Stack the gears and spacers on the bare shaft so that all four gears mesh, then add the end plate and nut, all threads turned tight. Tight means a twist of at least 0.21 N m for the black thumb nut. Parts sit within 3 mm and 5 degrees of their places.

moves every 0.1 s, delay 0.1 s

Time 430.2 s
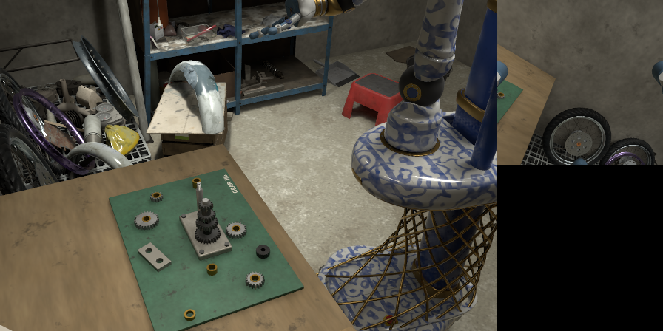C536 R506622579408508462461492592142t500418647i571541647m429541647e613572555

hold
B503501500
B510505500
B521511500
B530516500
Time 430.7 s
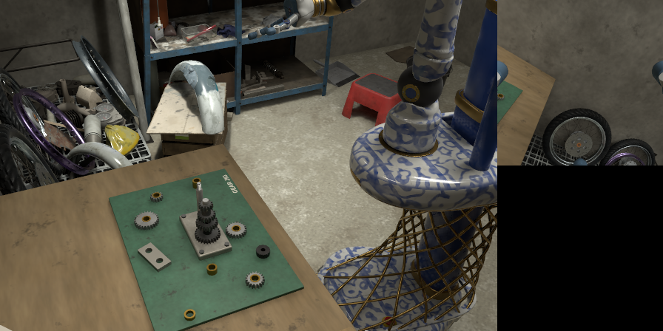C536 R504622577408508462461492592142t500418647i571541647m429541647e612572554

B538520499
B542522499
B544523500
B544522500
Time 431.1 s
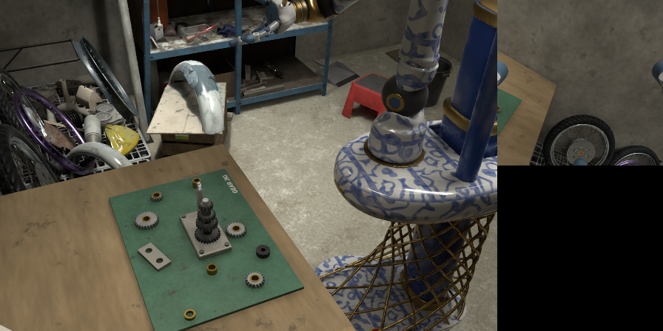C536 R490622564408508462461492592142t500418647i571541647m429541647e599572542

B540520499
B534518499
B526514500
B516509500
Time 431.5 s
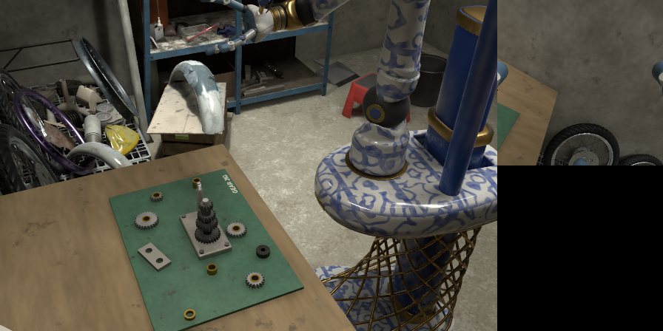C536 R476622550408508462461492592142t500418647i571541647m429541647e583572527

B507503500
hold
hold
hold
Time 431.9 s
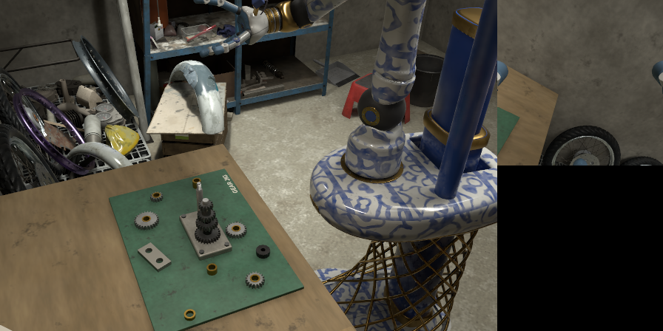C536 R475622550408508462461492592142t500418647i571541647m429541647e582572526

R500501499501499500500
R497505498504496499500t500506500i495497500m505497500
R493510495509491498500t500512500i490494500m510494500
R488518490516483496500t500511500i490494500m510494500
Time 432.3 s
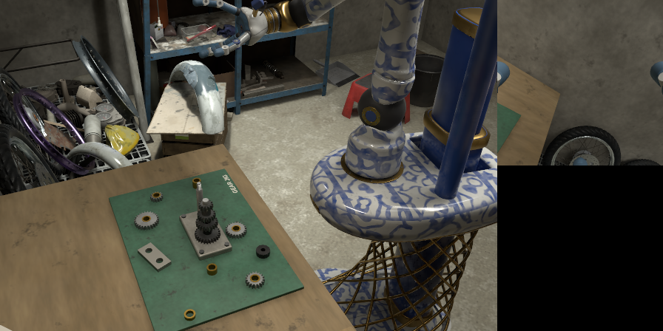C536 R473624548411512457455487588135t500425647i565538647m435538647e579572528

R484525487522476496500t500509499i491495499m509495499
R482528485525472497500t500506500i491495500m509495500
R482529484526471498500t500505500i490495500m510495500
R482529483526471499500t500506500i490494500m510494500
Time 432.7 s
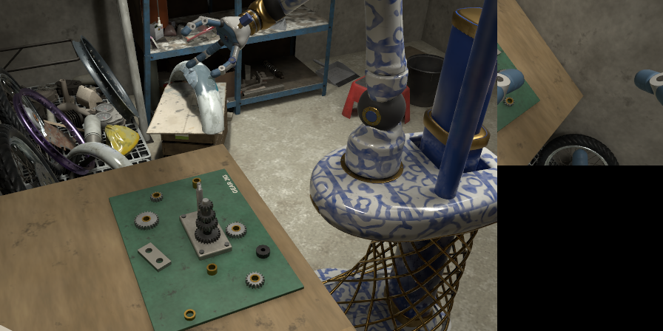C536 R468634542430531436429466562112t500434647i555532647m445532647e568573536

R482528483525471500500t500507500i490494500m510494500
R481528483524470502500t500508500i490494500m510494500
R482528483524469503500t500508500i490494500m510494500
R482528483523469504500t500508500i496498500m504498500
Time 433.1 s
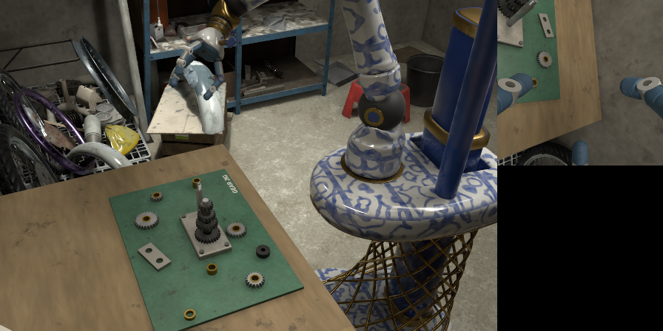C536 R460649534464558427414449502085t500444647i541524647m459524647e549579544

R482527482522469505500t500508500i496498500m504498500
R482527482522469506500t500508500
R483528481522469507500t500502499i496498499m504498499
R483528481521469507500t500511498i484491496m516491496
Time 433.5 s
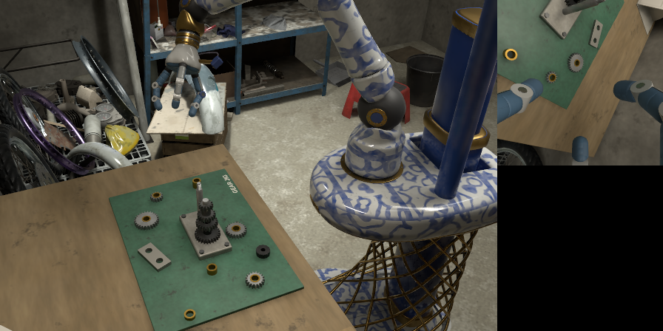C536 R454662526490578439431450448073t500453647i537522647m463522647e534587543

R483528481520469507500t500504500i500499500m500499500
R483528481520468508500t500509500i493496499m507496499
R484528481520468508500t500498501i507504502m493504502
R484529481520468508500
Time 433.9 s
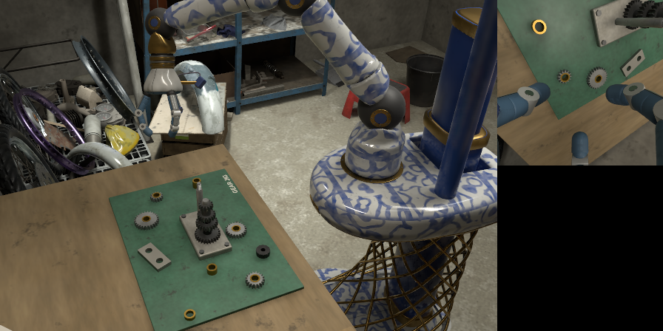C536 R448673520504591459465463414058t500460646i531518646m469518646e525592538

R484529481519468508500
R485530480519468509500t500499500i503502500m497502500
R486530481519469509500
R489532485514476507500
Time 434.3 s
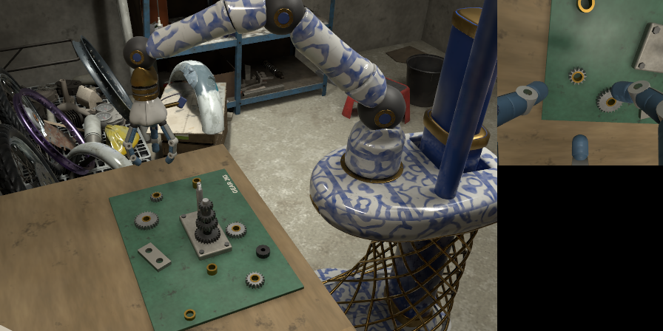C536 R441686513505599488514487402069t500457647i537521647m463521647e517599528

R493533491509485504500
R497527497505494502500
R500518499
R500509500500500501500
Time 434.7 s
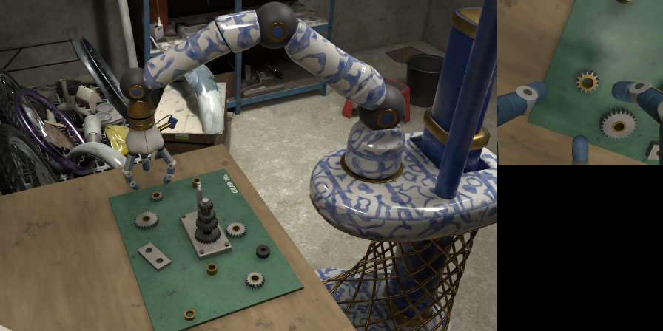C536 R439699509501600501534500406070t500457647i537522647m463522647e513604521

hold
hold
hold
R504502500t500505500i495497500m505497500
R508505499500501500500t500511500i490494500m510494500
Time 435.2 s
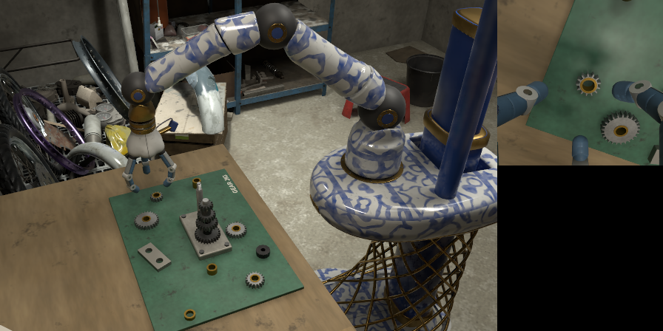C536 R439700509500600500534500406070t500457647i537522647m463522647e513604521

R508510499t500512500i490494500m510494500
R506515499t500503499i496498499m504498499
R502519500t500512497i485491495m515491495
R501520500t500504500i497498500m503498500
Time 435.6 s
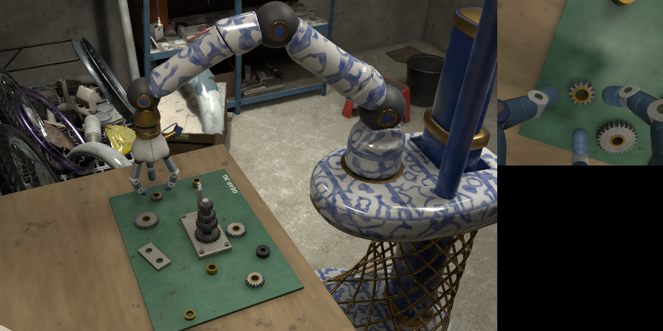C536 R442705509500600500533500406048t500468646i528516646m472516646e513604521

R500517500t500509498i489494497m511494497
R500512500t500498501i504502502m496502502
R500506500
Rt500496502
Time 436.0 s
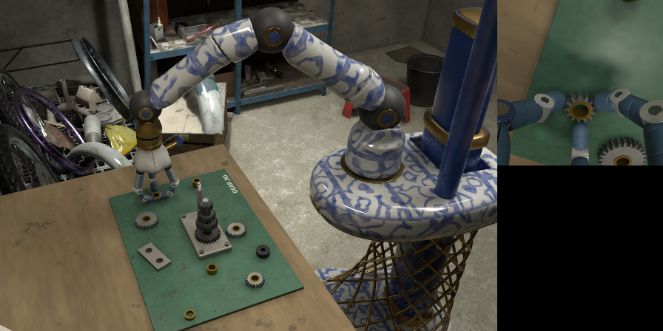C536 R442712509500600500533500406034t500474645i521512645m479512645e511607521

hold
hold
Rt500505500i496498500m504498500
hold
Rt500505500
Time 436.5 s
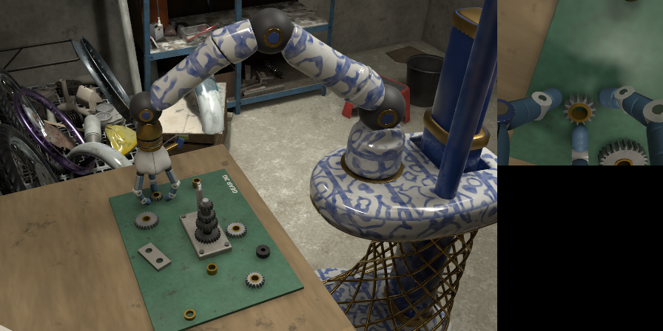C536 R442712509500600500533500406039t500473647i524514646m476514646e511607521

Rt500505500i496498500m504498500
Rt500505500i496498500m504498500
Rt500501500i496498500m504498500
Rt500503498i497498498m503498498
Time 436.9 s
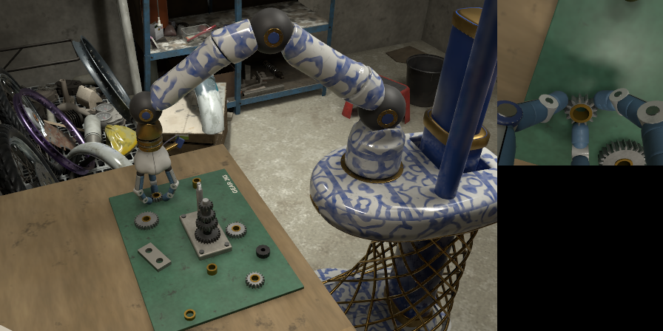C536 R442712509500600500533500406029t500478647i520512647m480512647e511607521

Rt500506497i493495496m507495496
Rt500508497i493495496m507495496
hold
hold
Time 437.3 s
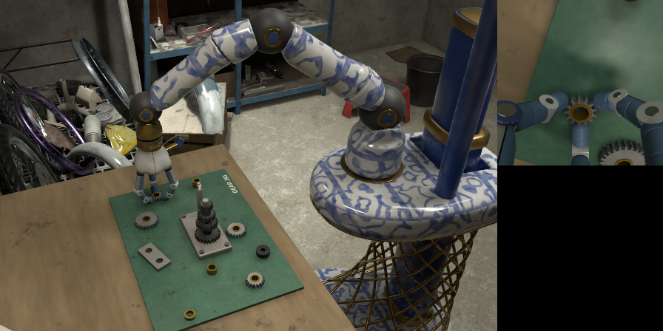C536 R442712509500600500533500406028t500479647i519511646m481511646e511607521

R500494500
R501486499
R507475495
R513466489500499500500
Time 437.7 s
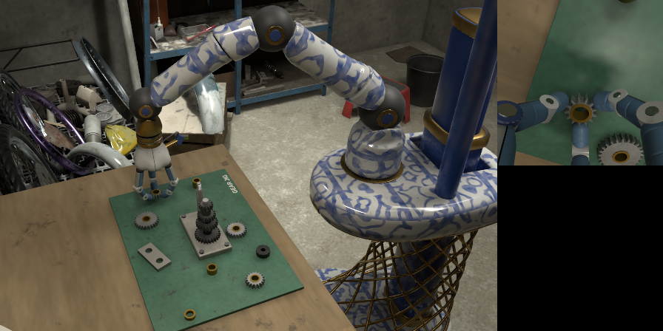C536 R443706508500600500533500406028t500479647i519511646m481511646e513604521

R520461482500498500500
R526459477500498499500
R528459475500497499500
R528459475500497499500
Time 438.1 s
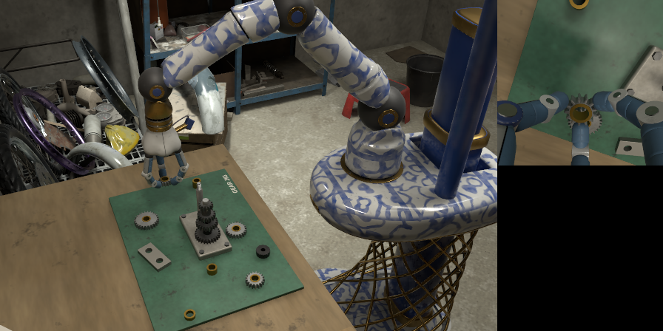C536 R453689500500600500536500407028t500479647i519511646m481511646e525592519

R528460474500497500500
R529463473500497500500
R532474472500498499500
R531486472500498499500
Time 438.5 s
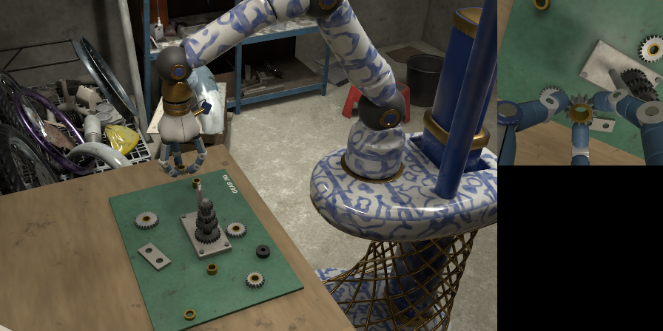C536 R465675489499600500540501408028t500479647i519511646m481511646e537584517

R524495478500498499500
R515498486
R507500493
R502500498
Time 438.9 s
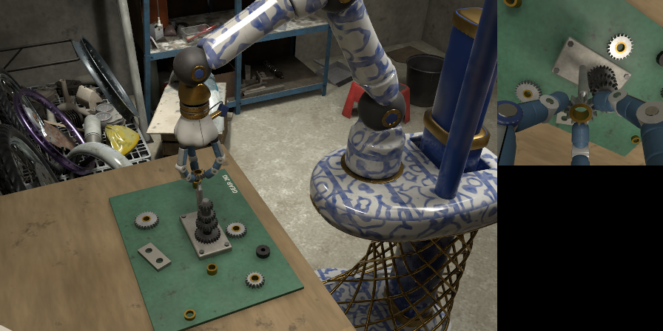C536 R473673482500600501541501409028t500479647i519511646m481511646e542582515

hold
hold
R499504499501501500500
R498509497502502500500i494495497m505494497
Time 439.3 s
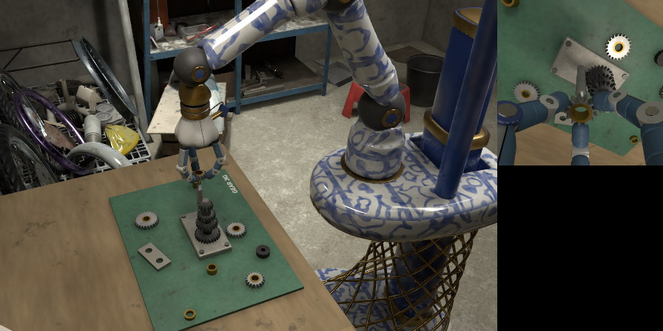C536 R473673482500600501541501409028t500479647i519511646m481511646e542582515

R498515497
R499519499500501500500
R500521500
R500523500
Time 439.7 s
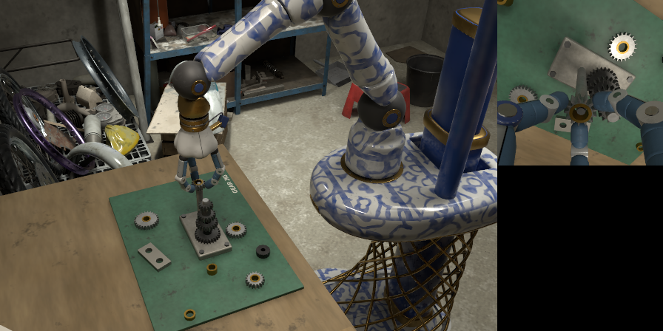C536 R472682481500600502539502408028t500478647i519511646m481510646e538584513

R500529500
R499534500
R499535500i495494498m506496498
R500533500
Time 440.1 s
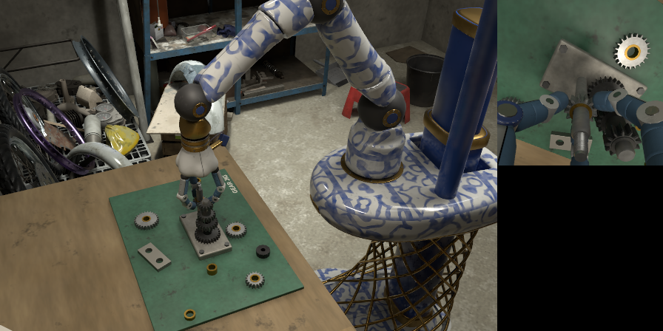C536 R472693481500600502539502408028t500478647i519511646m481510646e534586512

R500524500
R500514500i492495497
R500506500
hold
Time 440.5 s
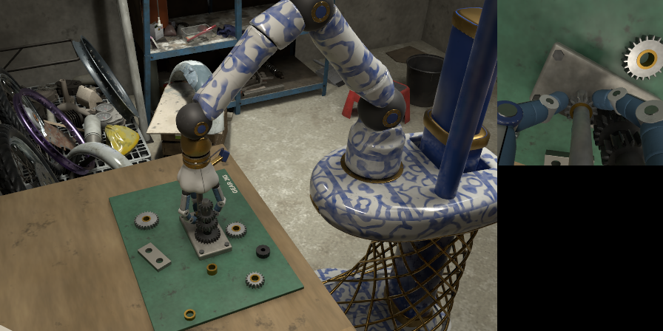C536 R472703481500600502539502408028t500478647i520510646m481511646e530590510

hold
Rt500505498i494497498m504496499
Rt500502499i498499499m501499499
Rt500499500i501500500m499500500
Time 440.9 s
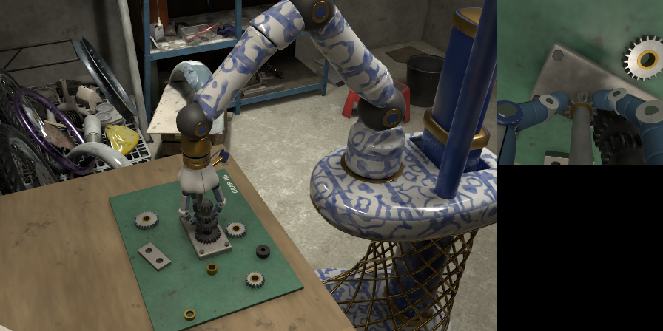C536 R472703481500600502539502408028t500478647i520511647m481511646e530590510

Rt500499500i501500500m499501500
Rt500498500i502501500m498501500
Rt500498500i502501500m498501500
Rt500494500i504503500m495503500
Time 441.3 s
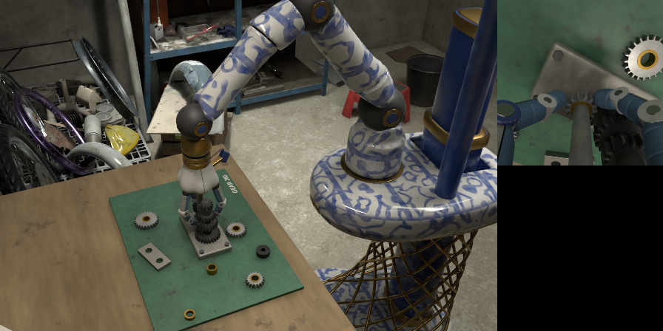C536 R472703481500600502539502408033t500476647i522512647m479512646e530590510

Rt500495500m496502500
Ri502502500
Rt500500499i500501500
R500496500t500496500i504503500m495503500
R500489500
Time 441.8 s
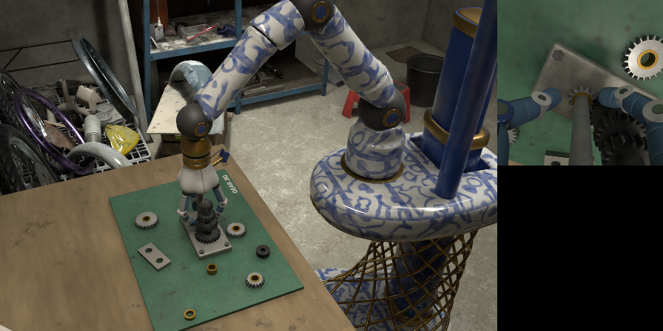C536 R472702481500600502539502408041t500471646i525514647m475514646e530590511

R500477500500499500500i503502500e512492500
R500464500
R501454500
R500450501
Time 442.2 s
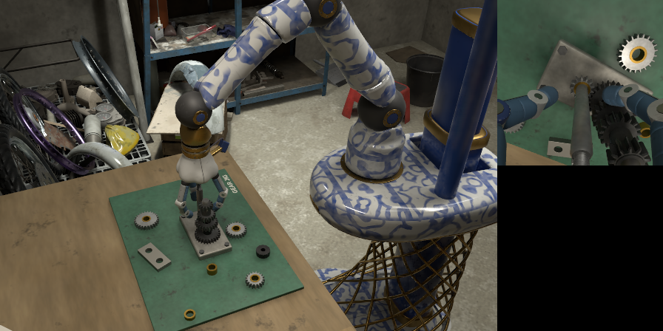C536 R472693481500600502540502408050t500467647i529516647m471517646e534587511

R499457510
R497470523
R495493535
R494516541
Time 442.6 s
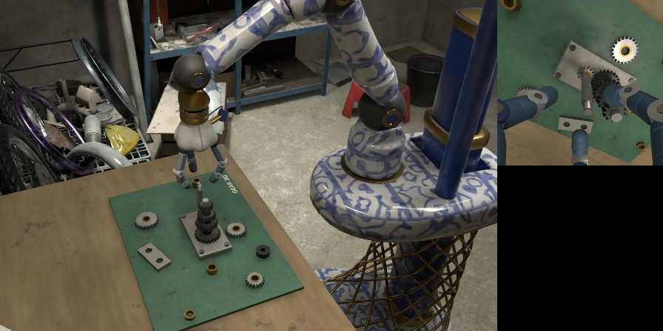C536 R472676485500600502540502408050t500467647i529516647m471517646e541582515

R494529542500499500500
R494532543
R495533543499500500500
R495533542499500500500
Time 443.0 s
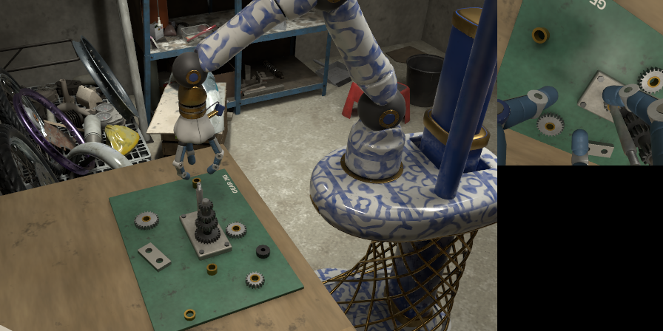C536 R469687505500600501541501409050t500467647i529516647m471517646e537584522

R495531539
R495528536
R496524526
R498518513
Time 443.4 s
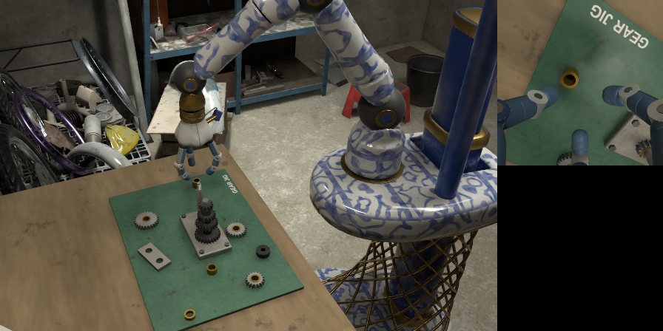C536 R466700521501600500541500409050t500467647i529516647m471517646e530588527

R500510503
hold
R500500500
hold
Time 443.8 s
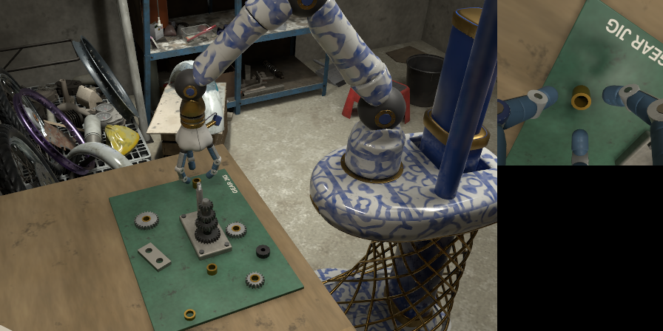C536 R466704523500600500541500409050t500467647i529516647m471517646e529589528

Rt500502500i498499500m501500500
R500504499t500506500i495497500m504498500
R499510499
R499513499t500506500i495497500m504498500
R500514499t500506500i495497500m504498500
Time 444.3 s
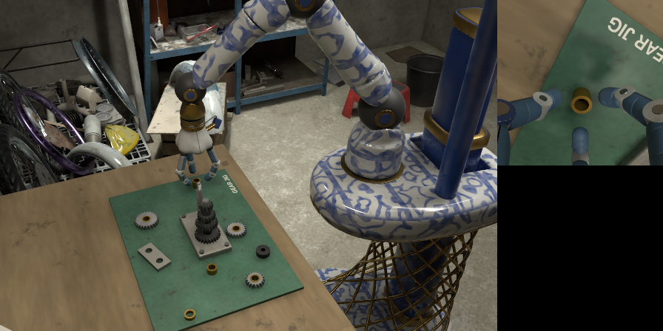C536 R466707523500600500541500409040t500473647i524514647m474515646e527590527

R501510500t500506500i495497500m504498500
R500504500t500506500i495497500m504498500
Rt500506500i495497500m504497500
Rt500506500i495497500m504497500
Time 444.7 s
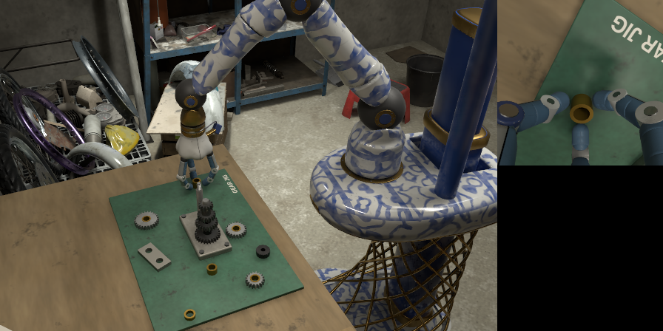C536 R466710523500600500541500409027t500481647i518510647m479512646e525591527

Rt500506500i495497500m504497500
Rt500506499i494497499m504498500
Rt500500499i499500499m504498500
Rt500503499i496497498m503499499
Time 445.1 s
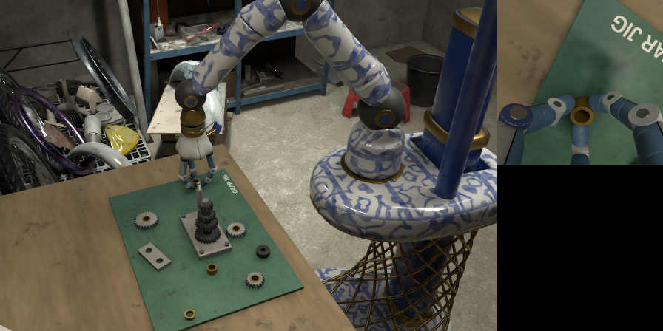C536 R466710523500600500541500409019t500486647i515509648m482510647e525591527

Rt500506497i492495496m506496497
hold
Ri493496497
Rt500505498m505497497
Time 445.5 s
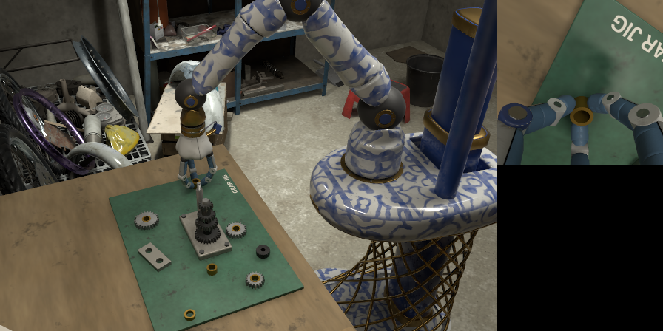C536 R466710523500600500541500409018t500486646i514509647m483510647e525591527

hold
R500495500
R500489500
R501479494
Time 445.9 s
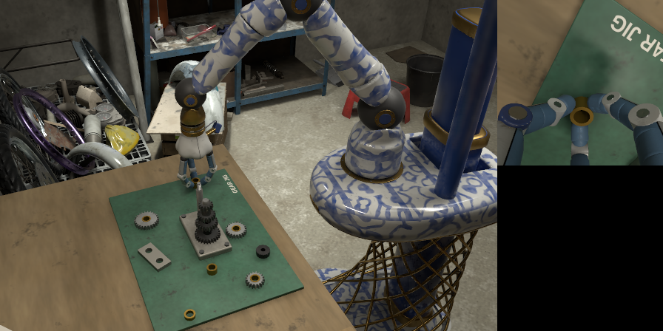C536 R466708523500600500541500409018t500486647i514509647m482510646e526590527

R503469486500499500500
R504462475
R505460467i493494496m507497497
R505459464t500506497i492494496
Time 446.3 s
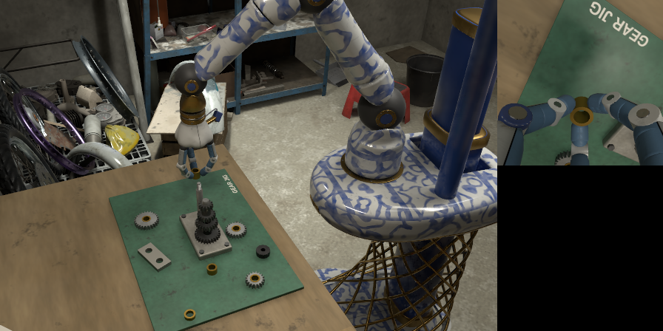C536 R467693513500600500542501409018t500486647i514508647m483510646e535585524

R505459463t500507497m508496497
R505460462i491494495
R506462461
R506472459
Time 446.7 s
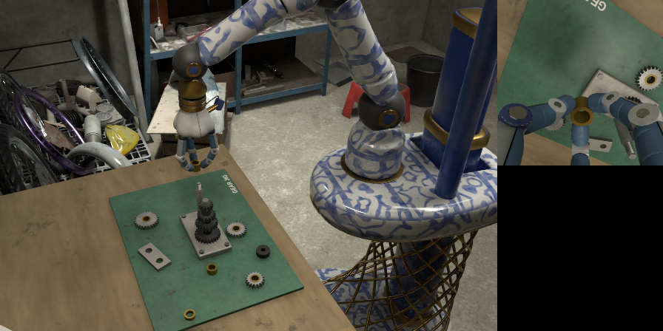C536 R469678499500600501542501409017t500486647i514508647m483510646e540582521

R506484457
R504494464
R503498476499500500500
R502500487t500505498i493496497m506497498
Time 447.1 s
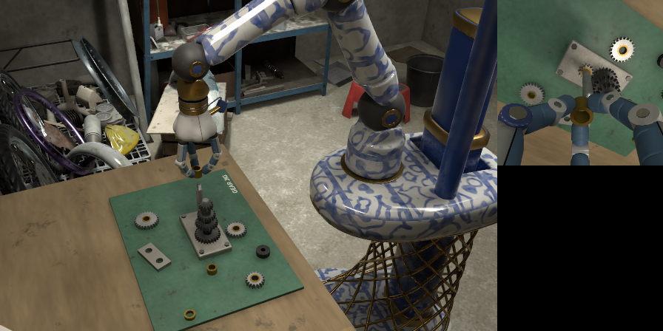C536 R472672482500600501541501409017t500486647i514508647m483510646e542582515

Ri494496497m505497498
hold
hold
hold
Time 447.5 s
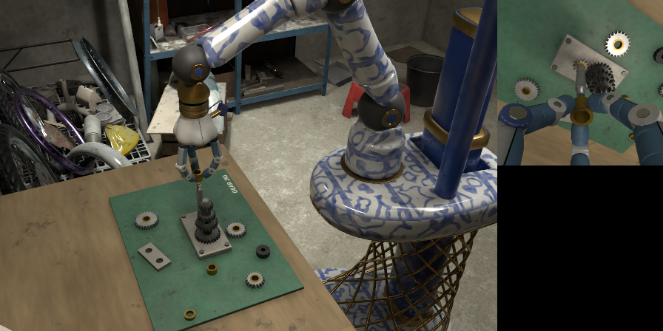C536 R472672481500600500541500409018t500486647i514508647m483510646e542582515

R500504502
R501510503
R501515502
R500519501
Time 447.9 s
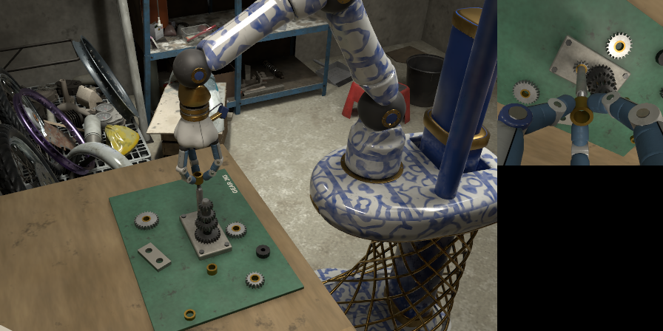C536 R472675482500600500541500409018t500486647i514508647m483510646e541582515

R500522501
R500525500
R500530500
R500536500
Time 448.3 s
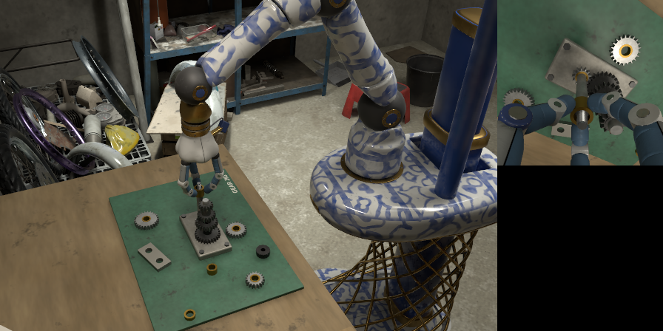C536 R473687482500600500542500409018t500486647i515508647m483510646e537585514

R500537500
R500533500i493495497m506496497
R500524500t500506497i492494496m507495496
R500515500500500500500i491494496m508495496
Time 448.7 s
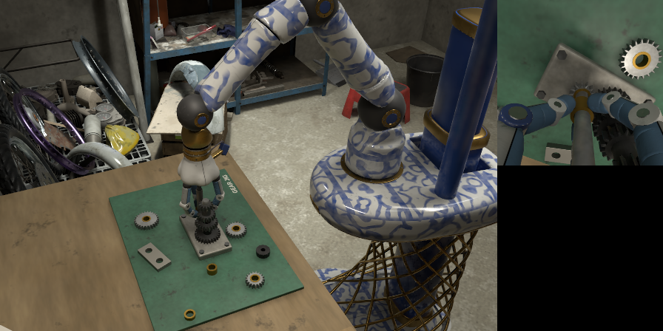C536 R473701482500600500541500409018t500486647i515508647m483510646e531589512

R500507500t500505498i493496497m505497498
hold
hold
Rt500504498i495497497m504497498
Rt500501499i498499499m501499499
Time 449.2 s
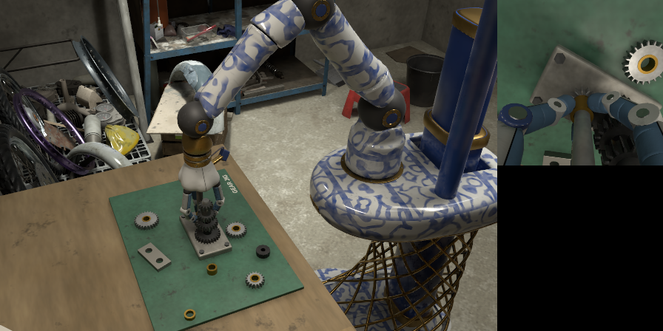C536 R473702482500600500541500409019t500486647i515508647m483510646e530590512

Rt500499500i501500500m499500500
R500499500t500499500i501500500m499501500
R500494500t500498500i502501500m499501500
R500486500t500498500i502501500m498501500
R500472500t500493500i505503500m495503500
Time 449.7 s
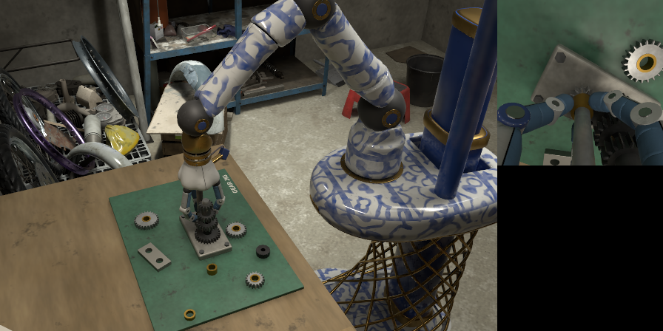C536 R473700482500600500541500409023t500483647i517509647m481511646e531588512

R500460500t500488500i509505500m490506500
R500452500t500484499i512507499m486508500
R502450499t500483499i514509499m484509500
R509459489t500486500i512508500m488507500
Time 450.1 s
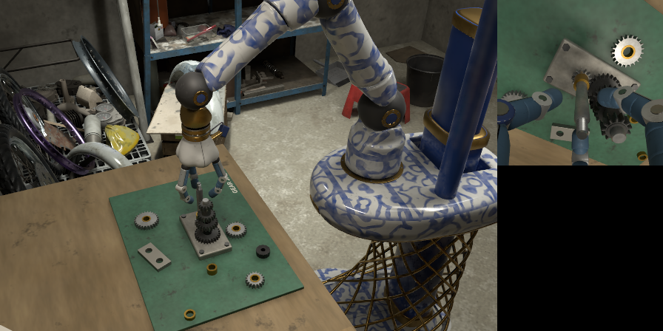C536 R473683482500600500542500409048t500469646i526515647m470517646e537584514

R518472476500502499500i508505500m494504500
R526486465500503499500m499501500
R530497460500504500500m501499500
R531511460500504500500
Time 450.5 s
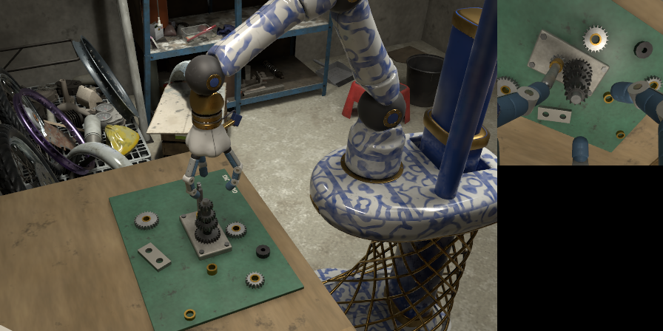C536 R481673471500600500539500408069t500458647i536521647m462522646e544581513

R529522462500504500500e503502482
R526531466499504499500
R524535468499505499500
R522537470500505500500
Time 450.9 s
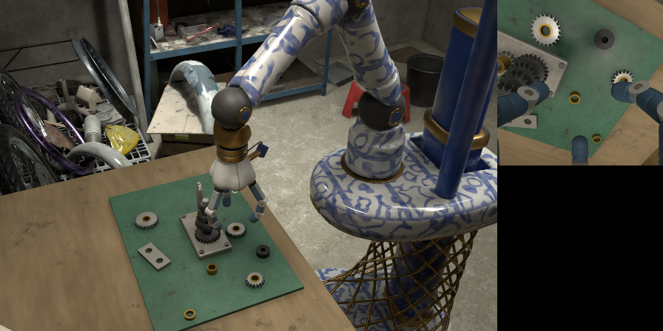C536 R493683456500600500533500405069t500458647i536521647m463521646e546582506

R522538470500504500500
R521536472499503500500
R518533476499503500500
R512525485
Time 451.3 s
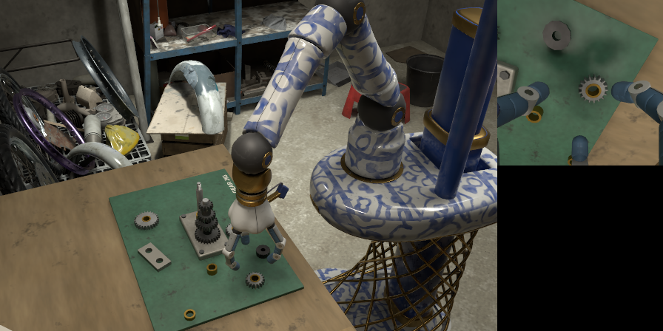C536 R504701442500600501526501404069t500458647i536521647m463521646e542588494

R505517494499501500500
R501508499
hold
hold
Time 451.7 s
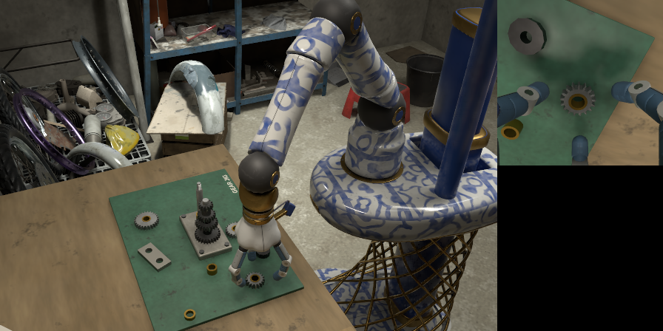C536 R505705441500600500525500403069t500458647i536521647m463521646e541590492

hold
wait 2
R498505501t500505500i496497500m504498500
R496511501
R496514500t500505500i496497500m504498500
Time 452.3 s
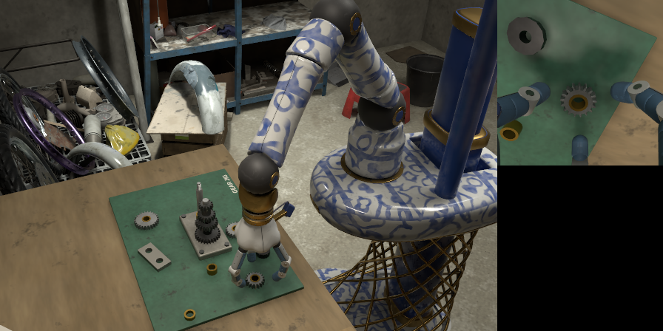C536 R504708441500600500526500403063t500462647i534519647m465520646e539591491

R498513500t500505500i495498500m504498500
R500509500t500505500i495498500m504498500
Rt500505500i495498500m504498500
Rt500505500i496497500m504498500
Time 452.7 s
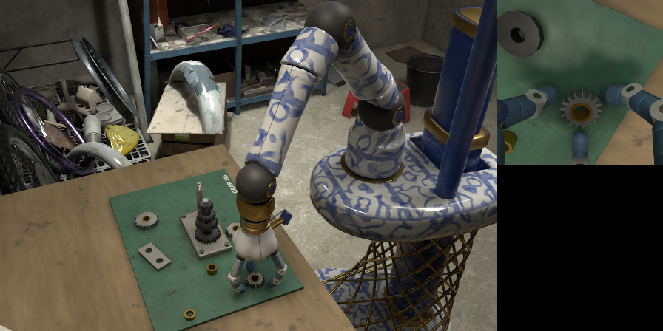C536 R504712441500600500526500403053t500467647i530517647m469518646e538593490

Rt500505500i496497500m504498500
Rt500505500i496497500m504497500
Rt500505500i496498500m504497500
Rt500505500i496498500m504498500
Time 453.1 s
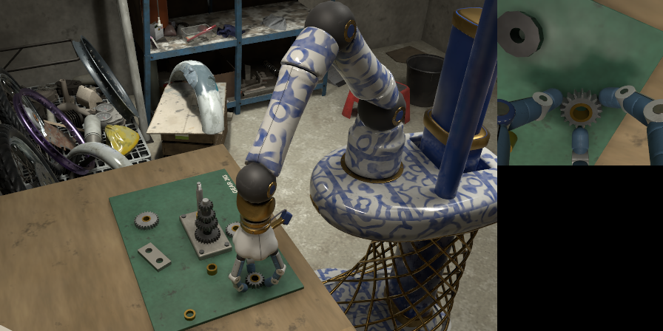C536 R504712441500600500525500403042t500473647i525514647m474515646e538593490

Rt500503500i498499500m504498500
Rt500500499i500500499m504498500
Rt500503499i496497499m503498499
Rt500507498i491495497m506496498
Rt500510497i488493496m508495496
R500499501t500509497
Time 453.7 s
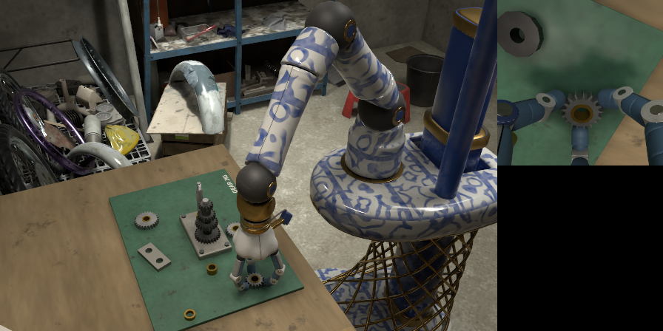C536 R504712441500600500525500403036t500476647i523514647m477513647e538593490

R500494501m509495496
R500486501
R496475506
R491467513500499500500
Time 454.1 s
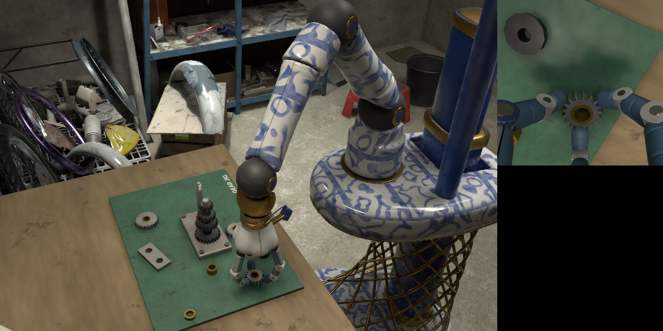C536 R504708441500600500526500403035t500476647i523514647m477513646e539591491

R485462520500497500500t500509496i489493495m510494496
R480460526501496500500
R478459529501496500500i489492495
R479460529500496500500
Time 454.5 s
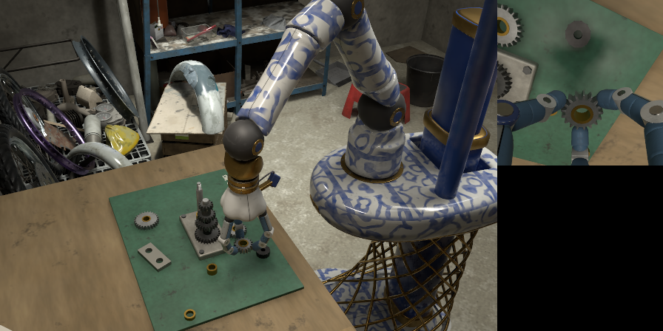C536 R495689452500600500530500405035t500476646i523514646m477513646e543584503

R479460529500496500500
R477463531501496500500
R473473535501496500500
R471485539501495500500
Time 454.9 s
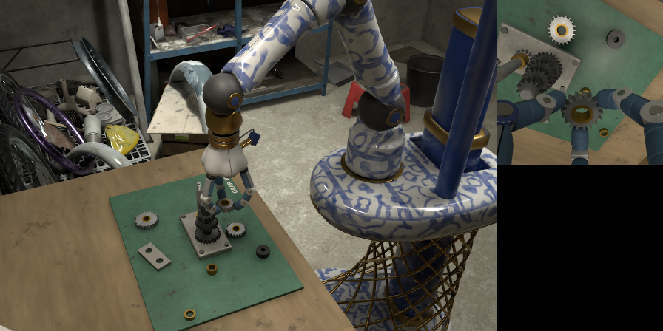C536 R487675463500600500535500406035t500476646i523513646m477513646e546581509

R471494539500496500500
R473498535500497500500
R480500526501498500500
R488501516501498500500
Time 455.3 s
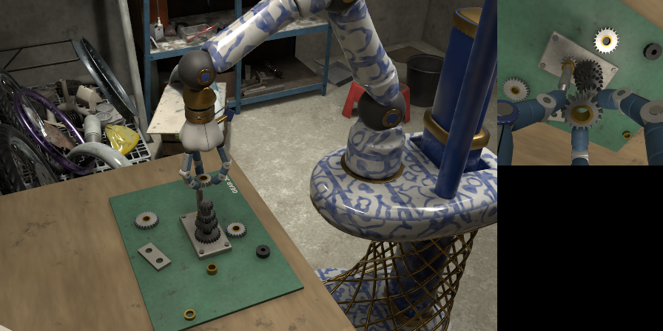C536 R475673478500600500540499408035t500476646i523513646m477513646e543581514

R495500507
R498499503500500501500
hold
hold
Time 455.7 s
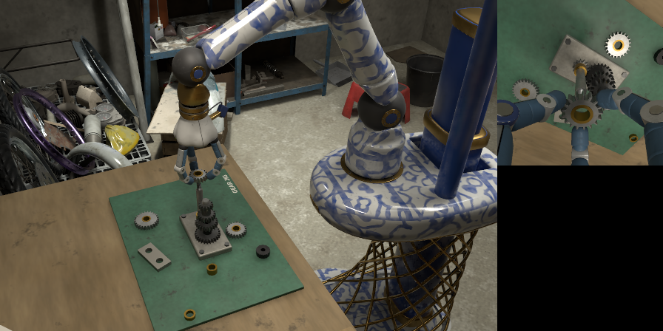C536 R472673481500600500542500409035t500476646i523513646m477513646e541582515

R500504500500500499500
R500509500500499499500
R499513501500499499500
R500516501
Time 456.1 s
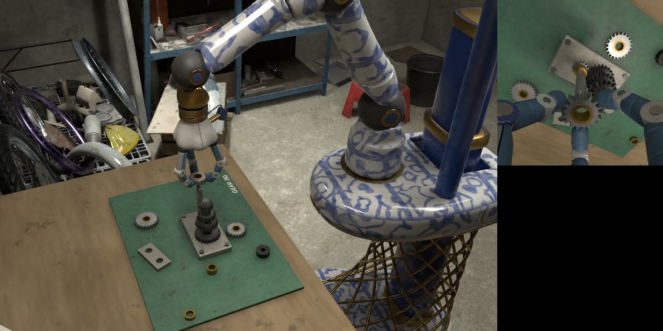C536 R472676481501600500542499409035t500476646i523513646m477513646e539583515

R500518500
R500519500
R500523500
R500528500
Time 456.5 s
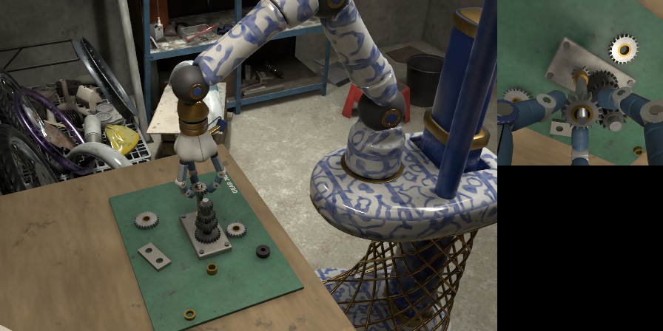C536 R472685481501600500542499409035t500476646i523513646m477513646e536585514

R500528500
R500525500
R500519500
R500513500
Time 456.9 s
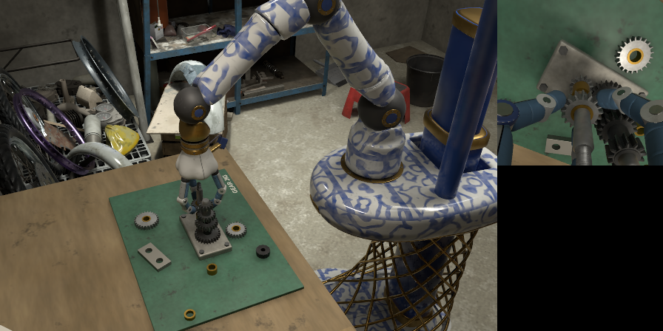C536 R472696481502600500542499409035t500476646i523513646m477513646e532588513

R500509500
R500507500
R500504500
hold
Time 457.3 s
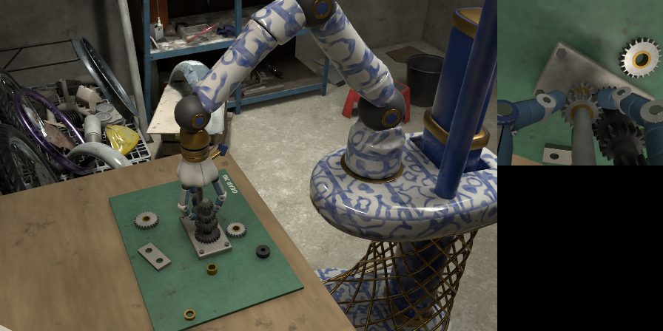C536 R472699481501600500542499409035t500476646i523513646m477513646e530589512

hold
Rt500504499i494496498m505497498
Rt500500499i499500500m501500500
Rt500499500i501500500m499500500
R499499500t500499500i501501500m499501500
R500494500t500498500i502501500m498501500
R500487500t500497500i502501500m498502500
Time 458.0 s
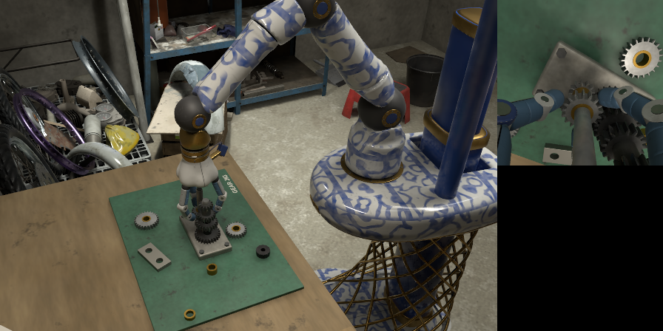C536 R472698481501600500542499409040t500473647i525514647m476514646e531589512

R500475500t500494500i504503500m496503500
R500465500i503502500
R501455500t500496500
R501453498
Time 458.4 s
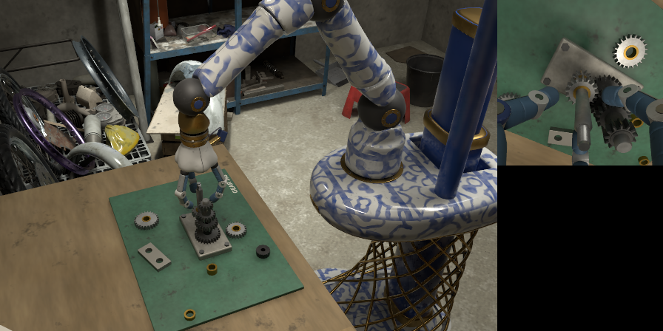C536 R472687481501600500542500409049t500468647i528516647m472517646e535586514

R500463483m499500500
R500478467
R499493455e493509479
R499503451
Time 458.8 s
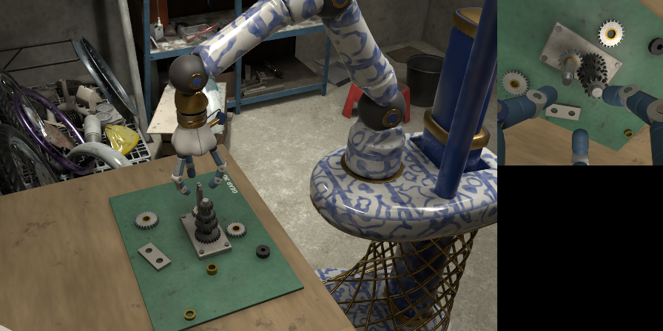C536 R472674470501600500542500409050t500467647i529516647m471517646e538585510

R499514452
R500523455
R500528457
R500529457499500501500
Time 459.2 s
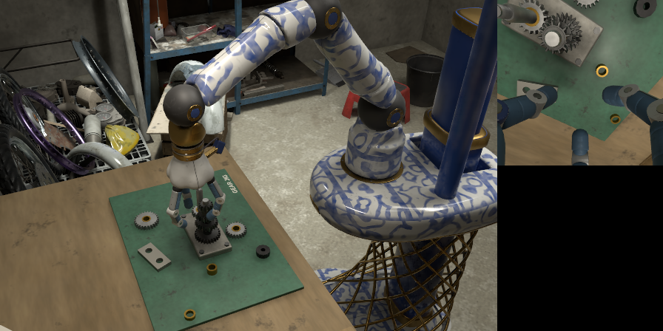C536 R472682450502600501542500409050t500467647i529516647m471517646e531593499

R499529458
R499529458499501501500
R499529458
R499528459
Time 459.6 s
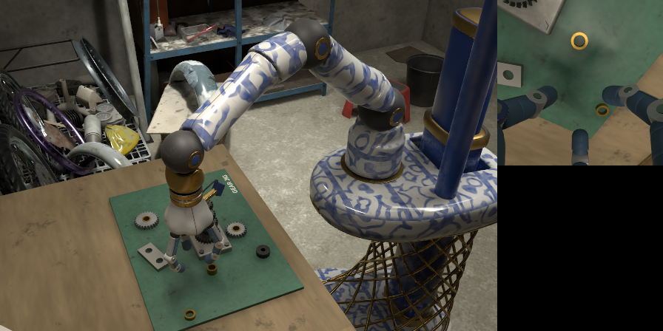C536 R472693434501600501541500409050t500467647i529516647m471517646e527601490

R499527463
R500525469
R500520480
R500514491
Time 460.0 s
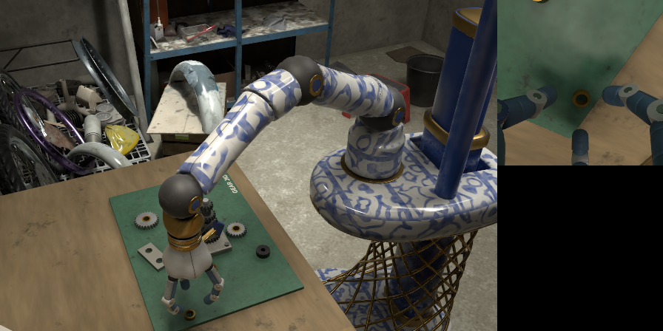C536 R473705419501600501542500409050t500467647i529516647m471517646e523617477

R499507498
hold
hold
hold
hold
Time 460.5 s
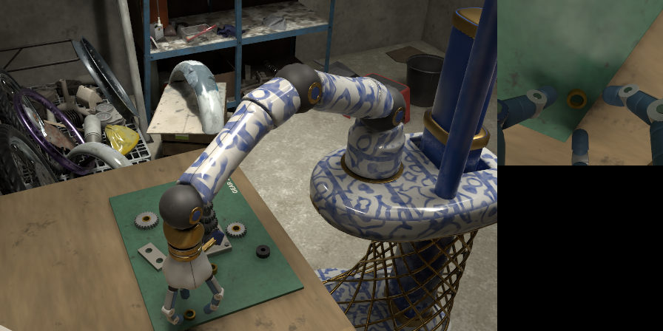C536 R473707418500600500542500409050t500467647i529516647m471517646e523618477

R498505501t500503500i497498499m502499500
R497510502t500505500i495497499m504498500
R497513502t500505500i495497500
R499512501t500505500i496498500m504498500
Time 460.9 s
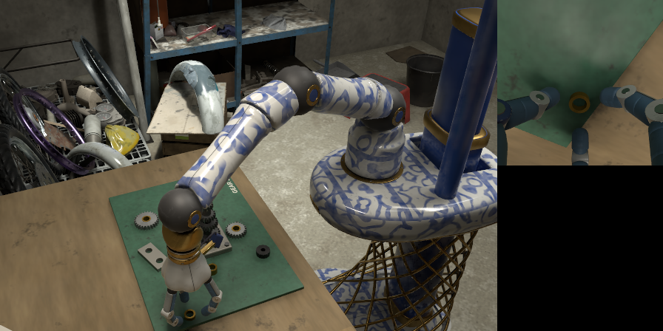C536 R472711418500600500542500409042t500471647i525514646m474515646e522620477

R500507500t500505500i496498500m504498500
R500503500t500505500i496498500m504498500
Rt500505500i496498500m504498500
Rt500505500i496498500m504498500
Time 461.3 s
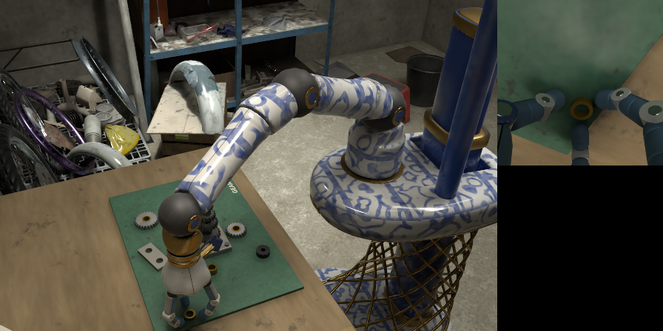C536 R472712419500600500541500409034t500476646i521512646m478513646e521621476

Rt500505500i496498500m504498500
Rt500505500i496498500m504497500
Rt500504500i496498500m504497500
Rt500504500i496498500m504497500
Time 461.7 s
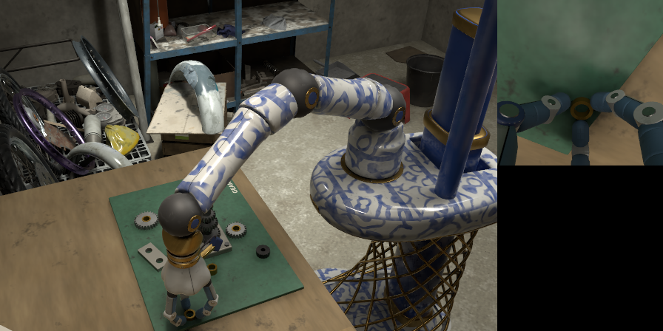C536 R472712419500600500541500409022t500482646i516510646m483510646e522621476

Rt500504500i496498500m504498500
Rt500501500i499500500m501500500
Rt500501499i498499499m503499499
hold
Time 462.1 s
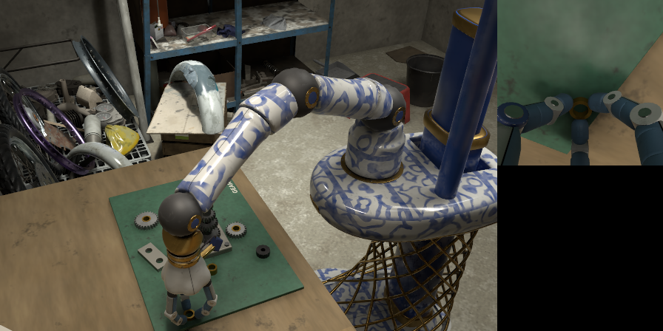C536 R472712419500600500542500409020t500483646i516509647m484509647e522620476

hold
Rm502499499
hold
R500502500
R500501500
hold
R500500500
R500497500
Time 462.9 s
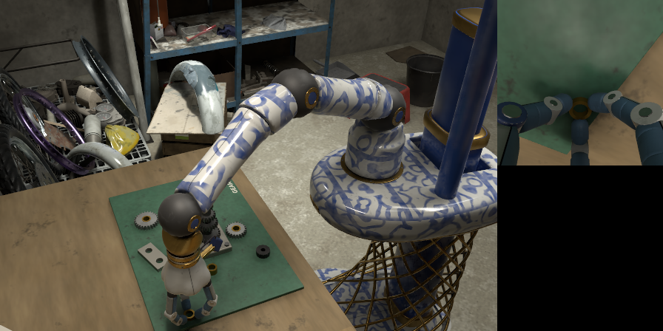C536 R472712418500600500542500409020t500483646i516509646m484509646e521621476

R500492500
R500482500
R500472500
R500461501
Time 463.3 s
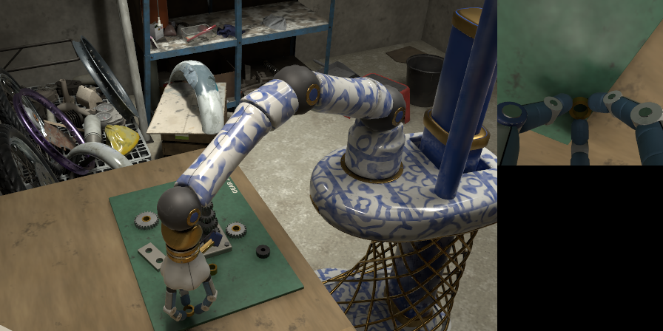C536 R471705418500600500542500409020t500483646i516509646m484509646e523618477

R501453501
R501448500
R501448502
R501453511
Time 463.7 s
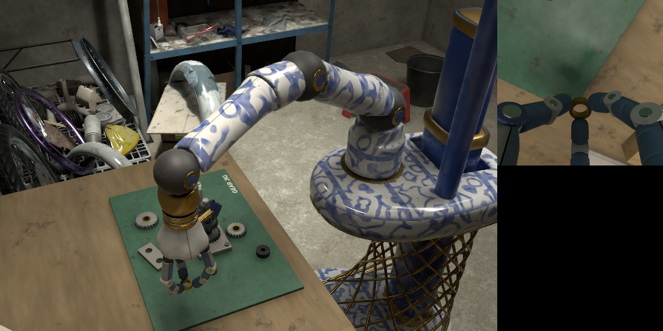C536 R472684419500600500541500409020t500483646i516509646m484509646e525611480

R501462522
R501477536
R501492547
R501499553
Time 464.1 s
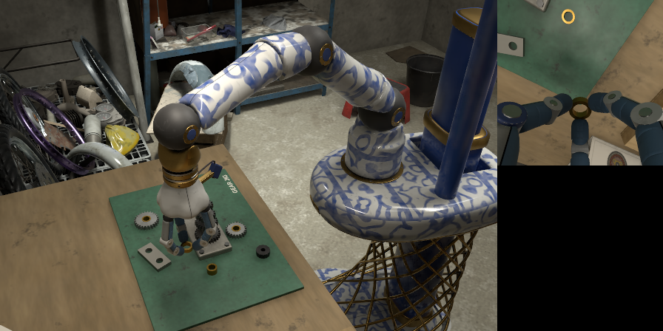C536 R472673433500600500541500409020t500483646i516509646m484509646e529599490

R502500553501500500500
R502500553
R502500553
R501500553
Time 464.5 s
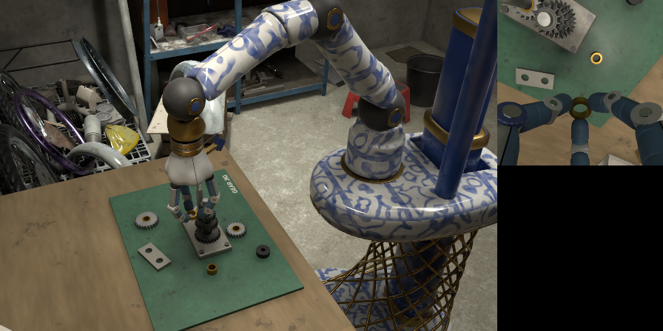C536 R472673455500600500541500409020t500483646i516509646m484509646e534589504

R501499552
R501499549
R501500543
R501500531
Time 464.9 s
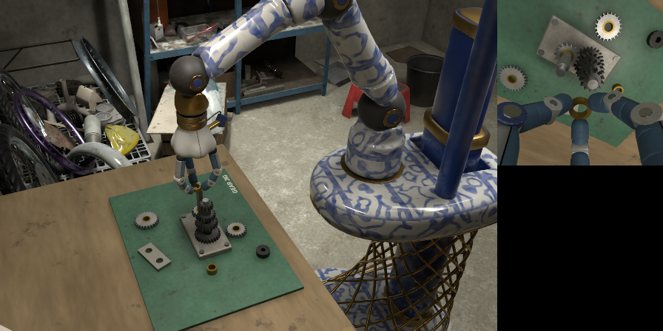C536 R472673476500600500541500409020t500483646i516509646m484509646e540583513

R501500519
R500500508
hold
hold
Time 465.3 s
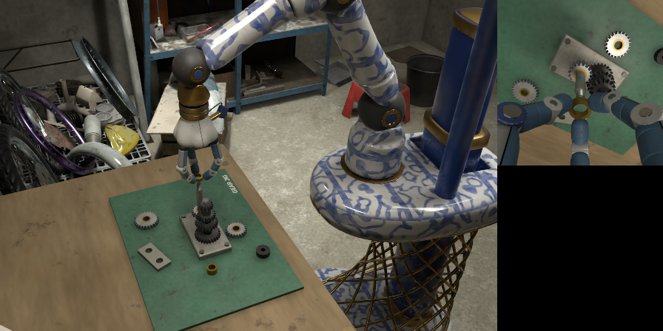C536 R472673481500600500541500409020t500483646i516509646m484509646e541582515

hold
R501505500500500499500
R501510501499500498500
R500516501
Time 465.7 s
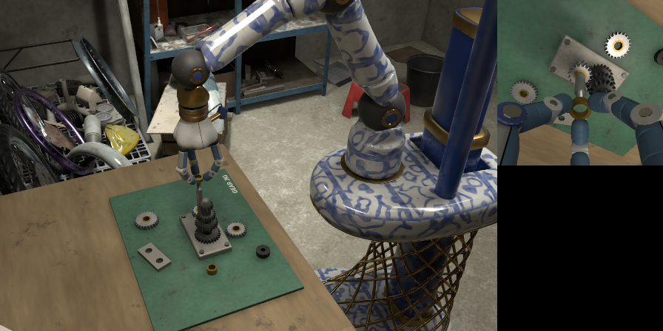C536 R472675481502600500541499409020t500483646i516509646m484509646e540583515

R500519500
R500522499
R500525500
R500529500t500501500i497500499
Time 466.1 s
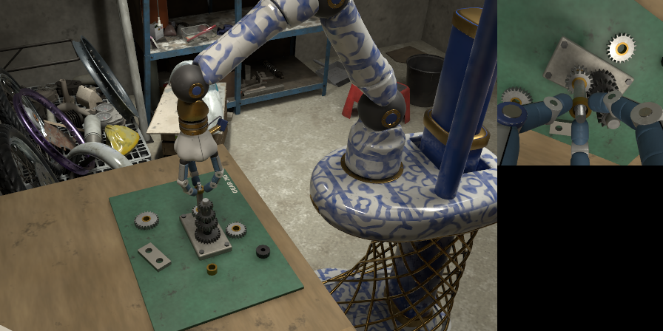C536 R472685481502600499541498409019t500483646i516509646m485509646e536585514

R500531500
R500524500e492506493
R500515500m501499500
R500506500t500501500i499498500m501499500
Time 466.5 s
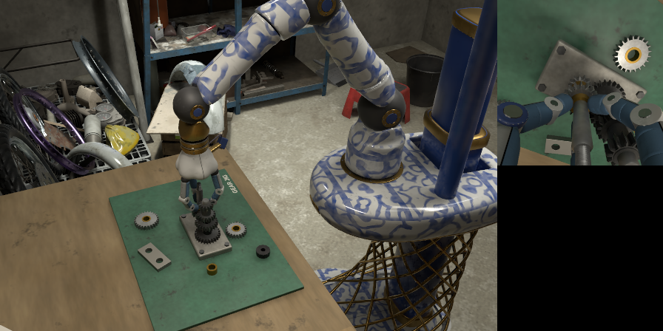C536 R473695481502600499542498409017t500483646i513509646m485508646e533588512

hold
Ri500499500
Rm502499499
hold
Rm501500500
Rt500499500i501500500m499500500
Rt500498500i501501500m498501500
Rt500497500i502501500m498501500
R500496500t500497500i502501500m497502500
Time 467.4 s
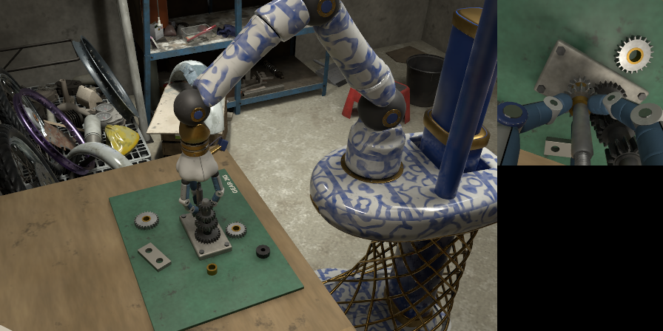C536 R473695481502600499542498409020t500482647i514509646m484509646e532588512

R500488500t500494500i506503500m495503500
R500475500t500490500i511506501m490506501
R500465500t500486500i514508501m487508501
R501458500t500486500i513507501m487508500
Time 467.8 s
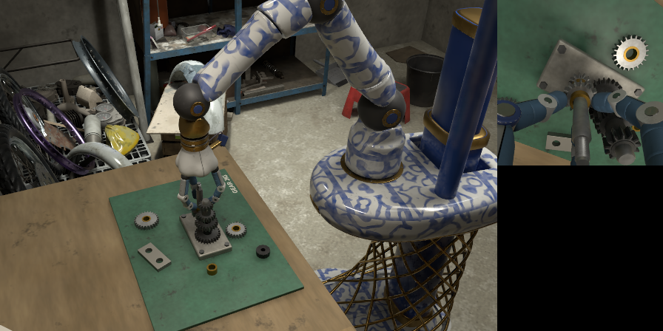C536 R472688481502600499541498409037t500473647i522514646m477513647e536585513

R505457500500497500500
R519474498501486500500i505502500
R533495496501475501500
R539514495500469501500
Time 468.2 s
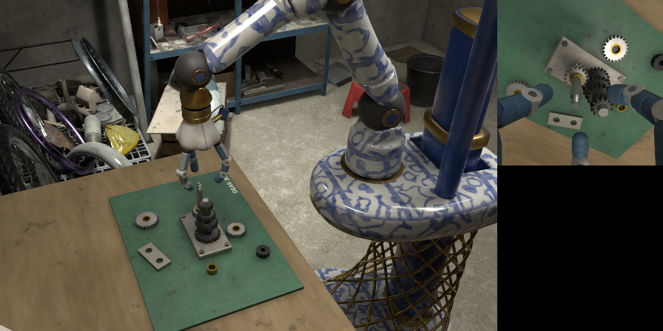C536 R478675481501600500553499415061t500461647i533519647m467519646e545580516

R538525496500468501500
R529531497501474500500
R519531498501483500500
R510532498500492500500
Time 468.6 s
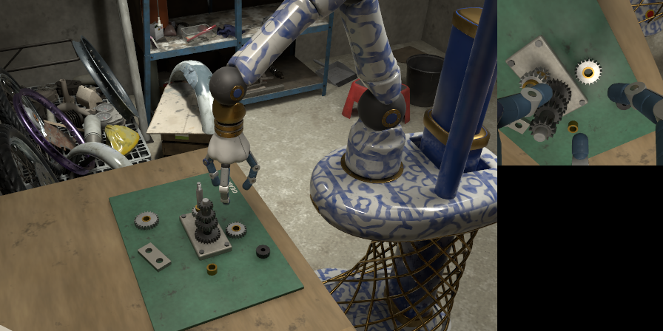C536 R492686479500600501583500444062t500461647i533519647m466520646e549578516

R503533500
R500533500
R500531500
R500523500
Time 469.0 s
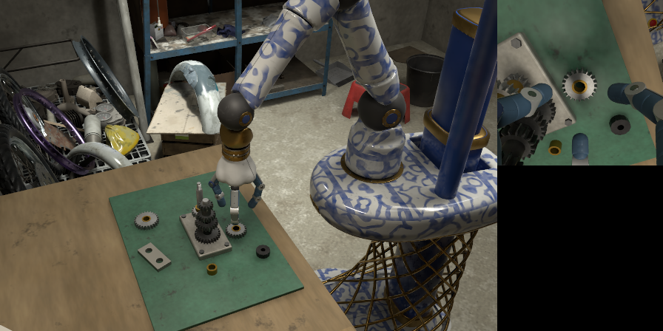C536 R493700479500600500585500447062t500461647i533519647m466520646e541582514

R500515500
R500508500
hold
hold
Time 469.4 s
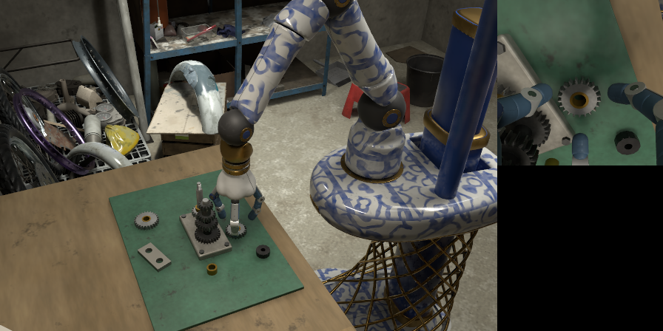C536 R493705479500600500585500447062t500461647i533519647m466520646e539584513

hold
R500505500t500502500i498499500m501499500
R499511500t500507499i492495498m507496499
R499514499t500502500i498499500m502499500
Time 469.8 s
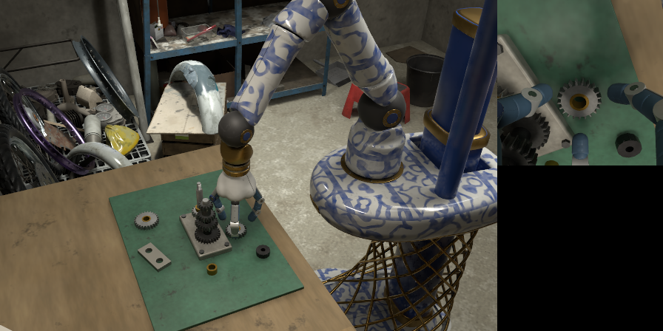C536 R493708479500600500585500447057t500464647i531518646m468519646e537585512

R499513499t500499500i501501500
R500508500m498501501
hold
hold
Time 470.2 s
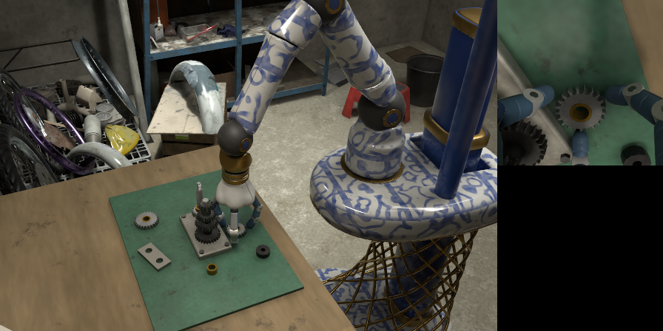C536 R493711479500600500585500447058t500463646i532518646m468518647e535586511

hold
Rt500503500i498499500m503498500
Rt500505500i496498500m505497500
hold
Rt500505500i496498500m505497500
Rt500505500i496498500m505497500
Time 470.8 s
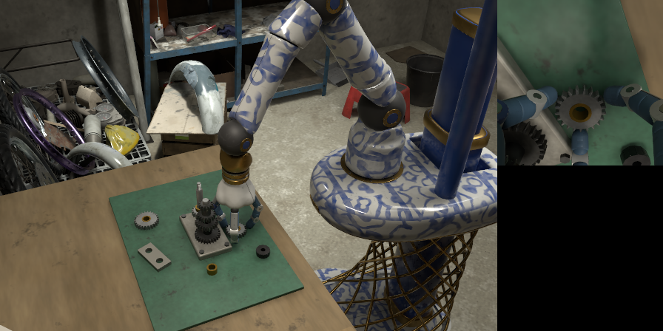C536 R493711479500600500585500447049t500468647i528517646m472516647e535586511

Rt500501500i500499500m501499500
Rt500503499i496497499m505497498
Rt500506498i491495497m509495496
Rt500509497i488493496m512493495
Ri489494496
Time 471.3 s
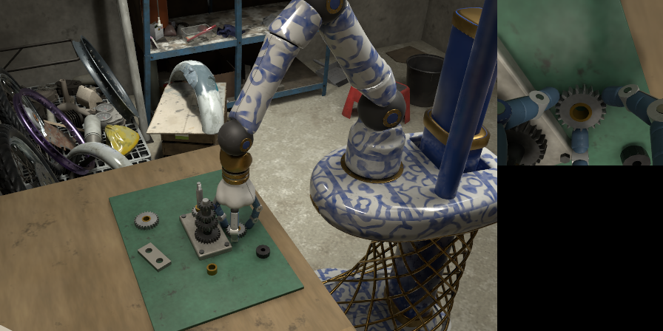C536 R493711479500600500585500447046t500469647i528516646m474515647e535586511

hold
hold
R500494500
R500485500
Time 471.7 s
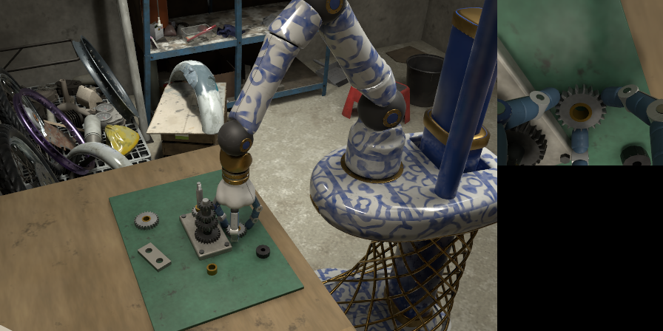C536 R493711479500600500585500447045t500469646i527516646m474515646e535586511

R500472500
R501460500
R501451500
R500447501
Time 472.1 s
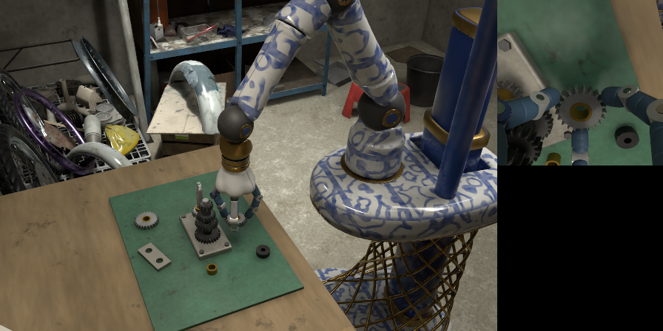C536 R493700479500600500585500447045t500469646i527516646m474515646e542582514

R499446501
R496449500500502499500
R484463502500513499500
R471479504500525499500
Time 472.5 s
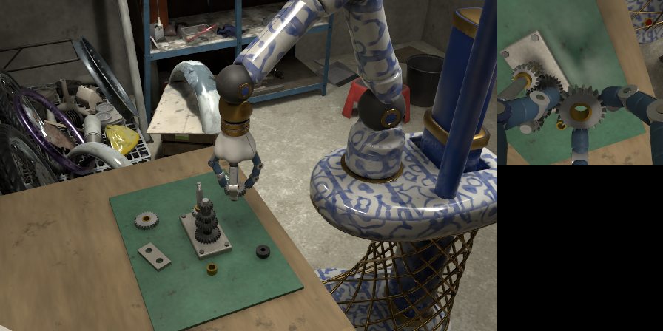C536 R492678479500600500584500446045t500469646i527516646m474515646e553577518

R461492505500532500500
R459498505500533500500m510495497
R468500504500526500500
R480500503500516500500
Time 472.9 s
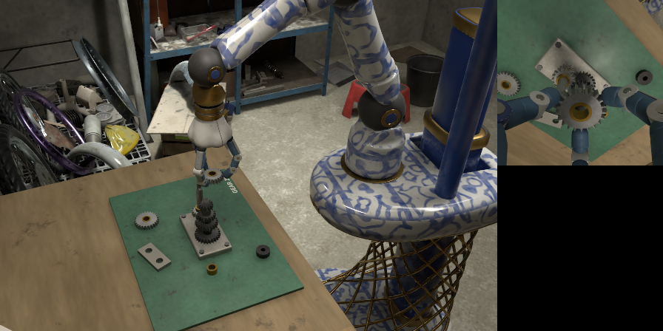C536 R476673481501600500550500414045t500469646i527516646m474515646e542581516

R491499501500508501500
hold
hold
hold
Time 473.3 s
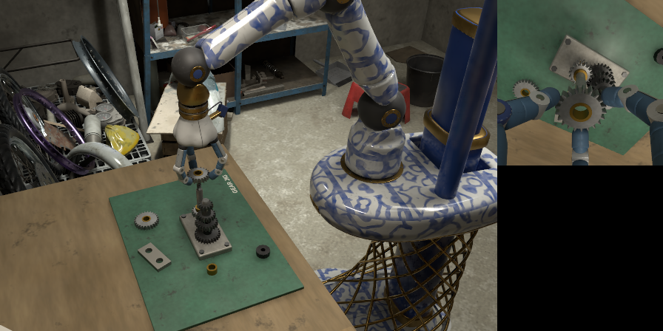C536 R472673481500600500541500409045t500469646i527516646m474515646e541582515

R500504500500501500500
R500509500501502500500
R500514499
R500517499500501500500
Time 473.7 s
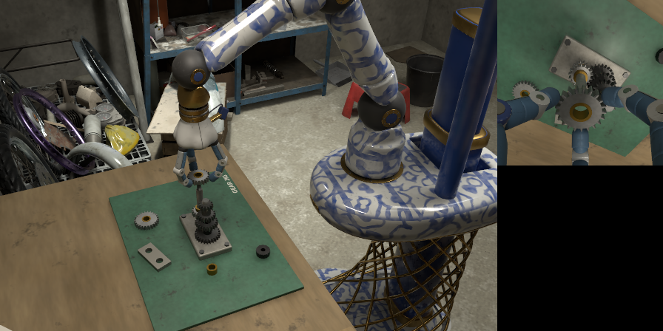C536 R472675481500600501540501408045t500469646i527516646m474515646e540582515

R500519500
R500519501
R500522500
R500524500
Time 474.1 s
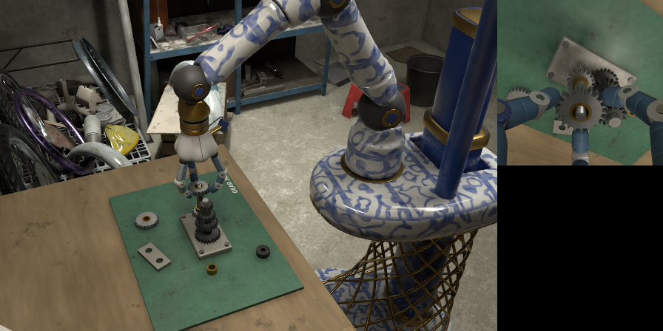C536 R472683481500600501539501408045t500469646i527516646m474515646e537584514

R500519500
R500513500
R500509500
R500508500
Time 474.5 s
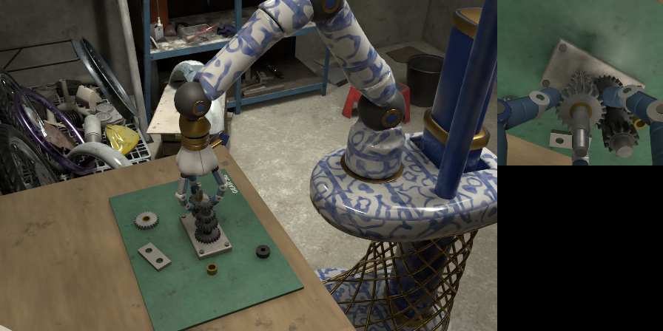C536 R472692481500600501539501408045t500469646i527516646m474515646e534587513

hold
hold
hold
R500500500t500504499i494497499m505497499
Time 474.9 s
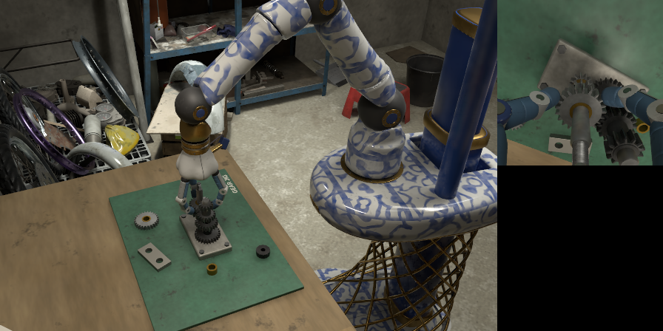C536 R472694481500600501539501408045t500469646i527516646m474515646e533587513

Rt500501500i500500501m501500500
Rt500499500i501500500m499500500
R500499500500499500500t500498500i501501500m499501500
R500494500t500498499i501501499m498501499
R500485501t500497500i502501500m498501500
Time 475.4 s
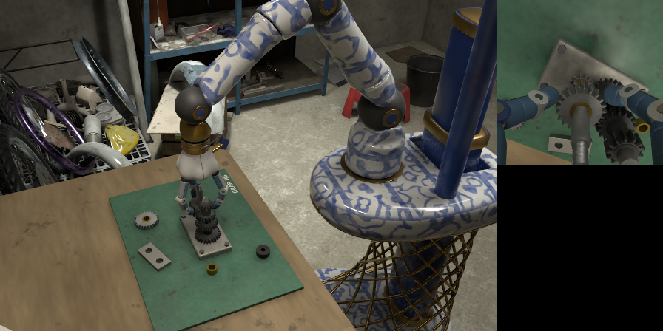C536 R472693481500600501540501408049t500468647i529517647m473516647e533587513

R500472501t500495500i504502500m495503500
R501461498500501500500i503502500
R504460489500506500500i502501500
R506465478500512500500
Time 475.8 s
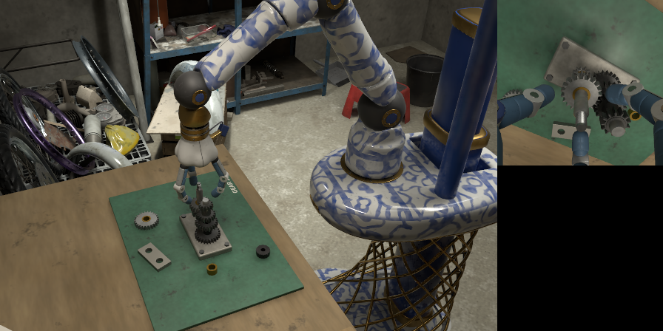C536 R472683481500600501539501408057t500463646i532519647m469518647e538584514

R509480464500519500500m499500500
R512493453499525499500
R514500447499527499500
R514503449499527500500e500508473
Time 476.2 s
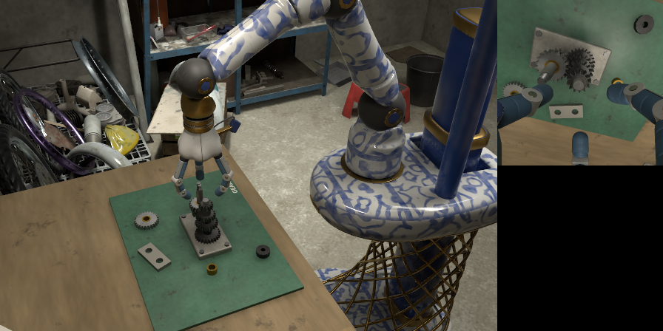C536 R476673467500600501514501401059t500462646i533519647m468519647e541583509

R511511460499522500500
R507521472499515500500
R502529486499508500500
R501535495
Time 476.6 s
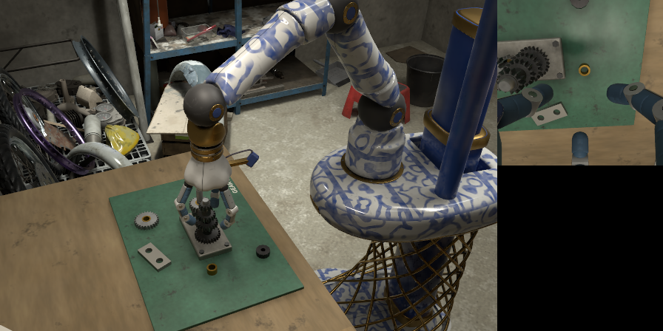C536 R481678449500600501482501402059t500462646i533519647m467519647e539587499

R500536500
R500536501
R500536501
R500534500
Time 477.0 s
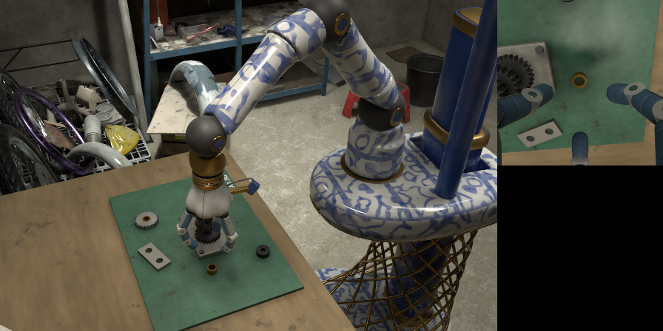C536 R481695448500600500480500402059t500462646i533519647m467519647e534593495

R500527500
R500518500
R500509500
hold
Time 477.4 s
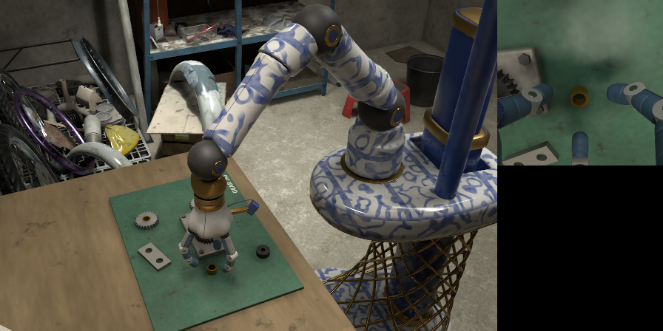C536 R481705448500600500480500402059t500462646i533519647m467519647e532595493

hold
hold
hold
R499505501t500503500i497499500m503499500
R498510502t500505500i495497500m504497500
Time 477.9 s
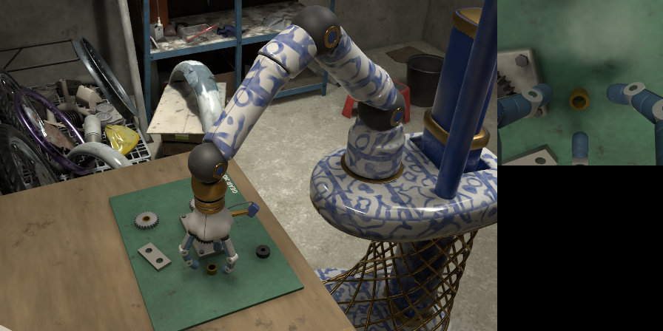C536 R481706448500600500480500402059t500462646i533519647m467519647e531596493

R498513501m504497500
R499513500t500505500i496497500m504497500
R500508500t500505500i496497500m505498500
Rt500505500i495497500m505498500
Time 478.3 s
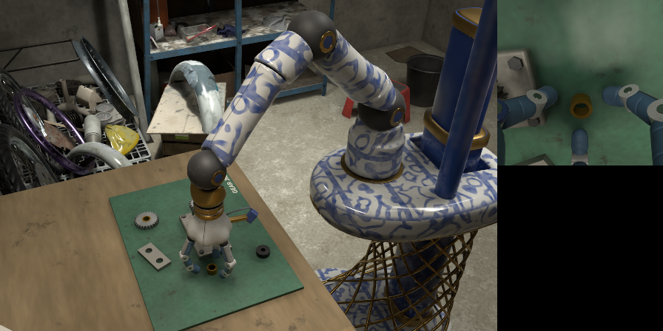C536 R481711448500600500480500402047t500469646i527516647m472516647e529598491

Rt500505500i495498500m505498500
Rt500504500i495498500m504497500
Rt500504500i495498500m504497500
Rt500504500i496497500m504497500
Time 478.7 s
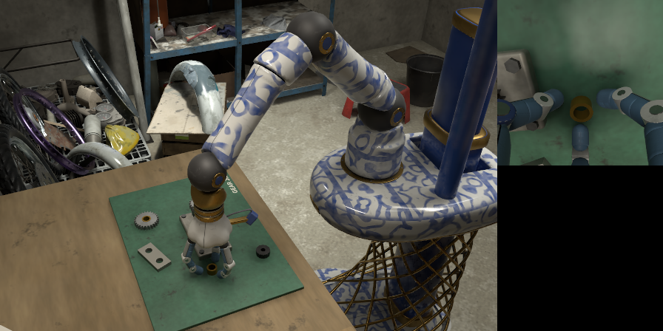C536 R481711448500600500480500402036t500474646i522513647m477513647e529598492

Rt500504500i496497500m505497500
Rt500504500i496497500m505498500
Rt500504500i495497500m505497500
Rt500504500i495497500m505497500
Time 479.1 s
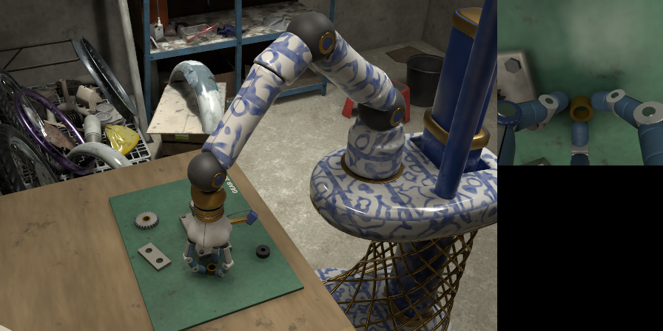C536 R481711448500600500480500402025t500479646i517510647m482510647e529598492

Rt500505500i495497500m505497500
Rt500501500i498499499m502499499
Rt500503498i494497496m506497496
Rt500506496i490495494m510495494
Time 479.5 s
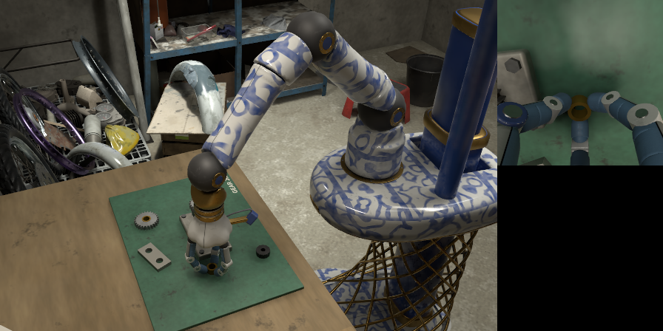C536 R481711448500600500480500402019t500482647i515508648m485508648e529598492

Ri491495495m509495495
hold
R500499500t500506498
R500494500
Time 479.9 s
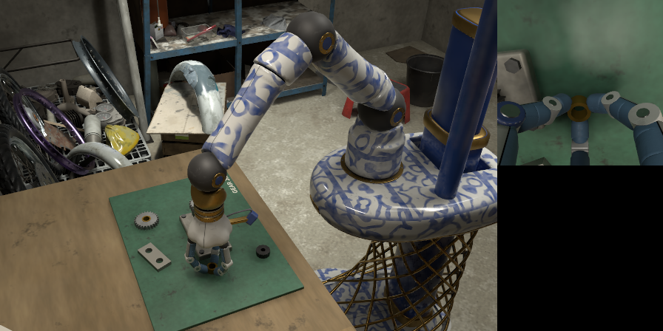C536 R481711448500600500480500402017t500482646i514508646m486508646e529598492

R500486500
R500472501
R500460502500499500500
R499452508500494500500
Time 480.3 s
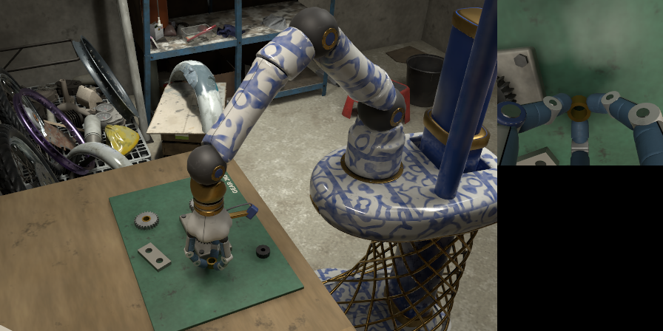C536 R481703449500600500480500402017t500482646i514508646m486508646e533594495

R497450515500488500500
R495451523501483500500
R493455528501480500500
R491463536501477500500
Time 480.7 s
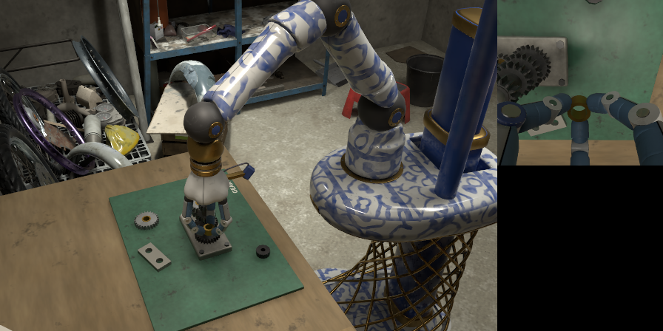C536 R479682456500600500499500400017t500482646i514508646m486508646e539586504

R490474542500477499500
R489486545500479499500
R489496544501481500500
R492500533501486500500
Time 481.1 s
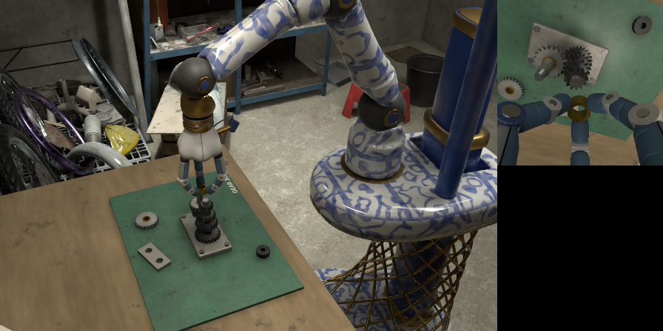C536 R474672473500600499531499405017t500482646i514508646m486508646e541582514

R495500521501491500500
R498500509
Rm507495496
R500500500
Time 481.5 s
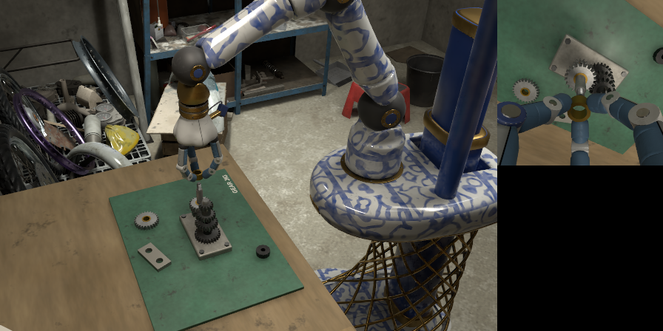C536 R472673481500600500541500409017t500482646i514508646m486508646e541582516

hold
hold
R500504499501500500500
R501509498
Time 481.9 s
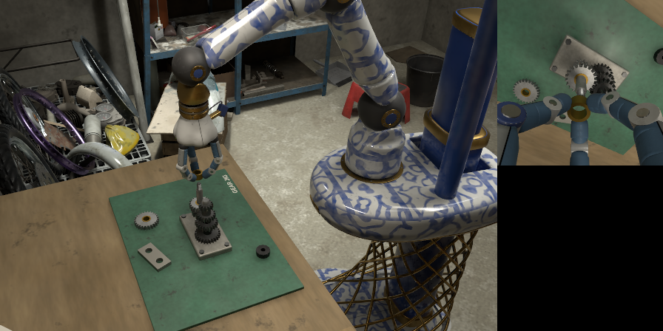C536 R472673481500600501541500409017t500482646i514508646m486508646e541582515

R501513498501500500500
R500516500
R500518500
R500519500
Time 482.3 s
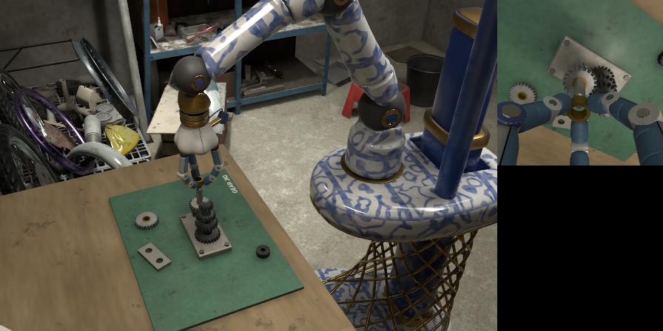C536 R473678481500600502541502409017t500482646i514508646m486508646e539583515

R500521500
R500522500
R499517500
R499511500500500500500
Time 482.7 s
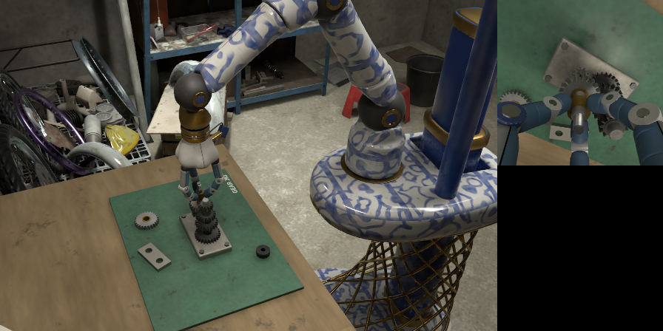C536 R473688481500600502541502409017t500482646i514508646m486507646e535586513

R500506500
hold
hold
Rt500505498i494497498m505497498
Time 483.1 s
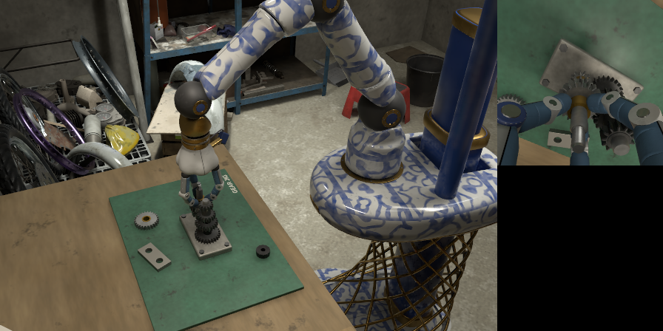C536 R473690481500600502541502409017t500482646i514508646m486508646e535586513

Rt500502499i498499499m502499499
Rt500499500i501500500m499500500
R500499500t500498500i501501500m499500500
R500494500t500498500i501501500m498501500
R500486500500499500500t500498500i502501500m498501500
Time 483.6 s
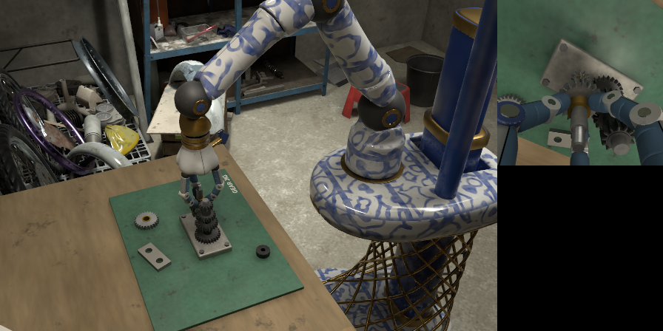C536 R473690481501600502541502409021t500480646i516508647m484508646e535586513

R500473500t500495500i506503500m495503500
R498464501t500489500i510506500m490506500
R485467504500502500500t500485500i514509500m486509500
R469477506500504500500t500483500i516510500m484510500
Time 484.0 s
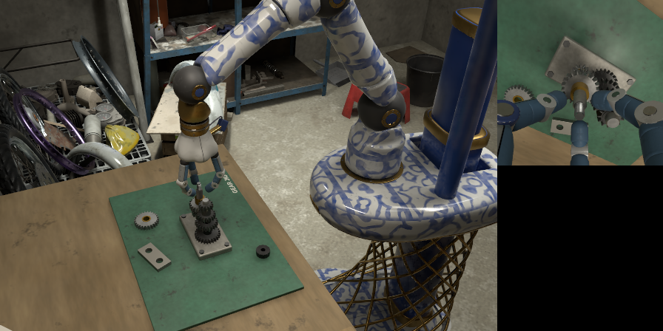C536 R472679481500600502542502409032t500474646i521511647m480511646e538584514

R456488509499505500500t500482500i516510500m483510500
R451496510499505500500t500485500i514508500m485509500
R449501511499505500500
R451504510499505501500m495503500
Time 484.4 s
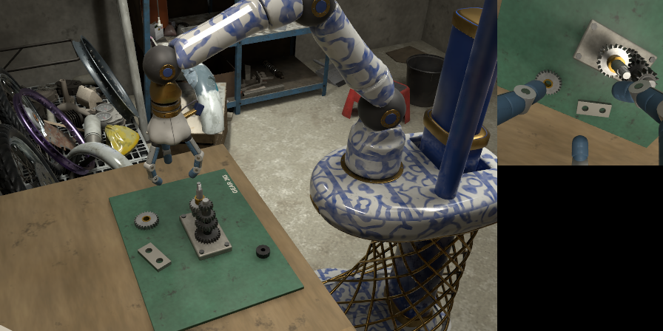C536 R456673484501600501536501407076t500453647i539523647m461523647e528590514

R463514508500504501500
R477524505500503501500i501501500
R489531502
R497534501
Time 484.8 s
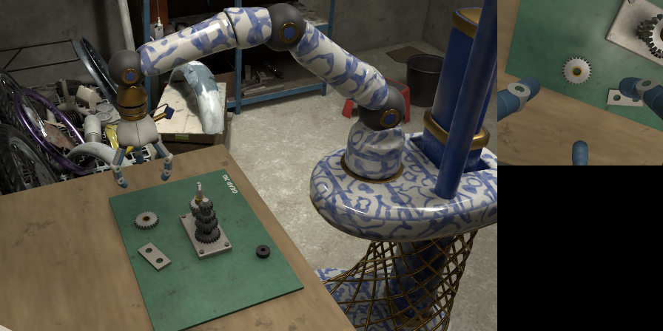C536 R439680487501600500530500405086t500449647i544525647m456526647e514604513

R500535500
R500535500
R500535500
R500533500e494509495
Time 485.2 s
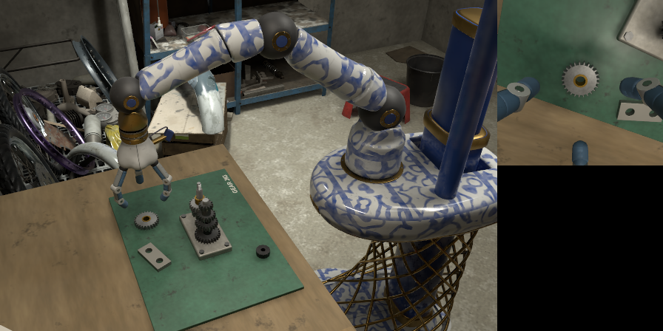C536 R439695487500600500530500405086t500449647i544525647m456526647e512608512

R500526500
R500517500
R500508500
hold
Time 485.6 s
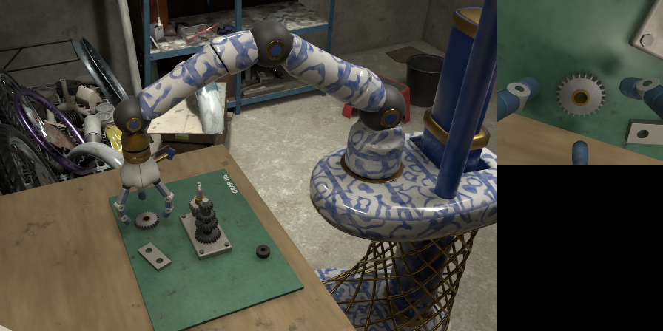C536 R439705487500600500530500405086t500449647i544525647m456526647e510610511

hold
hold
R500506500t500505500i496497500m504497500
R500512500
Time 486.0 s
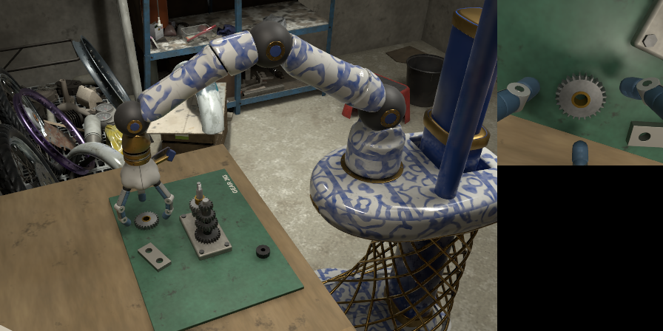C536 R439706487500600500530500405086t500449647i544525647m456526647e510610511

R500515500t500505500i496498500m504498500
R500513500t500505500i496498500m504498500
R500508500t500505500i496498500m504498500
Rt500505500i495497500m504498500
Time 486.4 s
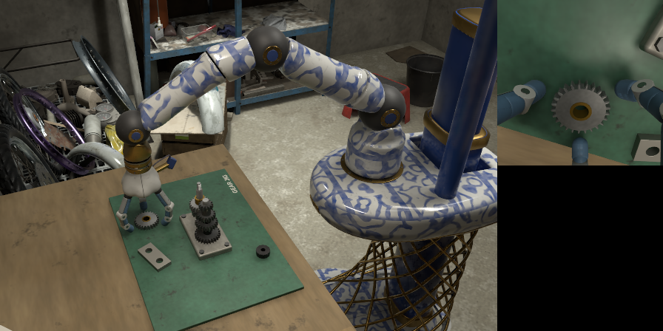C536 R439711487500600500530500405074t500456647i539522647m461523647e508613511

Rt500505500i495497500m504498500
Rt500505500i495497500m504498500
Rt500505500i495497500m504497500
Rt500505500i495497500m504497500
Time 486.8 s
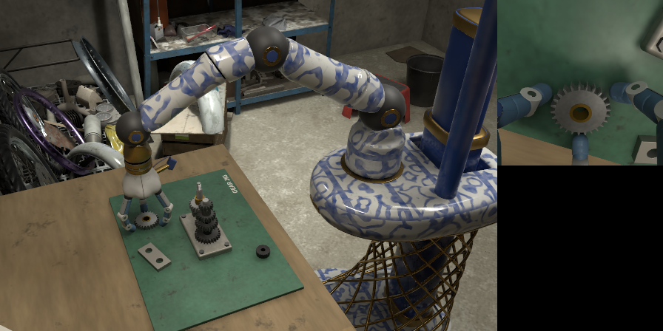C536 R439712487500600500530500405061t500463647i533519647m466520647e508613511

Rt500505500i495497500m505497500
Rt500501500i498499500m505498500
Rt500502499i497498499m502499499
Rt500505498i493496497m506497498
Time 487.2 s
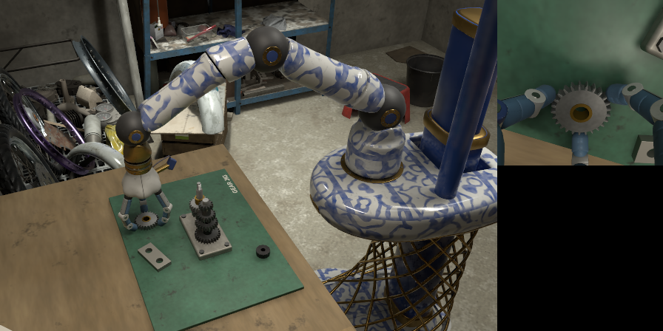C536 R439712487500600500530500405056t500465647i532518647m469518647e508613511

Rt500509498i488493497m509494497
Rt500510497i488493496m511493496
R500499500m511493497
R500494500
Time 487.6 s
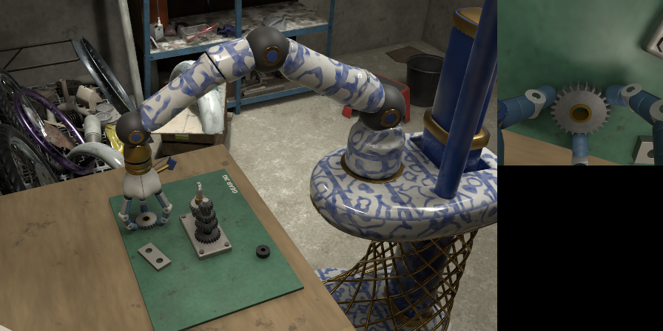C536 R439712487500600500530500405054t500466646i530518646m469518646e508613511

R500487500t500509498m510493497
R502476499
R504466499500499500500
R507457499500498500500
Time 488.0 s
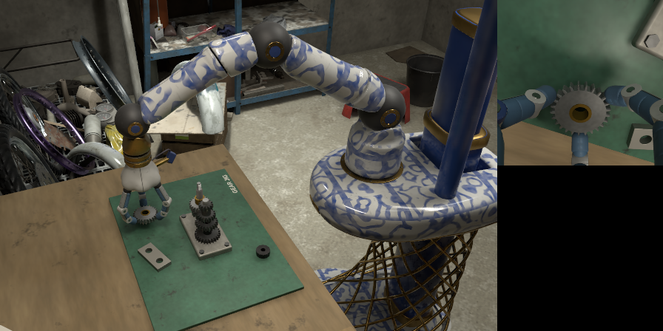C536 R440703486500600500531500405054t500465647i530518646m469518646e511609511

R510452499500497500500
R511450498500497500500
R512451498500497499500i490492497
R519457497500497499500
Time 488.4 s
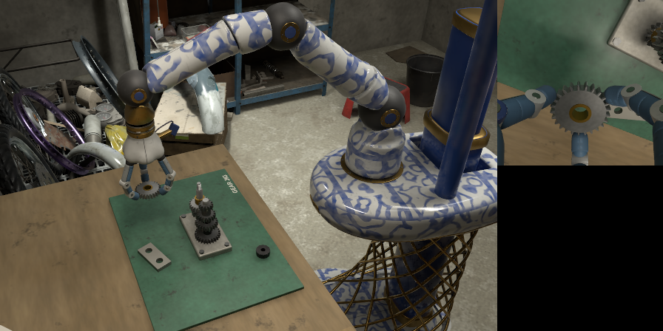C536 R443685486499600500534500406054t500465647i530518646m469517646e517601513

R528465495500497500500
R539479492500497500500
R545492491500497499500
R545499492500497499500
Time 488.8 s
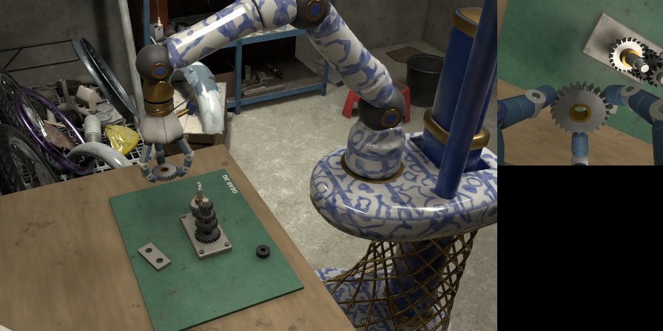C536 R459673483499600500539500408054t500465647i530517646m469517646e532588515

R540500493500498499500
R528499495500498499500
R517499497
R508500498
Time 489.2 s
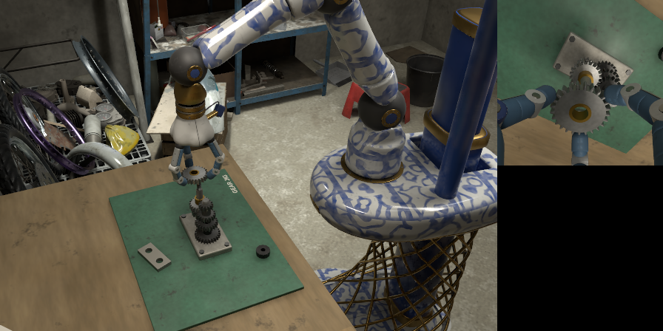C536 R472673481500600500541500409054t500465647i530517646m469517646e541582516

hold
R500499500t500510497m509492497
hold
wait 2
R500504500501502500500
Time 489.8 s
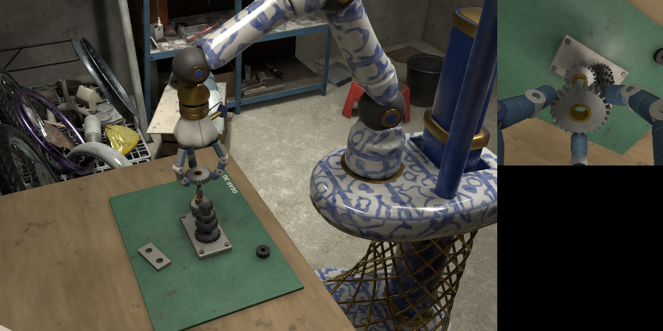C536 R472673481500600500541500409054t500465646i530517646m469517646e541582516

R500509500501503500500
R500513499501502500500
R500515500
R500515500
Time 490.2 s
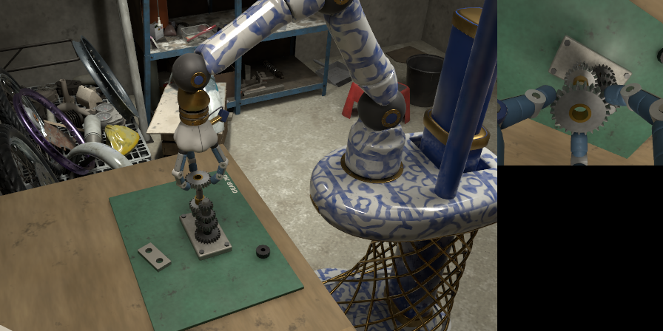C536 R472677481500600501539501408054t500465646i530517646m469517646e539583514

R500514501
R500512500
R500511500
R500509500
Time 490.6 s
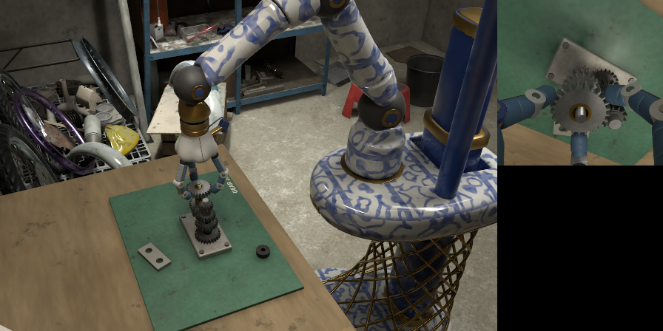C536 R472683481500600501539501408054t500465646i530517646m469517646e537584514

R500508500
R500504500500501501500
hold
hold
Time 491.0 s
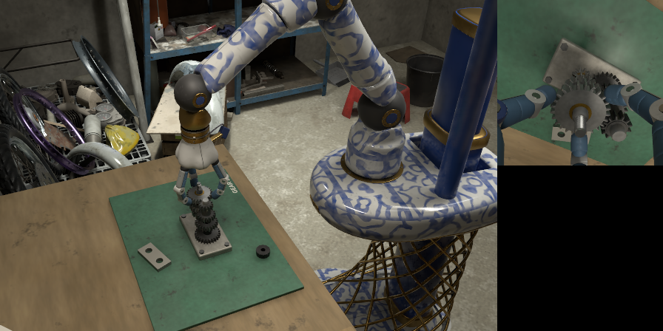C536 R472686481500600501538501408054t500465646i530517647m469517646e536585514

hold
R500500500500499500500t500505499i495496499m505497499
Rt500499500i499500500m500500501
Ri501500500m499500500
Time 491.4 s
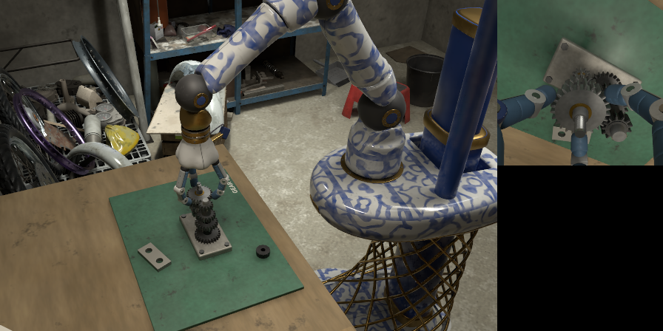C536 R472687481499600501539502408054t500465647i531517647m469517646e536585514

R500498500t500499500i501501500m499500500
R500494500t500498500i502501500m498501500
R500487500t500497500i502501500m497501500
R500475500t500492500i507504500m493504500
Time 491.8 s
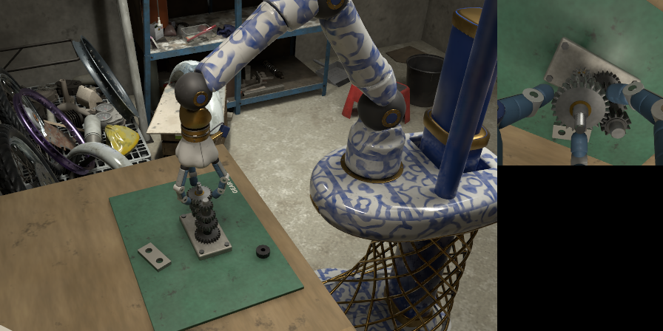C536 R472684481500600501539502408060t500462647i533519647m467518647e537584514

R498467498500502500500m494504500
R487474488499512500500
R475487476499523499500
R468504469500531499500
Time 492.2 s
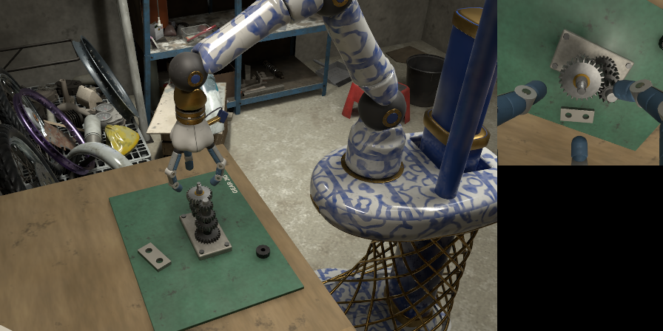C536 R467673476500600501523501403073t500455647i539522647m461522647e536585512

R468517470500536500500m500501500
R473529474499536501500
R477539478499535501500
R479544480499535500500
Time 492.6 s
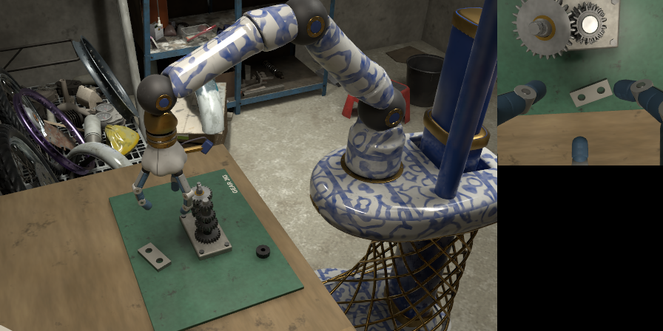C536 R457682465501600501478501403074t500455647i539522647m461522647e526594504

R480544481499534501500
R481541483499532501500
R485536485499528501500
R490528491499517501500
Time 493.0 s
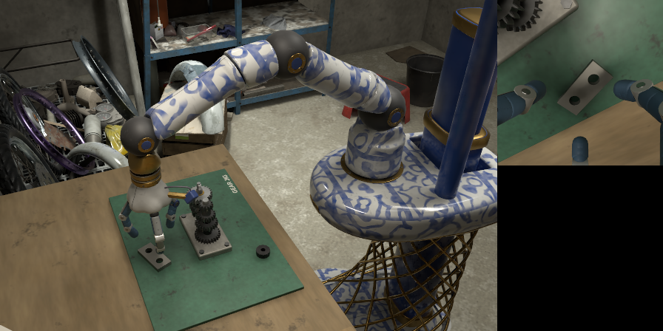C536 R449700458501600501435501424074t500455647i539522647m461522647e517609494

R496518496
R499508500
hold
R500500500
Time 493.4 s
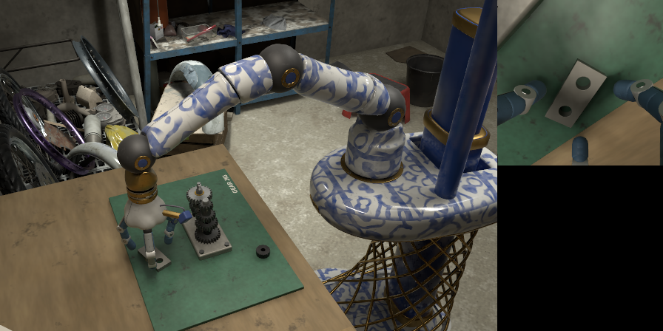C536 R447706456500600500428500431074t500455647i539522647m461522647e515615491

R500500500500500500500
hold
Rt500503500i497499500m503499500
R500504501t500505500i495498500m504497500
R499510502500501500500t500505500m504497500
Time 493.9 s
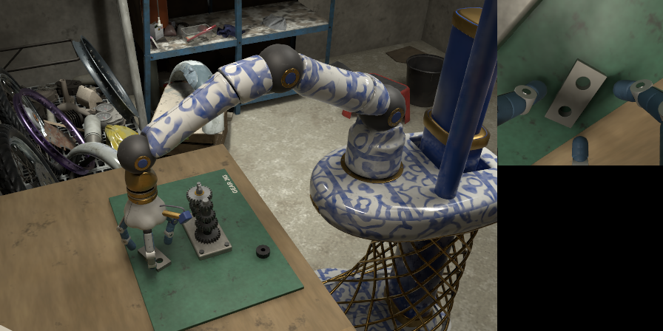C536 R447707456500600500428500431069t500458647i537521647m463521647e514615491

R499513502t500505500i495497500m504497500
R500512501t500505500i495497500m505497500
R501507500t500505500i495497500m505498500
Rt500506500i495497500m505497500
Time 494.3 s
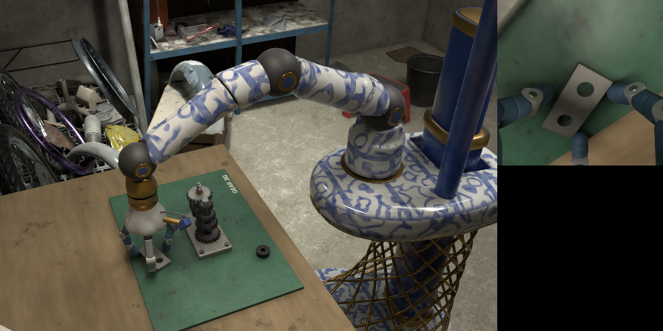C536 R447712456500600500427500432057t500464647i531518647m468518647e513617491

R500500500t500506500i495497500m505497500
Rt500506500i495497500m505497500
Rt500500499i495497500m501500500
Rt500504499i496497499m503498499
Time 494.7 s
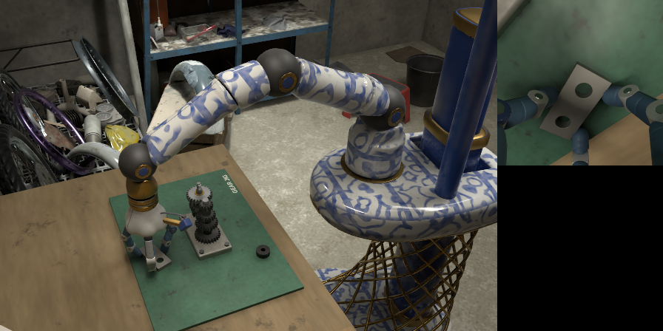C536 R447712456500600500427500432049t500467647i527517647m472517647e513617491

Rt500507498i493495497m507495497
Rt500508498i495496497
Ri495495498m506494498
Ri497495499m503495499
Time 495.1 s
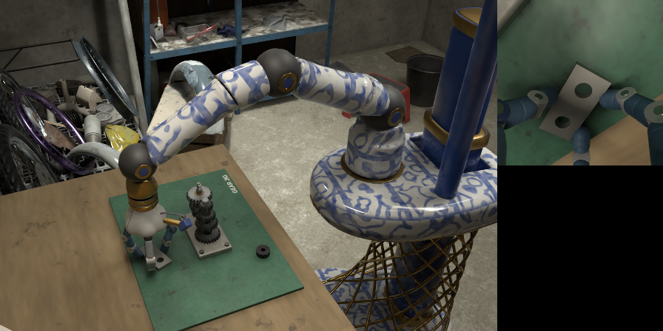C536 R447712456500600500427500432044t500468647i524516646m476516646e513617491

Ri498495499m502495499
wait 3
Rt500508498i499494499m501494499
hold
hold
R500497500
R500492500
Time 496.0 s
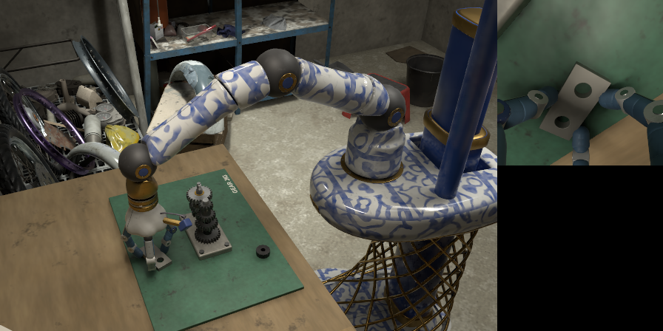C536 R447712456500600500427500432044t500468647i524515646m476515646e513617491

R500485500
R500478500
R500467500
R501457501
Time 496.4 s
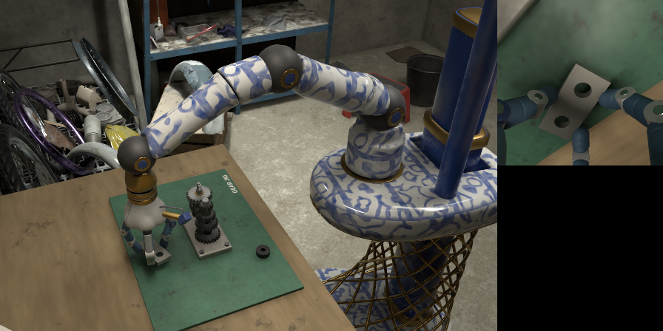C536 R447704456500600500427500432044t500467647i524515646m476515646e515613492

R505452504500502500500
R510451507500504500500
R518455512500508500500
R526461518500511499500
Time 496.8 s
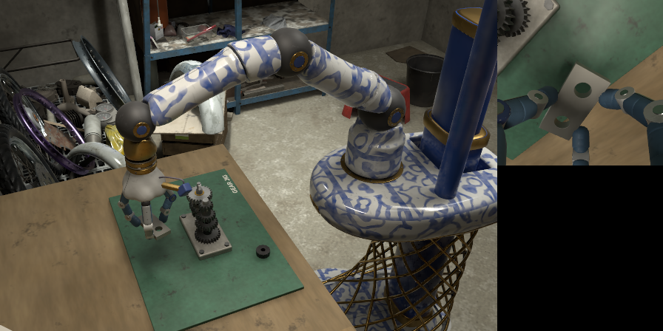C536 R450684458500600500424500435044t500467647i524515646m476515646e522602496

R533471524500513499500e533465512
R537481527500513499500
R537491526501512499500
R533497524501510499500
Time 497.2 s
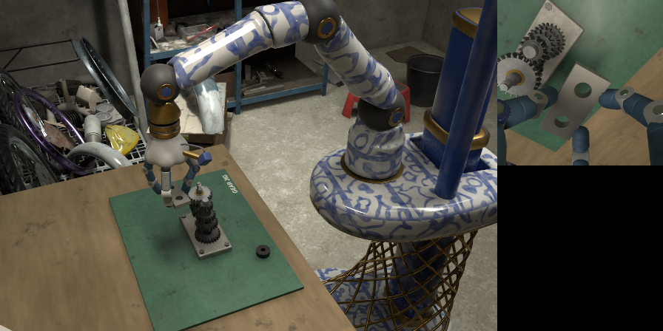C536 R463673469500600499414499450044t500467647i524515646m476515646e537588502

R525500518501508499500
R516500511500505499500
R507501505
hold
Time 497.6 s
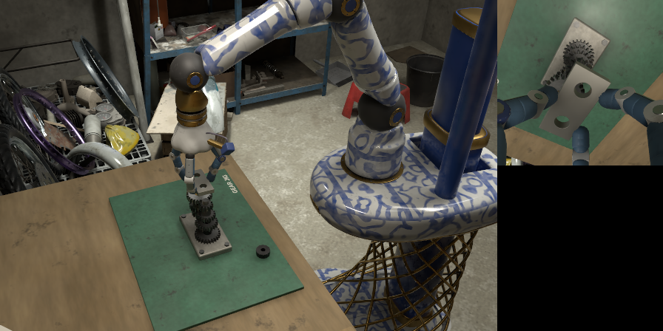C536 R473673475500600500409500459044t500467647i524515646m476515646e543583506

hold
hold
R499503500501500499500
R499508499502500498500
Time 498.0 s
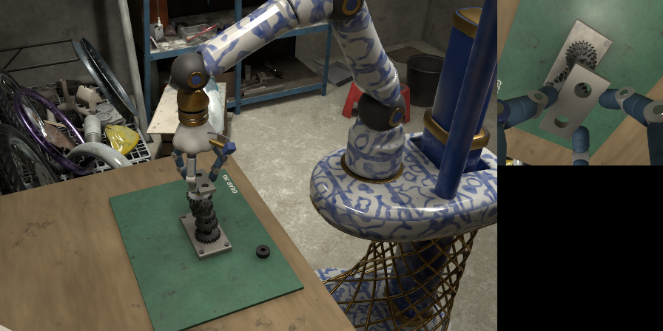C536 R473673476501600500409500459044t500467647i524515646m476515646e543583506

R499512499502500498500
R500514500
R500514500
R500513500
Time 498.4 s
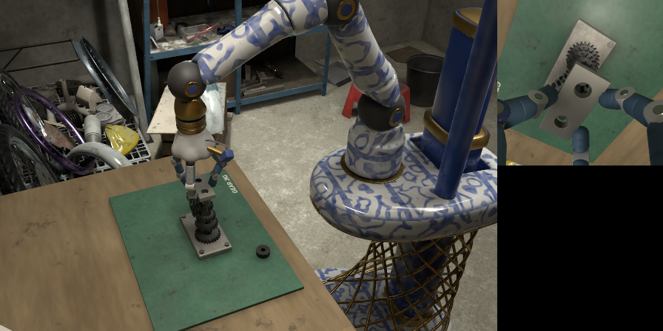C536 R472679475503600502409503459044t500467647i524515646m476515646e540585504

R500511500
R500508500
R500504500
hold
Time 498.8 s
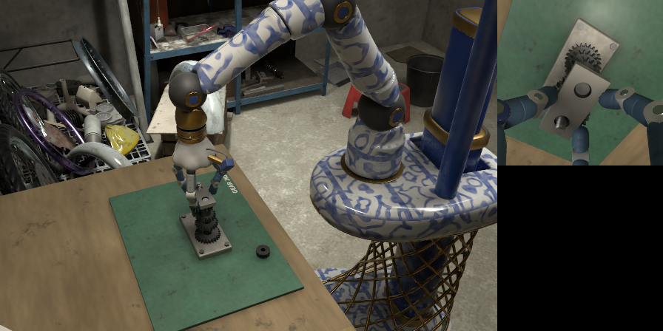C536 R472683475503600502409503459044t500467647i524515646m475515646e539586503

hold
Rt500504499i500497500m500497500
Rt500499500i499500500m500499500
R500501500500499500500i501500500m499500500
R500499500t500499500i502501500m498501500
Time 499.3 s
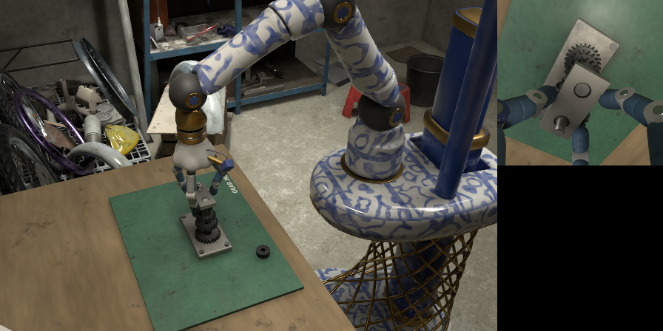C536 R472683475503600502409503459045t500466647i524515646m475515646e539586503

R500493500t500498500i503501500
R501486500t500498500i503501500m497502500
R505478498500496500500t500496499i507503500m494503500
R512474495499489500500t500498499
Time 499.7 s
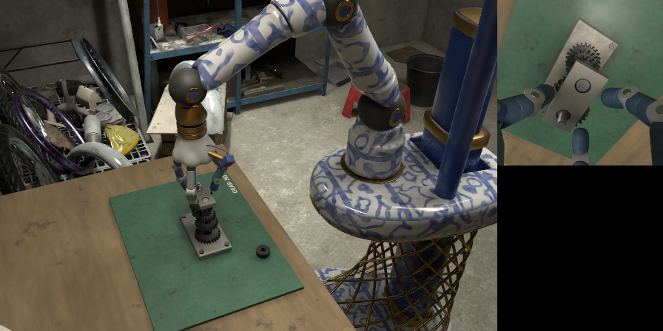C536 R473678475503600502410503456053t500463647i528517646m472517646e541585505

R527481489499477500500
R540494485500467500500m498501500
R544503482500462500500
R542508482500460500500
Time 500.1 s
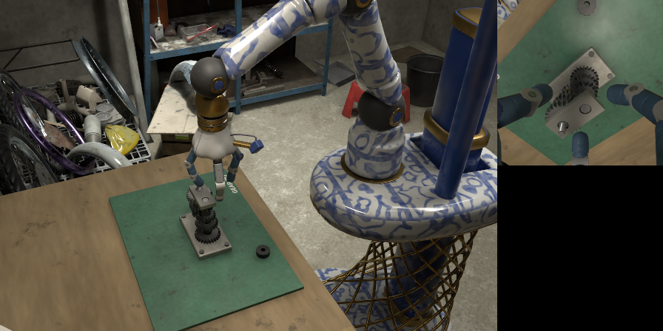C536 R485673470501600502432502427059t500462646i532519646m468519646e548580507

R535520486499460500500
R529533488499460500500
R524541490500460500500
R523543491500460500500
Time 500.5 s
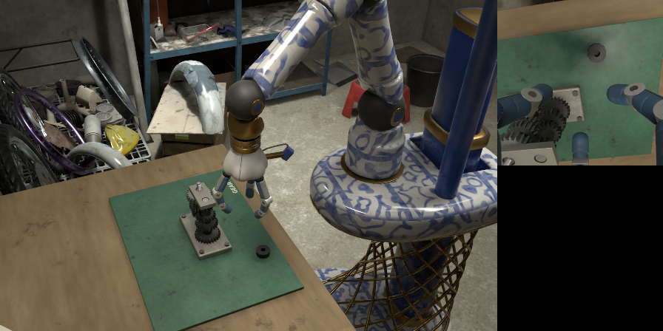C536 R501686464500600502492502400060t500462646i532519646m468519646e553579508

R521542492499462500500
R519539492499465500500
R512530495499478500500
R506519498499491500500
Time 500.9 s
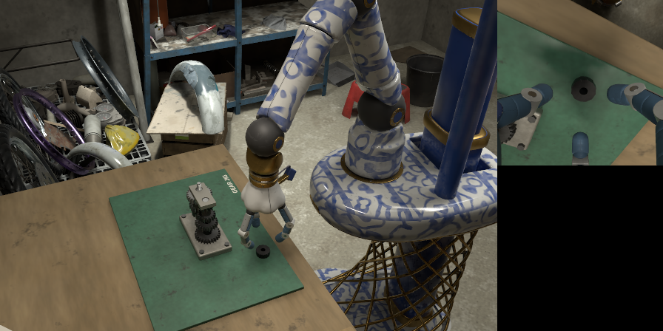C536 R509702461500600500539500408060t500462646i532519646m468519646e548582504

R501509500
R500503500500500500500
R500500500
hold
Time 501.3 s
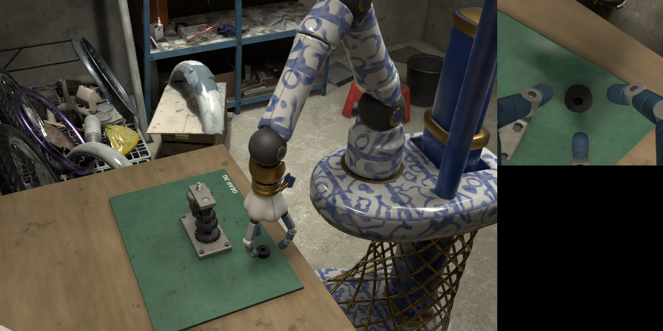C536 R509705461500600500541500409060t500462646i532519646m468519646e546582503

hold
hold
R499505500t500504500i496497500m504498500
R497511501
R497514501t500504500m504498500
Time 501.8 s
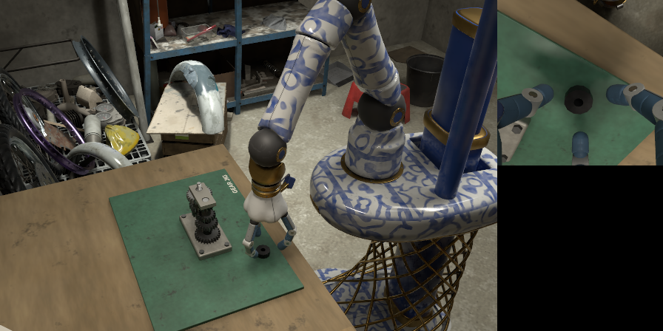C536 R509706461500600500541500409056t500464646i531518646m469518646e546583503

R499513500t500504500i496498500m503498500
R501508500t500504500i496498500m503498500
Rt500504500m503498500
Rt500504500i496498500m503498500
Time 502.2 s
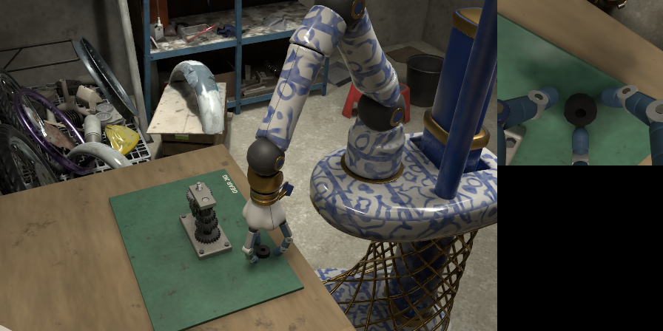C536 R509711461500600500541500409046t500469646i526515646m473516646e543585501

Rt500504500i497498500m503498500
Rt500504500i497498500m503498500
Rt500504500i496498500m503498500
Rt500504500i497498500m503498500
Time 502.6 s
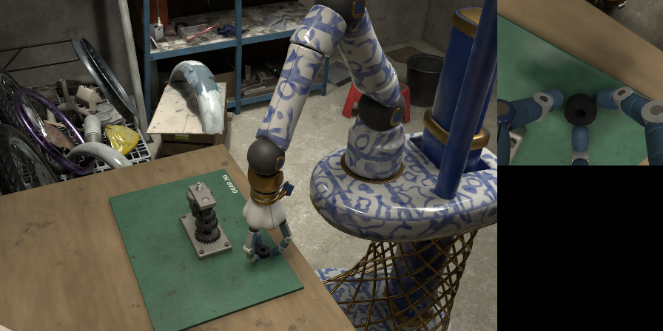C536 R509711461500600500540500409037t500474646i523513646m477514646e543585501

Rt500504500i496498500m503498500
Rt500504500i496498500m503498500
Rt500504500i496498500m503498500
Rt500499500i501500500m504498500
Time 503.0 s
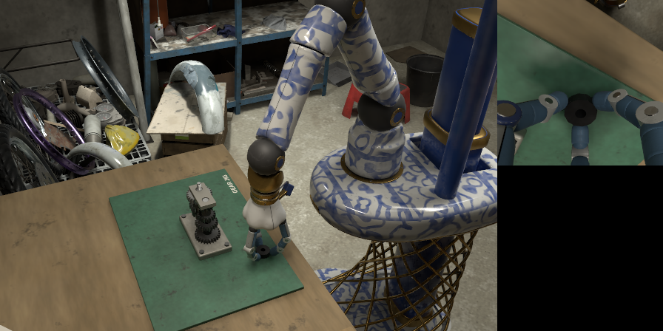C536 R509711461500600500540500409029t500478647i519511647m480512646e543585501

Rt500502499i497498499m503498499
R500499500t500506498i493495497m506496497
R500494500t500507497i491495496m506497497
R499486500
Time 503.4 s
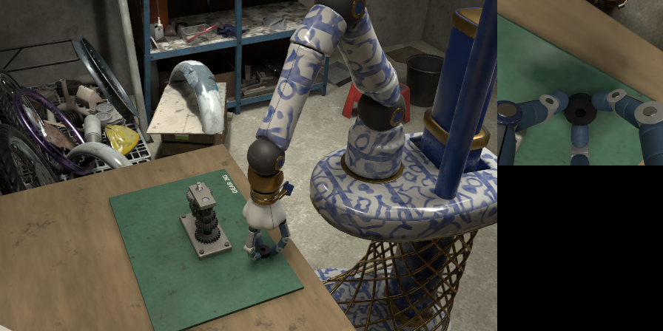C536 R509710461500600500541500409026t500479646i518511646m481511646e544584501

R498474501500498500500t500505498
R495464504500493500500m506497497
R486460509500480500500t500506498i492495496m508496497
R478460513501468500500t500507497i491494495m509496496
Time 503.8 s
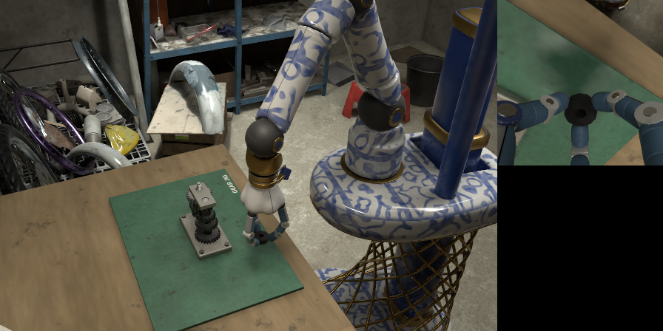C536 R506696463500600500553500415026t500479646i518511646m481511646e549580508

R473462515501462500500t500508497i490493495m509495496
R472462516500460500500
R472463517500460500500
R472463517501461500500
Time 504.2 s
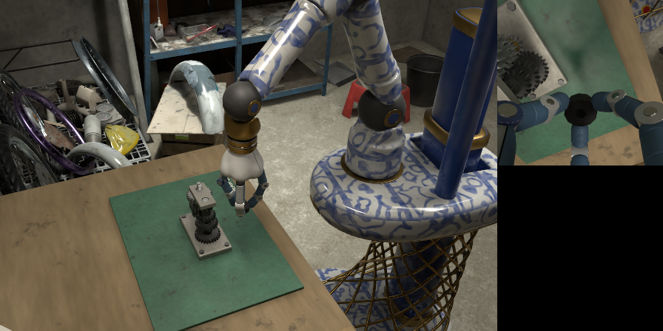C536 R495682469500600500587500450026t500480646i518510646m481510646e550579513

R472464517501461501500
R470468517500460501500
R468478519500462500500
R467489520501465500500
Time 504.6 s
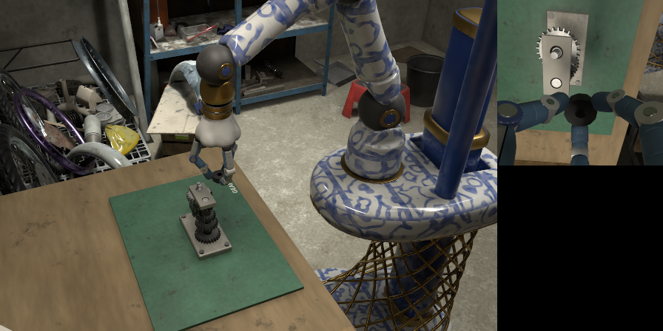C536 R483667476500600500600500506026t500480646i518510646m481510646e548578518

R473496515501474500500
R483499510500484501500
R492500505500492501500
hold
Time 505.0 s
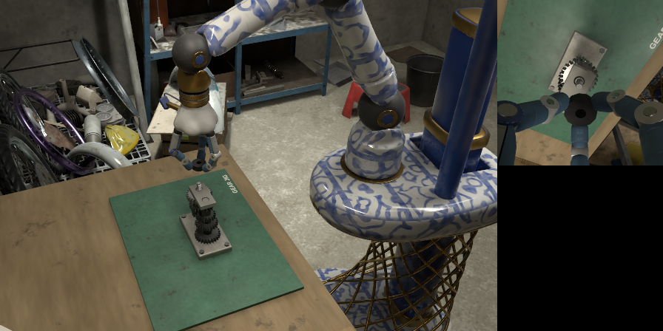C536 R473666481500600500592500539026t500480646i518510646m481510646e541581520

hold
Rm510496496
R500500500
R500506500
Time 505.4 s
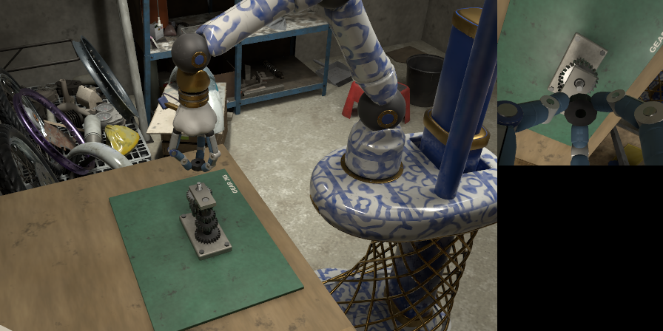C536 R472666481500600500592500539026t500480646i518510646m482511646e541581520

R500512499
R500518499
R499520499
R500517500
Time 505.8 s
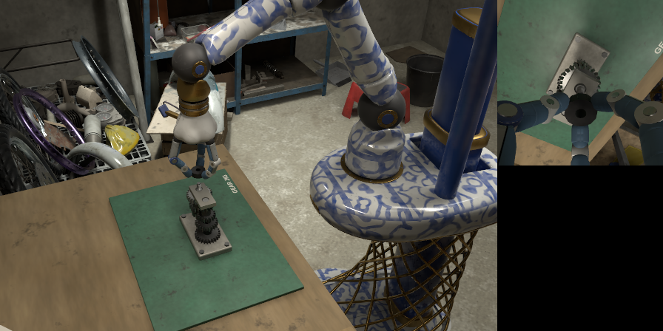C536 R472673481500600500592500539026t500480646i518510646m482511646e539583520

R500513500
R500509500500500501500
R500508500
hold
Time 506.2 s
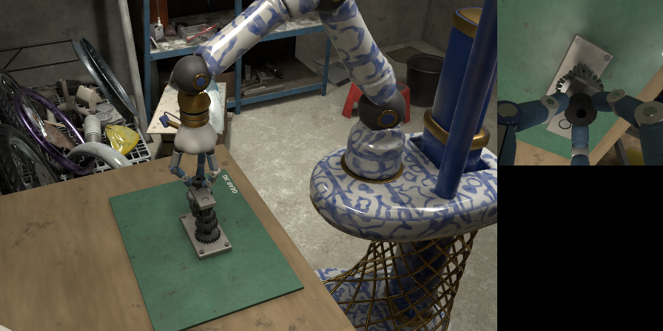C536 R472677481499600500592500539026t500480646i518510646m482511646e538583519

R500501500
hold
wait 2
R500499500500524500500i489493495
R500499500500548500500i488493494m510495495
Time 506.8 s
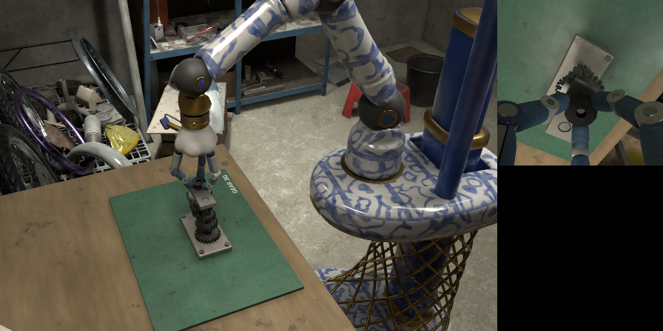C536 R472678481499600500593500536026t500480646i518510646m482511646e538583519

R500499500500558500500t500508496m510494495
R501499501499559500500
R501499500499559500500
R501499500500559500500
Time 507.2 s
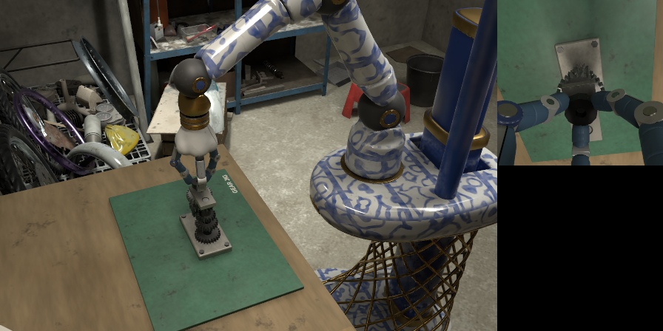C536 R472678481500600501589501454026t500479646i518510646m482511646e539583515

R501499500500559499500
R501499500499560499500
R501499500499559500500
R501499499500559500500
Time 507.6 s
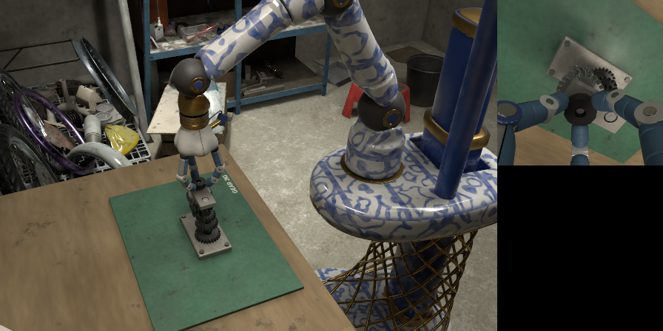C536 R472678481501600500522500402026t500479646i518510646m482510646e541583512

R501499499500559500500
R501499499499559500500
R500499499499559500500
R500499499499559499500
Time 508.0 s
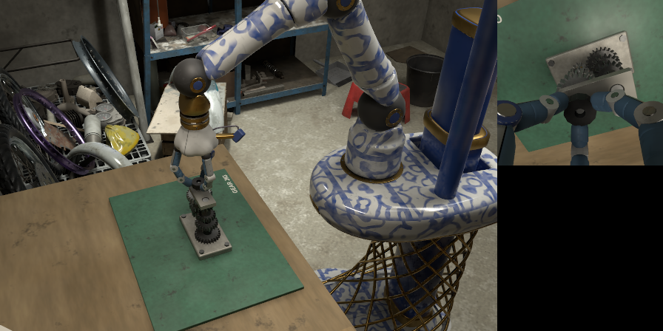C536 R473679481500600500440500420026t500479646i518510646m481510646e542583509

R500499498499559499500
R500499498500559500500
R500499498500559500500e505500488
R500499498499559500500
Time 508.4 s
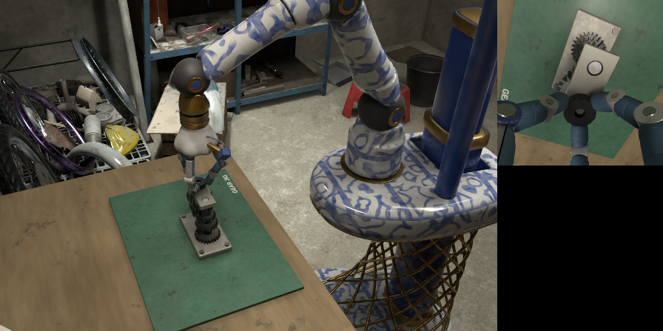C536 R473679481501600500400501494026t500479646i517510646m481510646e543583505

R500499499499559500500
R499499499499559500500
R499499499500559500500
R499499499500559500500
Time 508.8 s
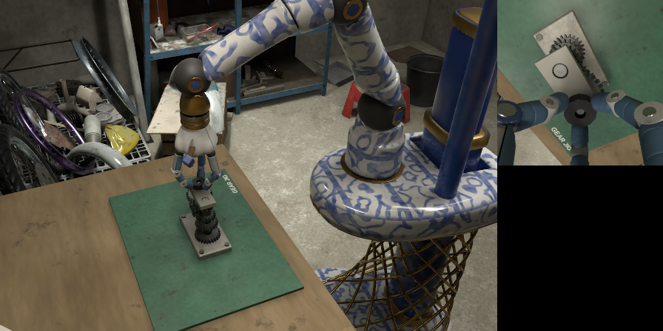C536 R473679481500600499424500565026t500479646i517510646m481511646e545583502

R499499499499560500500
R499499499499559500500
R500500500500559500500
R500500500500559500500e504505485
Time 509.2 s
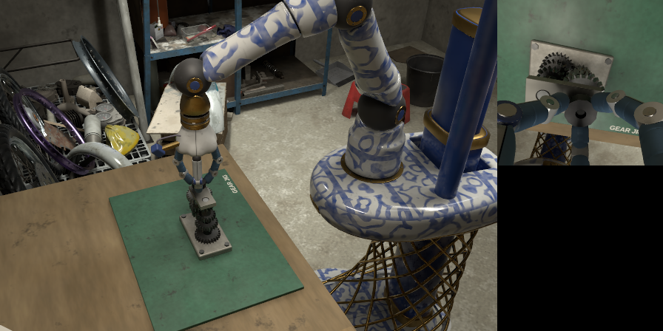C536 R472679481499600500512500599026t500480646i517511646m481511646e547585497

R500499500499559500500
R500499500499555500500
R500500500500535499500
hold
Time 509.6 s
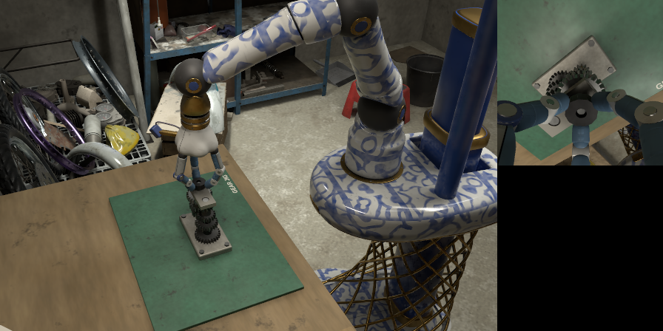C536 R472679481499600500580501560026t500480646i518510646m482511645e548586492

R500499500500502500500
hold
hold
Rt500506498i490495496m507495497
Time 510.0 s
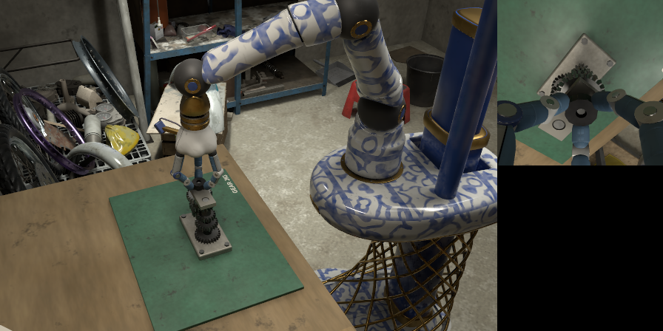C536 R472679481500600500583500556026t500480646i518510646m482511645e548586491

R500499500500499500500t500502499i497498499m502498499
R500497500t500499500i501500500m499500500
R500496500500496500500t500499500i501501500m499501500
R500496501500476500500t500498500i501501500m499501500
R500498501500455500500t500498500i501501500m498502500
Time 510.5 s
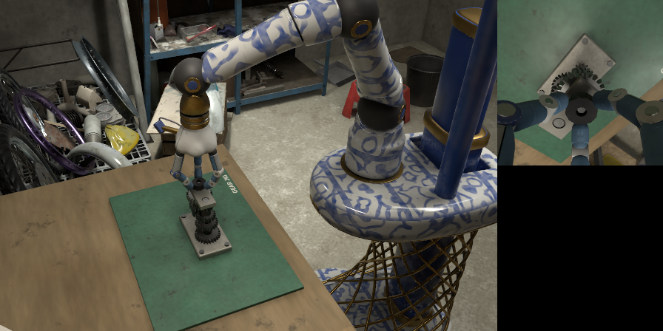C536 R472678481500600500579500562029t500478646i520511647m480512646e548586493

R500499501500444501500t500495500i505503500m495503500
R500500500500442501500t500495500
R500499500501442501500t500495501
R500500500501441500500
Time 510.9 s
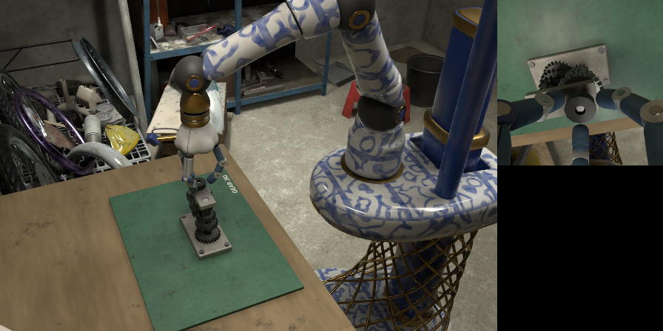C536 R472677481499600500520500598038t500474646i524514647m477514646e547584497

R500500500500441500500m499500501
R500499501500441500500t500499500
R500499501500441500500
R500500500500441500500
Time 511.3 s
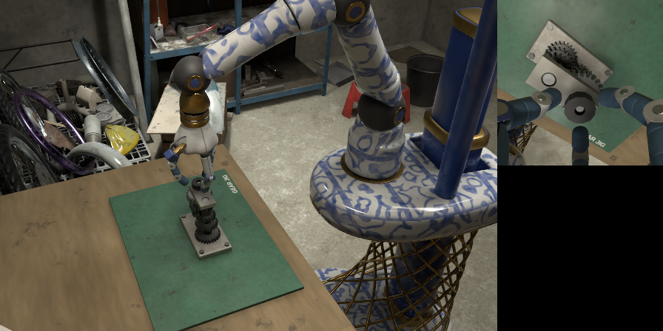C536 R472677481500600500438500578042t500471647i525515647m475515647e545583502

R500500500500441500500
R500500500500442500500
R500499500500441500500
R500500500500442501500
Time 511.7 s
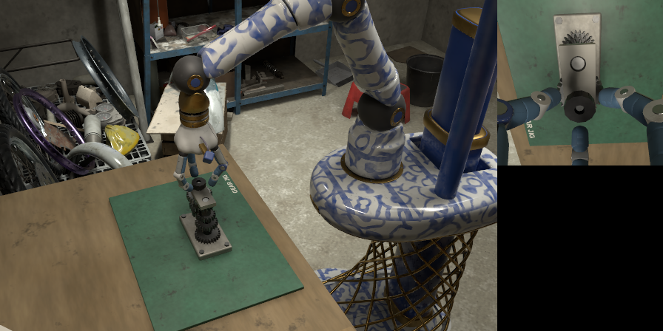C536 R472677481501600500400501493043t500470647i525515647m475515647e543583507

R500500501500441501500
R500500500501441500500
R500500500501441500500
R500500500501441500500
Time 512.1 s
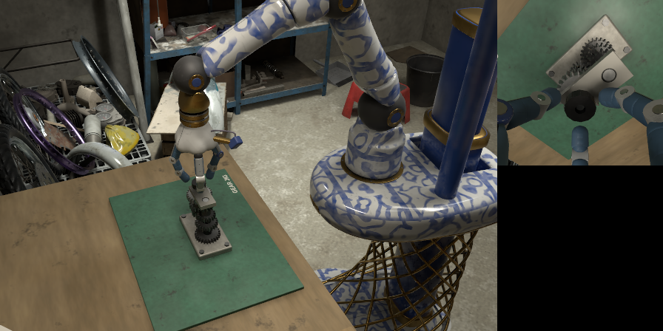C536 R472677481501600500441501419043t500470647i525515647m475515647e541583510

R500499501500441500500
R500500500500442500500
R500500500500441500500
R501500500500441501500e499499504
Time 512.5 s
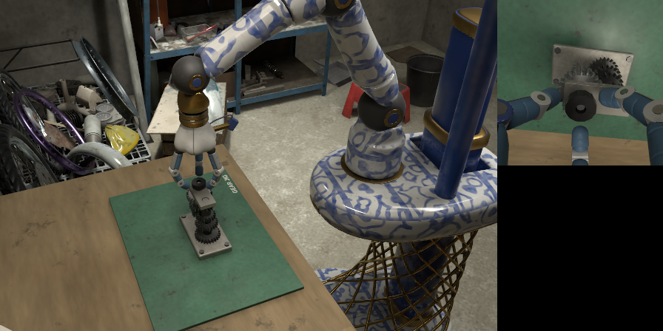C536 R472677481501600501524500403043t500470647i525515647m475515647e540583513

R500500500500442501500
R500499500501441500500
R500499501501441500500
R500500500500441500500
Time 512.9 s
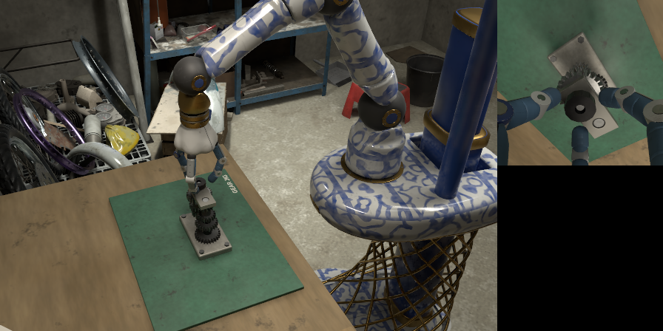C536 R472677481500600501589500455043t500470647i525515647m475515647e539583516

R500500500500441501500
R500500500500445501500
R501500500500465500500
R500500501
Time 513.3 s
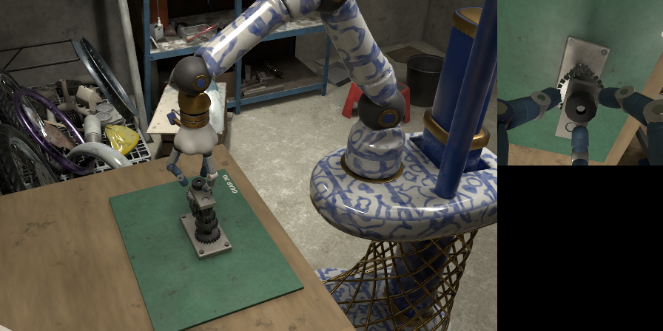C536 R472677481499600500594500534043t500470647i525515647m475515647e538583519

R500500500500498500500
R500499500
hold
hold
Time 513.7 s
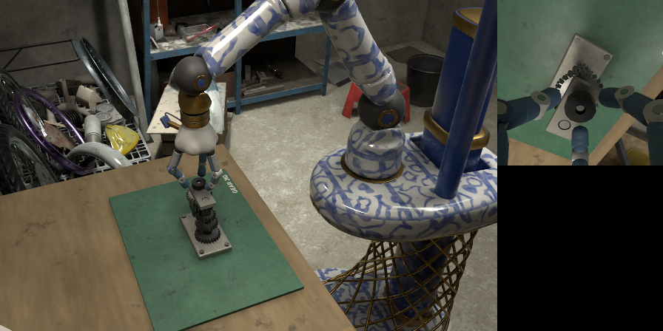C536 R472677481500600501592500539043t500470647i525515647m475515647e538583519

hold
R500502500500501500500t500505500i495497500m505497500
R500504500
R500504500t500505500m505497500
Rt500505500i495497500m505497500
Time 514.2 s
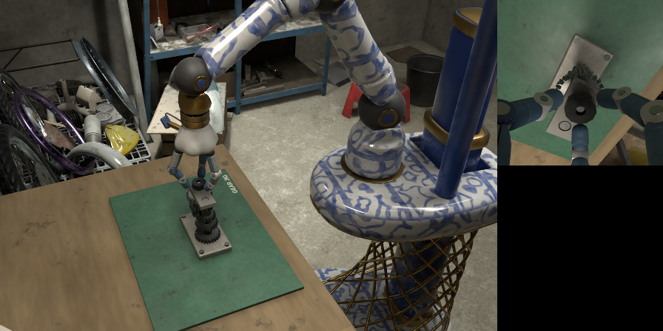C536 R472678481500600501593500538034t500475647i521512647m478512647e537583519

Rt500505500i495497500m505497500
Rt500505500i495497500m505497500
Rt500502499i496498498m504498498
R500500500500504500500t500506497i492495495m508495495
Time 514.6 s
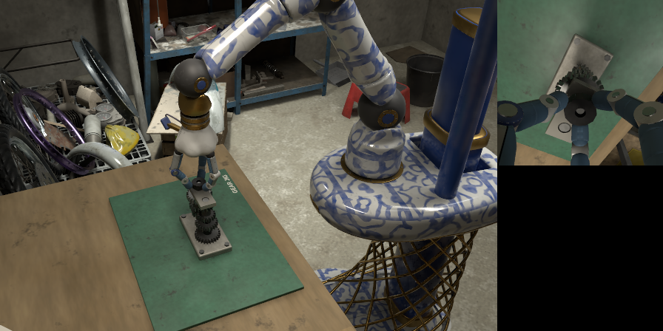C536 R472679481500600501593500538027t500478647i519511648m481511648e537583519

R500500500500524500500t500509495i487493493m513493493
R500500499500545500500t500510495m513492493
R500499499500556500500t500509496i487494494
R500499500499559500500
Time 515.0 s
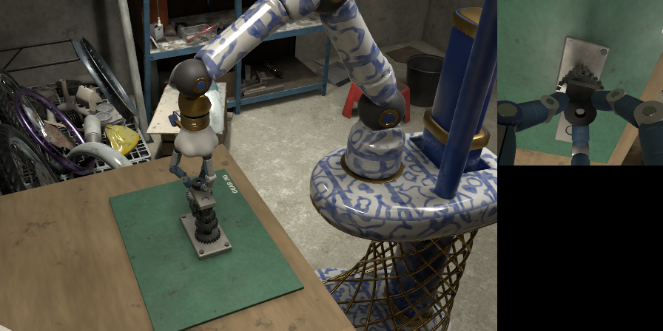C536 R472679481500600501600500494025t500479646i519510646m483511646e538583517

R500499500499559500500
R500499499500559500500i486495494
R500499499500559500500
R500499499499559500500
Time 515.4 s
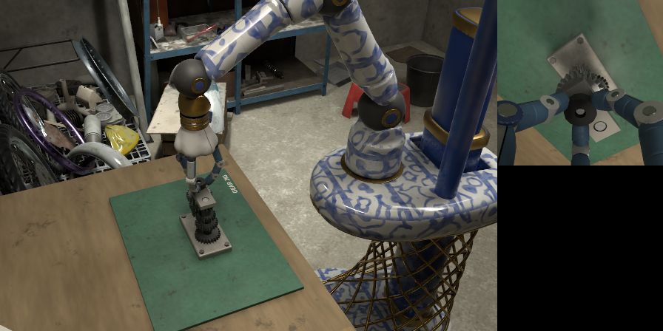C536 R472679481500600501560501420025t500479646i519510646m483510646e540583513

R500499500499559500500
R499499500500559499500
R500499499500559499500
R500499499499559500500
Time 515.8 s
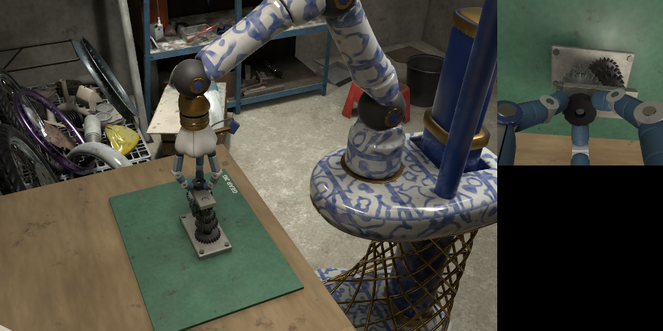C536 R473679481501600501489501401025t500479646i519510646m483510646e540583511

R500499500499559500500
R500499500500559500500e505500489
R500499499500559500500
R500499499500558500500
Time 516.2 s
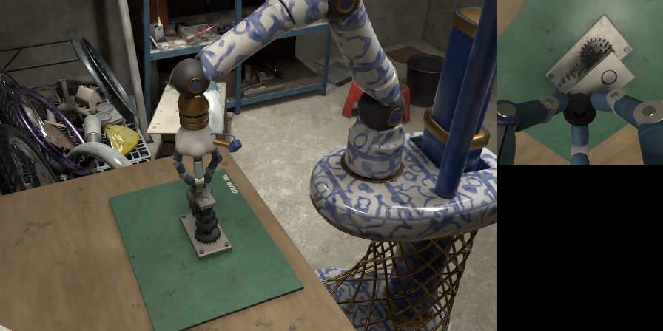C536 R472679481501600500411501454025t500479646i518509646m482510646e543583506

R500499500499559500500
R500499500499559500500
R500499500500559500500
R500499500500559500500
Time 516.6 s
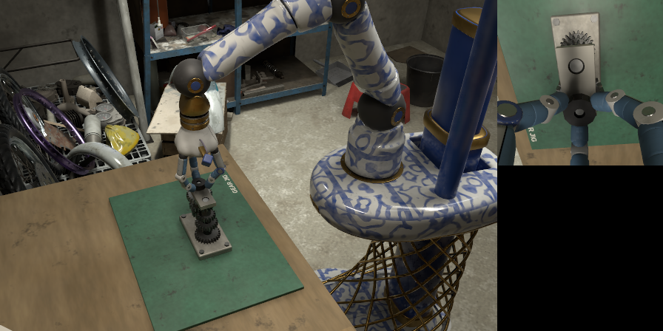C536 R472679481500600499404500528025t500479646i518510646m482510646e544583504

R500499499500559500500
R500499499499559500500
R500499499499559500500
R500499500500558500500e505504486
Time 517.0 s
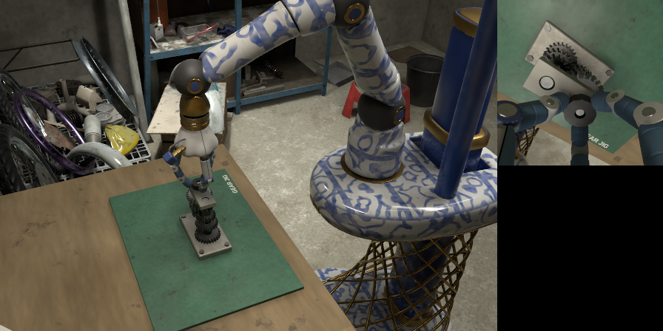C536 R472679481500600500469500595025t500480646i517510646m482510647e546584499

R500500500500559499500
R500500499500559499500
R500500499500559500500
R501500499500555500500
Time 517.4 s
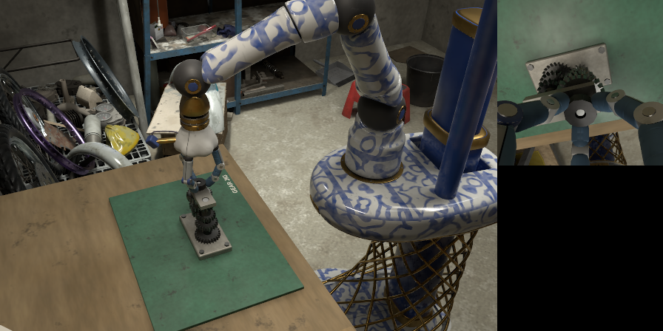C536 R472679481500600500553500585025t500480646i518511646m482511647e547586493

R501499499500535500500
hold
R500500499500502500500i486495494m512491494
hold
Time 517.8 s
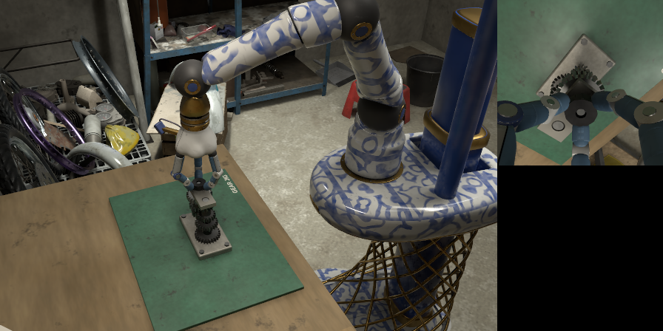C536 R472679481499600501583500556025t500480646i518510647m482511646e548587490

Rt500506498i489496496m509493496
R501499499t500502500i496498499m503498499
Rt500499500i501500500m500501500
R501498500t500499500m499501500
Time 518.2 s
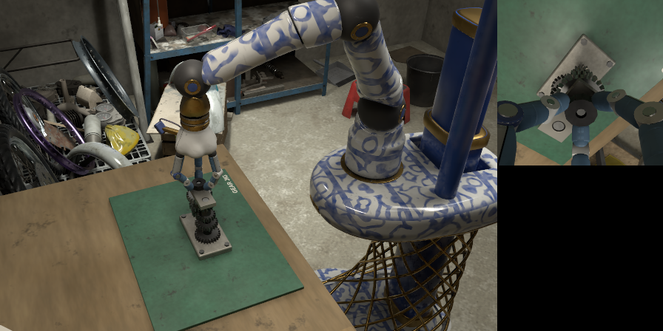C536 R472679481499600501583500556026t500480646i519511647m482511647e548587490

R500496501500495500500t500498499i501501499m498501499
R500497501500475500500t500498499i501501499
R500499500500454500500t500494500i505503500m495502500
R500499501500443500500i505503500m494503500
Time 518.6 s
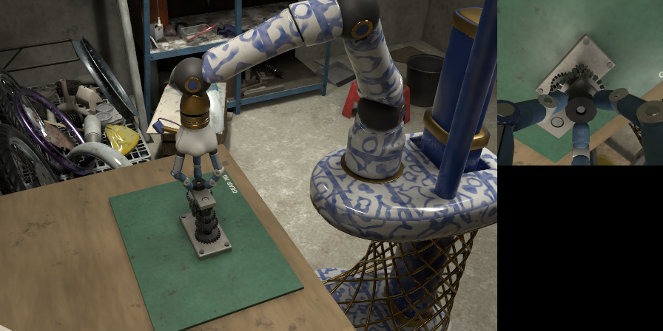C536 R472678481499600501567500574031t500477646i521512646m480513646e548586493

R500499501500441500500t500495500m495502500
R500499500500441501500t500498500
R500500500500441501500
R500500500500442500500
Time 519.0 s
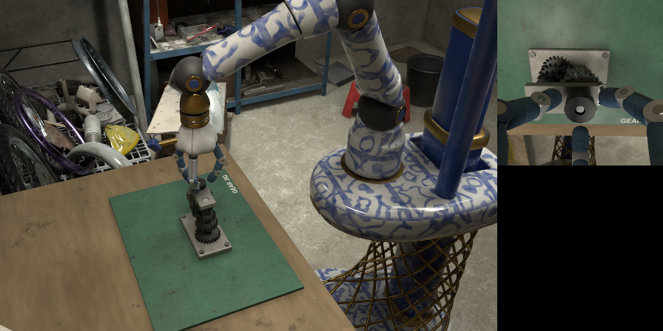C536 R472678481499600500487500599042t500471646i525515647m475515646e546584499

R500500500500442500500
R500499500500441500500
R501499501501441500500
R500500501501442501500
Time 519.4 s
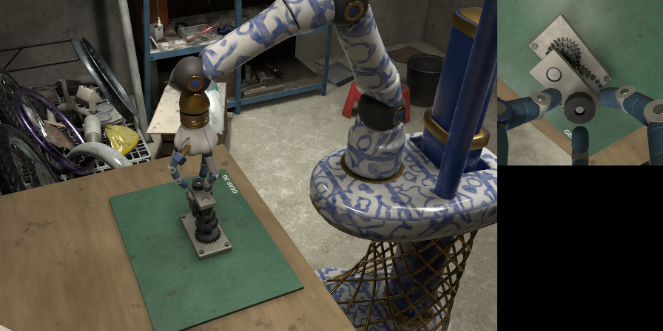C536 R472678481500600499422501563043t500471646i526515647m474515646e545583502

R500500500500442500500
R500499500500441500500
R500500500500441500500
R500500500500441500500
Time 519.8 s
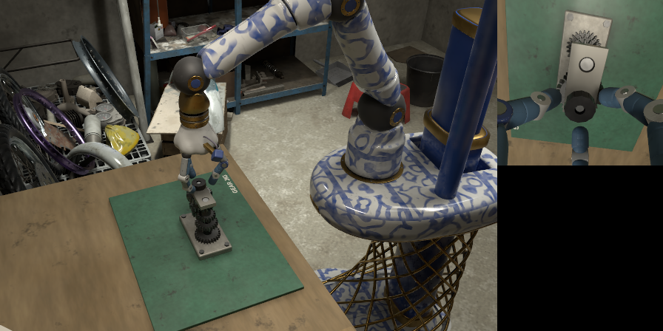C536 R472678481500600500404500471043t500471646i526515647m474515646e543583507

R500500500500441500500
R500500500501441500500
R500500500501441501500
R500500500500442500500
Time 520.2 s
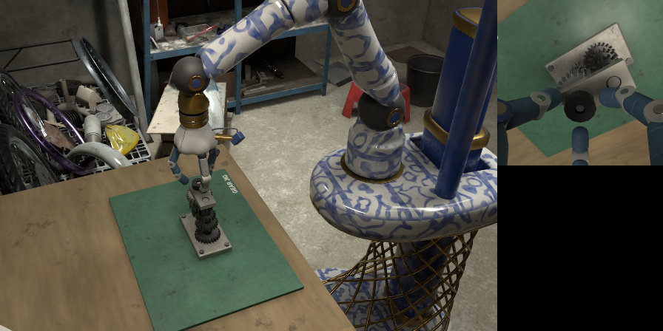C536 R472678481501600501460501408043t500471646i526515647m474515646e541583510

R500499500500441500500e498500505
R500499501500441500500
R501500500501441501500
R500500500501442501500
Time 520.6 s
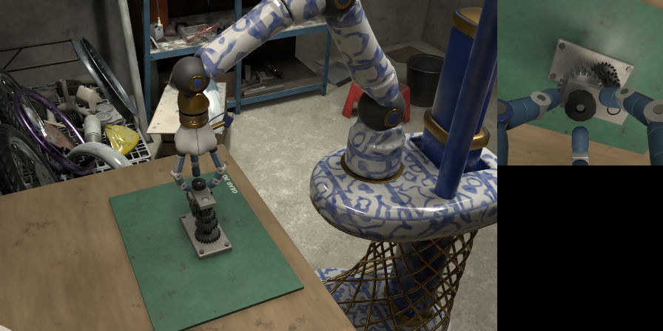C536 R472678481501600501544500410043t500471646i526515647m474515646e540583513

R500500500500442500500
R500500501500441500500
R500500501500441500500
R500499500501441500500
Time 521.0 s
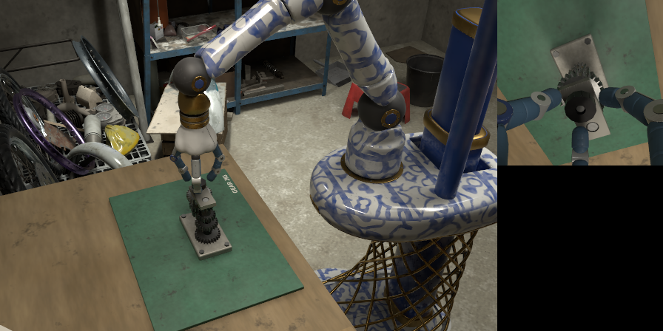C536 R472678481500600501594500465043t500471646i526515647m474515646e539583516

R500500500501445500500
R500500500500465500500
hold
hold
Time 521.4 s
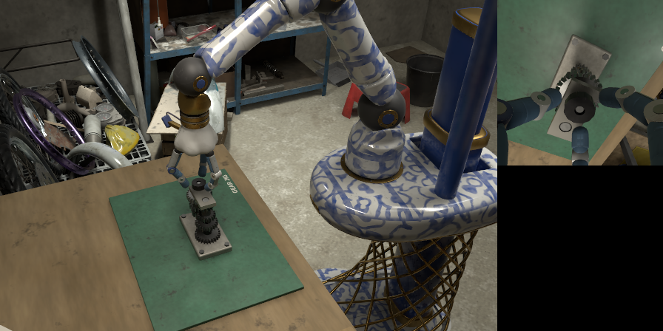C536 R472678481500600501592500538043t500471646i526515647m474515646e537583519

hold
R500502500t500504500i496498500m504498500
R500504499
Rt500504500i496498500
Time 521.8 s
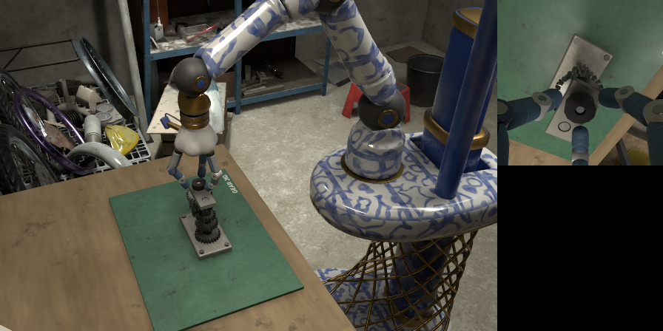C536 R472678481500600501593500538039t500473646i524514647m476514646e537584519

Rt500504500i496497500m504498500
Rt500504500i496497500m504498500
Rt500504500i496497500m504498500
Rt500504500i500500499m504498500
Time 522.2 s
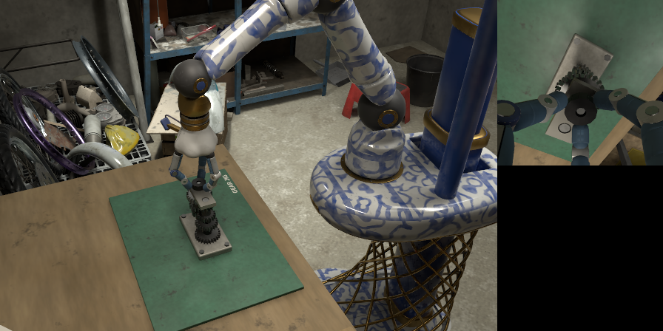C536 R472679481500600501593500538029t500478646i520511647m480512646e537584519

R500500500500504500500t500499500i498499499m500499500
R500500500500524500500t500503499i493496497m505497498
R500500500500545500500t500506498i489494496m508495496
R500500500499556500500t500507497m509493495
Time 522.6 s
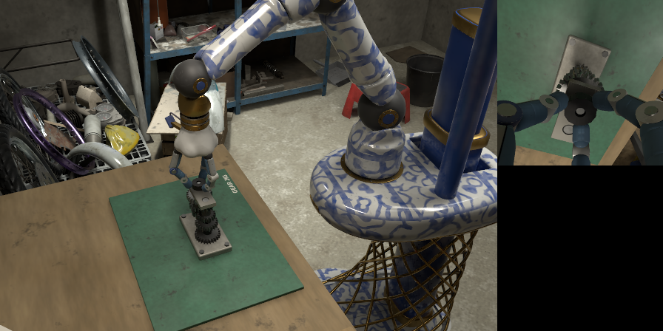C536 R473679481500600501599500515027t500479646i519510646m482512647e537584518

R500500500499559500500t500508497i490495496m509492495
R500500500500559500500t500508496i488494495m510492495
R500499499500558500500t500509496m510491495
R500499499500558500500
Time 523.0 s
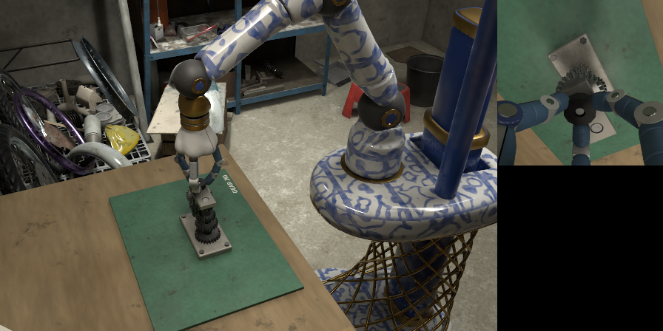C536 R473679481500600501569500427025t500479646i518510646m483511646e539583514

R500500500500559500500
R499500500499559500500
R500499500499559500500e504500489
R500499500499559499500
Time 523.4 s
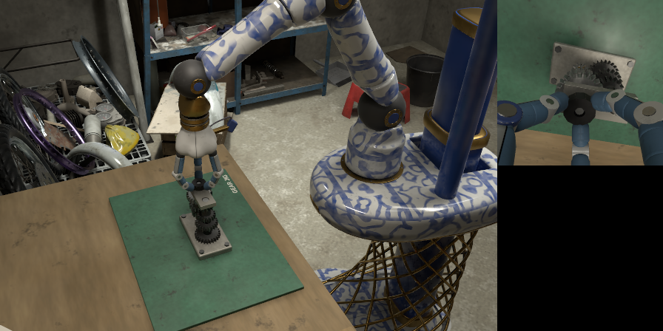C536 R473679481500600500488500401025t500479646i518510646m482511646e541583510

R500500500500559499500
R500500500500559500500
R500500500500558500500
R500500500499559500500
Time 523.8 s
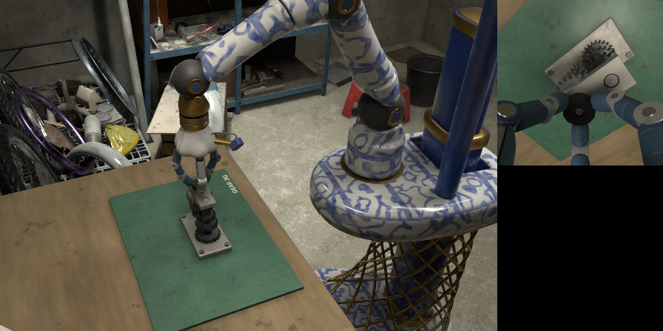C536 R472679481501600500417501444025t500479646i517510646m482511646e542583507

R500500500499559500500
R500500500500559500500i490494495
R500500499500559499500
R501500499499559499500
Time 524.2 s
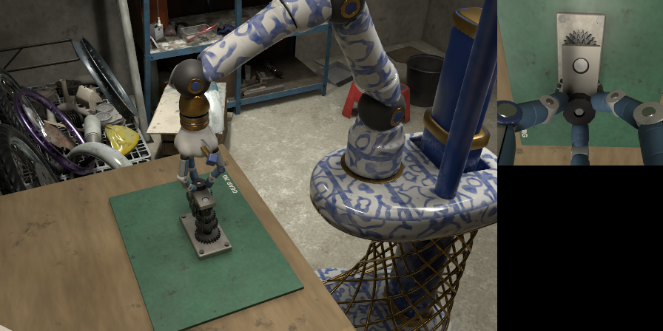C536 R472679481501600500404501528025t500479646i517510646m482511646e544584503

R501500499499559500500
R501500499500559500500e506501487
R501500499500559500500i491493496m511491494
R500500499500559500500
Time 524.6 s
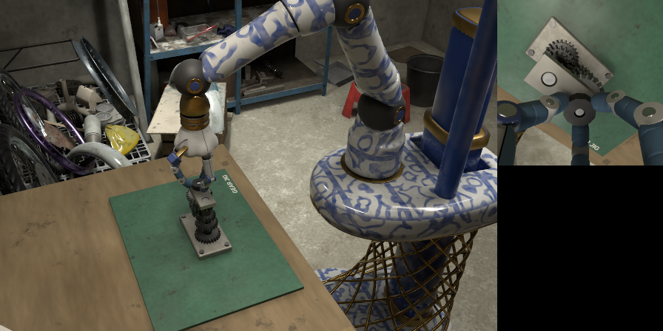C536 R472679481500600500459500591025t500480646i517511646m482511646e546584499

R500500499499559500500
R500500499499559499500
R500500499500559499500
R500500498500558499500
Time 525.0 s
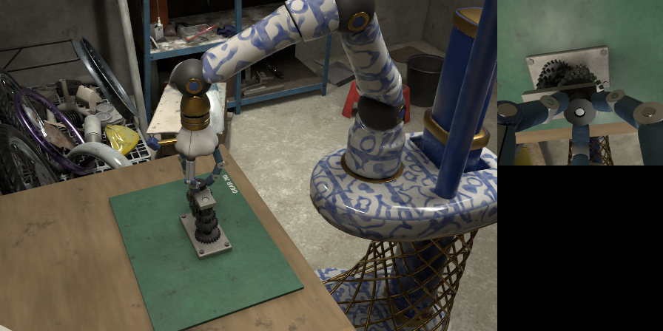C536 R472679481500600500533500594025t500479646i518510647m482511646e547585495

R500500499500554500500i490493495m510490494
R500500499500535500500
R500500499500513500500
hold
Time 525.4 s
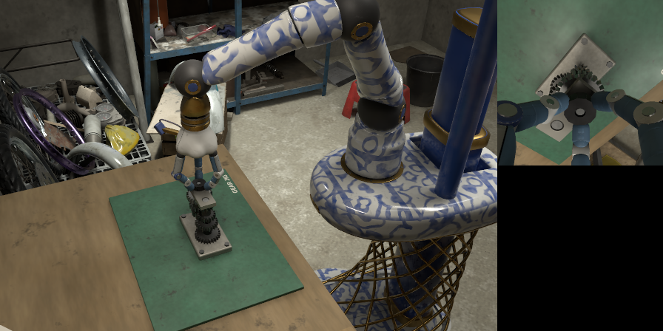C536 R473679481500600501583500556025t500480646i518510647m482511646e548587490

hold
Rt500505498i495496498m505494497
Rt500499500i499500500m501500500
R500498499i501500500m499500500
R500496500500495500500t500498500i501501500m498500500
R500497501500475500500t500498500i501500500m498500500
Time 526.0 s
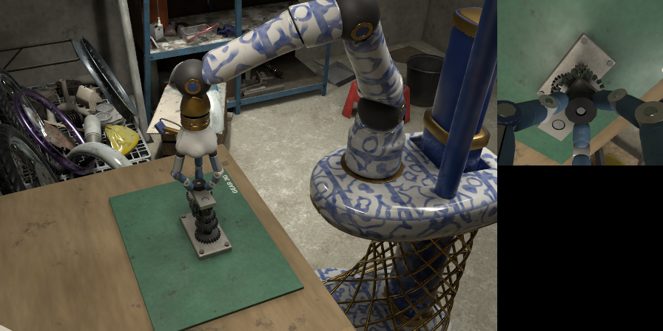C536 R473678481499600501581500558030t500478646i520512647m481512647e548586491

R500499501500454500500t500497500i502501499m498501500
R500499500500444500500t500494500i506503499m495503500
R500499500500441501500
R500500500500441501500i504502500m496502500
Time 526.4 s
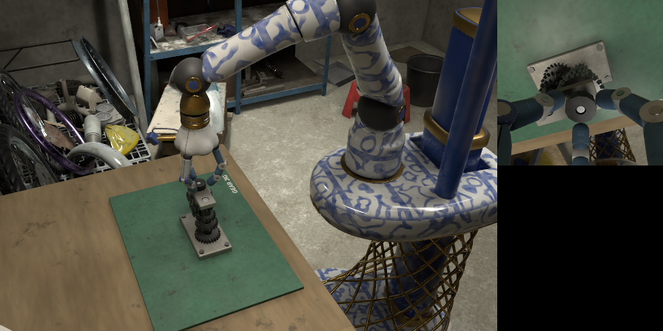C536 R472678481500600500520500598039t500472646i525514646m477514647e547585496

R500500500500441500500t500498500i501501500
R500500500500442500500
R500499501500441501500
R500499501500441501500
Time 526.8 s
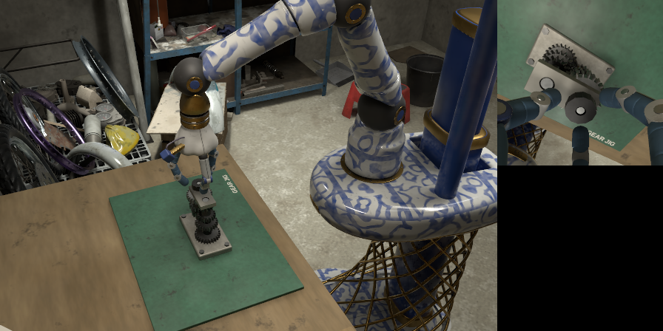C536 R472678481500600499438500578043t500470646i526515646m475515647e545583501

R500500500501442500500
R499500500501441500500
R500500500500441500500
R500499500500441500500e498500506
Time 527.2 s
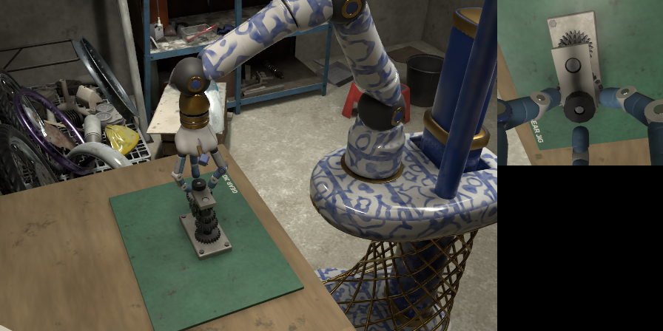C536 R472678481500600500400500504043t500470646i526515646m475515647e543583505

R500499500500441500500
R500500500500441500500
R500500501501441500500
R500500500501441501500
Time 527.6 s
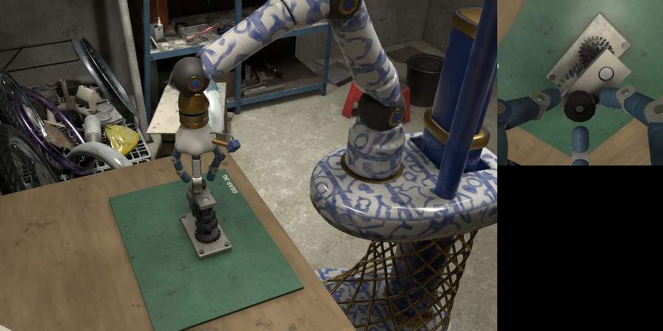C536 R472678481501600500433501426043t500470646i526515646m475515647e542583508

R500500500500442500500
R500500501500441500500
R500500500500441500500
R501499500501441500500
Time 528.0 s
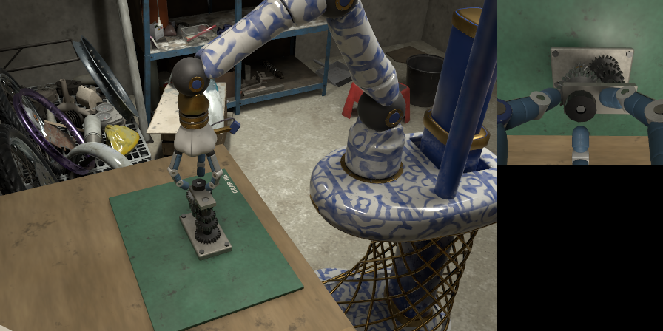C536 R472678481501600500502500400043t500470646i526515646m475515647e541583511

R500499500501441501500
R500500500500441500500
R500500500500441500500
R500500501500441500500
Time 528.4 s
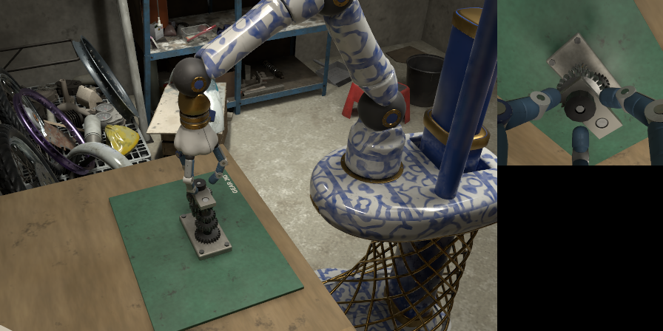C536 R472678481500600501584500446043t500470646i526515646m475515647e539583515

R500500500500442500500
R500500500500441501500
R500500500500445501500
R501499500500466500500
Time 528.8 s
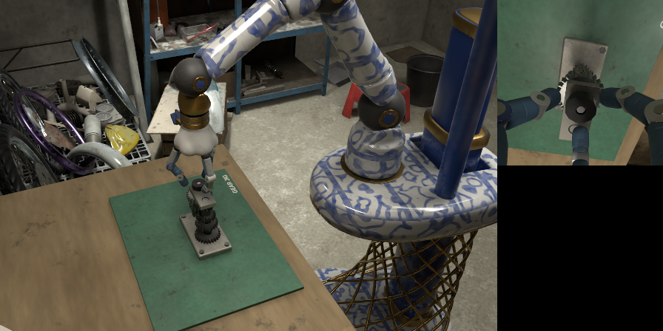C536 R472678481499600500596500527043t500470646i526515646m475515647e538583519

R500500500500487500500
hold
R500500501
Rt500502500i498499500m502498500
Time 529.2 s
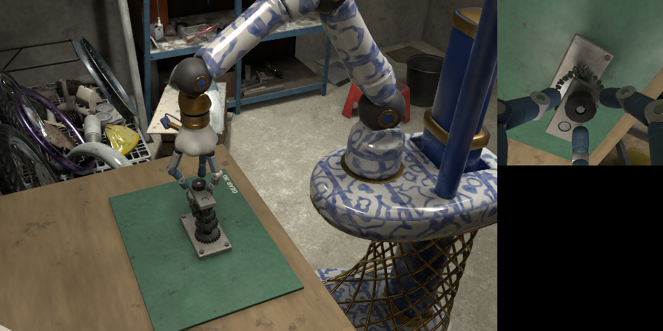C536 R472678481499600500592500538043t500470646i526515646m475515647e538583519

R500502500t500504500i496497500m504497500
R500504499500501500500m504497500
R500503499t500504500i496497500m504497500
Rt500504500i496498500m504497500
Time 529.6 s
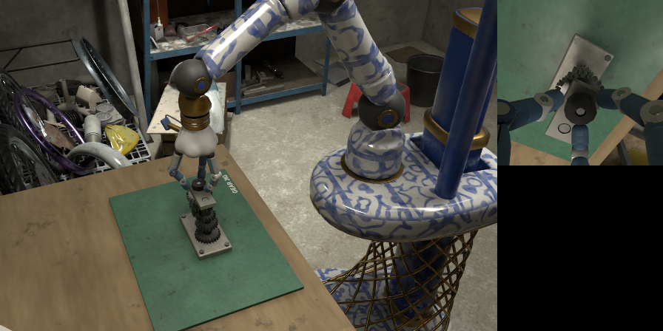C536 R472679481500600500593500537034t500475646i522512646m479512647e537584519

R500500500t500504500i496498500m505498500
Rt500504500i496498500m505498500
Rt500504501i499500500m501500500
R500500500500504500500t500501500i497498499m503498499
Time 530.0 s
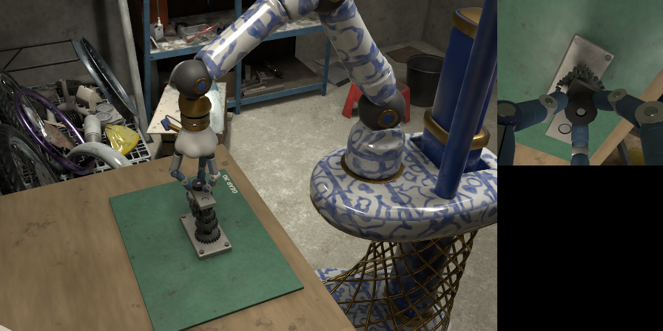C536 R472679481499600500593500537028t500478647i519511647m481511647e537584519

R500500500500524500500t500504498i492496496m508495496
R500500500500545500500t500508496i487493494m513492494e504499489
R500500500500556500500t500509496i487493494m513492493
R500500500500558500500
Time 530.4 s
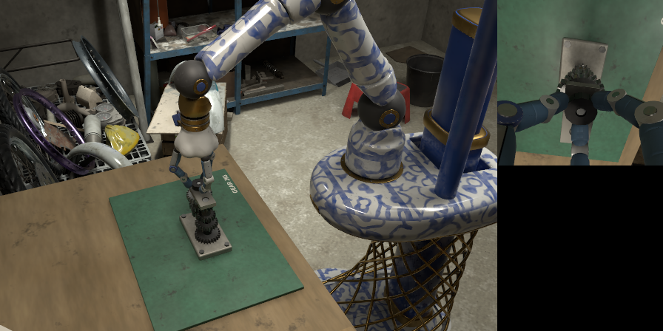C536 R472679481500600501600500494026t500479646i519510646m483510647e538583517

R500500500499559499500i487494494
R500499500499559499500m512494494
R500499500500559500500
R500500500500559500500
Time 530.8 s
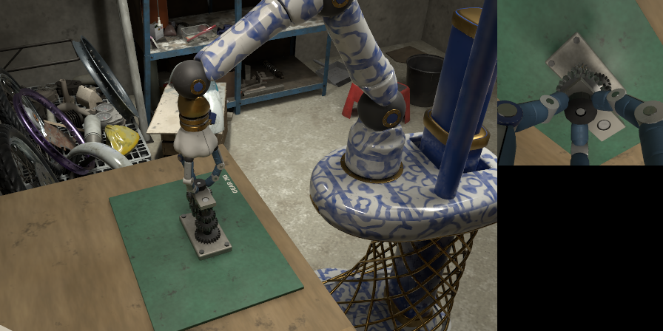C536 R472679481500600501551501414025t500479646i519510646m483510646e540583513

R500500500500559500500
R500499499499559500500
R501499499499559500500
R501500499499559499500
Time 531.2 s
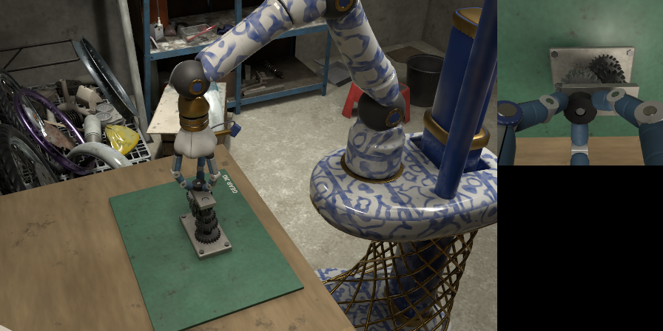C536 R472679481500600500477501403025t500479646i519510646m483509646e541583510

R500500499499559499500
R500499499500558500500
R500500499500558500500
R500500499499559500500e505501488
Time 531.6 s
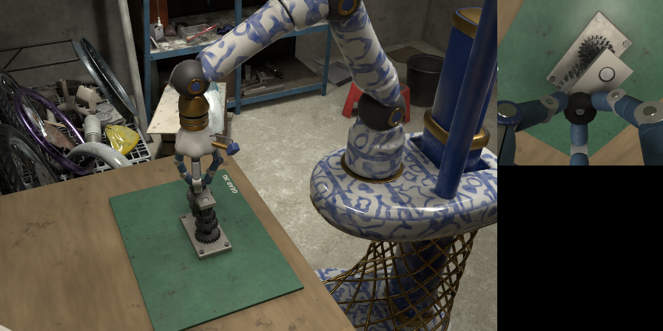C536 R472679481501600500411501454025t500479646i518510646m482509646e542583507

R500500498499559500500
R500500498500559500500
R500500499500559500500
R500500499499559500500
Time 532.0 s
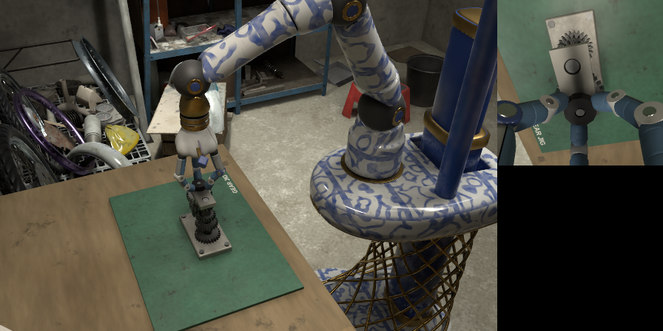C536 R473680481500600500407500538025t500479646i518510646m482509647e544584502

R499500499499559500500
R499500499500559500500
R499500499500559500500
R499500499500559500500
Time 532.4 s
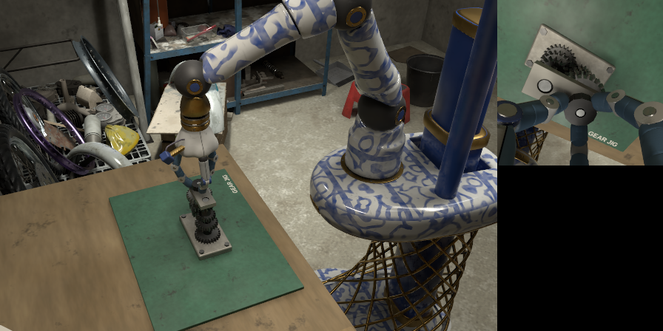C536 R473680481500600500479500598025t500479646i518511646m482510647e546585497

R500500499499559500500
R500500499499559500500
R499500499500559499500e504506482
R499500500500555499500
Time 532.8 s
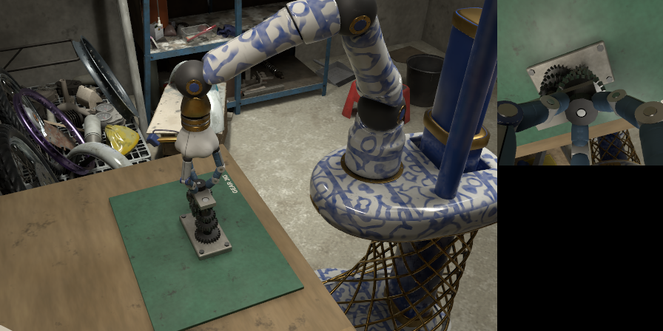C536 R472680481500600500562500579025t500480646i518511646m482510646e548587491

R500500500500534500500
R500500500500513500500
hold
Rt500505498i491496497m509496497
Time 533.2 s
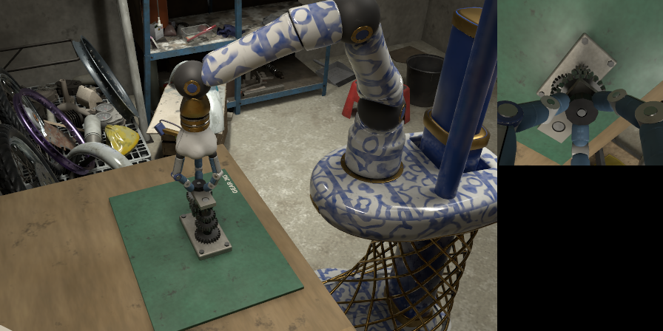C536 R472679481500600500583500556026t500480646i519511647m483511647e548587489

Rt500504498i493497497m507497497
Rt500501499i498499499m502499499
R500499500t500499500i500500499m499500500
R500497501t500499500i501500500
R500496501500496500500t500498500i501501500m499501500
R500497501500475500500t500498500i502501500m498501500
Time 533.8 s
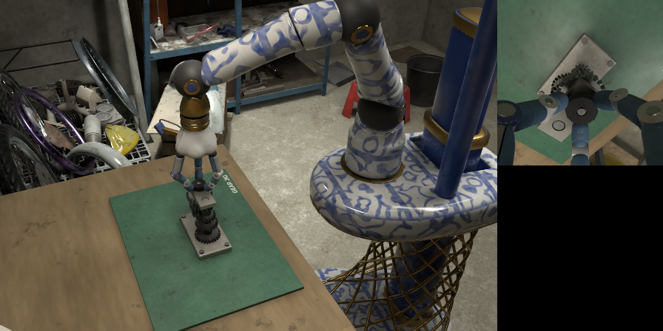C536 R472679481500600500581500558030t500478646i520512646m481511647e548587489

R500498501500453501500t500495500i505503500m494504499
R500499501500443501500t500494500m494504499
R501499500500440500500
R500500500501440500500m498501500
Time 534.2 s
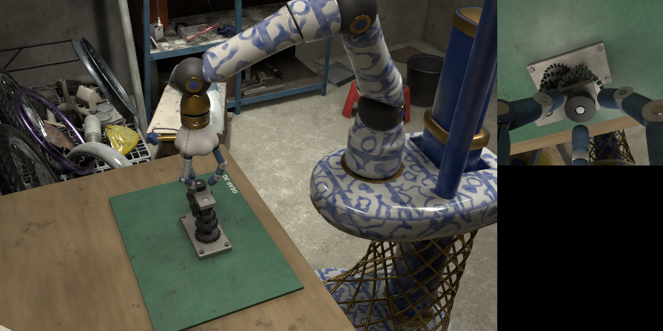C536 R473678481500600500529500596040t500472646i525514646m476514646e548585494

R500500500500440501500
R500500500500440501500
R500500501500440500500
R500499500500440500500
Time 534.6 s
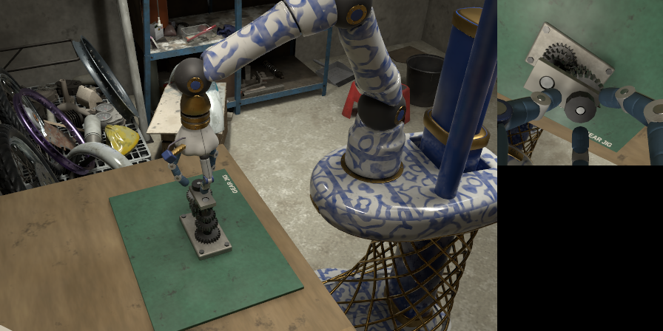C536 R473678481500600500444500583043t500471646i525515647m474515646e546584499

R500499500500440500500
R500500500500440500500
R500500500500440500500
R500499500500440501500
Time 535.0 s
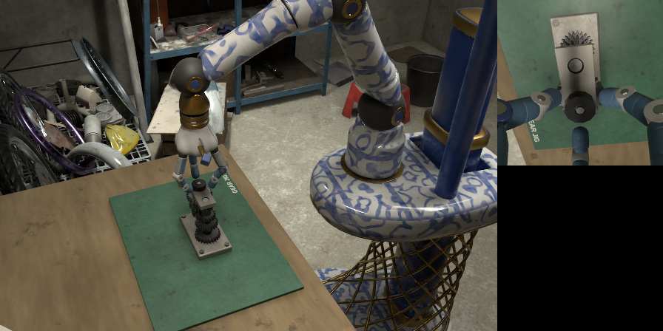C536 R473678481501600499400501498043t500471646i525515647m474515646e543583505

R500499501500440501500
R500500501501440500500
R499500500501440500500
R500500500500440500500
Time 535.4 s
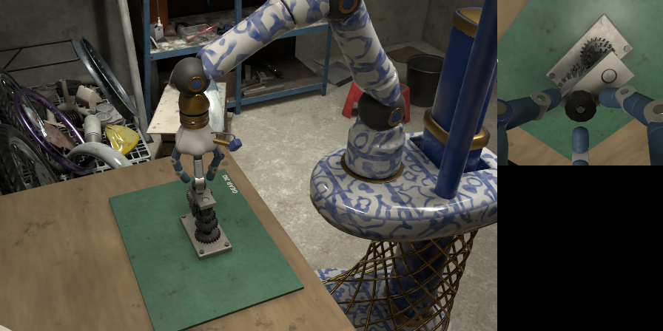C536 R472678481501600500438501421043t500471646i525515647m474515646e542583508

R500500500500440500500
R500500500500440501500e499500505
R500500500501440501500
R501499500501440500500
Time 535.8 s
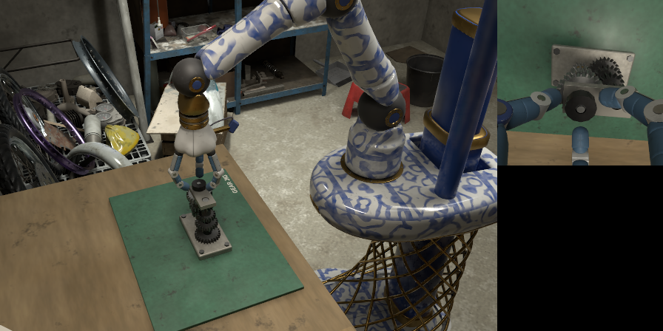C536 R472678481501600500511500401043t500471646i525515647m474515646e541583511

R500499500500444500500
R500500500500464500500
hold
R500500500500498500500
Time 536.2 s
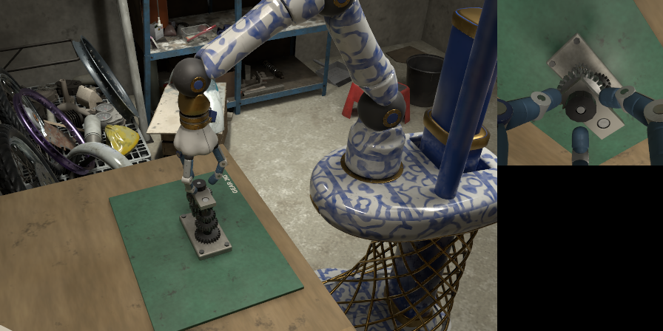C536 R472678481500600501569500428043t500471646i525515647m474515646e540583513

R500500500
hold
Rt500502500i498499500m501499500
R500502500t500504500i496498500m503498500
R500504500500501500500
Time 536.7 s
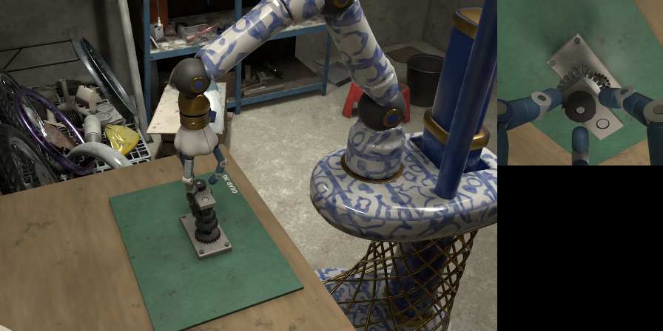C536 R472679481500600501569500428039t500473646i524514647m475514646e540583513

Rt500504500i496498500m503498500
R500501500t500504500i496497500m503498500
Ri496497500m503498500
Rt500504501i496497500m503498501
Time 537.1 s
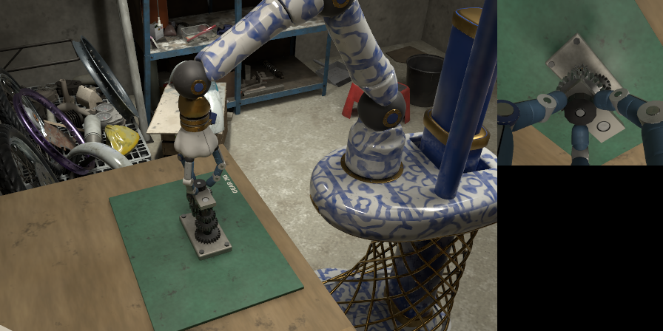C536 R472680481500600501569500427030t500478646i519511647m479512646e539583513

Rt500504501i499500500m503498501
R500500500500504500500t500499500i499499500m501500500
R500500500500523500500t500506496i490494495m509495495
R500501500500543500500t500512494i483490491m515491492
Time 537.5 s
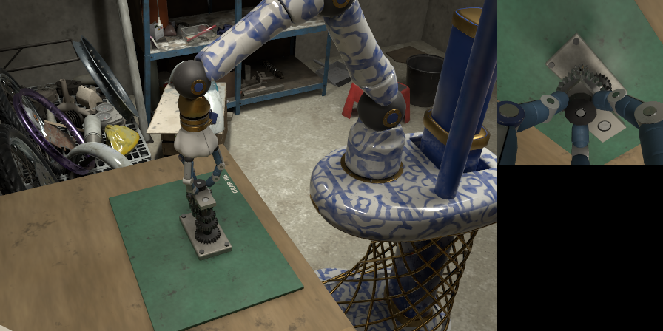C536 R472680481500600501558500419027t500479646i519510647m481511646e540583513

R500500500500554500500t500514494i481490490m516490491
R500500500499557500500t500515493i479490489m517490491
R500500500499557500500t500516492i478489487m519489489
R500500500499557500500t500517492i477488487m520488489
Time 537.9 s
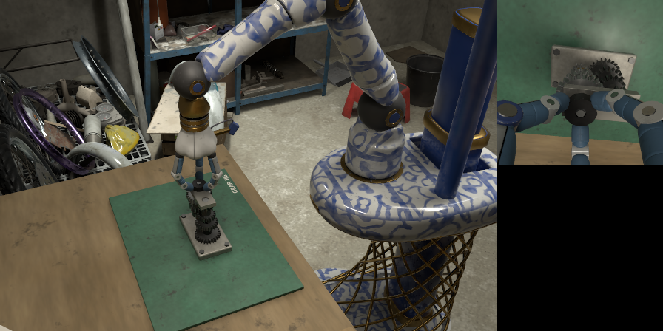C536 R472680481501600500481500402025t500480646i518510646m482510646e541583510

R499500500500557499500i477488486
R500500500500557499500
R500500499500556500500
R500500499499557500500
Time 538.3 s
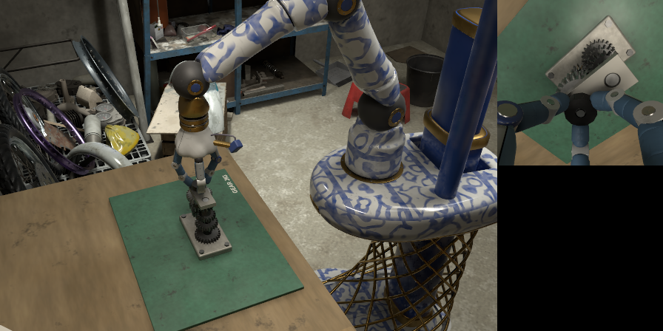C536 R473680481501600500414501448024t500480646i518509646m483510646e542583506

R499500499499558500500t500512495i482492491m512492493e504501488
R499500500500557500500t500513494i480492490m514490492
R499501499500557500500t500516493i477492488m515488491
R499501500500557500500t500518491i475493487m517485489
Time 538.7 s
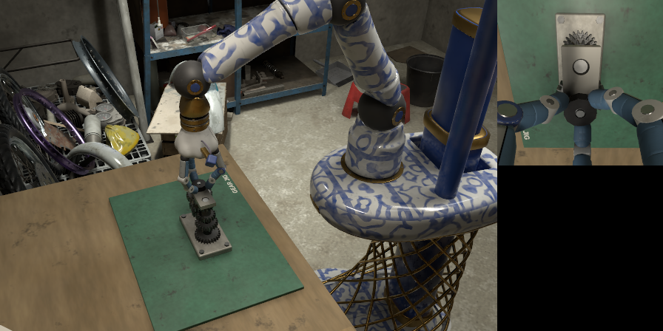C536 R472680481500600500402501519024t500480646i518505646m484513646e544584503

R500500501500558500500i476498488m516481488
R500500501499558500500i475500489m514478489
R500500501499557500500i474502489m512476489
R500500501500553500500i473504489m511474489
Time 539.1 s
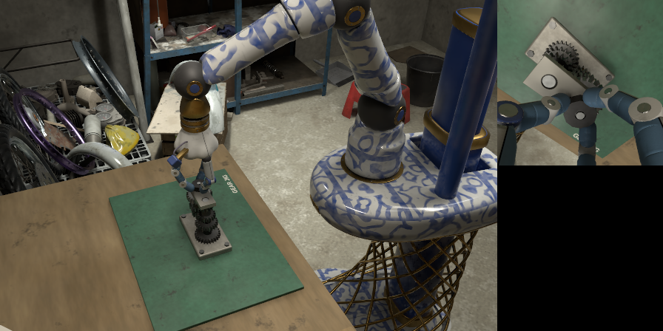C536 R472680481500600499457500590023t500481645i519501645m487517645e546584498

R500500501500535500500i473506489m509472489
Rt501516492i472507489m509470488
Rt501517492i473509489m508469488
hold
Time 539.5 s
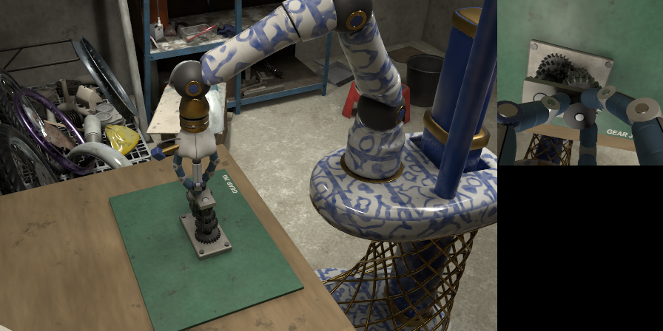C536 R472680481499600500486500599023t500480646i517500644m487518645e546585496

R502500501500504499500t501518491i473510489m511468486
R502501501500520499500t501519490i472510488m512467485
R503501501500534500500t501519490
R503500501500527500500t501519490
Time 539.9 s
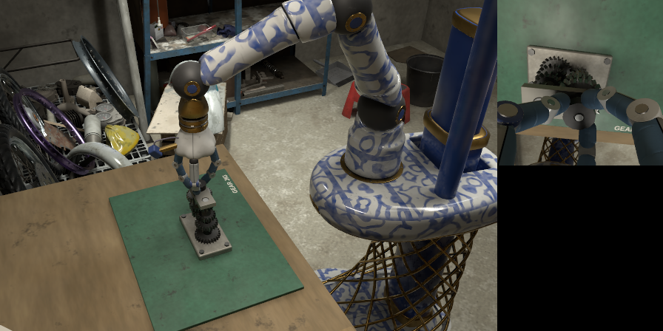C536 R472680481500600500504500600023t500481646i516501645m486518645e546585495

hold
hold
R504500500500501500500
Rt501519490
R504501500500504500500
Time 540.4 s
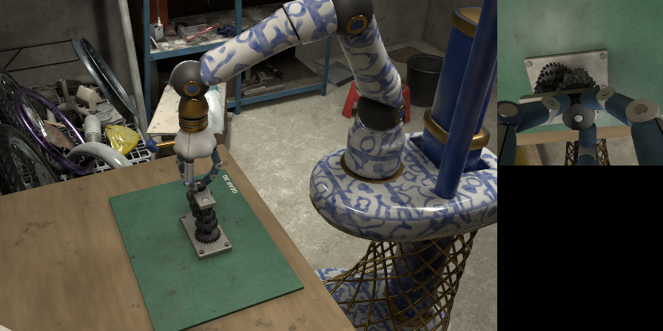C536 R471680481499600500521500598022t500481645i516500644m486518645e546586494

R504501500499520499500t501519490
R504501500499534499500t501519490e504503489
R504500499500527499500t501518490e504503490
Rt501518491
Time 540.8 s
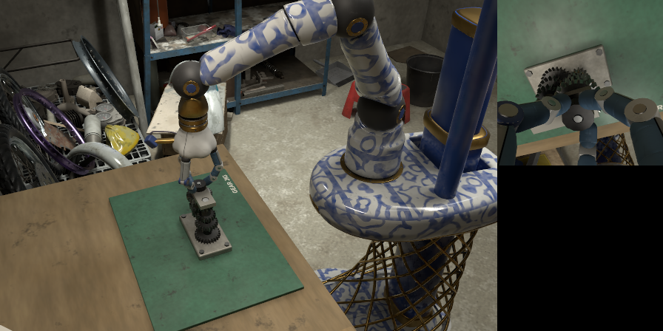C536 R471680482499600500550500587021t500482645i515498644m487519645e547587491

Rt501518491m511466485
R505500499t501518491
R505500499500504500500t501518491
R505500498500520500500t501518491
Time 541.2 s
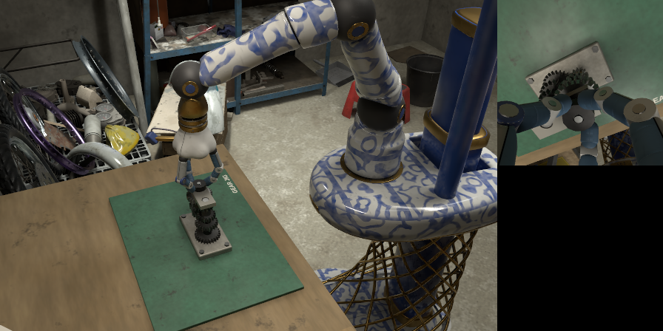C536 R471680482499600500554500584021t500482645i515498644m487519645e547587491

R505500498499535500500t502518491
R505500498499527500500t502517490
R505500498500512499500t502517490
Rt502518490
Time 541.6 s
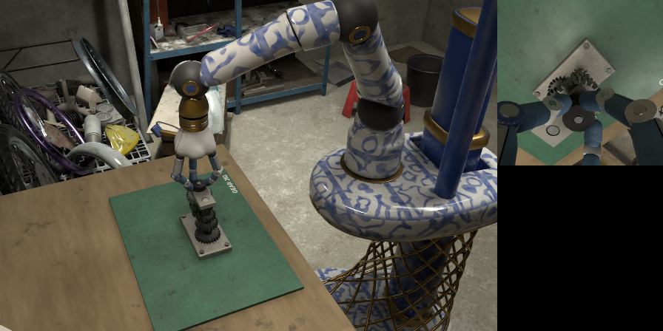C536 R472680482499600500579501562020t500481645i514501644m492520643e548588489

Rt502519490m505465487
Rt501514493i480504491m509475489
Rt500505498i494500498m502491498
R504499496500500500500t500499500i500501500m499500500
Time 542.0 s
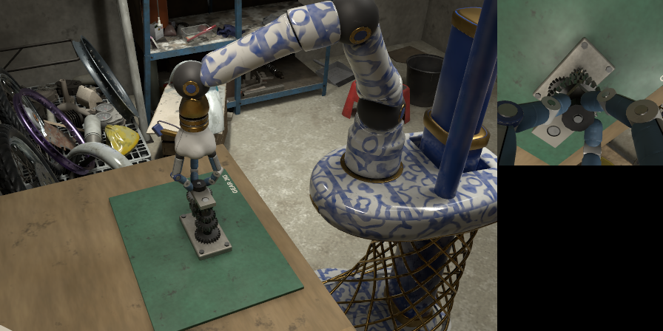C536 R472680482499600501579500561022t500481645i515501644m493521643e548588489

R503497496t500499500i500502500m498500500
R503495497t500499500i499503500m497500501
Rt500498499i498503499m497500500
R501498499500496499500t500494500i502505499m493500501
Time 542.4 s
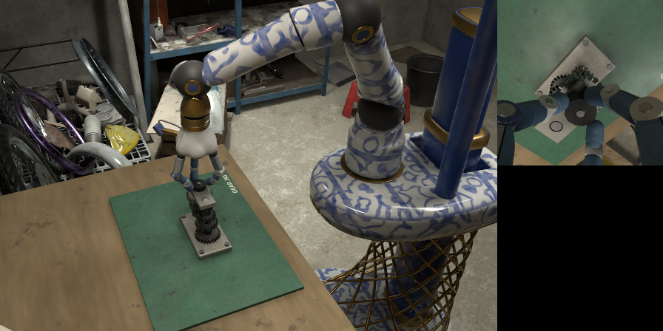C536 R472679481499600501580501561028t500479646i521502646m491522644e549587489

R501499499500479499500t500492501i506509500m488499502
R501500499500462500500t500494501i507510500m488496502
R501500500500454500500i504511501m490495502
R500500500500452500500i501505501m494495501
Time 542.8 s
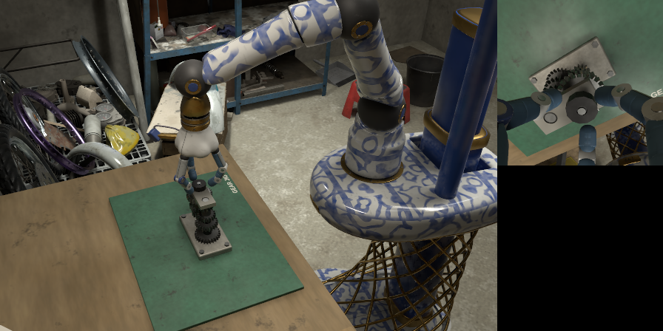C536 R473679481499600500552500586041t500471646i526511645m480519646e548586491

R499499500500452501500i499502501
R500499501500452501500
R501500501500452500500m499499500
R500500500500455500500
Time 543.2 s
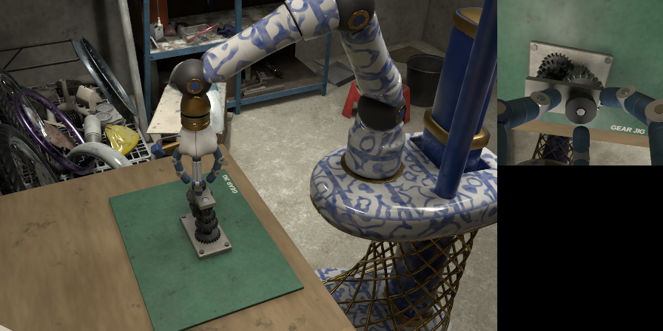C536 R473679481499600500484500599043t500471646i526515646m476515646e547585496

R500500500500471500500
hold
hold
R500499500500500500500
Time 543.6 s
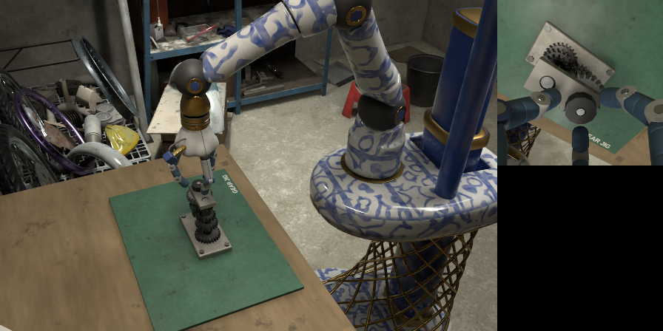C536 R473679481500600500451500587043t500471646i526515646m475515646e546584499

R500500500t500502500i498499500m501499500
R500501500t500504500i496498500m503498500
R501503500500501500500i496498500
Rt500504500i496498500m503498500
Rt500504500i496498500m503498500
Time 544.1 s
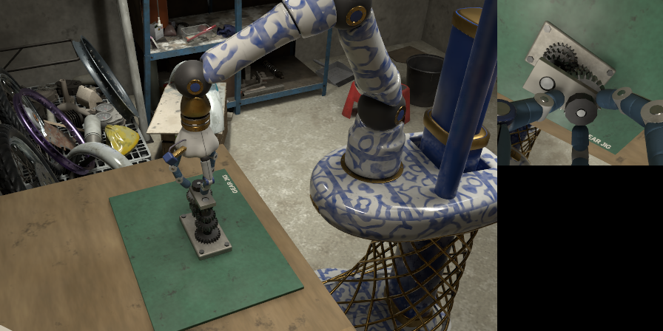C536 R473680481500600500452500587035t500475646i522513646m478513646e546584499

Ri496498500m503498500
Rt500504500i496497500m504498500
Rt500504500i501500500m504498500
Ri501500499m499500500
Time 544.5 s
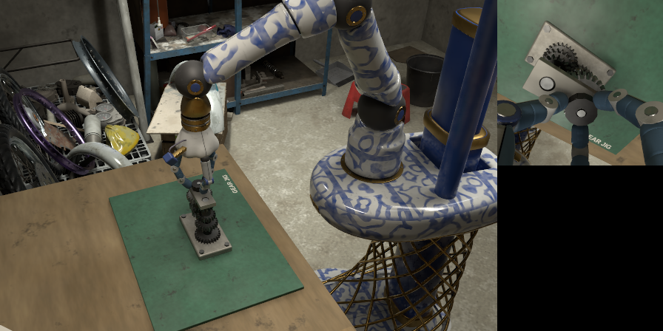C536 R473680481500600500452500588028t500479646i520512647m481511647e546584499

Rt500502499i494496497m505497498
R499500501500503500500t500507496i485492493m512493494
R500500501500520500500t500511494i481489491m517490491
R500500500500538500500i483491492m516492492
R500500500500548500500t500512495i482493492
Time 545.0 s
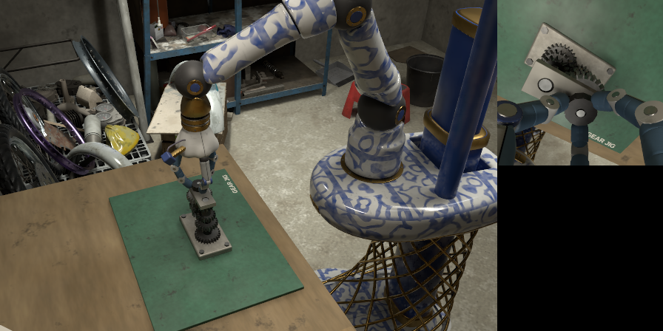C536 R473680481500600500470500595025t500480646i520508646m484511645e546584497

R499501500500546500500t500514494i477495490m513488492
R500501500500530499500t500515493i476497489m514483490
R501500500500512500500t500516492i474500488m514479488
R501500501i473502488m513476488
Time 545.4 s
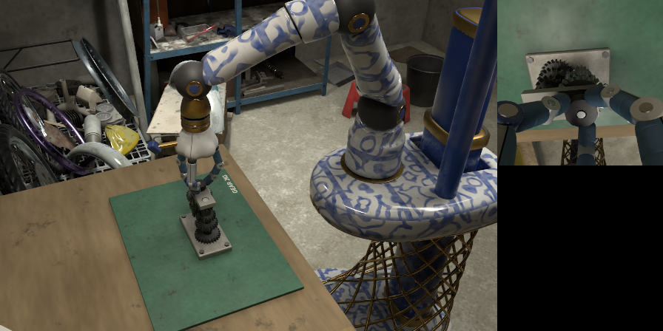C536 R472680481499600500520500598024t500481645i520502645m487516645e547585494

Ri473504489m512475488
Rt500512494i479500491m512482491
Rt500504498i493500498m504494498
Rt500499500i501500500m500501500
Rt500499500i501501500m499501500
Rt500499500i501502500m498501500
R500495501t500498500i501503500m497500500
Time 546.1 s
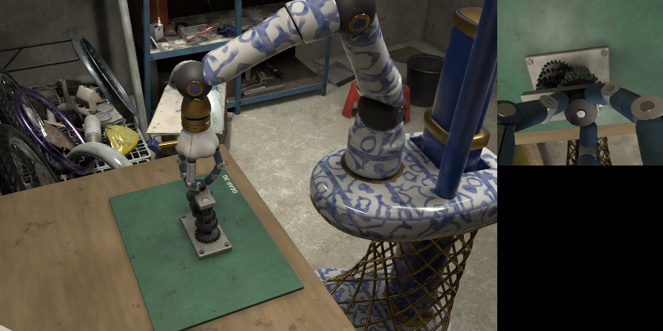C536 R473680481499600500522500598028t500479646i523501645m486518645e547585494

R501489501t500494500i504506500m494501500
R503479501499499501500t500487500i509512501m487502501
R507471502498499504500t500483500i512514501m482504501
R517466507495500512500t500482501i514515501m481505501
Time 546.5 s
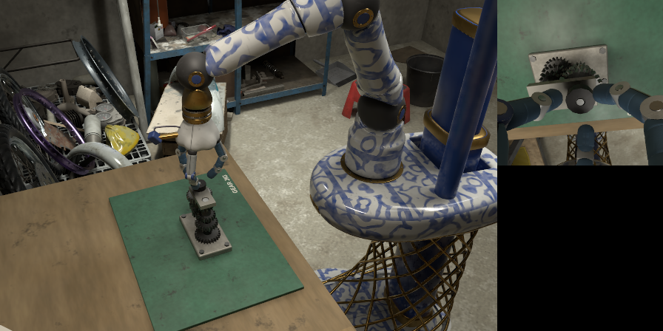C536 R474672481497600499521502598050t500466646i530512646m474519646e551582498

R526466512492501520500t500484501i514512501m482506501
R530470514491501522500i510508500
R525476511492500518500
R517483506494500513500t500498500i502502500
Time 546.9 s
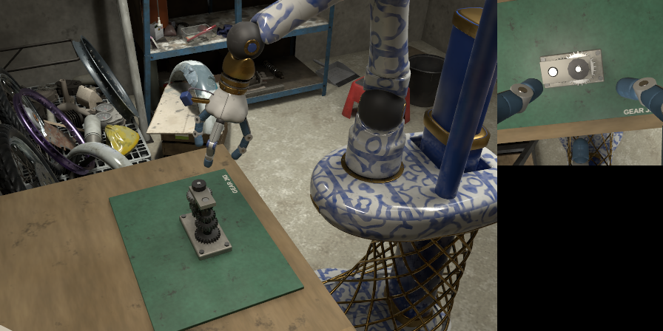C536 R483660486471595488519518596082t500451647i543524647m458525647e569573520

R510489503497500508500
R505495502499500504500i500501500e506502518
hold
hold
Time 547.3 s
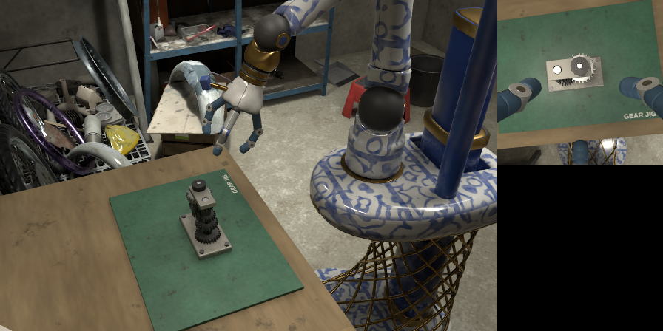C536 R486656487461590483517525595084t500450647i544525647m457525647e577573538

hold
hold
hold
hold
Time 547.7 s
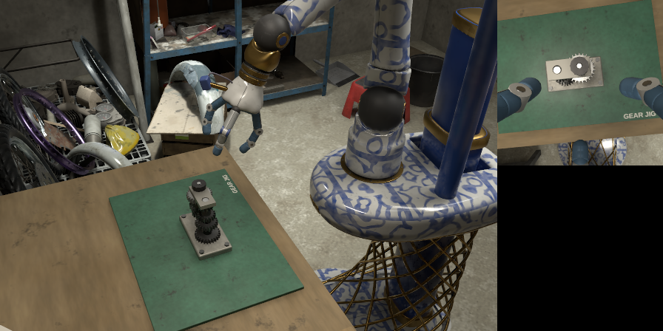C536 R486656487461591483517525595084t500450647i544525647m457525647e577573538

hold
hold
hold
hold
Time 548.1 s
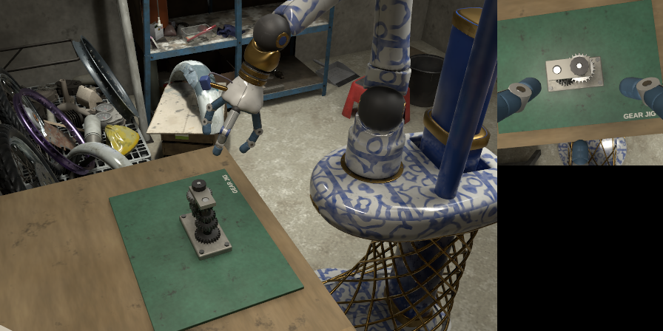C536 R486656487461591483517525595084t500450647i544525647m457525647e577573538

hold
hold
hold
hold
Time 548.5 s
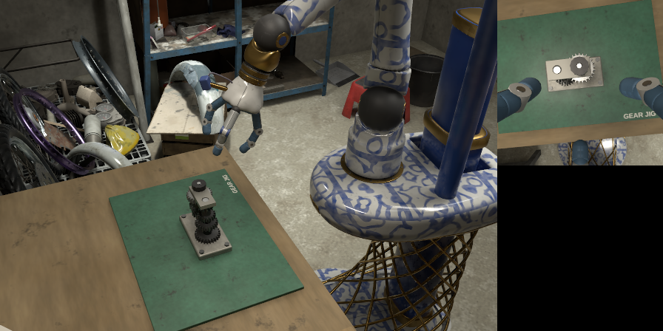C536 R486656487461591483517525595084t500450647i544525647m457525647e577573538

done
